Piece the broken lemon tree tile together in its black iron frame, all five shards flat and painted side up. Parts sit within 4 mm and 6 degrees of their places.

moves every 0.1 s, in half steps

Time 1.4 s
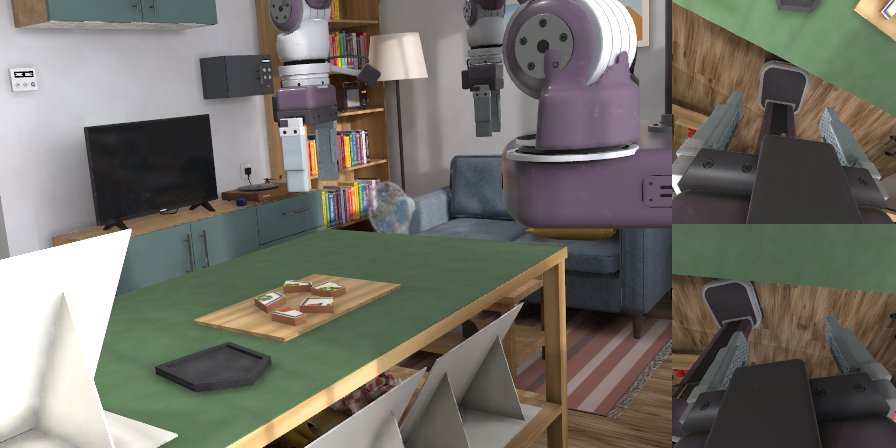C510 R569530617500600501538500593094e582425567 L487533506500600500537500593094e523429471

R502498497 L502498497
B500500503
B501499511
B502498522
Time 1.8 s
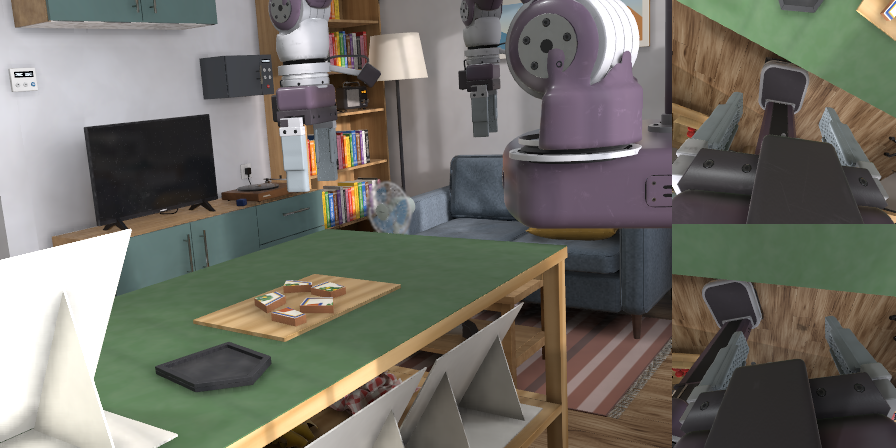C510 R567530617500600500536500593094e580425567 L486533504500600500535500594094e523428471

B503497534
B503496544
B504495553
B505495562
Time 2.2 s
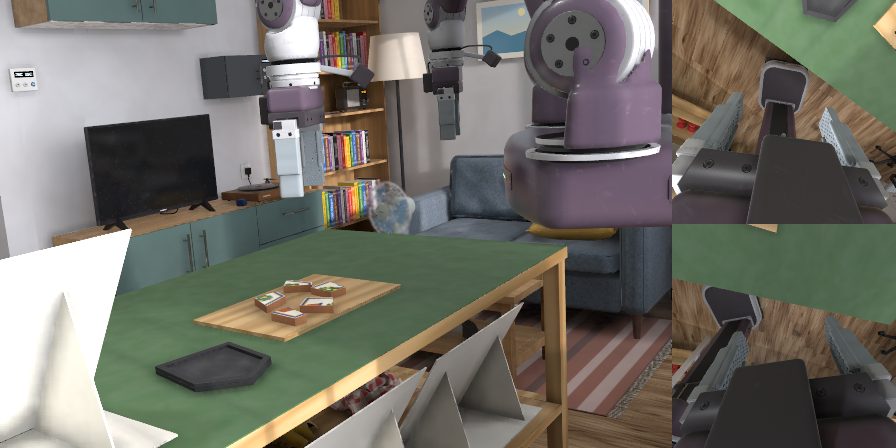C510 R547530616500600500523500597094e569425567 L483533492500600500522500598094e524429465

B506494569
B506493575
B507493579
R501498498 B507493581
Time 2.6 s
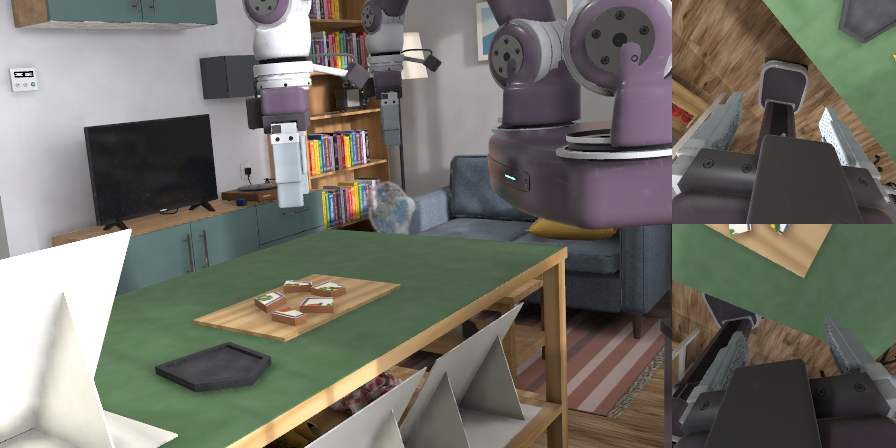C510 R521530608500600500504500600094e549425565 L481533475500600500503500600094e527428455

B507493582
B507493581
L502498497 B507494578
B506494574
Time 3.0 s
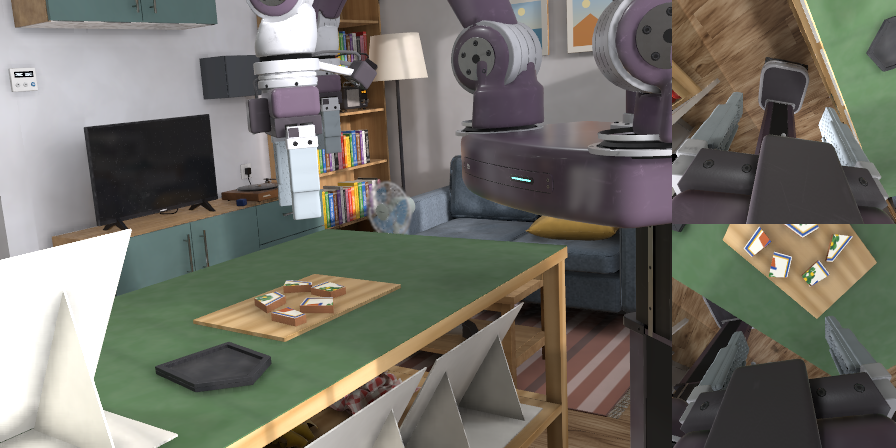C510 R487530591500600500478500597094e529425557 L484533452500600500476500597094e533428446

B505494568
B505495561
B504496552
B503496542
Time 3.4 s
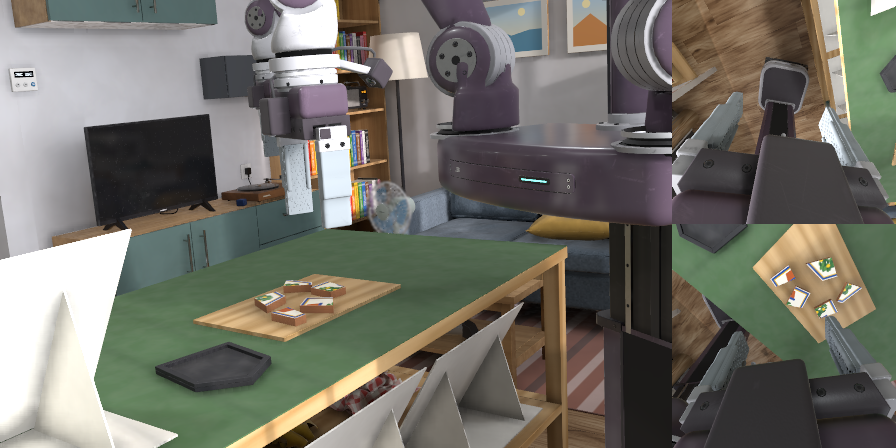C510 R469530575500600500461500592094e514425548 L489533437500600500460500592094e539428439

B502497532
B502498521
B501499509
hold
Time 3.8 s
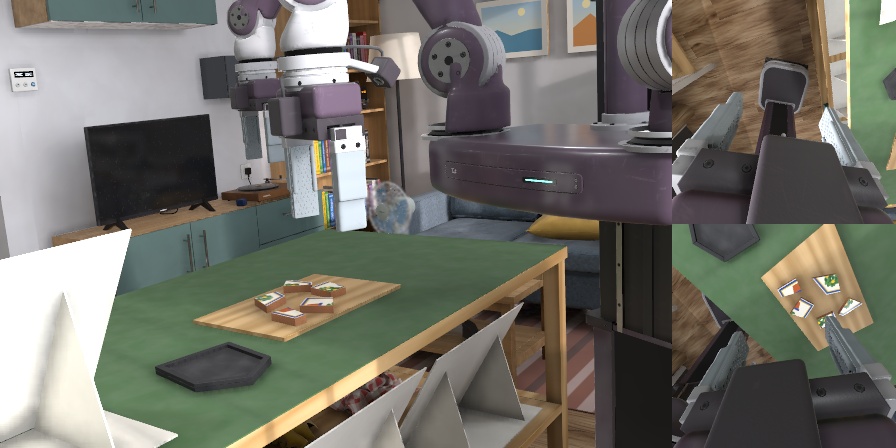C510 R464530570500600500457500590094e510425545 L491533433500600500456500590094e542428437

hold
R506518502500498500500
R508542503500494500500
R508570506500490500500
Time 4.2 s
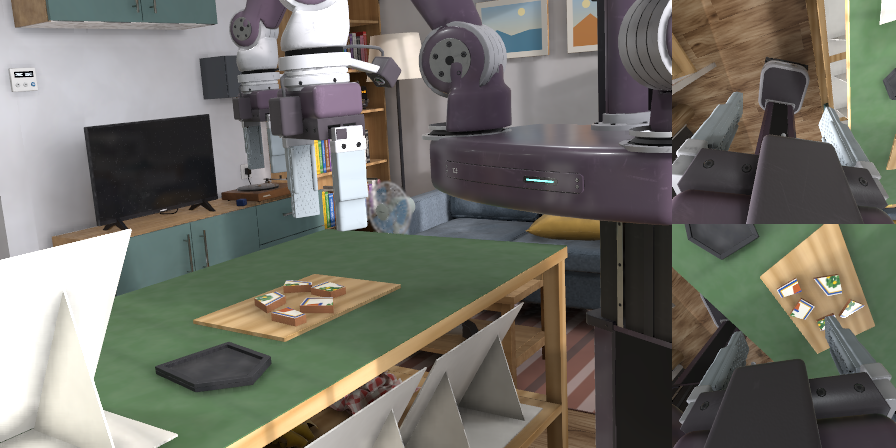C510 R465534570500600500455500589094e507427546 L491533433500600500456500590094e541429437

R511588508500488500500
R513602509502486501500
R515608511500484503500
R515610511500484503500
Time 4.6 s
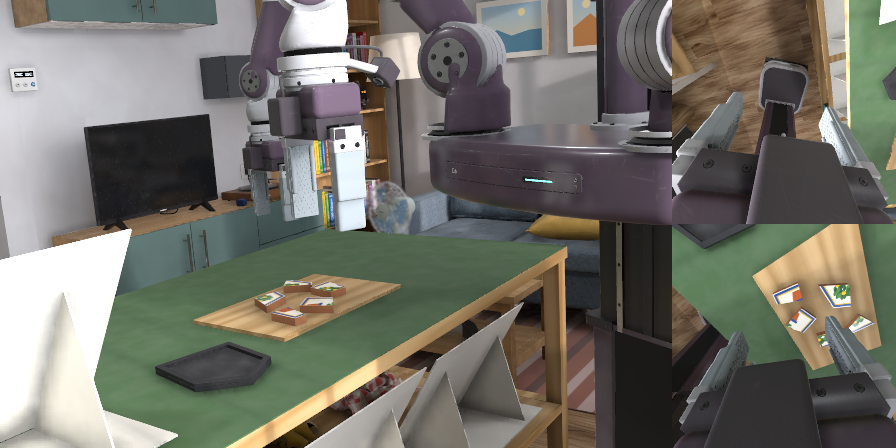C510 R467558573500600500445500584094e497438554 L491533433500600500456500590094e541429437

R515610511502486501500
R515608511502486501500
R513606512502486501500
R512596511500486503500
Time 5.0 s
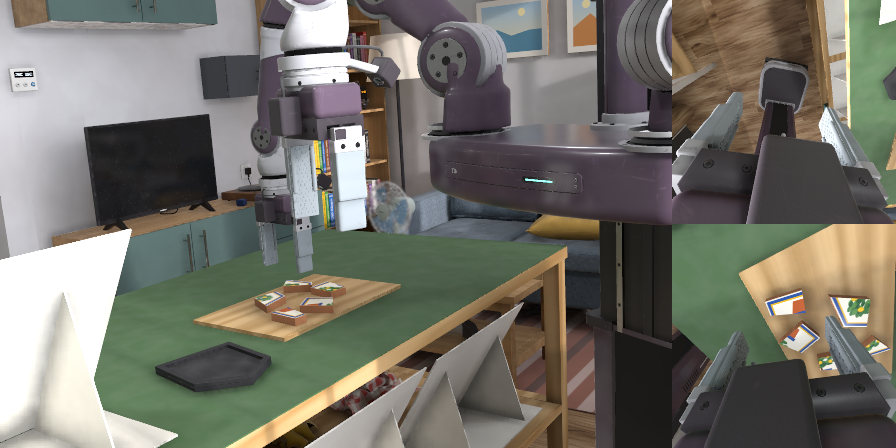C510 R469579575501600500438501578094e488455563 L491533433500600500456500590094e541428437

R510582507500488503500
R509558504502492501500
R508538503502494501500
R503518502
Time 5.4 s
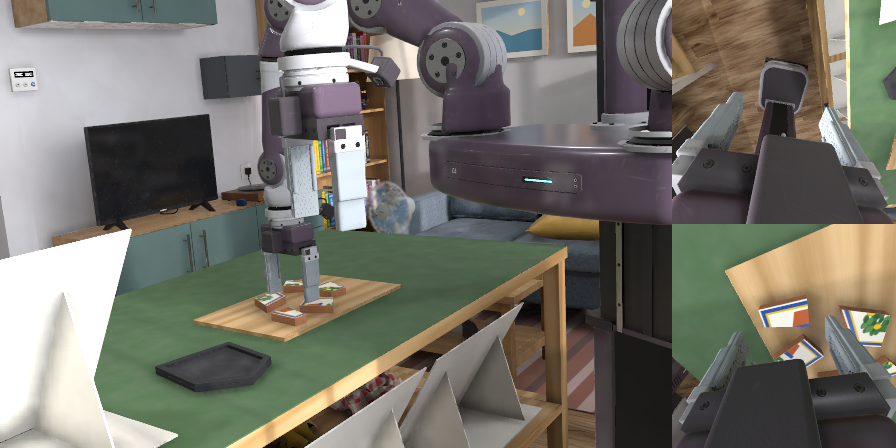C510 R470593576500600500432500574094e484467567 L491533433500600500456500590094e542428437

hold
hold
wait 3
R504494498
hold
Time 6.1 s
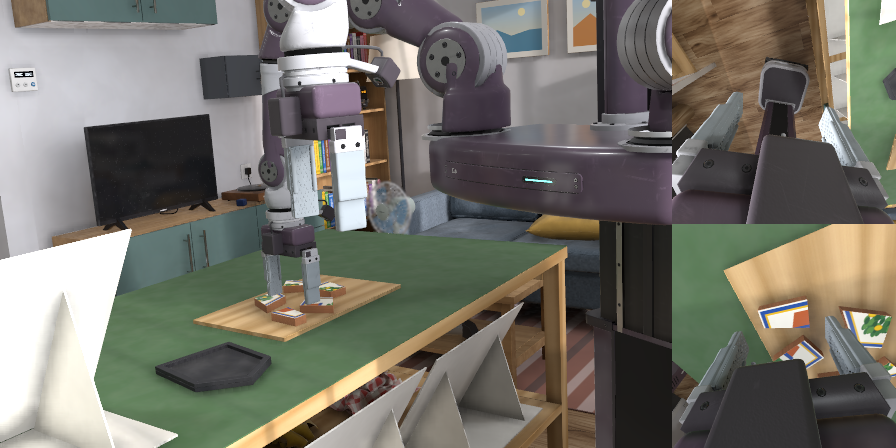C510 R470593577500600500432500574094e484468567 L491533433500600500456500590094e541429437

hold
hold
R498520499500500500493
R496540499
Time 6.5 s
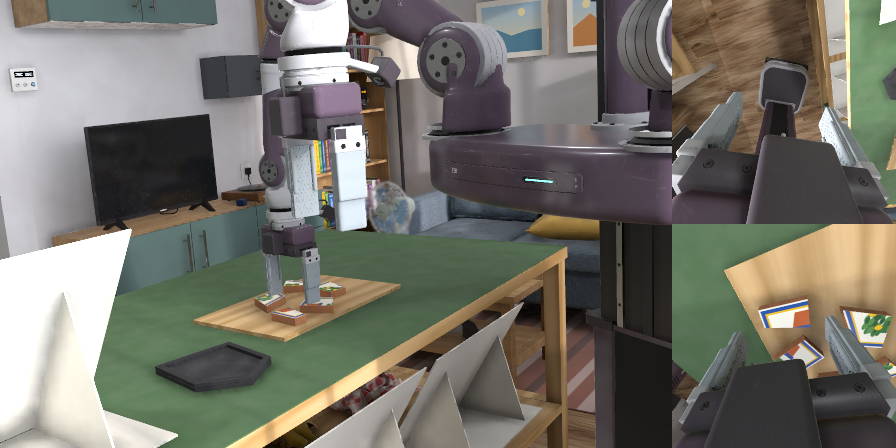C510 R470594576500600500432500574087e484469567 L491533433500600500456500590094e541428437

R497540500
R500526500502500501485
R503512500
R504504498
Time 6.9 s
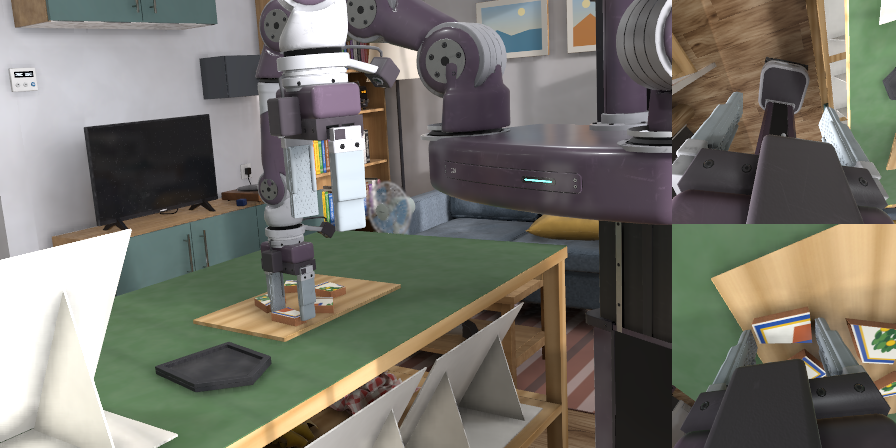C510 R469601577500600500432500574072e482475568 L491533433500600500456500590094e541428437

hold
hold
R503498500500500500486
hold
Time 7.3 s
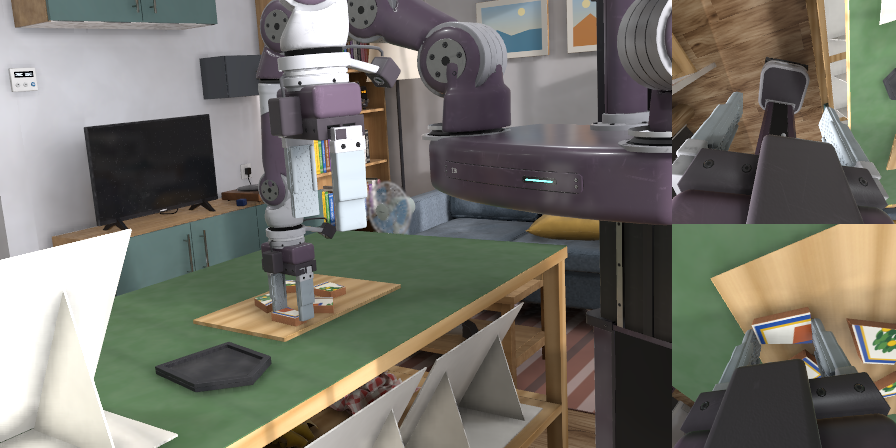C510 R469601576500600501432499574063e482476568 L491533433500600500456500590094e541428437

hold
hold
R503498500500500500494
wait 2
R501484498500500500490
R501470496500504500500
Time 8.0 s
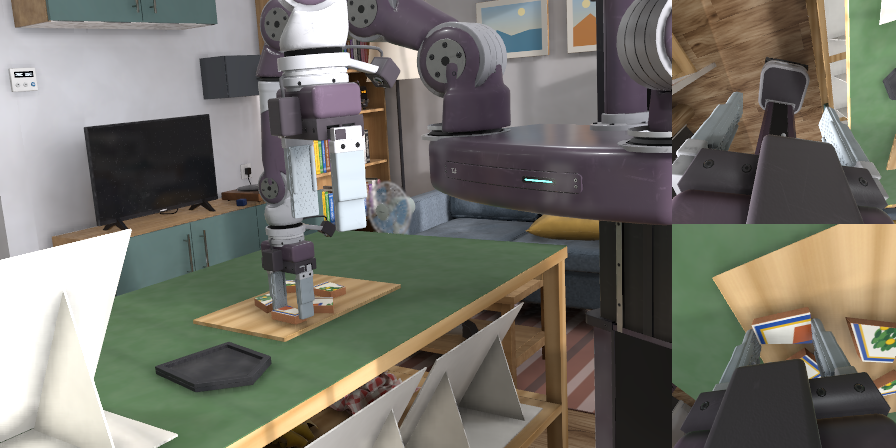C510 R469599576500600500433499574062e482475568 L491533433500600500456500590094e541429437

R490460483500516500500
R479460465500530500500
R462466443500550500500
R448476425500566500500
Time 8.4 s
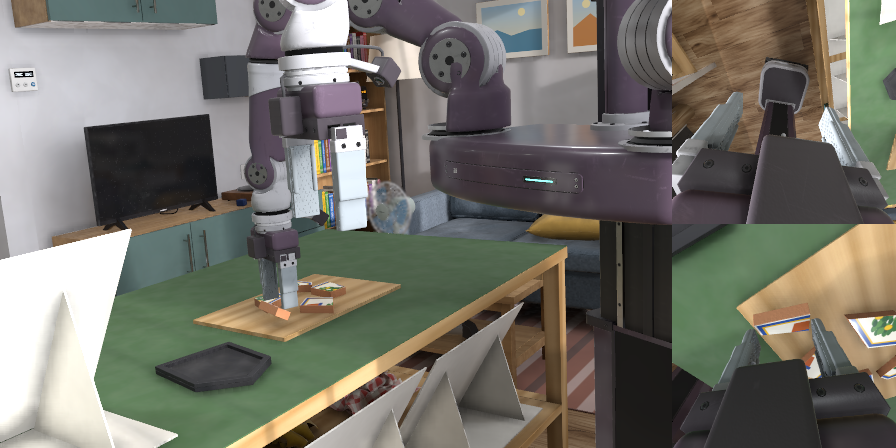C510 R463592568500600501456499590064e480468561 L491533433500600500456500590094e541429437

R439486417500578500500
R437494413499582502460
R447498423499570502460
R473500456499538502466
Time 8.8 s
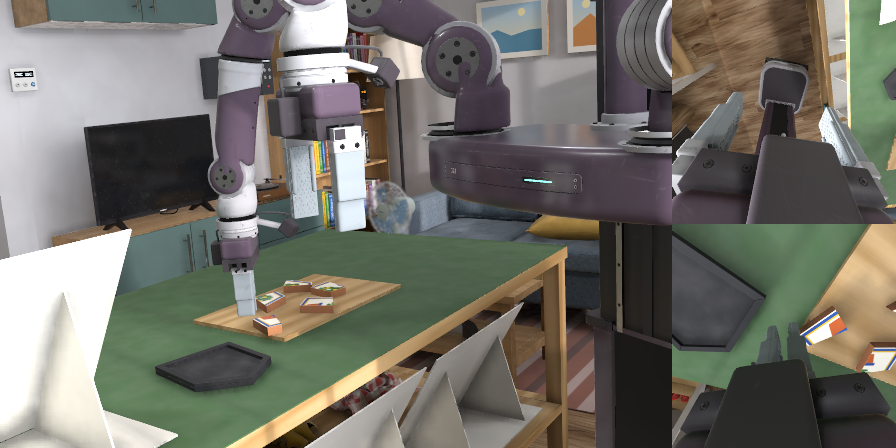C510 R451591551500600501506499600000e474468546 L491533433500600500456500590094e541428437

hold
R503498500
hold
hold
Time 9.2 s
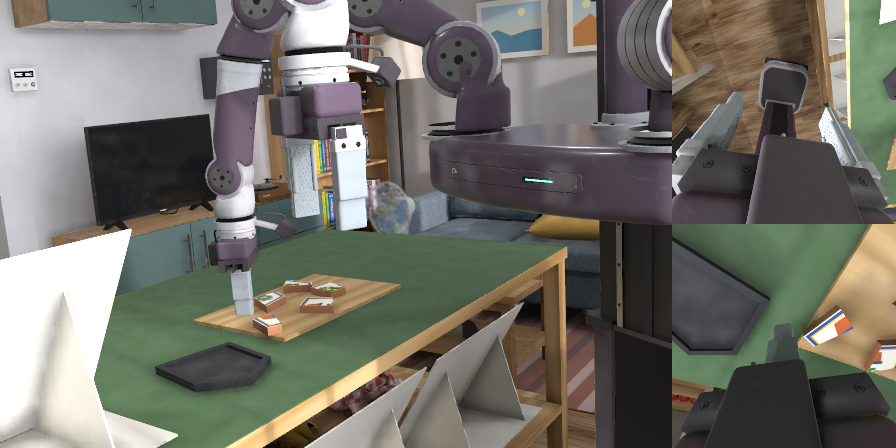C510 R451591551500600501508499600000e473468545 L491533434500600500456500590094e542428437

R504498501500498500500
R513502517500482500500
R526508536500464500540
R539514553500446500540
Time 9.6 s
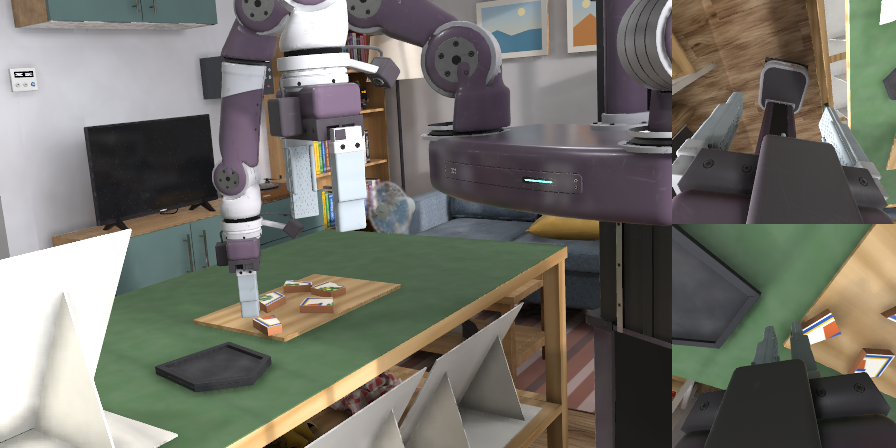C510 R453592555500600501495499600019e474468548 L491533433500600500456500590094e542428437

R544518562500440500540
R537514551499448502540
R527508534500464500528
R514502518502480501500
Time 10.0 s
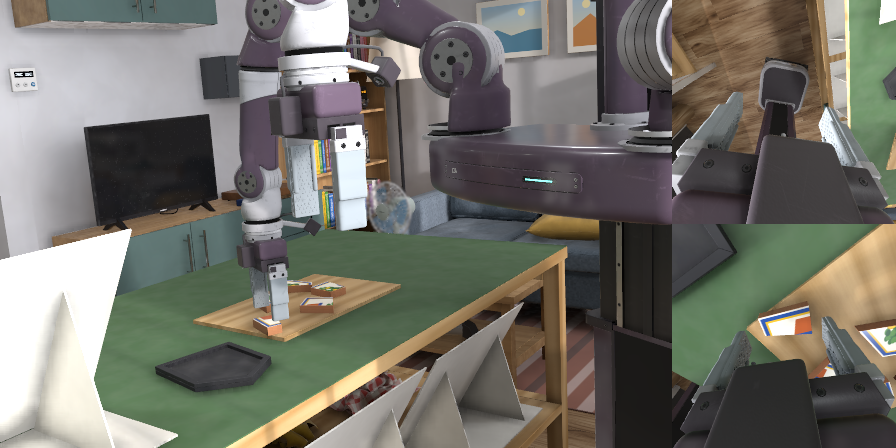C510 R461596566500600500458500591087e477471558 L491533434500600500456500590094e542428437

hold
hold
hold
hold
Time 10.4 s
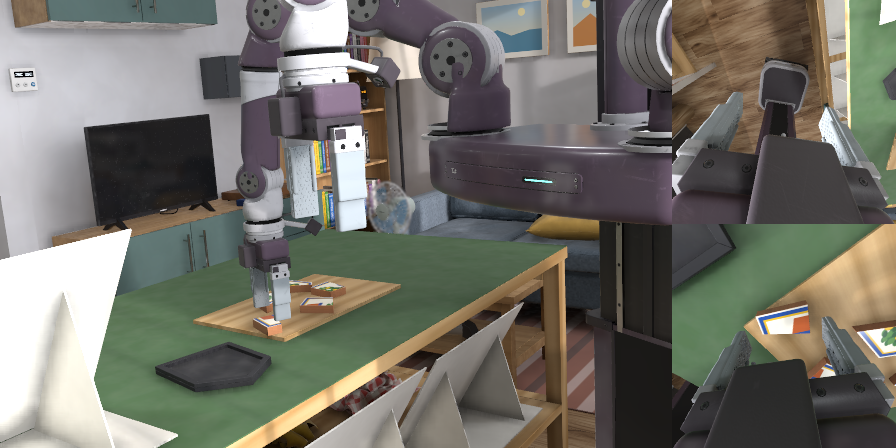C510 R461596566499600500457499590087e478471558 L491533433500600500456500590094e541428437

hold
hold
R503498500
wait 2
R503508500
R503518500
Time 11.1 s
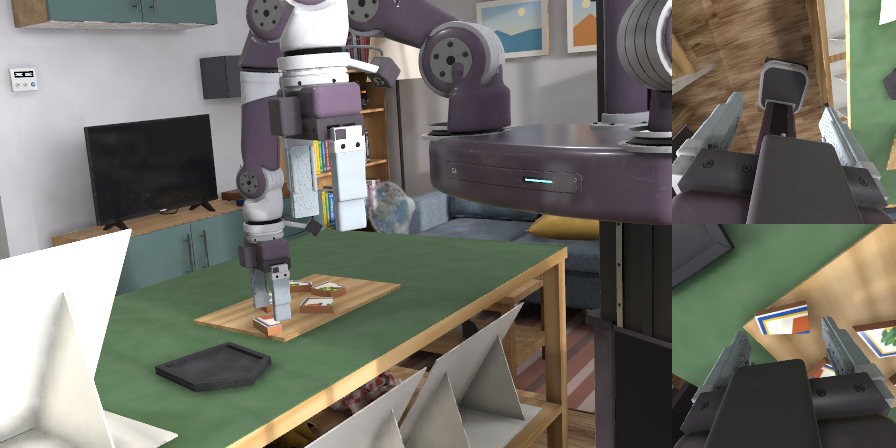C510 R461596566499600500457499590087e478472558 L491533433500600500456500590094e542428437

R503522500
R501518498500500500485
R501512498
R503504500
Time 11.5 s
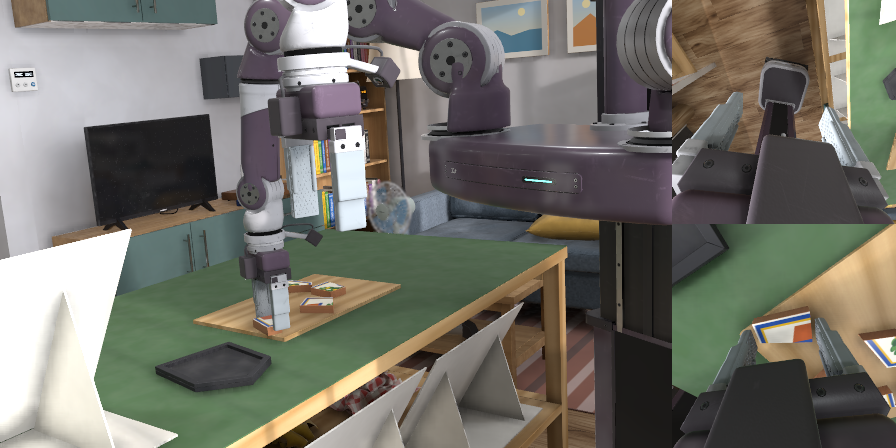C510 R461601566499600500457500590072e477476559 L491533433500600500456500590094e542428437

R503500500
hold
hold
R503498500500500500486
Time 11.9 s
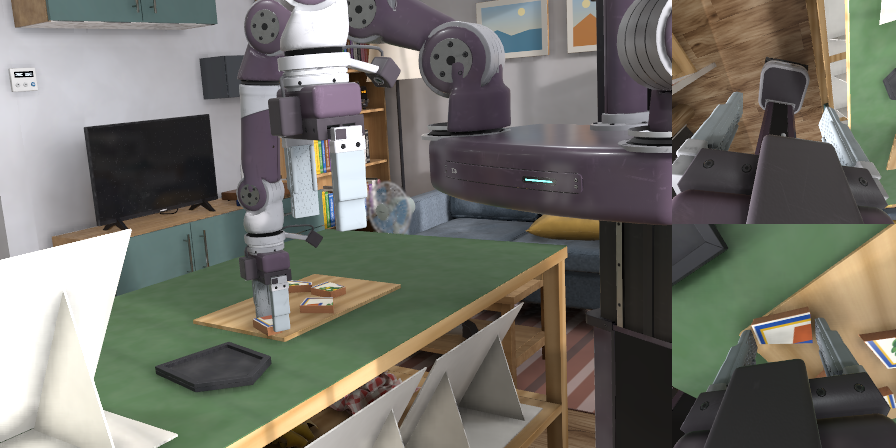C510 R461601566499600500457499590071e476476559 L491533433500600500456500590094e542428437

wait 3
R503498500500500500494
hold
hold
R501484498500500500490
R501470496500502500500
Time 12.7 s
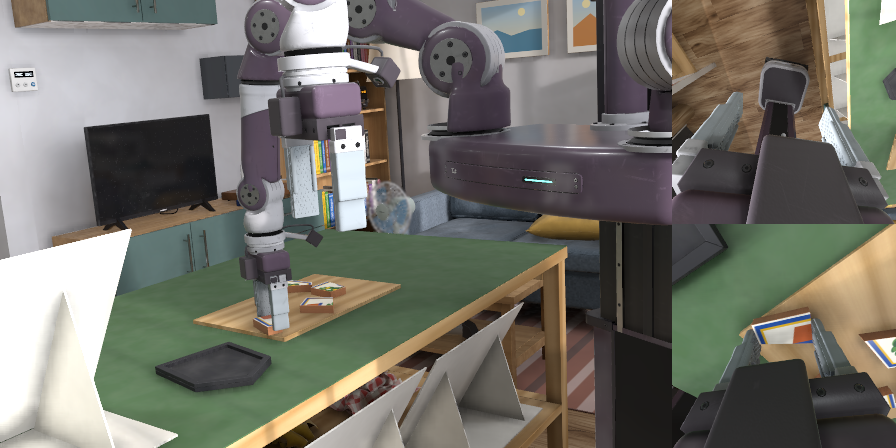C510 R461601566499600500457500590062e477475559 L491533433500600500456500590094e542428437

R490460483502516501500
R480460466500532500500
R464466444500552500500
R451476428500568500500
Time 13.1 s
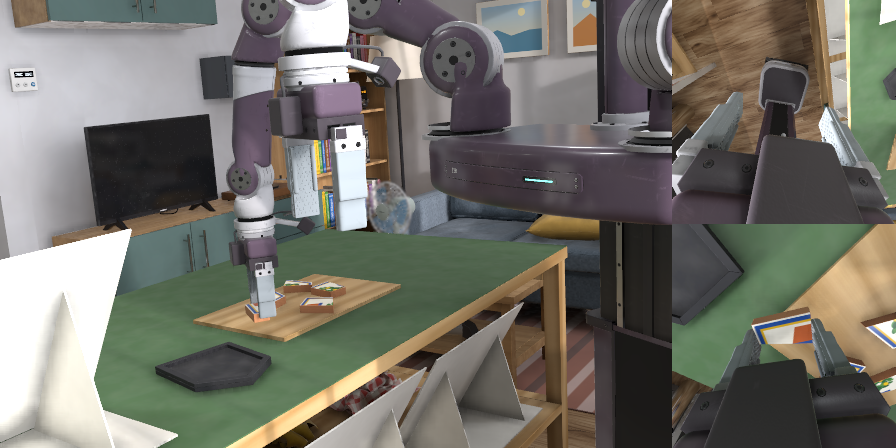C510 R456593560499600501478499598062e476469552 L491533433500600500456500590094e541428437

R444486417500578500500
R442494413500582500500
R440500412499584502500
R442504413499582502500
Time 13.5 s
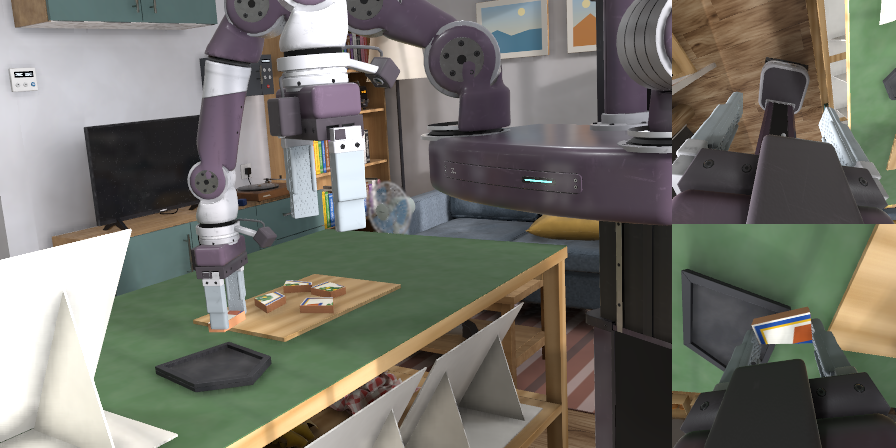C510 R444592542500600502536498593062e471470537 L491533433500600500456500590094e542428437

R449510421499574502500
R455516433499562502500
R466518451499546502500
R479514468499532502500
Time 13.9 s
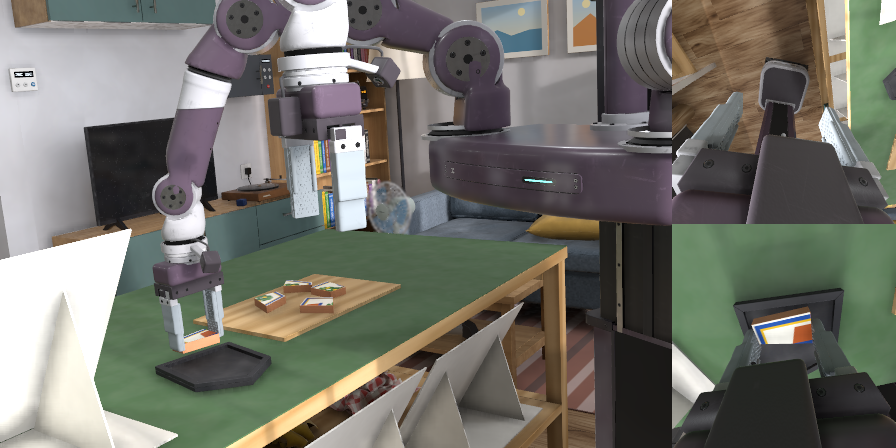C510 R434595528501600501573498568062e468476527 L491533433500600500456500590094e542428438

R490506483499516502500
hold
hold
hold
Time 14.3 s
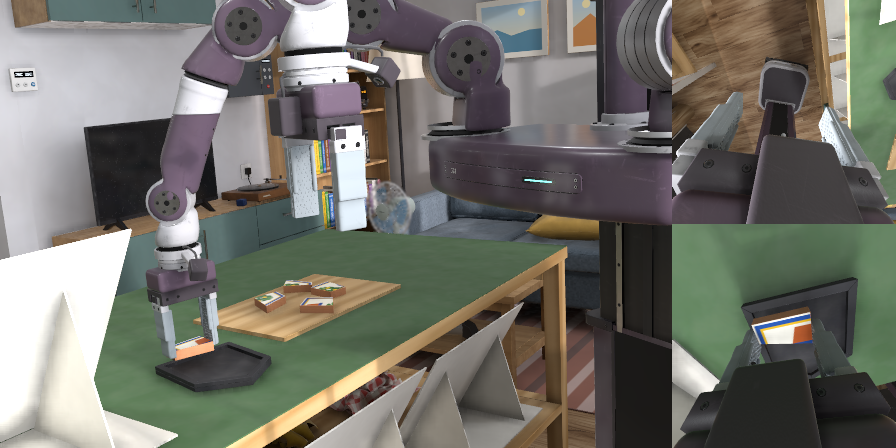C510 R433596526501600501578499563062e467478526 L491533433500600500456500590094e542428438

R502504497500502503500
R504512495
R502516497
R498516499
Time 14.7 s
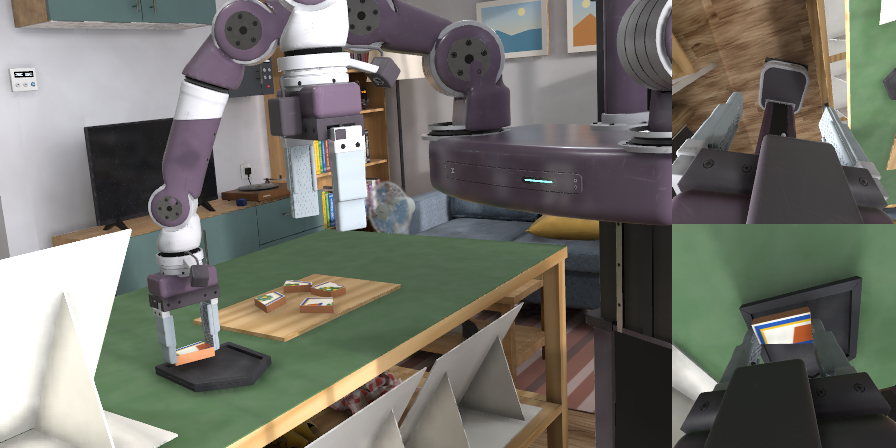C510 R433599525500600501579500562062e467480525 L491533433500600500456500590094e542428437

R496512499
R496506499
R498502499
R501502498
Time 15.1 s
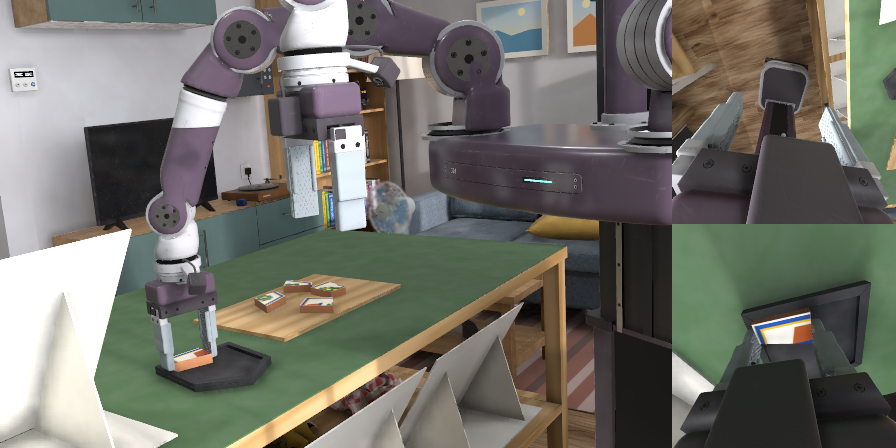C510 R432601525500600501578500562062e466482525 L491533433500600500456500590094e542428438

hold
hold
hold
R503500500500500500510
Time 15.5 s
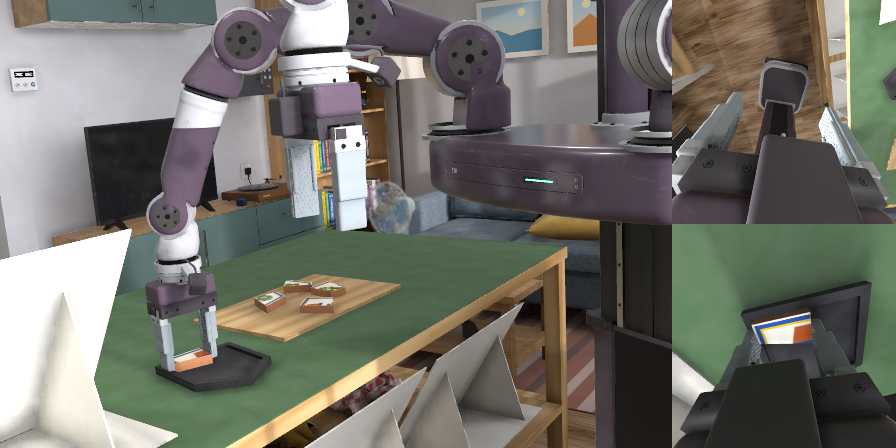C510 R432601525500600501579500562062e466483525 L491533433500600500456500590094e542428437

R503500500500500500508
R503498500
hold
hold
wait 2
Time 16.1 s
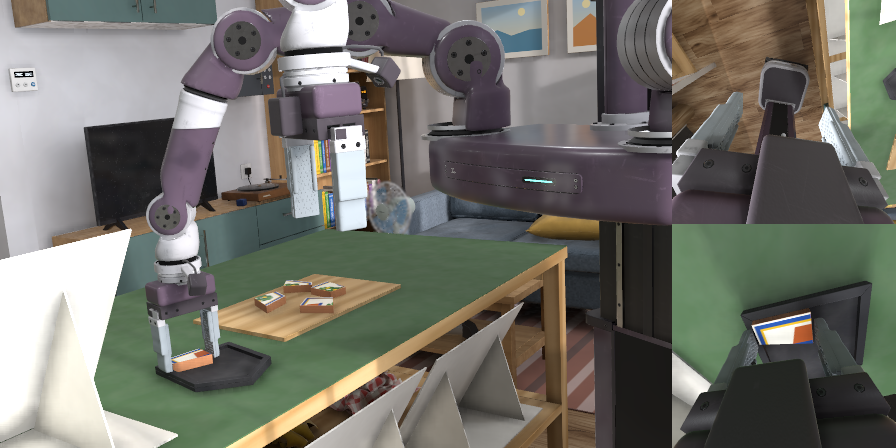C510 R432601525500600501579500562070e466483526 L491533433500600500456500590094e542428437

R501484498
R503468502502498501513
R510460520500486500500
R520462544500470500500
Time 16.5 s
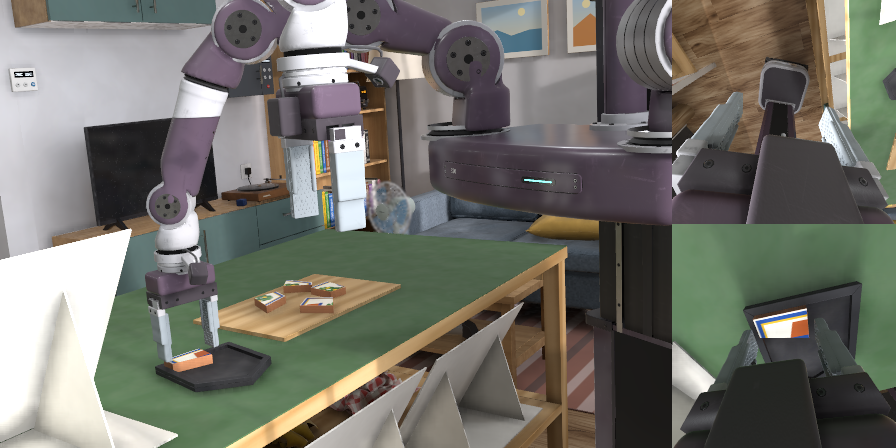C510 R432596527499600501576500565070e467478527 L491533433500600500456500590094e542428438

R530474571500452500500
R539486593500438500500
R543496608500428500500
R546498614500424500500
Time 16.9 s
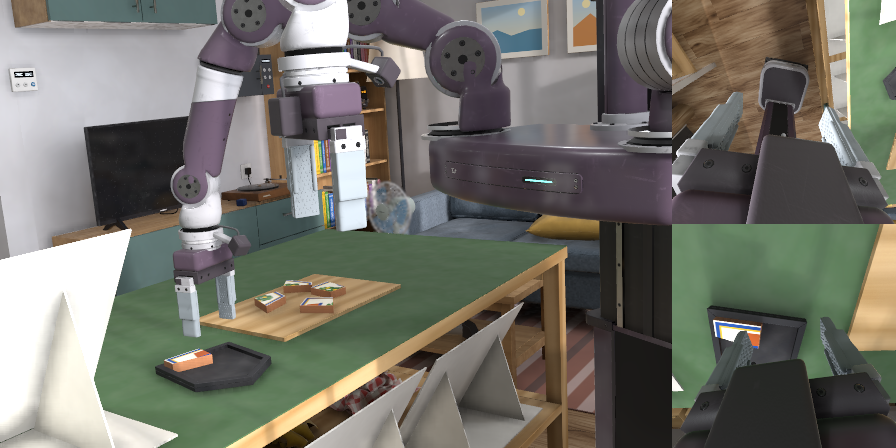C510 R438593542498600500549501587083e470473540 L491533433500600500456500590094e542428437

R547498616501422498500
R547498616501422498500
R547498616500422500500
R547498616500422500500
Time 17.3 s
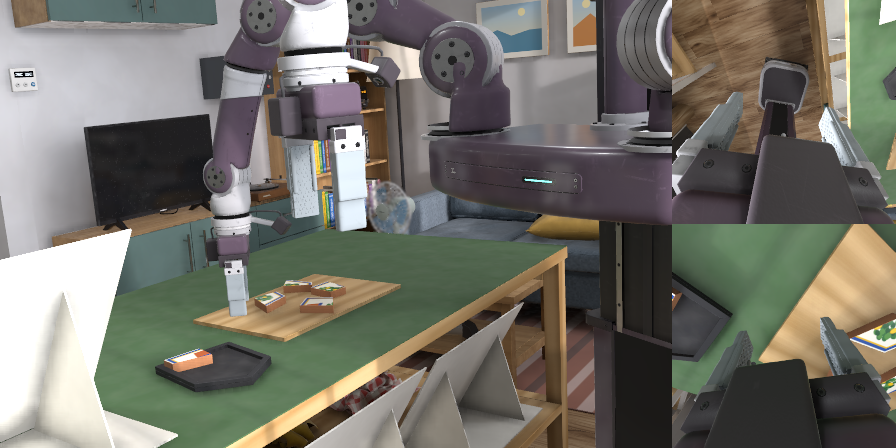C510 R448593570499600499487501599083e476472558 L491533433500600500456500590094e542428437

R546498617502422501500
R546498617503422500500
R547498616503422500500
R547498616502422501500
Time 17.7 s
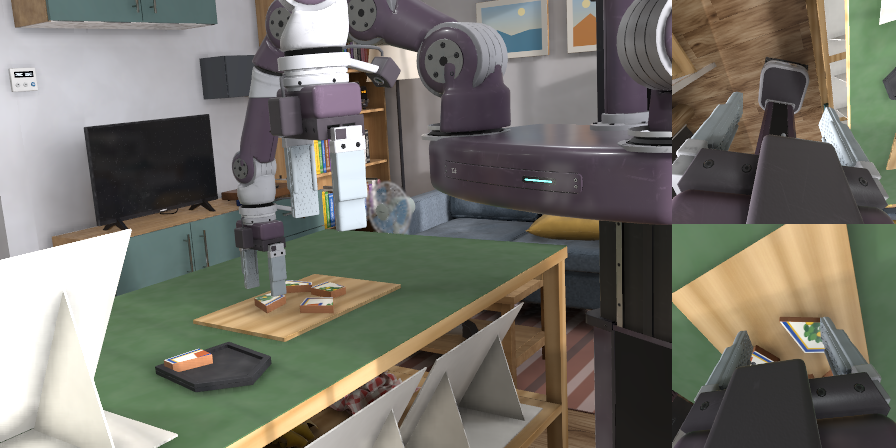C510 R457593594499600498435501576083e485475574 L491533433500600500456500590094e542428437

R546498617502422501500
R546500614502424501500
R542504602503432500500
R536510587503442500500
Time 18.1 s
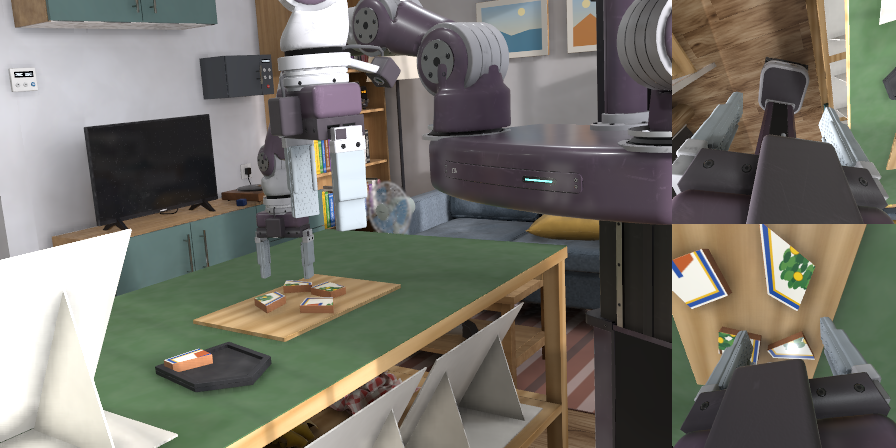C510 R466593618499600498405500531083e494481586 L491533434500600500456500590094e541428437

R526512563502458501500
R518512543502472501500
R509506521503486500500
R504500508
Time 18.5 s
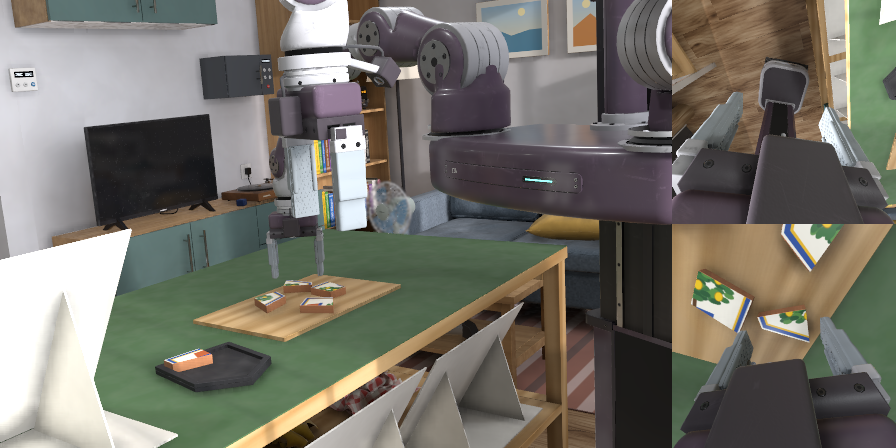C510 R470596628500600498400500508083e498487590 L491533434500600500456500590094e541428437

hold
hold
R501510498500500500492
R503520500502500501500
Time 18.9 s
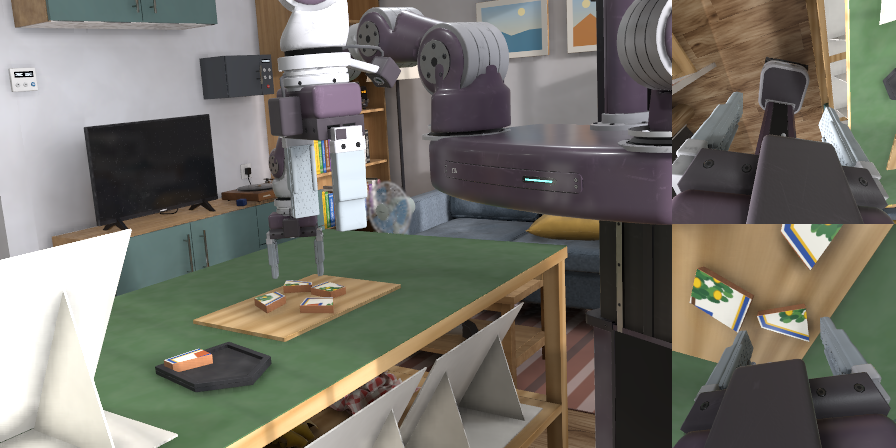C510 R470596628500600499400500509083e498488590 L491533433500600500456500590094e541428437

R503522500
R503520500502500501493
R501512498
R501504498
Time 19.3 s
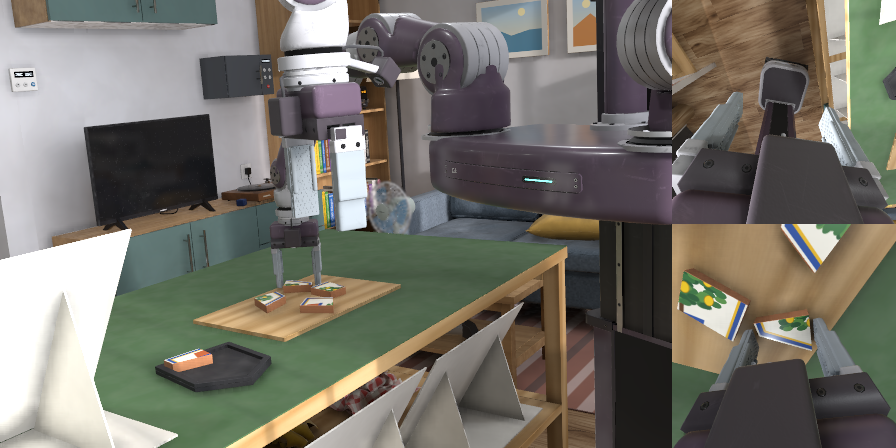C510 R470601628500600500400500508068e498492590 L491533433500600500456500590094e541429437

hold
hold
R503498500500500500486
hold
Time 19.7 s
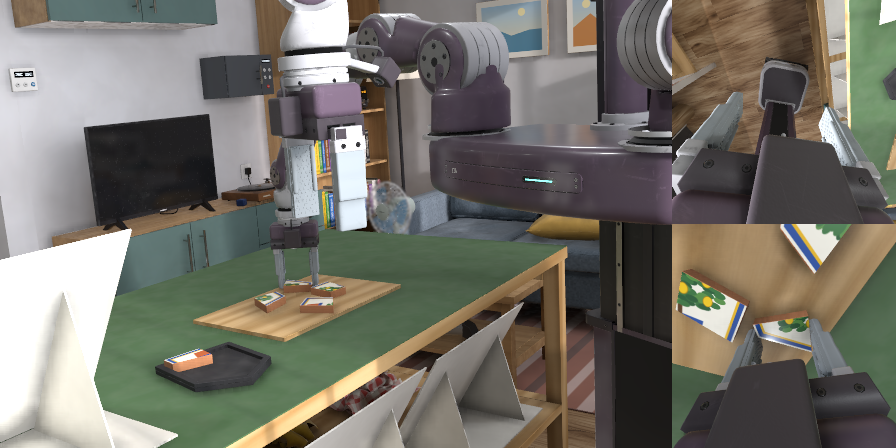C510 R470601628500600500400500508058e498492590 L491533433500600500456500590094e541428437

hold
hold
R501498498500500500494
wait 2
R503484500500500500490
R502470494500502500500
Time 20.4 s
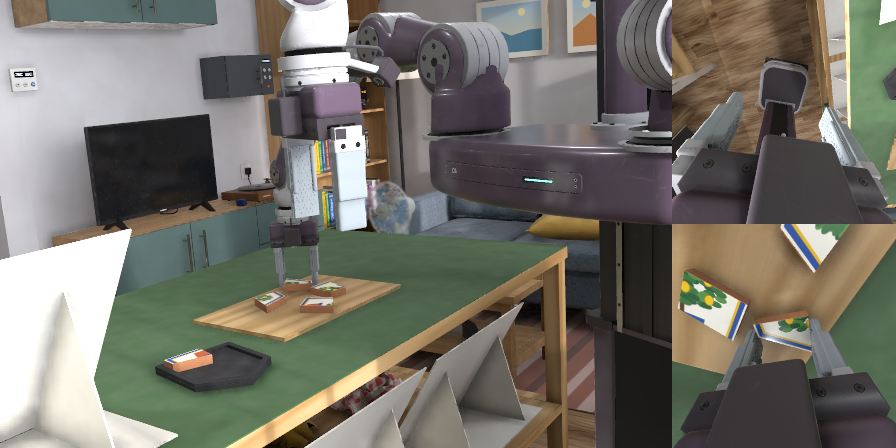C510 R470600628500600500400500508058e498491590 L491533434500600500456500590094e541429437

R497460473500514500500
R491460447500530500500
R484464417500548500500
R478472390498562499500
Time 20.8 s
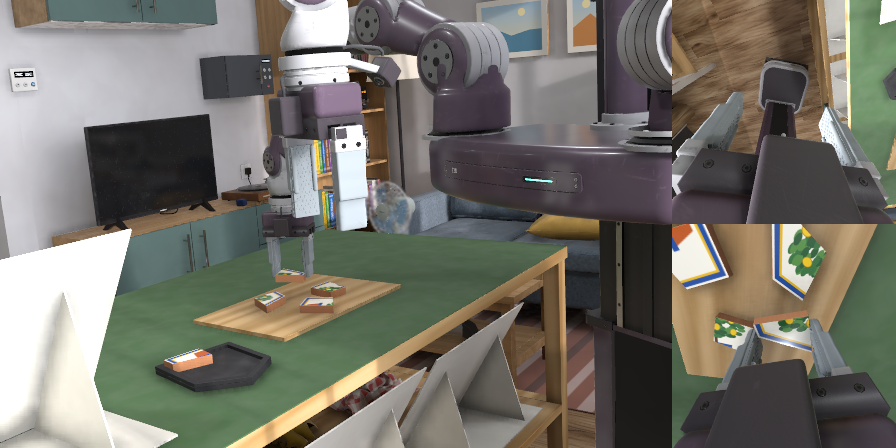C510 R467593616499600501406499534058e495480586 L491533433500600500456500590094e541429437

R475484374498572499500
R474494365498578499500
R474498362497578500500
R474498365499578502500
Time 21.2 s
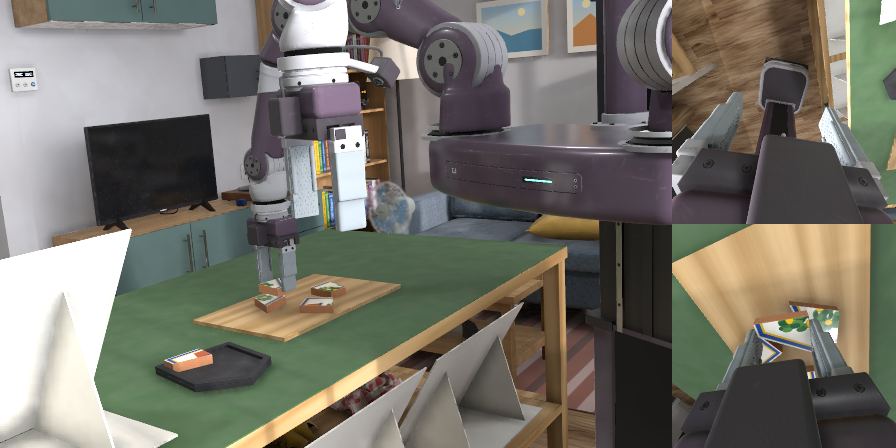C510 R462592591500600501433499574058e486471572 L491533433500600500456500590094e541429437

R474498365500580500500
R474498362498580499500
R474498362497578500500e454490413 Le502500501
R474498365499578502500
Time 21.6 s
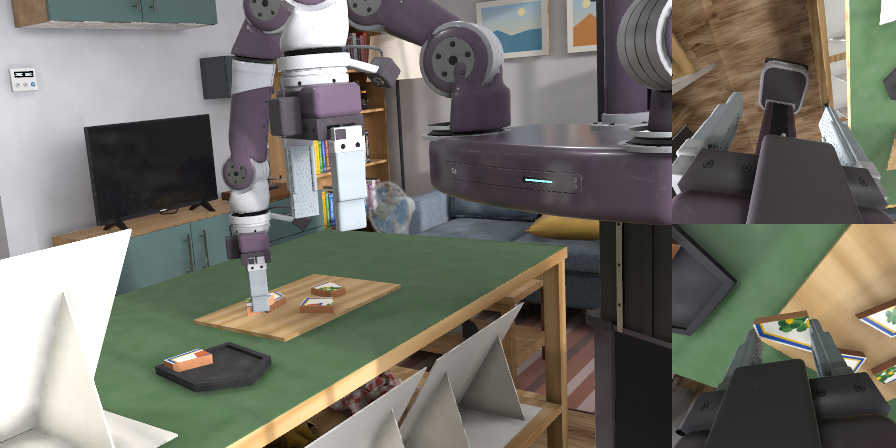C510 R455592560500600501491499600058e477468554 L491533433500600500456500590094e542429437

R474498365499578502500
R472498364499578502500
R472500364499578502500
R474504365497578500500
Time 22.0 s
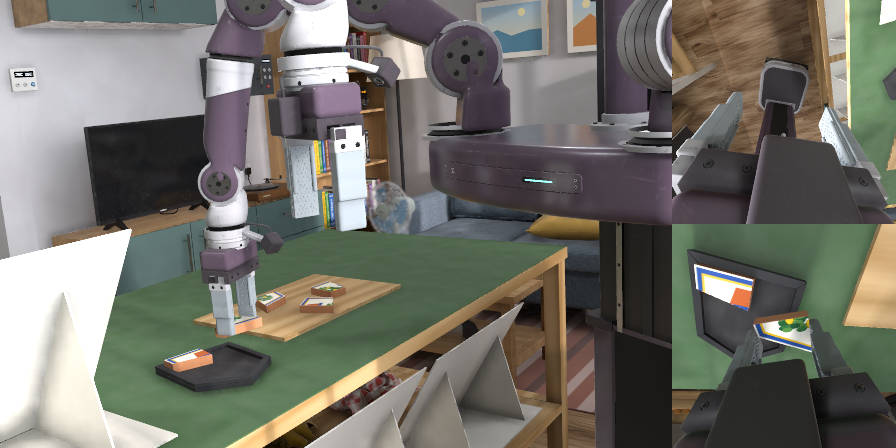C510 R449592532500600502546498589058e472468532 L491533433500600500456500590094e542429437

R478510380497570500500
R479516399499558502500
R488518425499544502500
R490514449499530502500
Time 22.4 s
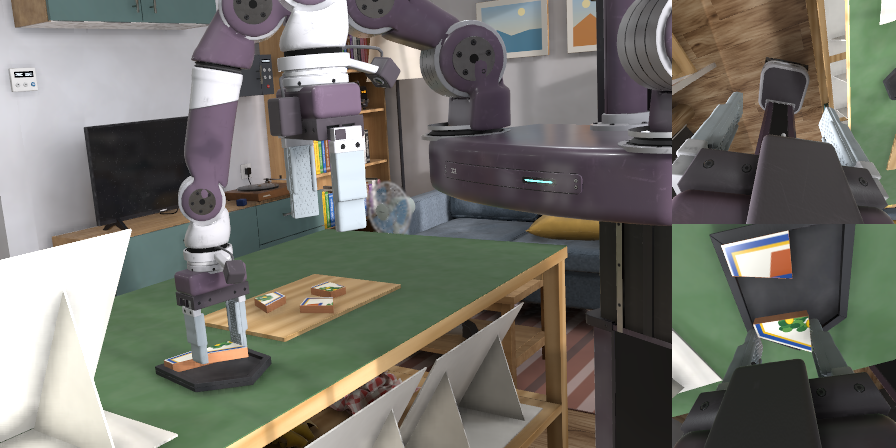C510 R446595513500600501576499565058e471472517 L491533433500600500456500590094e542429438

R497506473497516500500
R500500490
hold
hold
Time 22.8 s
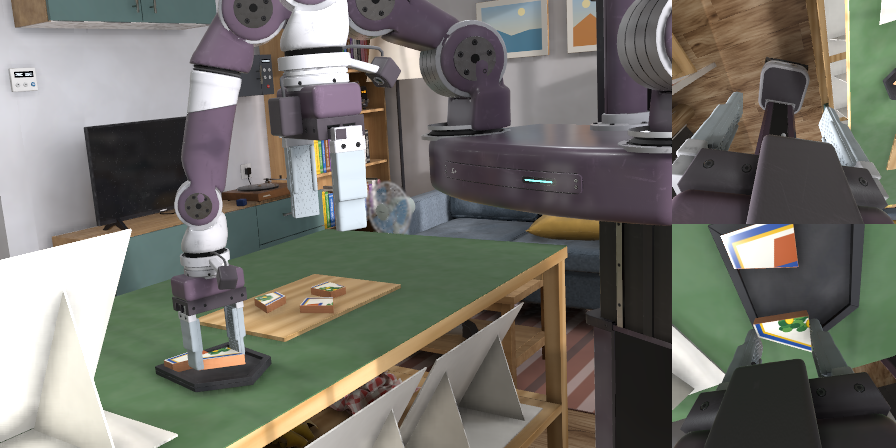C510 R445596510500600500579500561058e470473514 L491533433500600500456500590094e542428438

R503500500
R504504501502500501500
R504506501
R503510500
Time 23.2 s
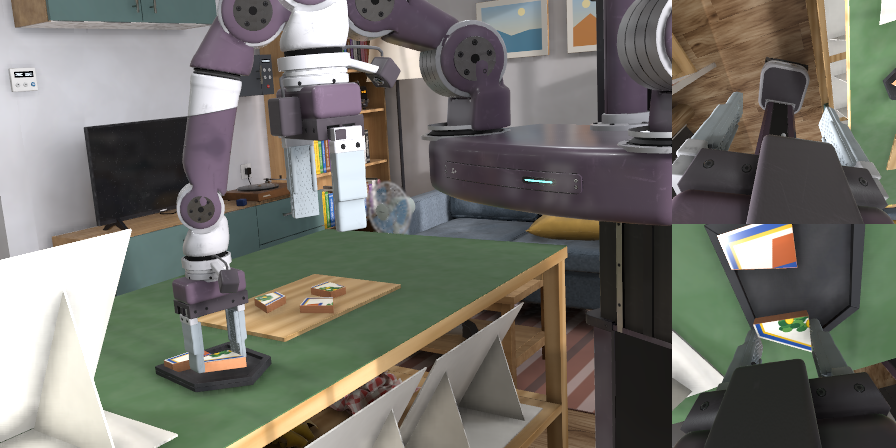C510 R445597511500600501579500561058e470474514 L491533433500600500456500590094e542429438

R501512498
R501514496
R501512496
R501508496
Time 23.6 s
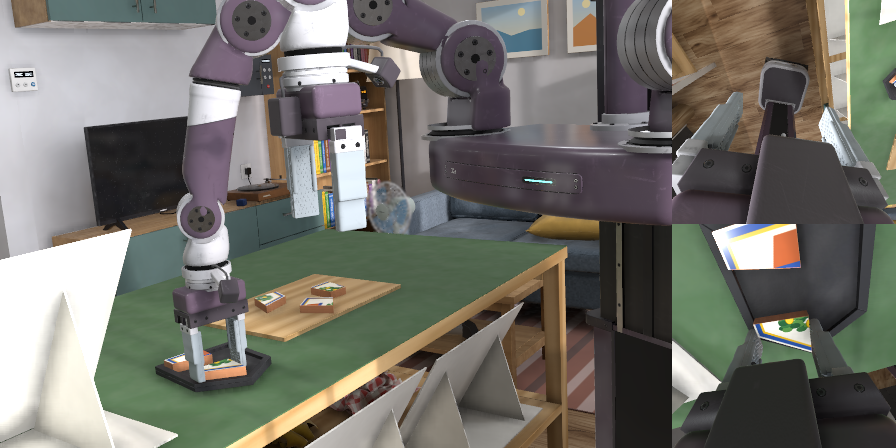C510 R445601510500600501579499561058e469477514 L491533433500600500456500590094e542429438

R501504496
R502502497
R502500497499500502500
hold
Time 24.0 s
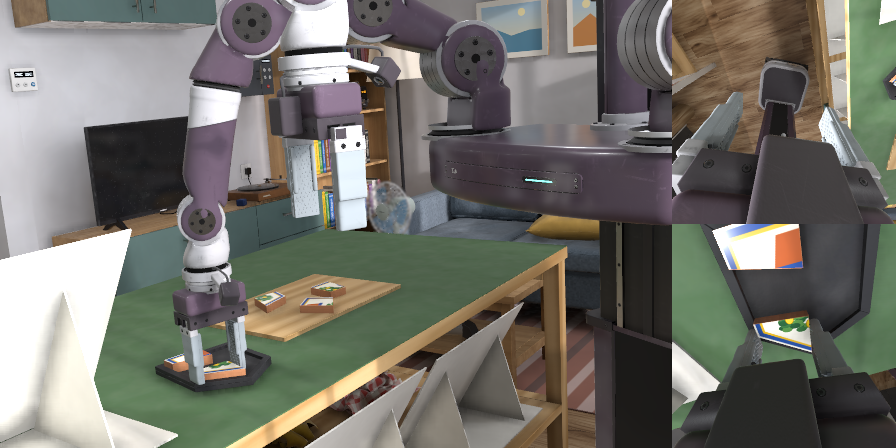C510 R445601510499600501579500562058e469478513 L491533434500600500456500590094e542429438

hold
R504500498500500500510
R504500498500500500508
hold
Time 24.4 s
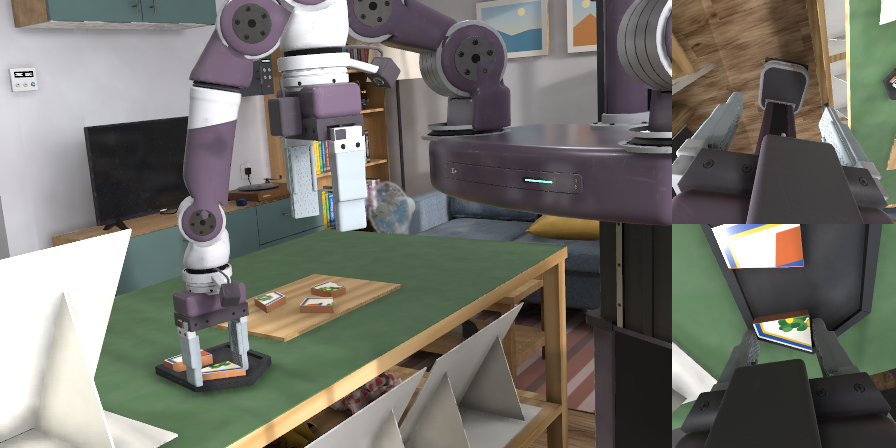C510 R445601510499600501578500562066e469478513 L491533433500600500456500590094e542429437

R503496500
hold
hold
hold
hold
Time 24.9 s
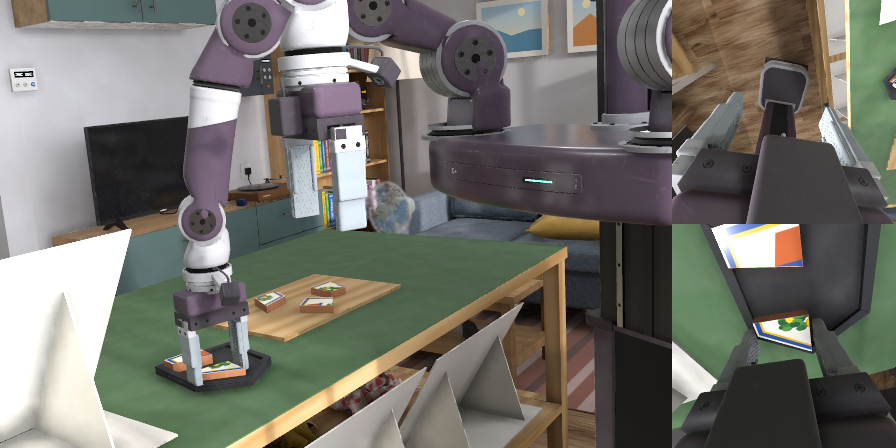C510 R445601510499600501579500562066e469478513 L491533433500600500456500590094e542429438

R501484498
R503470502500502500519
R509460521500510500500
R522462545500518500500
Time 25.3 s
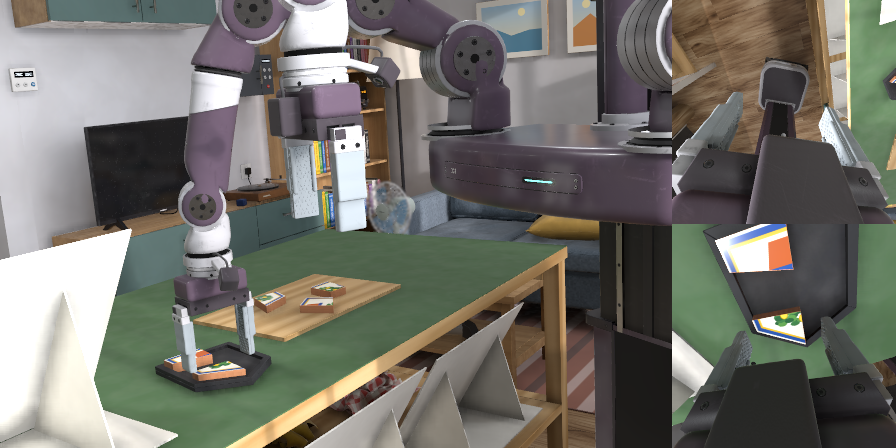C510 R446595512499600501581500558085e470473515 L491533433500600500456500590094e542429438

R530474574500530500500
R540488595500538500500
R545494609501544498500
R547498616501548498500
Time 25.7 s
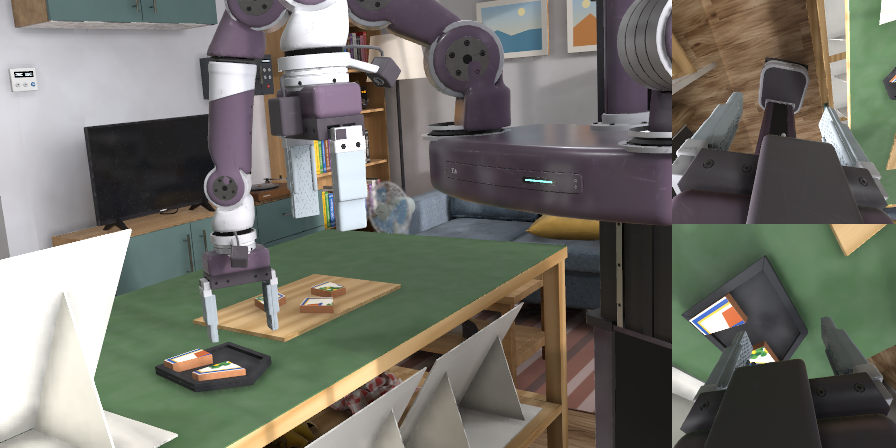C510 R454593533500600500594500533085e472468529 L491533433500600500456500590094e542429437

R548498618501548498500
R549498617501548498500
R549498617502548501500
R548498618502550501500
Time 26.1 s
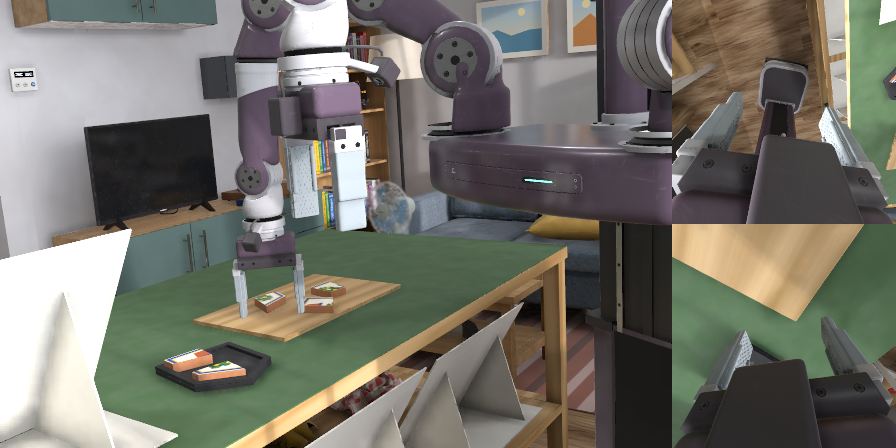C510 R464593558500600500600500499085e477467550 L491533433500600500456500590094e542429437

R548498618501550498500
R546498620501548498500
R546498620503548500500
R548498618503548500500
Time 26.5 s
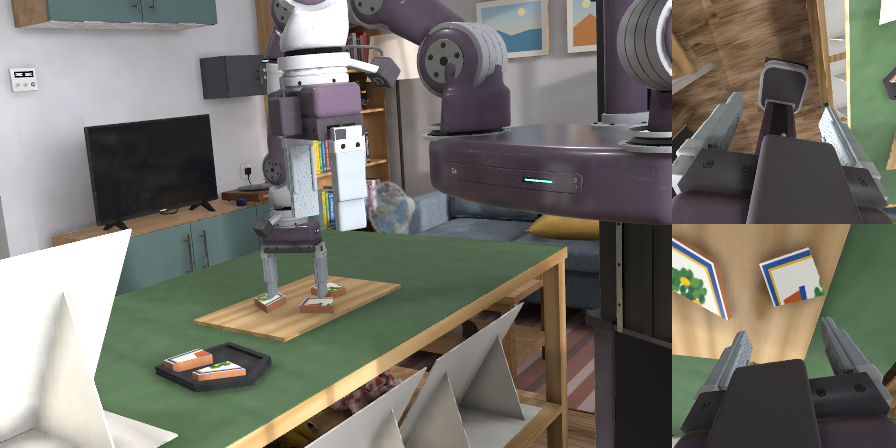C510 R472593580500600500595500468085e487468569 L491533433500600500456500590094e542429437

R548498618503548500500
R546498617501548498500
R541504606501544498500
R536510590503536500500
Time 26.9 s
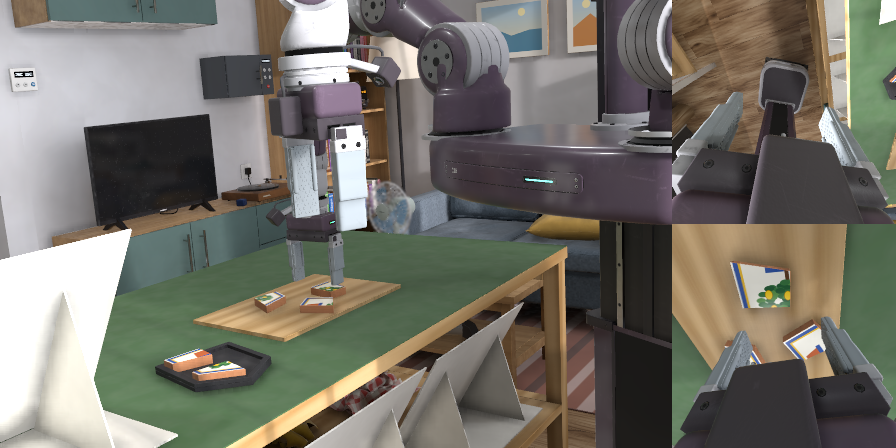C510 R482594606501600499577499436085e498472583 L491533433500600500456500590094e542429437

R529512566503526500500
R520510544503518500500
R509506521
hold
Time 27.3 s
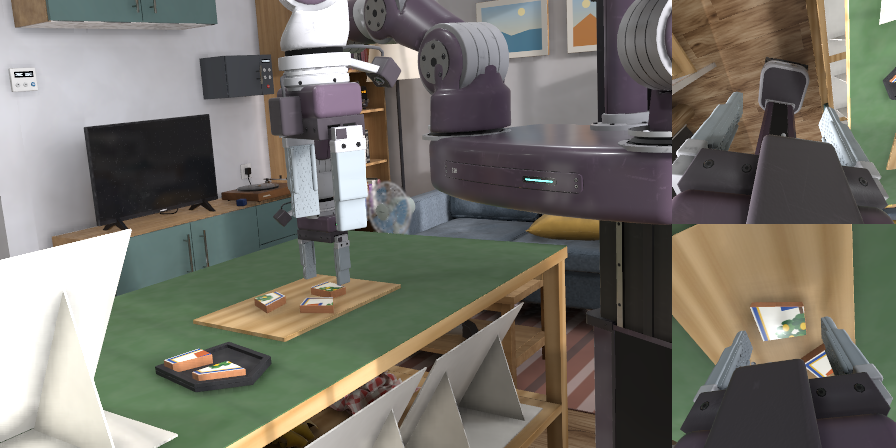C510 R485596614501600500570500428085e502476588 L491533433500600500456500590094e542429437

hold
R503498500
R502500501
R502510504499502502500
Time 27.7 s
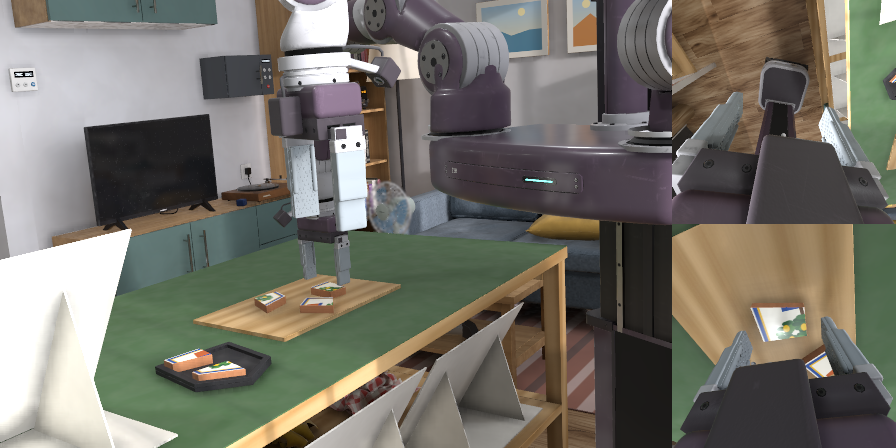C510 R485596614501600501570500428085e502476588 L491533433500600500456500590094e542429437

R504518505
R502522504
R503520500502500501485
R501512498
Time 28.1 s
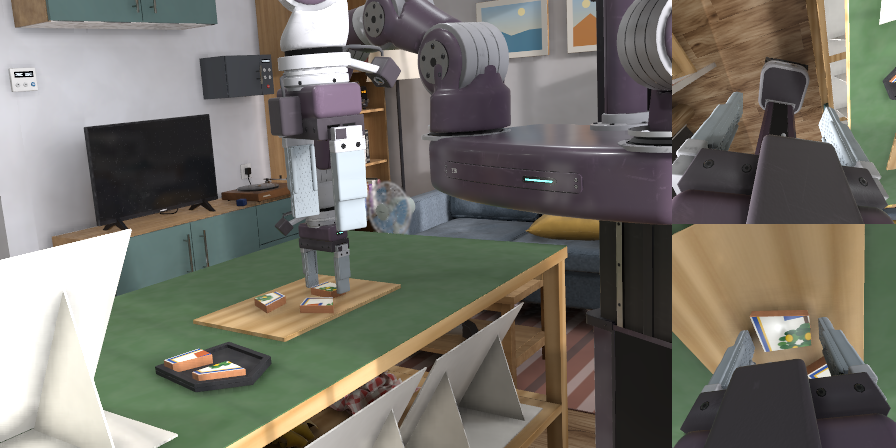C510 R485601615500600500569500428070e502480589 L491533434500600500456500590094e542429437

R501504498
hold
hold
R503498500500500500486
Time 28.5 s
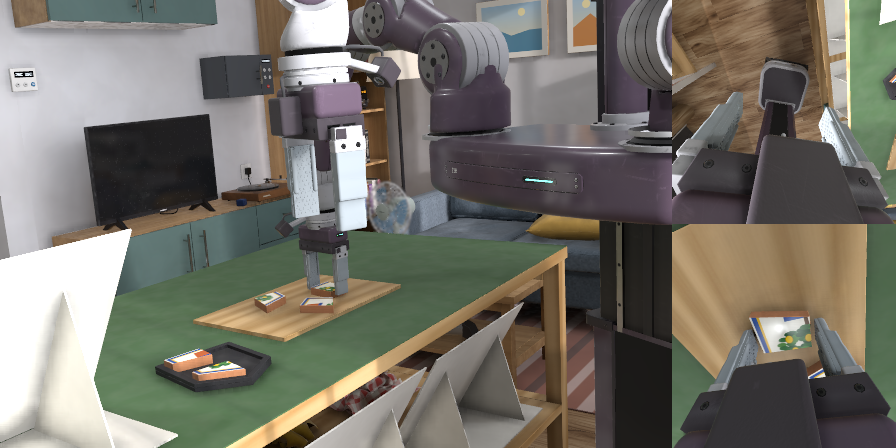C510 R485601615500600501569501428061e502481589 L491533433500600500456500590094e542429437

hold
hold
hold
R501500498500500500493
R501500498500500500504
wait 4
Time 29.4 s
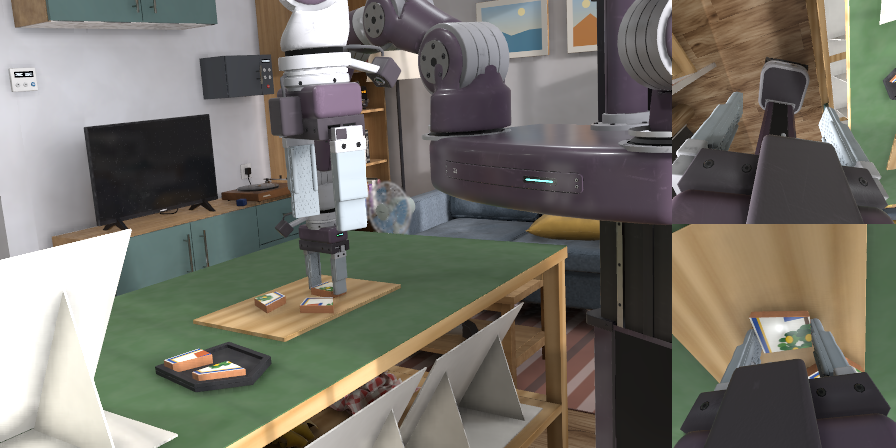C510 R485601615500600501569501428060e502481590 L491533433500600500456500590094e542429437

R501484498500500500490
R501470496
R492460480500492500500
R482460457499482502500
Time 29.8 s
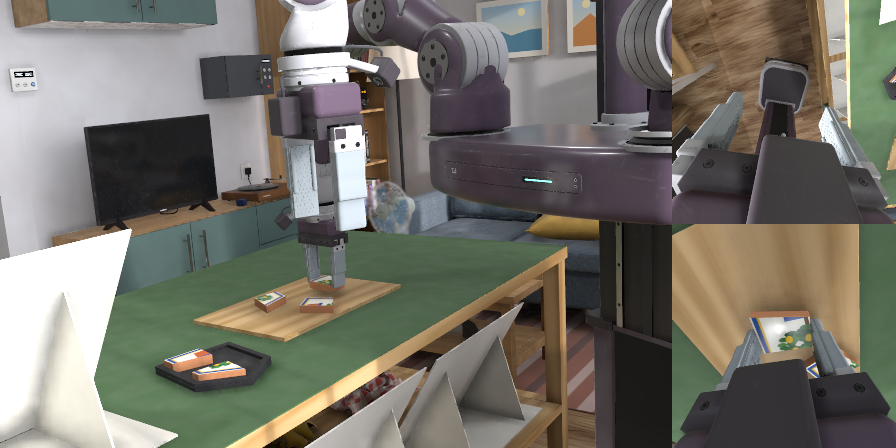C510 R484597614500600501570501429060e502476588 L491533434500600500456500590094e542429437

R469466431499470502500
R460476409498460499500
R452486396498454499500
R450494392498454499500
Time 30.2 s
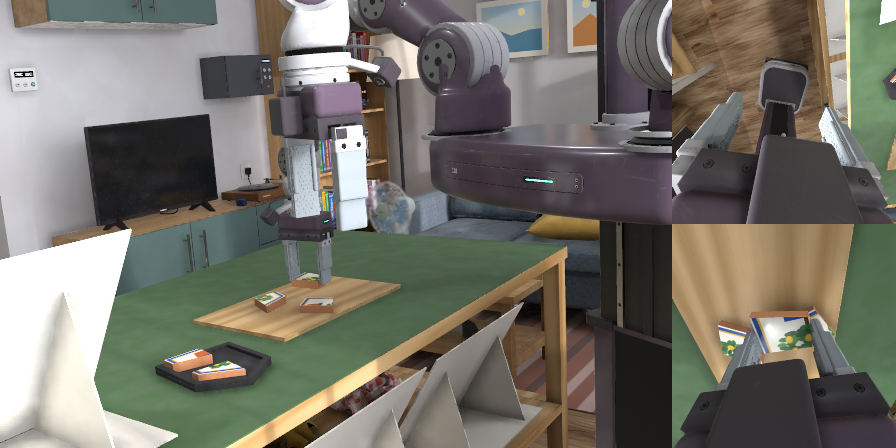C510 R476592596500600501587500450060e494469578 L491533433500600500456500590094e542429437

R449496389499452502500
R450498388499450502500
R450498388497452500500
R449498389497452500500
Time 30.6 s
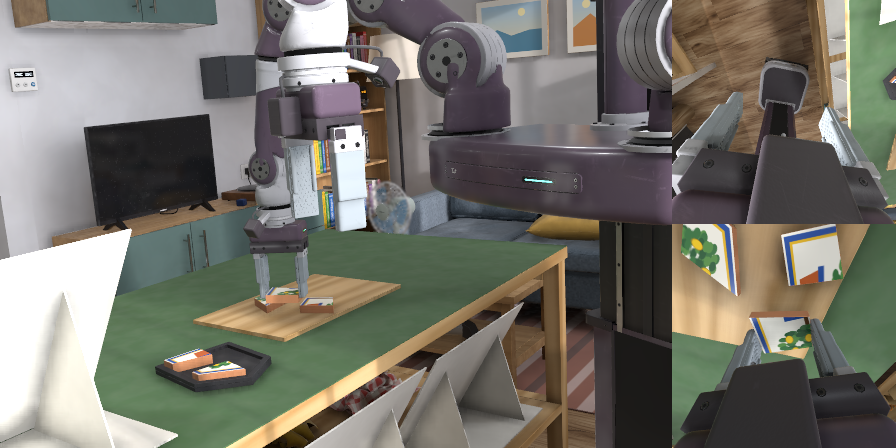C510 R466592576500600501598500479060e483467562 L491533433500600500456500590094e542429437

R448498388497450500500
R449498389499452502500
R449498389499452502500
R449498389497452500500
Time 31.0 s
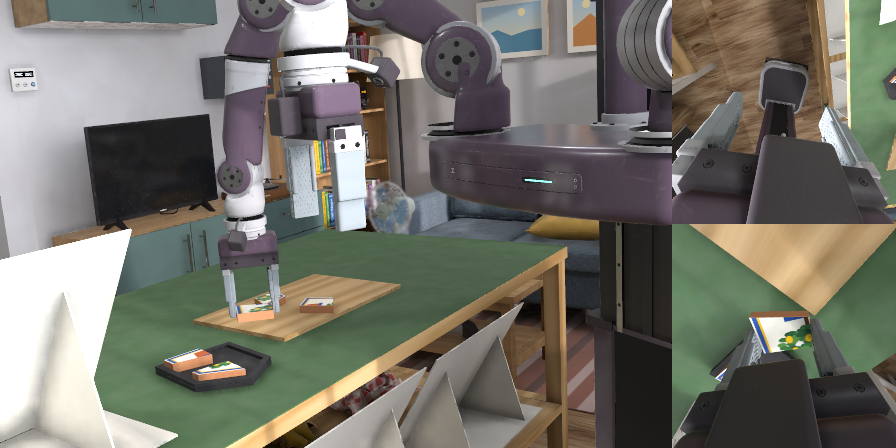C510 R454592550500600501598500518060e475468544 L491533433500600500456500590094e542429437

R448500388497450500500
R449502389499452502500
R454510400499458502500
R464518417497464500500
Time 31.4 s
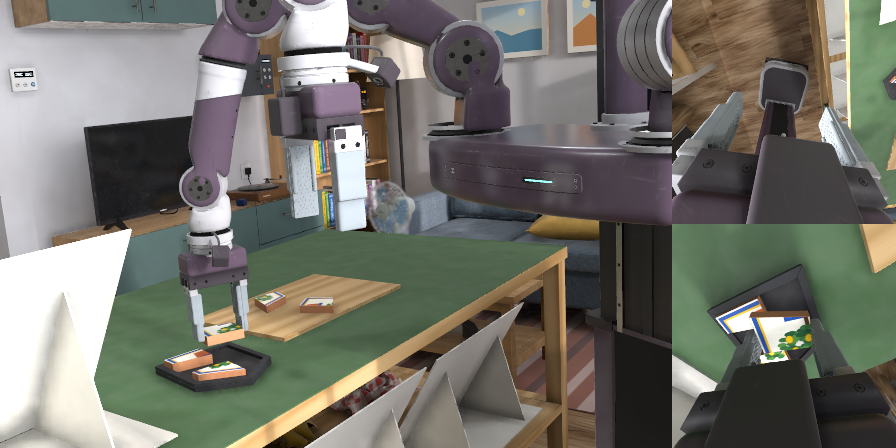C510 R444592530500600501588500547060e471471527 L491533433500600500456500590094e542429438

R472518440497472500500
R482512460499482502500
R491506479499490502500
R499500492
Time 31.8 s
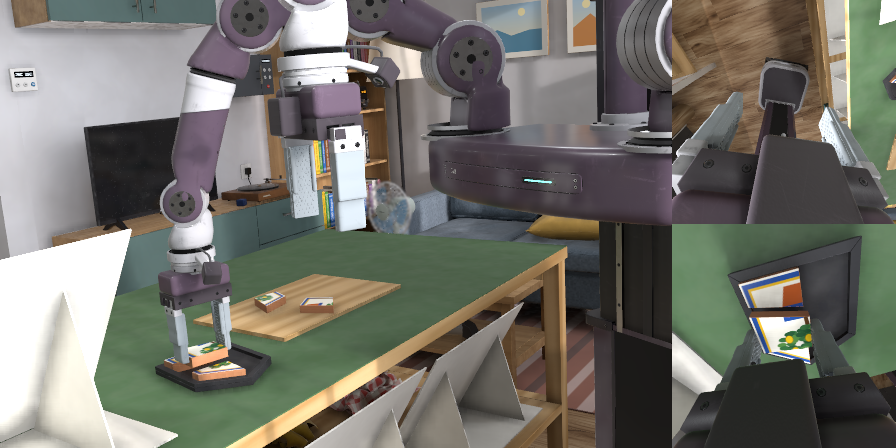C510 R439596518500600500578500562060e469476521 L491533433500600500456500590094e542428438

hold
hold
R502500501
R500502500502500501500
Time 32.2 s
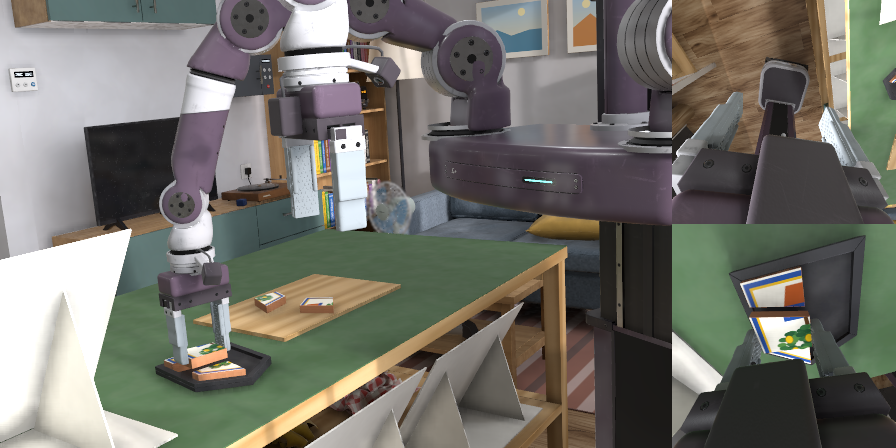C510 R438597518500600500578500562060e469476521 L491533433500600500456500590094e542429438

R500504500
R503508500
R503514500
R501516498
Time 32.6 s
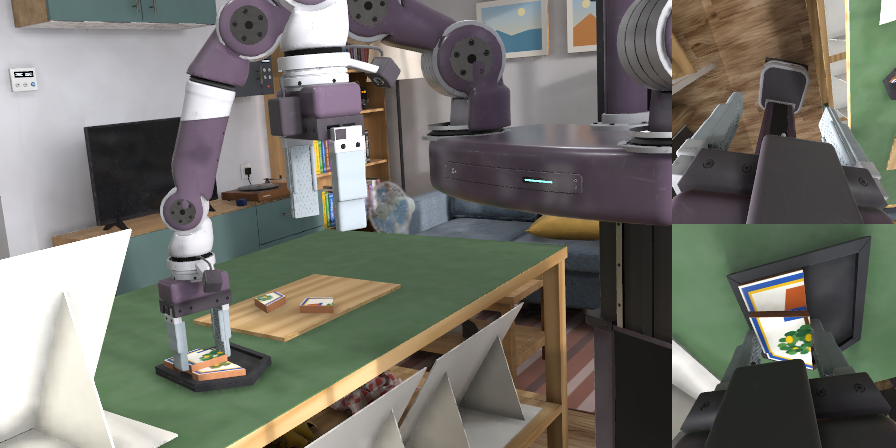C510 R438599518500600500578500562060e469478521 L491533433500600500456500590094e542429438

R500510497
R501506496
R502504497
R501502498499498502500
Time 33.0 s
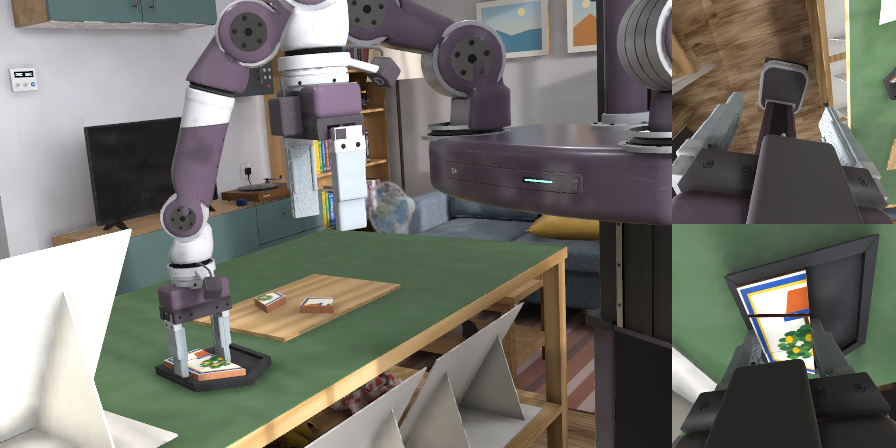C510 R438601518500600500578500562060e468480520 L491533433500600500456500590094e542429438

hold
hold
hold
R501500498500500500510
R501498498500500500508
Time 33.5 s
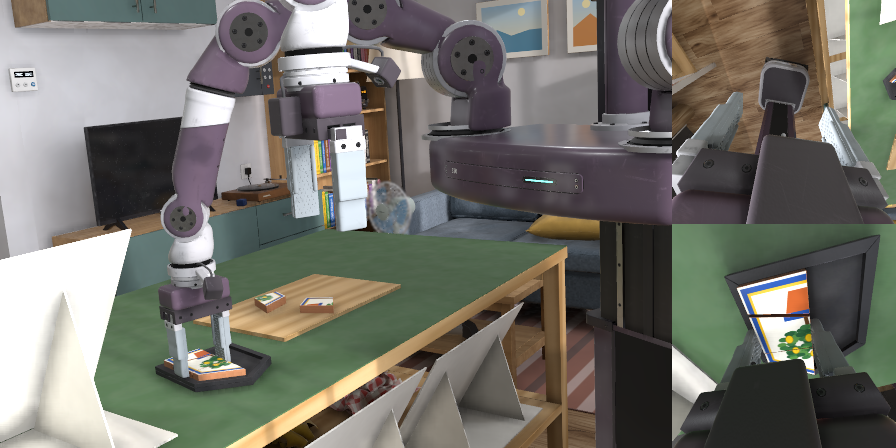C510 R438601518499600500578500563066e468481520 L491533433500600500456500590094e542429437

hold
hold
hold
hold
hold
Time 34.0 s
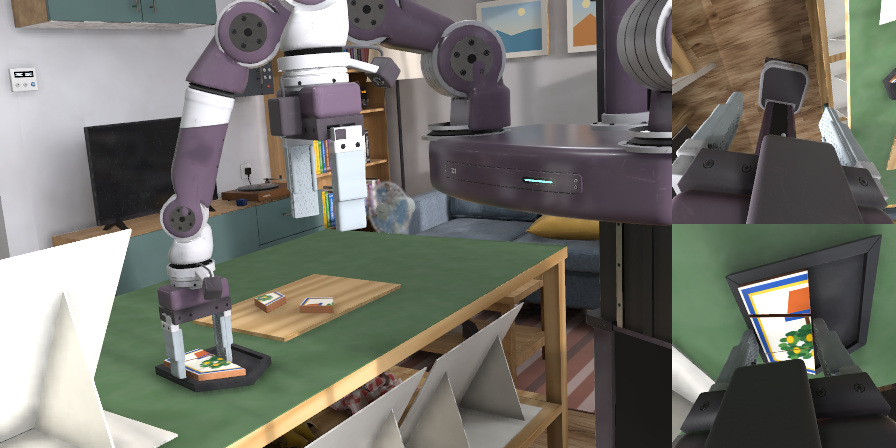C510 R438601518499600500578500563068e468481520 L491533433500600500456500590094e542428438

R503484500
R503470502500500500515
R513460519500506500500
R527462542500512500500
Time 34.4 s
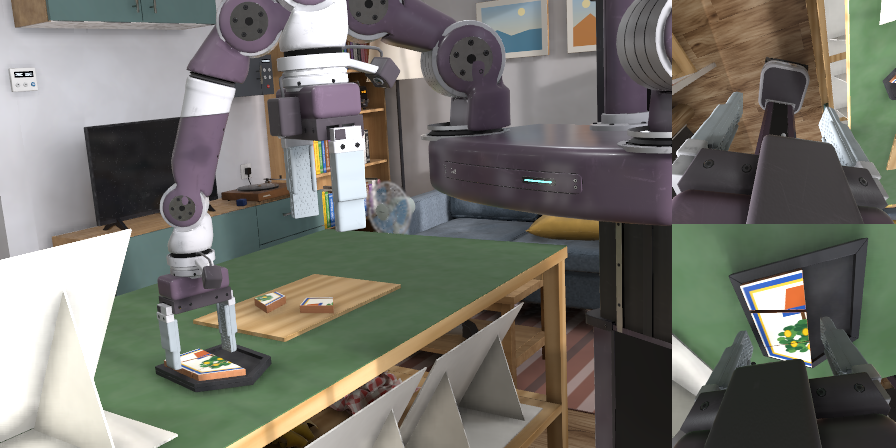C510 R439596519499600500579501562083e469476522 L491533433500600500456500590094e542429438

R543474570500518500500
R556486590500524500500
R561494603500528500500
R565498608501530498500e513486584 Le498502499
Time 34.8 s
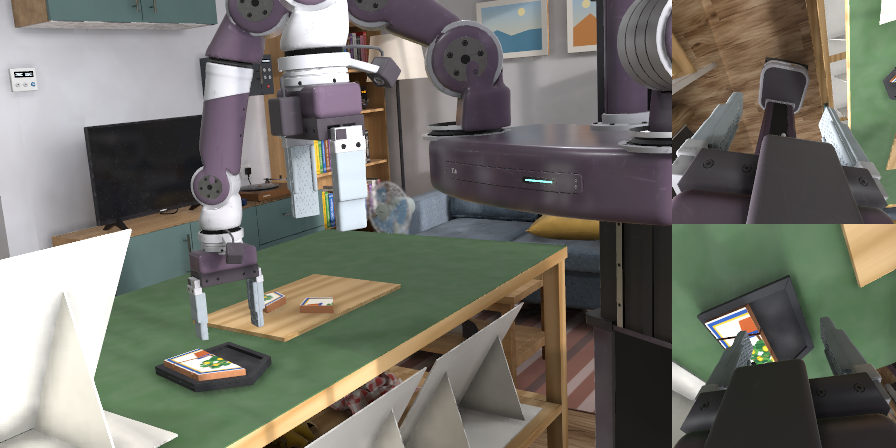C510 R449593537499600499588501548083e473470535 L491533433500600500456500590094e542429437

R566498610501530498500
R568498611501528498500
R568498611503530500500
R568500611503530500500
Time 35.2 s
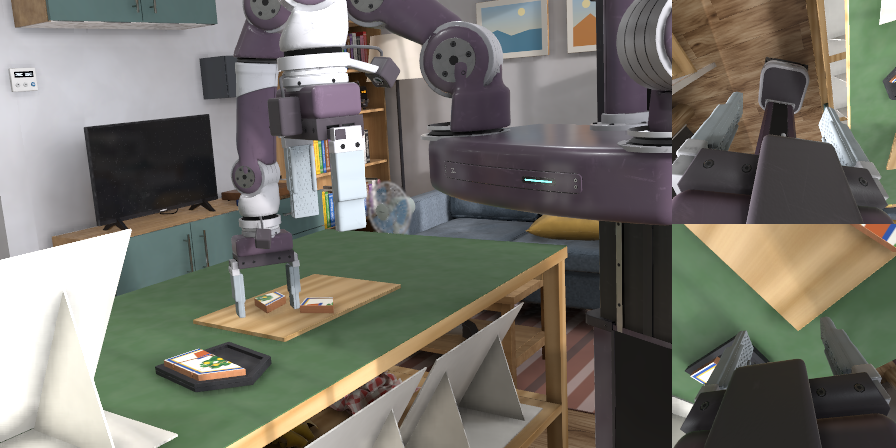C510 R462593561499600500596501528083e478468554 L491533433500600500456500590094e542429437

R566498610501530498500
R564500610500530500500
R558504601502526501500
R551510584503522500500
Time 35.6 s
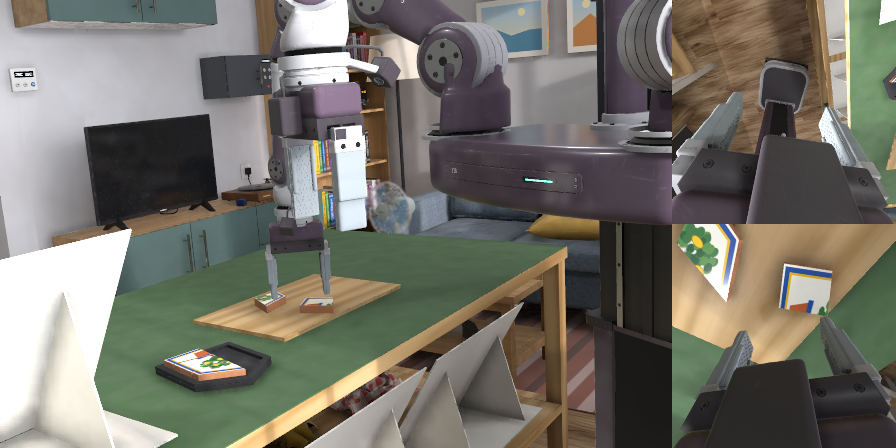C510 R473593581499600499600501510083e489468572 L491533433500600500456500590094e542429437

R538512560501516498500
R525512540501510498500
R514506522503506500500
hold
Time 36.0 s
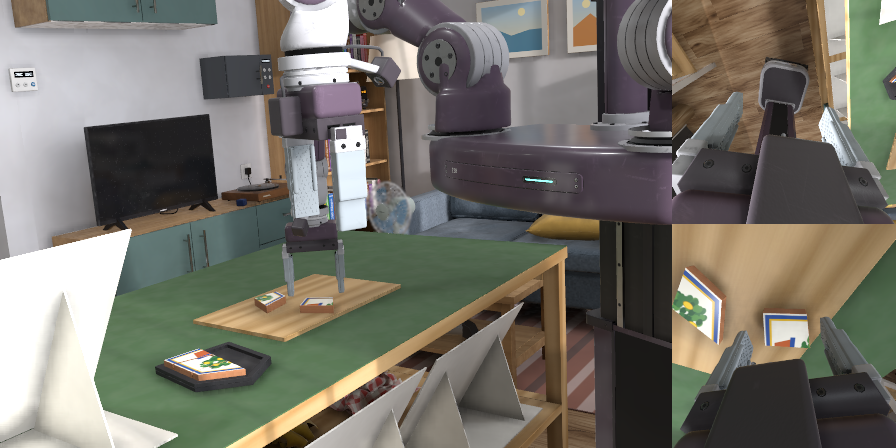C510 R480596593499600500600501499083e494471579 L491533433500600500456500590094e542429437

R503498500
hold
R503500500
R502510501
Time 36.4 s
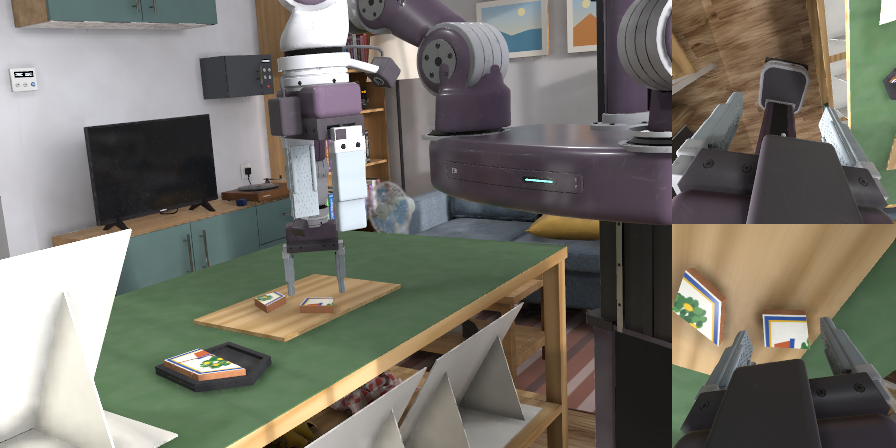C510 R480596593499600501600501499083e494471579 L491533433500600500456500590094e542429437

R503518502
R503522502
R503520500500500500485
R501512498
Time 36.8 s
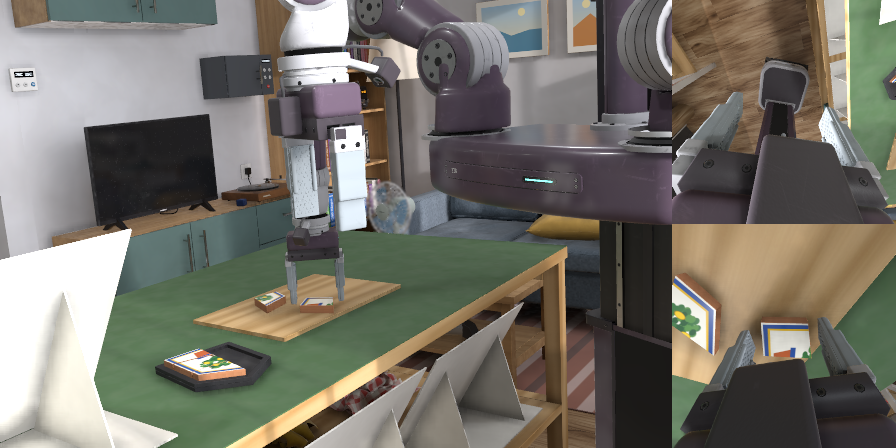C510 R480600593500600501600500499078e493476580 L491533433500600500456500590094e542429437

R501504498
hold
hold
R503498500500500500486
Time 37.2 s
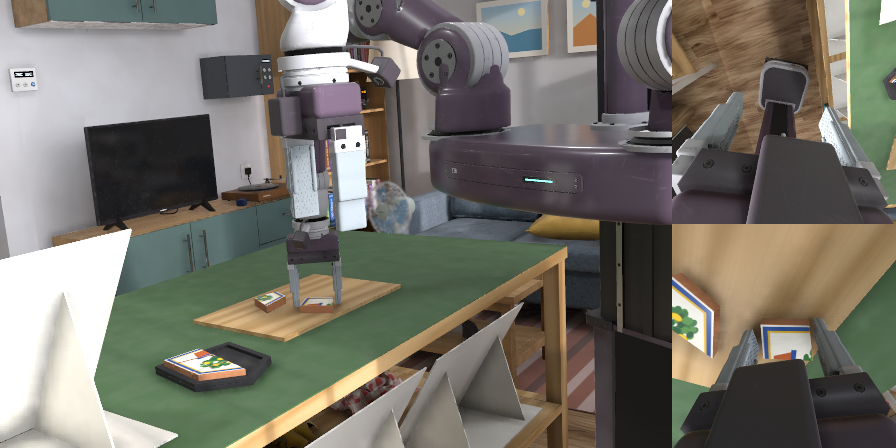C510 R480601593500600501600500499068e493476580 L491533433500600500456500590094e542429437

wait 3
R503498500500500500494
hold
hold
R503484500500500500490
R501470496500502500500
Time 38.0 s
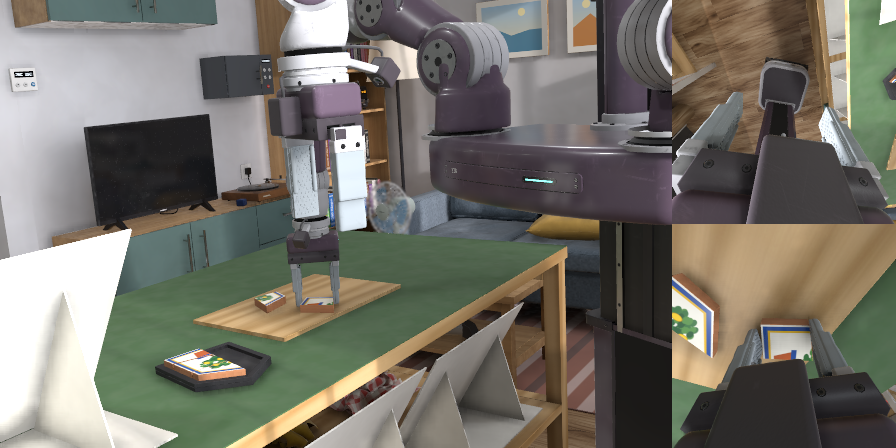C510 R480601593500600501600500499059e493476580 L491533433500600500456500590094e542429437

R490460480500506500500
R478460459500512500500
R462466436500518500500
R452476416500526500500
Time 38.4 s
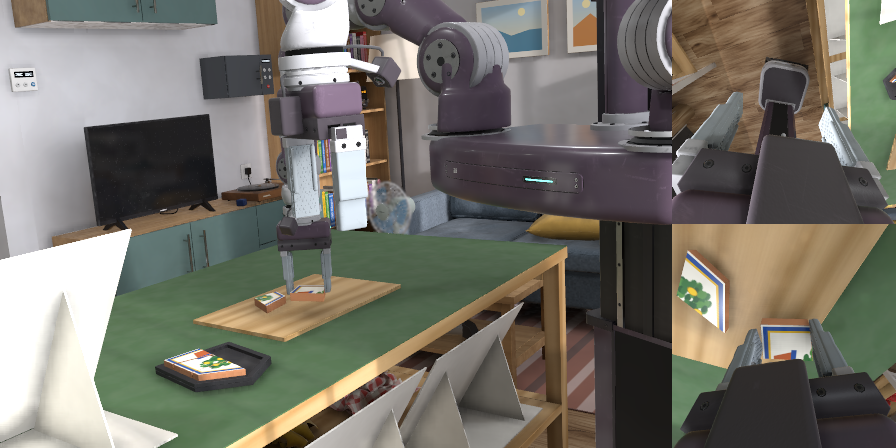C510 R476593586500600501600500490059e490468573 L491533433500600500456500590094e542429437

R443486405500530500500
R439494399499530502500
R439498397499530502500
R441498398499532502500
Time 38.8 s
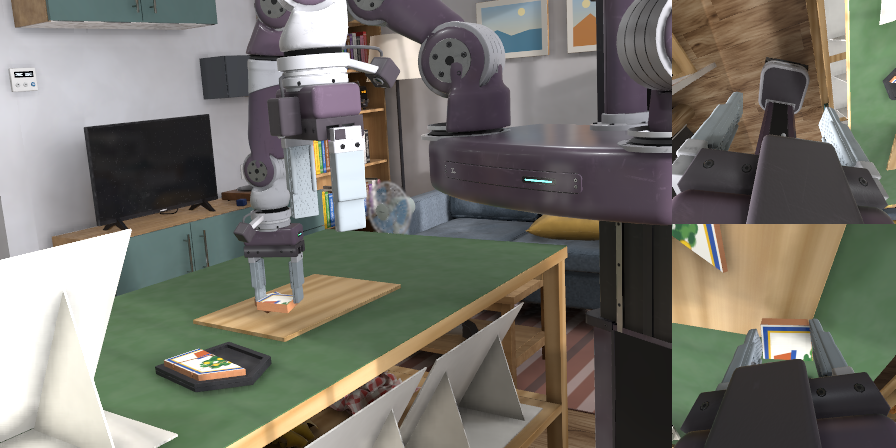C510 R465592568500600501596500472059e480467556 L491533433500600500456500590094e542429437

R439500397499532502500
R442504399499530502500
R445510409499528502500
R455516423499524502500
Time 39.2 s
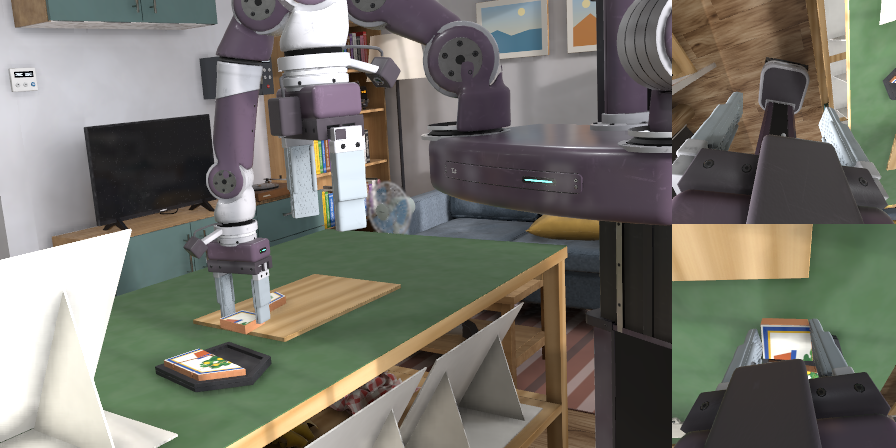C510 R451593545500600502586501449059e473469540 L491533433500600500456500590094e542429437

R468518442499518502500
R479514460499512502500
R490506480
R497500493
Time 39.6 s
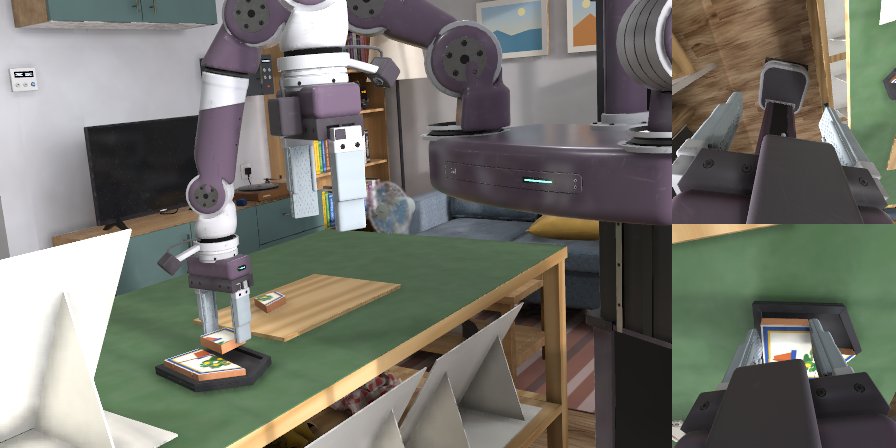C510 R445596536500600501581501441059e471473533 L491533433500600500456500590094e542429438

hold
hold
R502500501
R502502501
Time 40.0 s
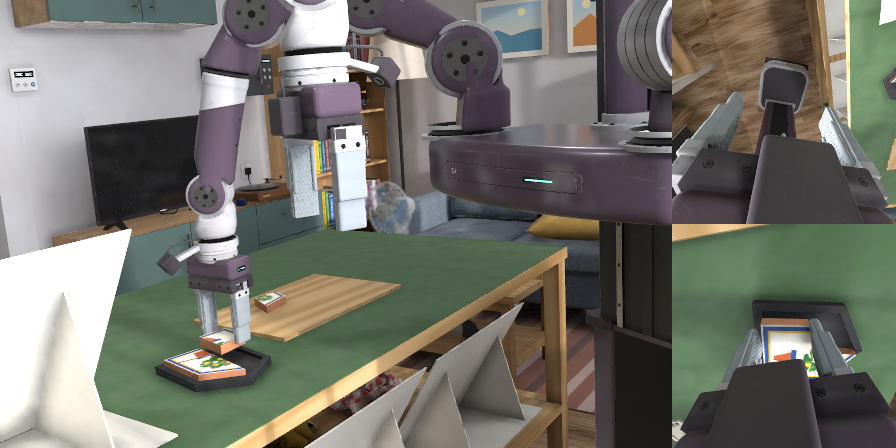C510 R445596536500600501581501441059e471474533 L491533433500600500456500590094e542429437

R502506501
R503510500
R503512500
R502514501
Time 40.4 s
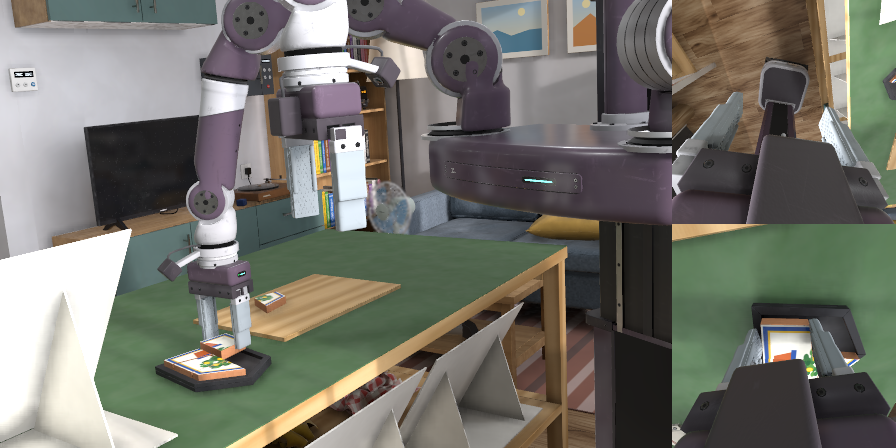C510 R445599536500600501581501441059e470476533 L491533433500600500456500590094e542429437

R502512501
R500506503
R500502500
R503502500
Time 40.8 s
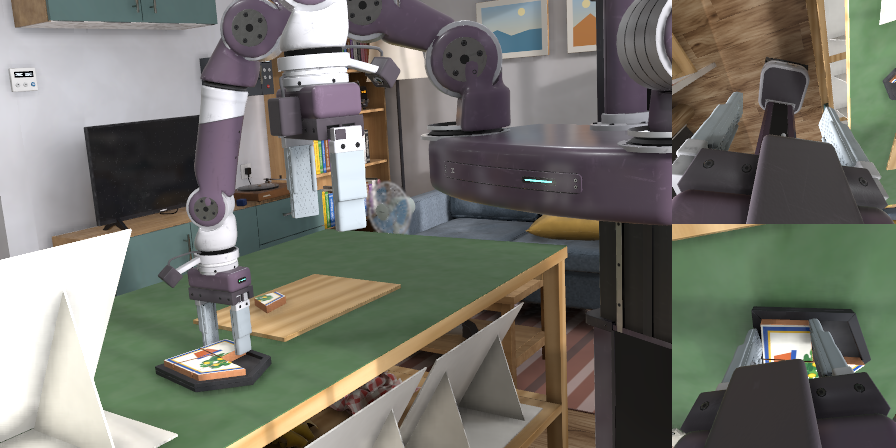C510 R445601537500600501581501441059e470478534 L491533433500600500456500590094e542429437

hold
hold
R503500500501500498510
R503500500501500498508
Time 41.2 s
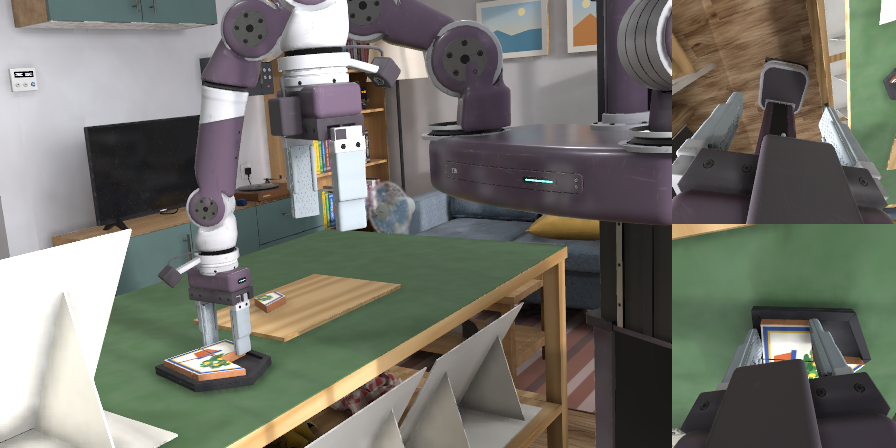C510 R445601537500600500581500441068e469478534 L491533433500600500456500590094e542429438

hold
hold
hold
hold
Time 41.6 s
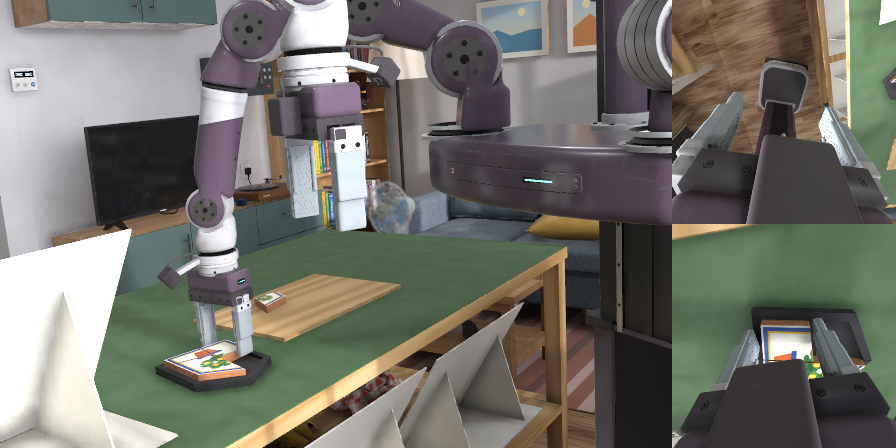C510 R445601537500600501581500441067e469479534 L491533433500600500456500590094e542429437

R503482500
R502468504500500500512
R506462522500490500500
R513464544500480500500
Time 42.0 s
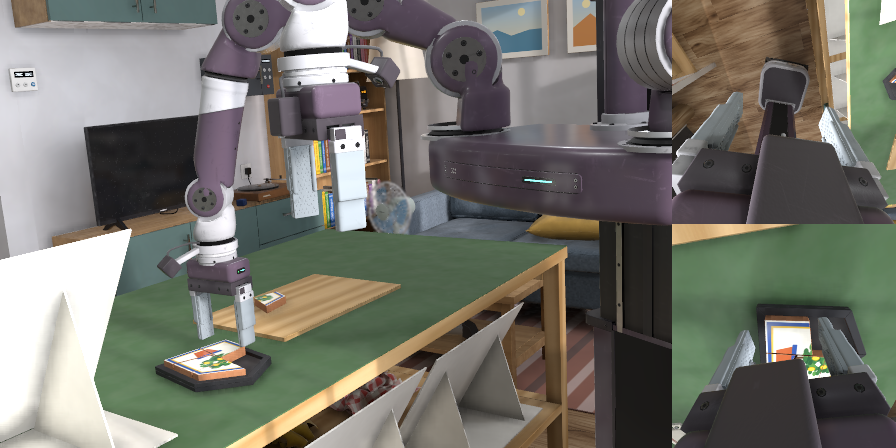C510 R445597538500600501582500443079e471474535 L491533433500600500456500590094e542429437

R517472572500466500500
R521484594500456500500
R523494608500450500500
R524498614500448500500
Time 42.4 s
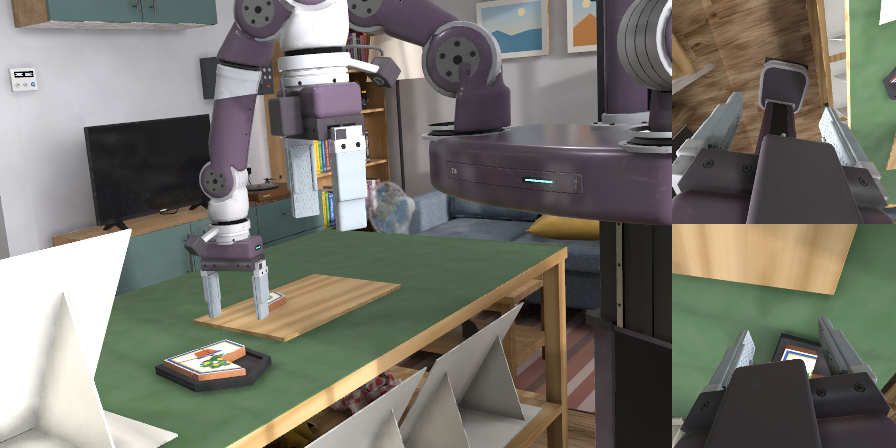C510 R449593557500600500595500470079e475471548 L491533433500600500456500590094e542429437

R524498616500446500500
R526498615500446500500
R526498618502444501500
R526500615502446501500
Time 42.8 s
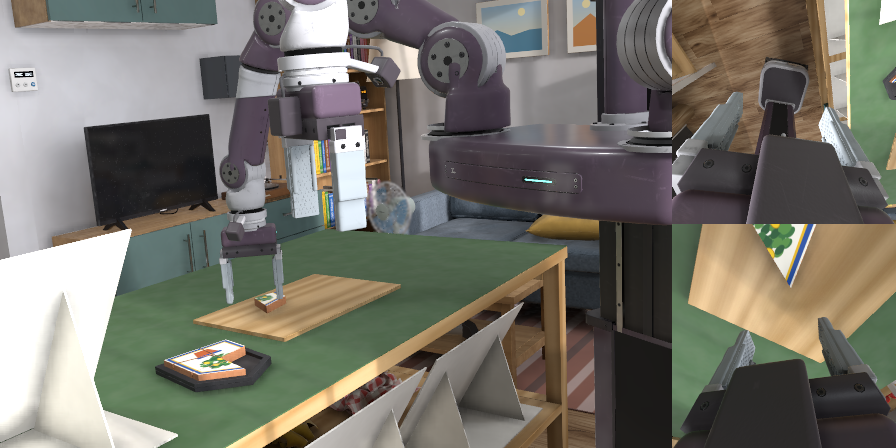C510 R453593578499600499600501504079e481473565 L491533433500600500456500590094e542429437

R522504602502452501500
R520508588503460500500
R515512565503470500500
R510512544502480501500
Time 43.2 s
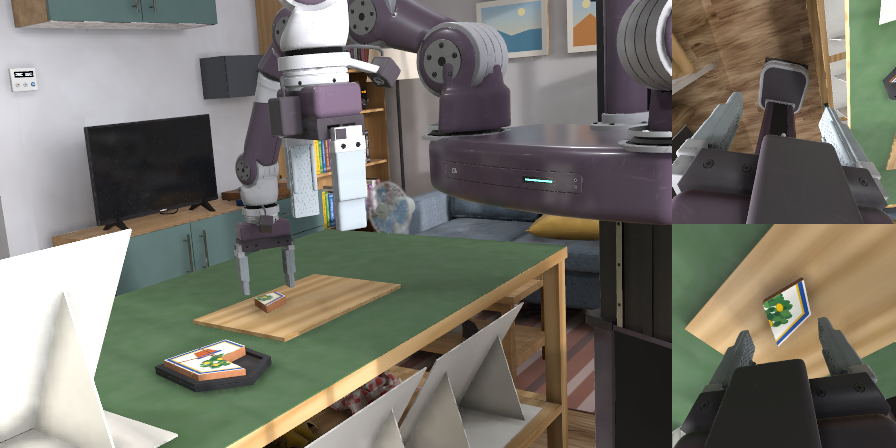C510 R457595600499600500593501538079e486478576 L491533434500600500456500590094e542429437

R505506521502490501500
R503500507
hold
hold
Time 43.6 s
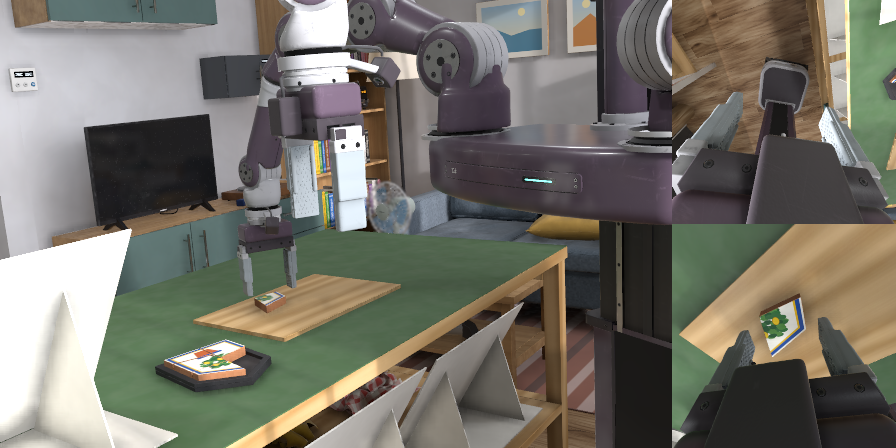C510 R457596603499600500591501542079e487480577 L491533433500600500456500590094e542429437

R503508500
R503518500
R503520500
R502514501500500500485
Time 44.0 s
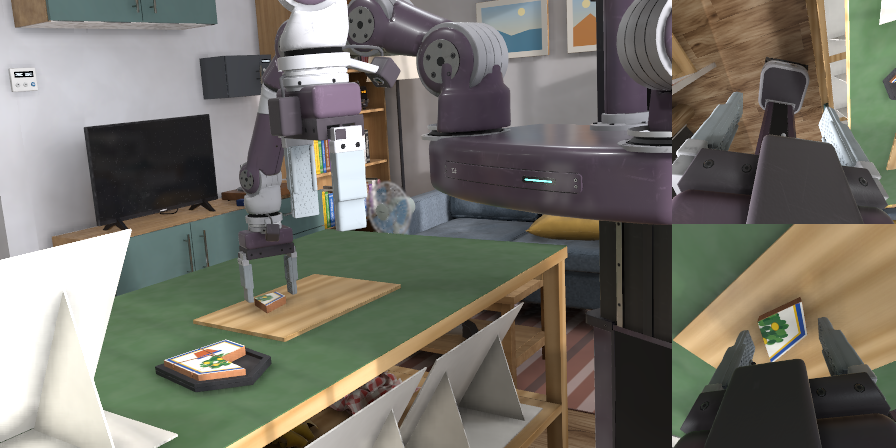C510 R457599603499600500591501542079e487483578 L491533433500600500456500590094e542429437

R503508500
hold
hold
R503498500500500500486
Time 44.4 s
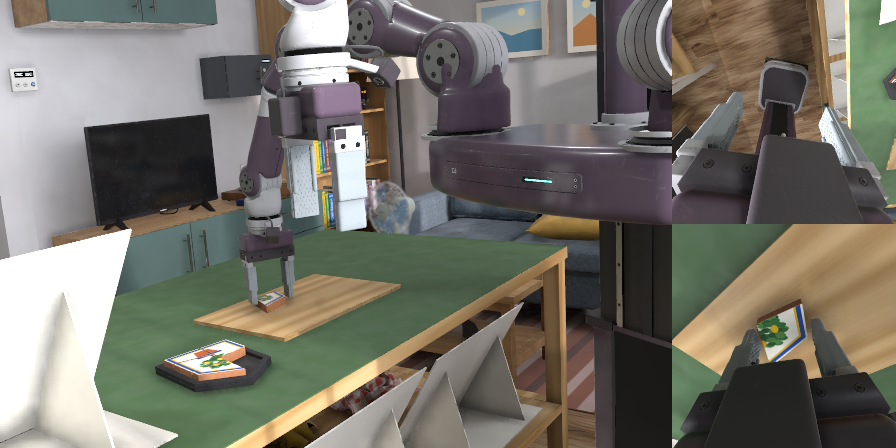C510 R457601603499600500591501542064e486484578 L491533433500600500456500590094e542429437

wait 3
R503500500500500500494
hold
hold
R503484500500500500490
R501470496
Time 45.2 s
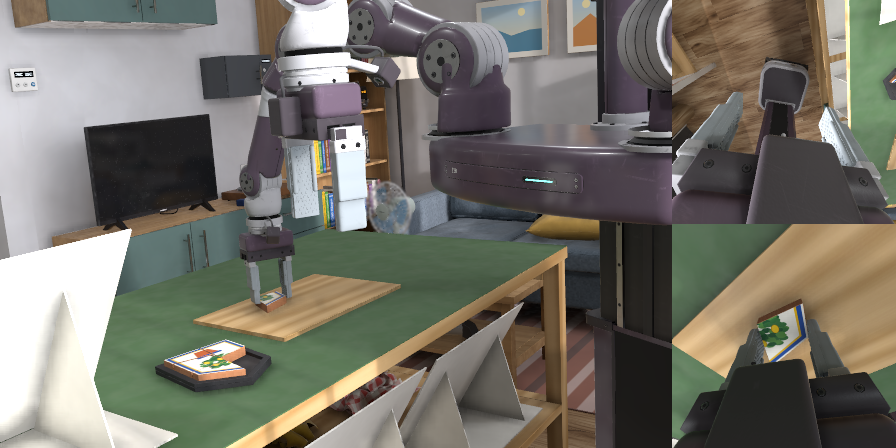C510 R458600603499600500591501542054e487484578 L491533433500600500456500590094e542429437

R499460477500498500500
R501460451500496500500
R501464424500494500500
R498474400500492500500
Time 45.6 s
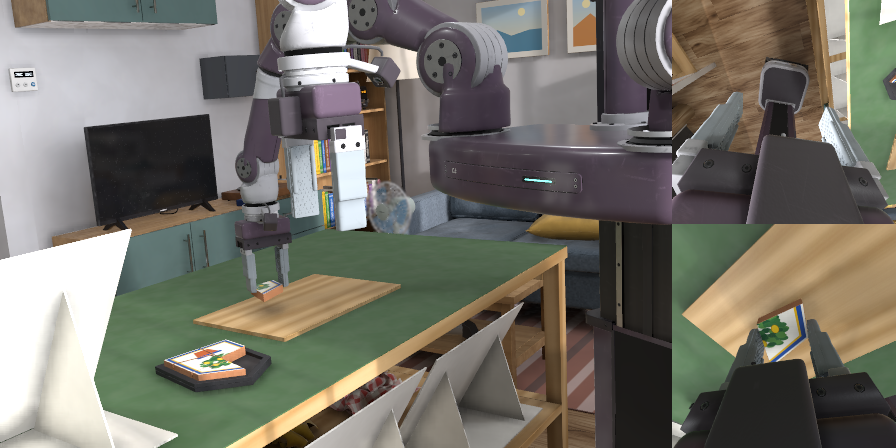C510 R457593597499600501590501544054e485474572 L491533434500600500456500590094e542429437

R498486387498490499500
R497494382498490499500
R496498379498490499500
R496498379499490502500
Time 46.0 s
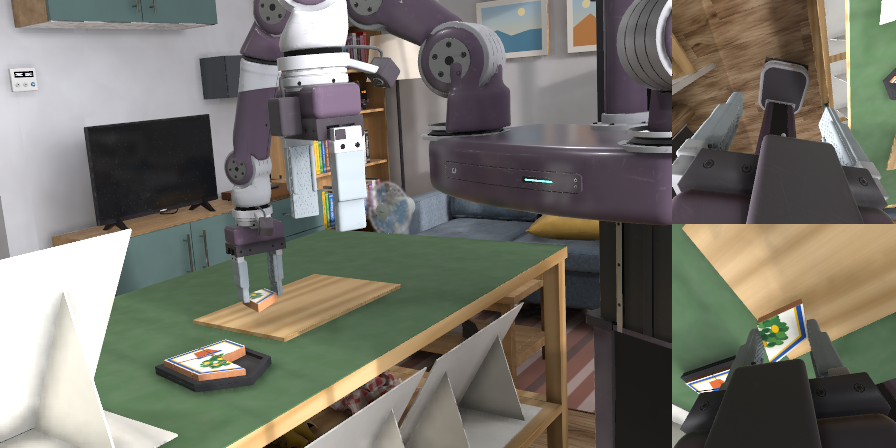C510 R456591573499600501587500550054e480469558 L491533433500600500456500590094e542429437

R497498377497490500500
R497498377497490500500
R496500379498490499500
R497502382500490500500
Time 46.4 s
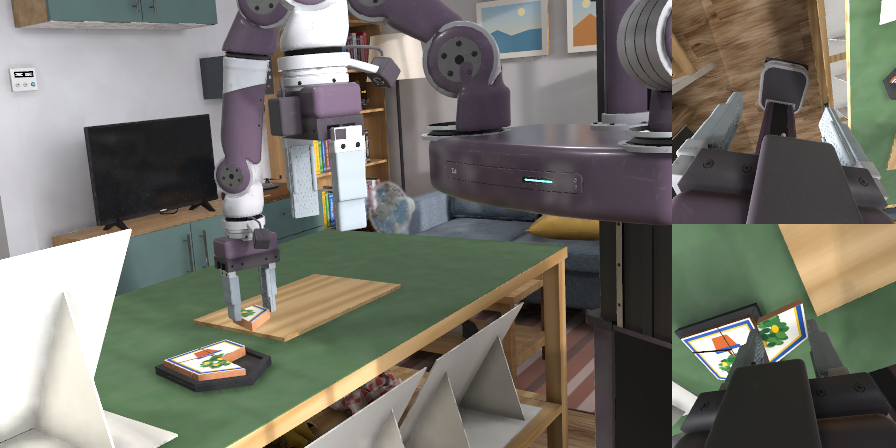C510 R455591545499600501582500557054e475467540 L491533433500600500456500590094e542429437

R496510393499490502500
R497516409497492500500
R499518433497494500500
R500514456
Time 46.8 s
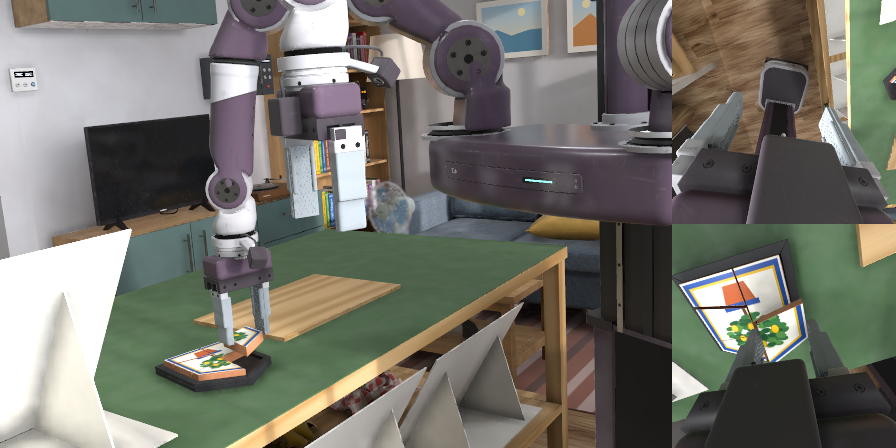C510 R454594526499600500579500562054e473469526 L491533433500600500456500590094e542429438

R502508477
R501500491
hold
hold
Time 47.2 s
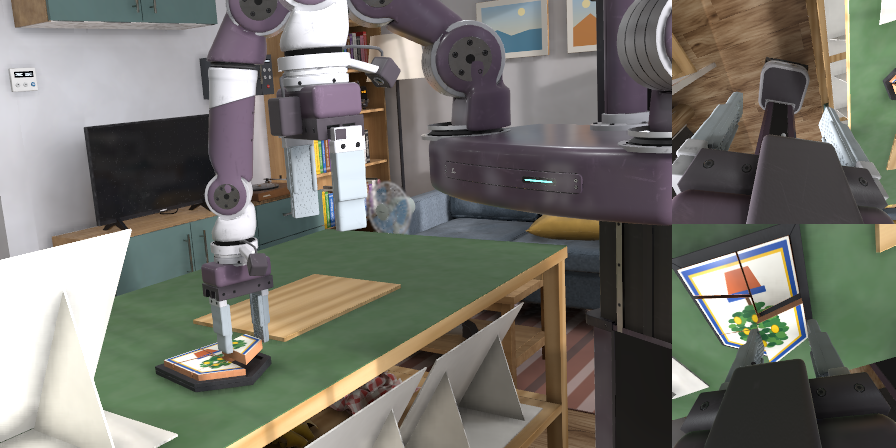C510 R454595523499600500579501562054e473470524 L491533433500600500456500590094e542429438

R500500500
R500502500500498500500
R502506501
R503510500
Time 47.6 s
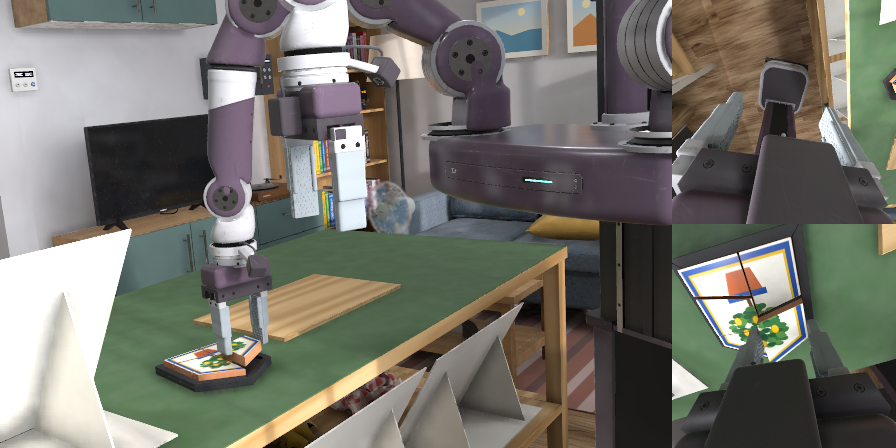C510 R453596523499600500578501562054e472471524 L491533433500600500456500590094e542429437

R503512500
R503510500
R503508500
R503506500
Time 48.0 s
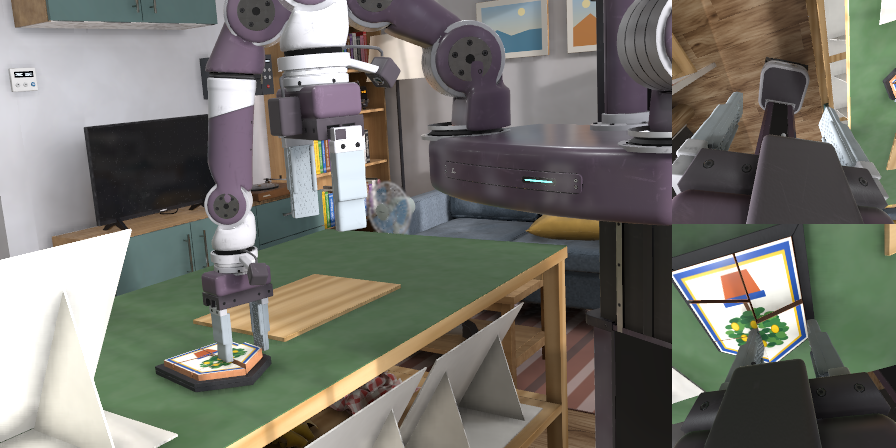C510 R453599523499600500578501562054e472474524 L491533433500600500456500590094e542429438

R503502500
hold
hold
R503500500501500498510
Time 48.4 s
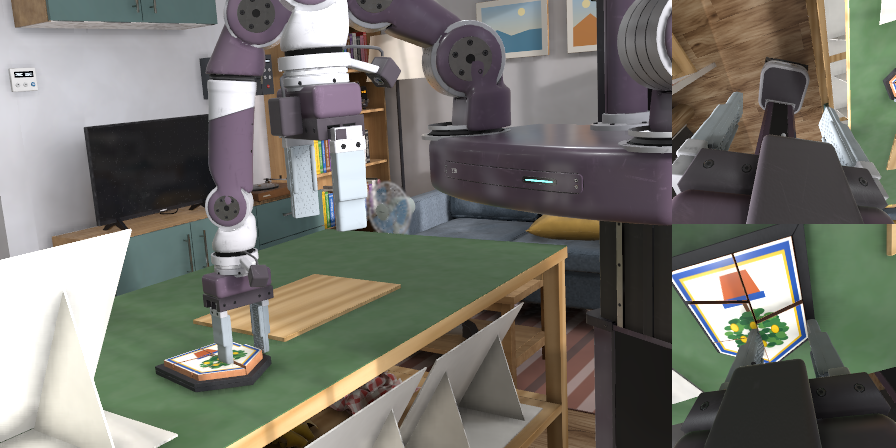C510 R453599523499600500578501562054e472474524 L491533433500600500456500590094e542429438

R503498500501500498508
R501500498500500500500
hold
hold
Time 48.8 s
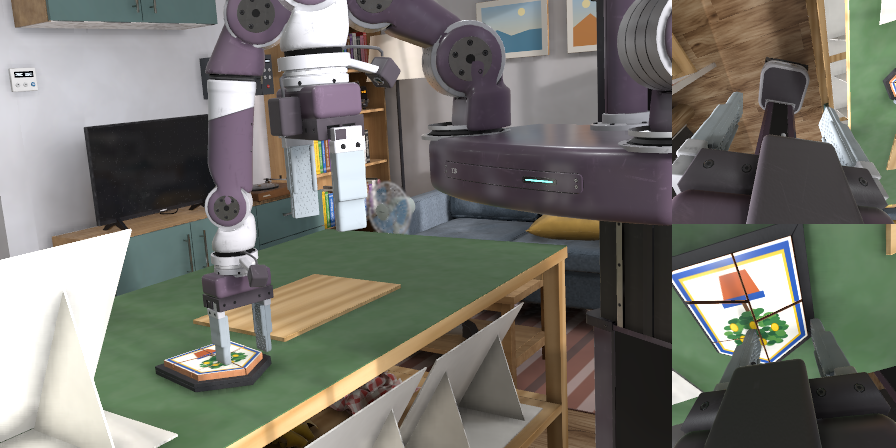C510 R453599523499600500578501562062e471474524 L491533433500600500456500590094e542429438

hold
R503484500
R503466500500500500532
R507442500e508448499 Le498502499
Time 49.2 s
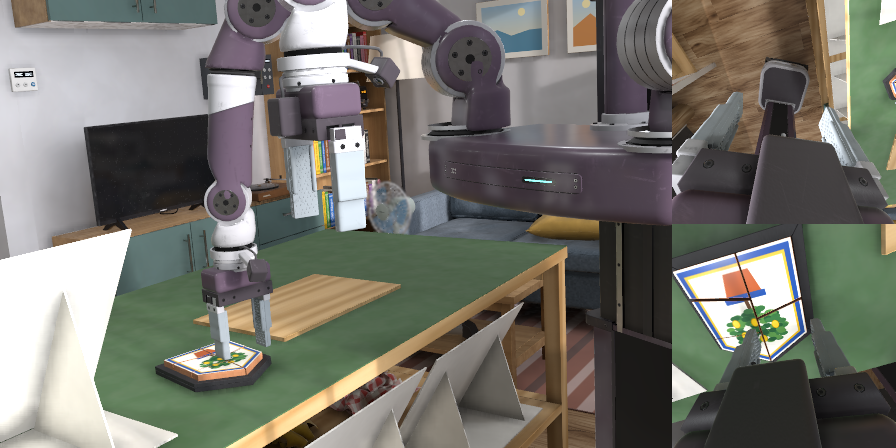C510 R453597523499600500578501562062e472471524 L491533433500600500456500590094e542429438

R513426499
R523422499
R528428498
R527446500
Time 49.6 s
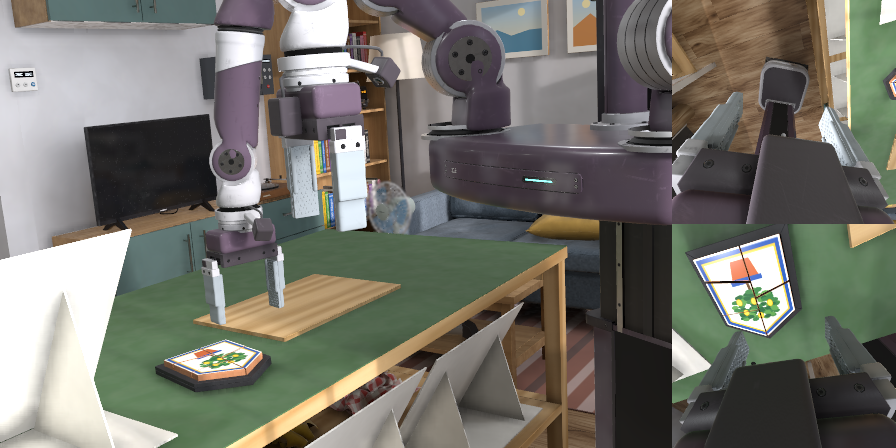C510 R457581523499600500578501562094e478457524 L491533433500600500456500590094e542429438

R520466500
R512484501
hold
R503498500
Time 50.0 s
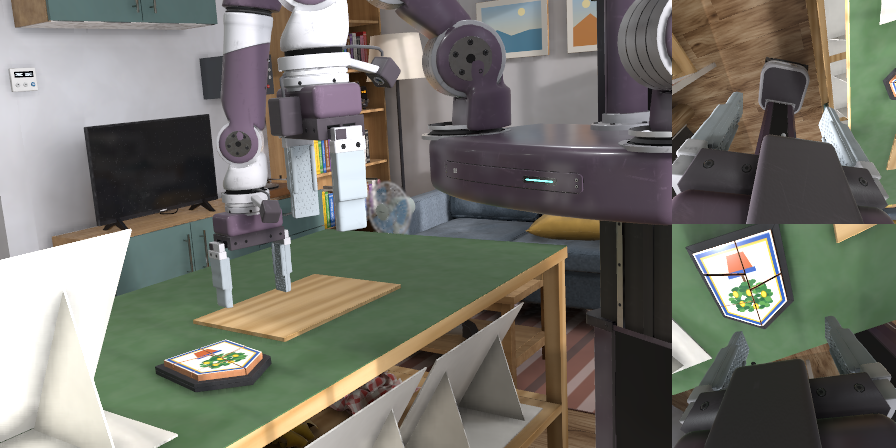C510 R460577523499600500578501562094e480453524 L491533433500600500456500590094e542429437

hold
hold
hold
hold
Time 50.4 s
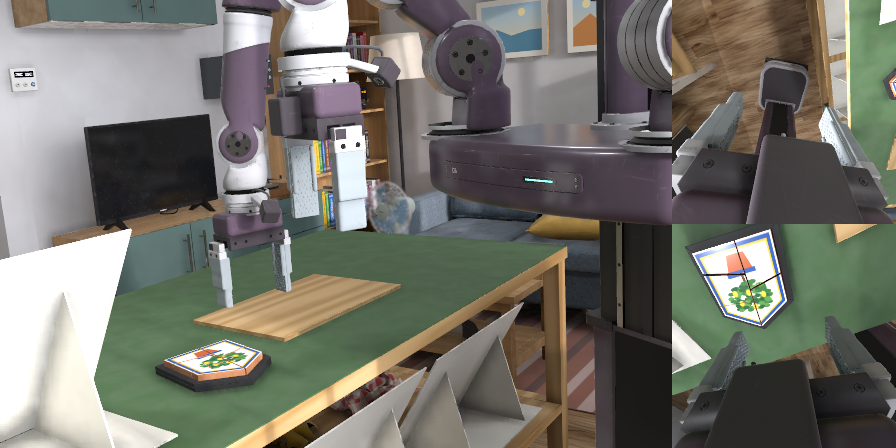C510 R460577523499600500578501562094e480453524 L491533433500600500456500590094e542429437

hold
hold
hold
hold
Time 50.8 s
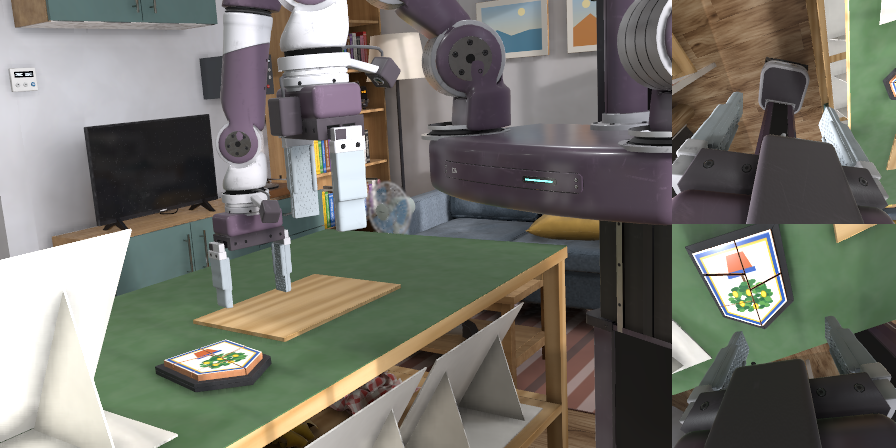C510 R460577523499600500578501562094e480453524 L491533433500600500456500590094e542429438

done
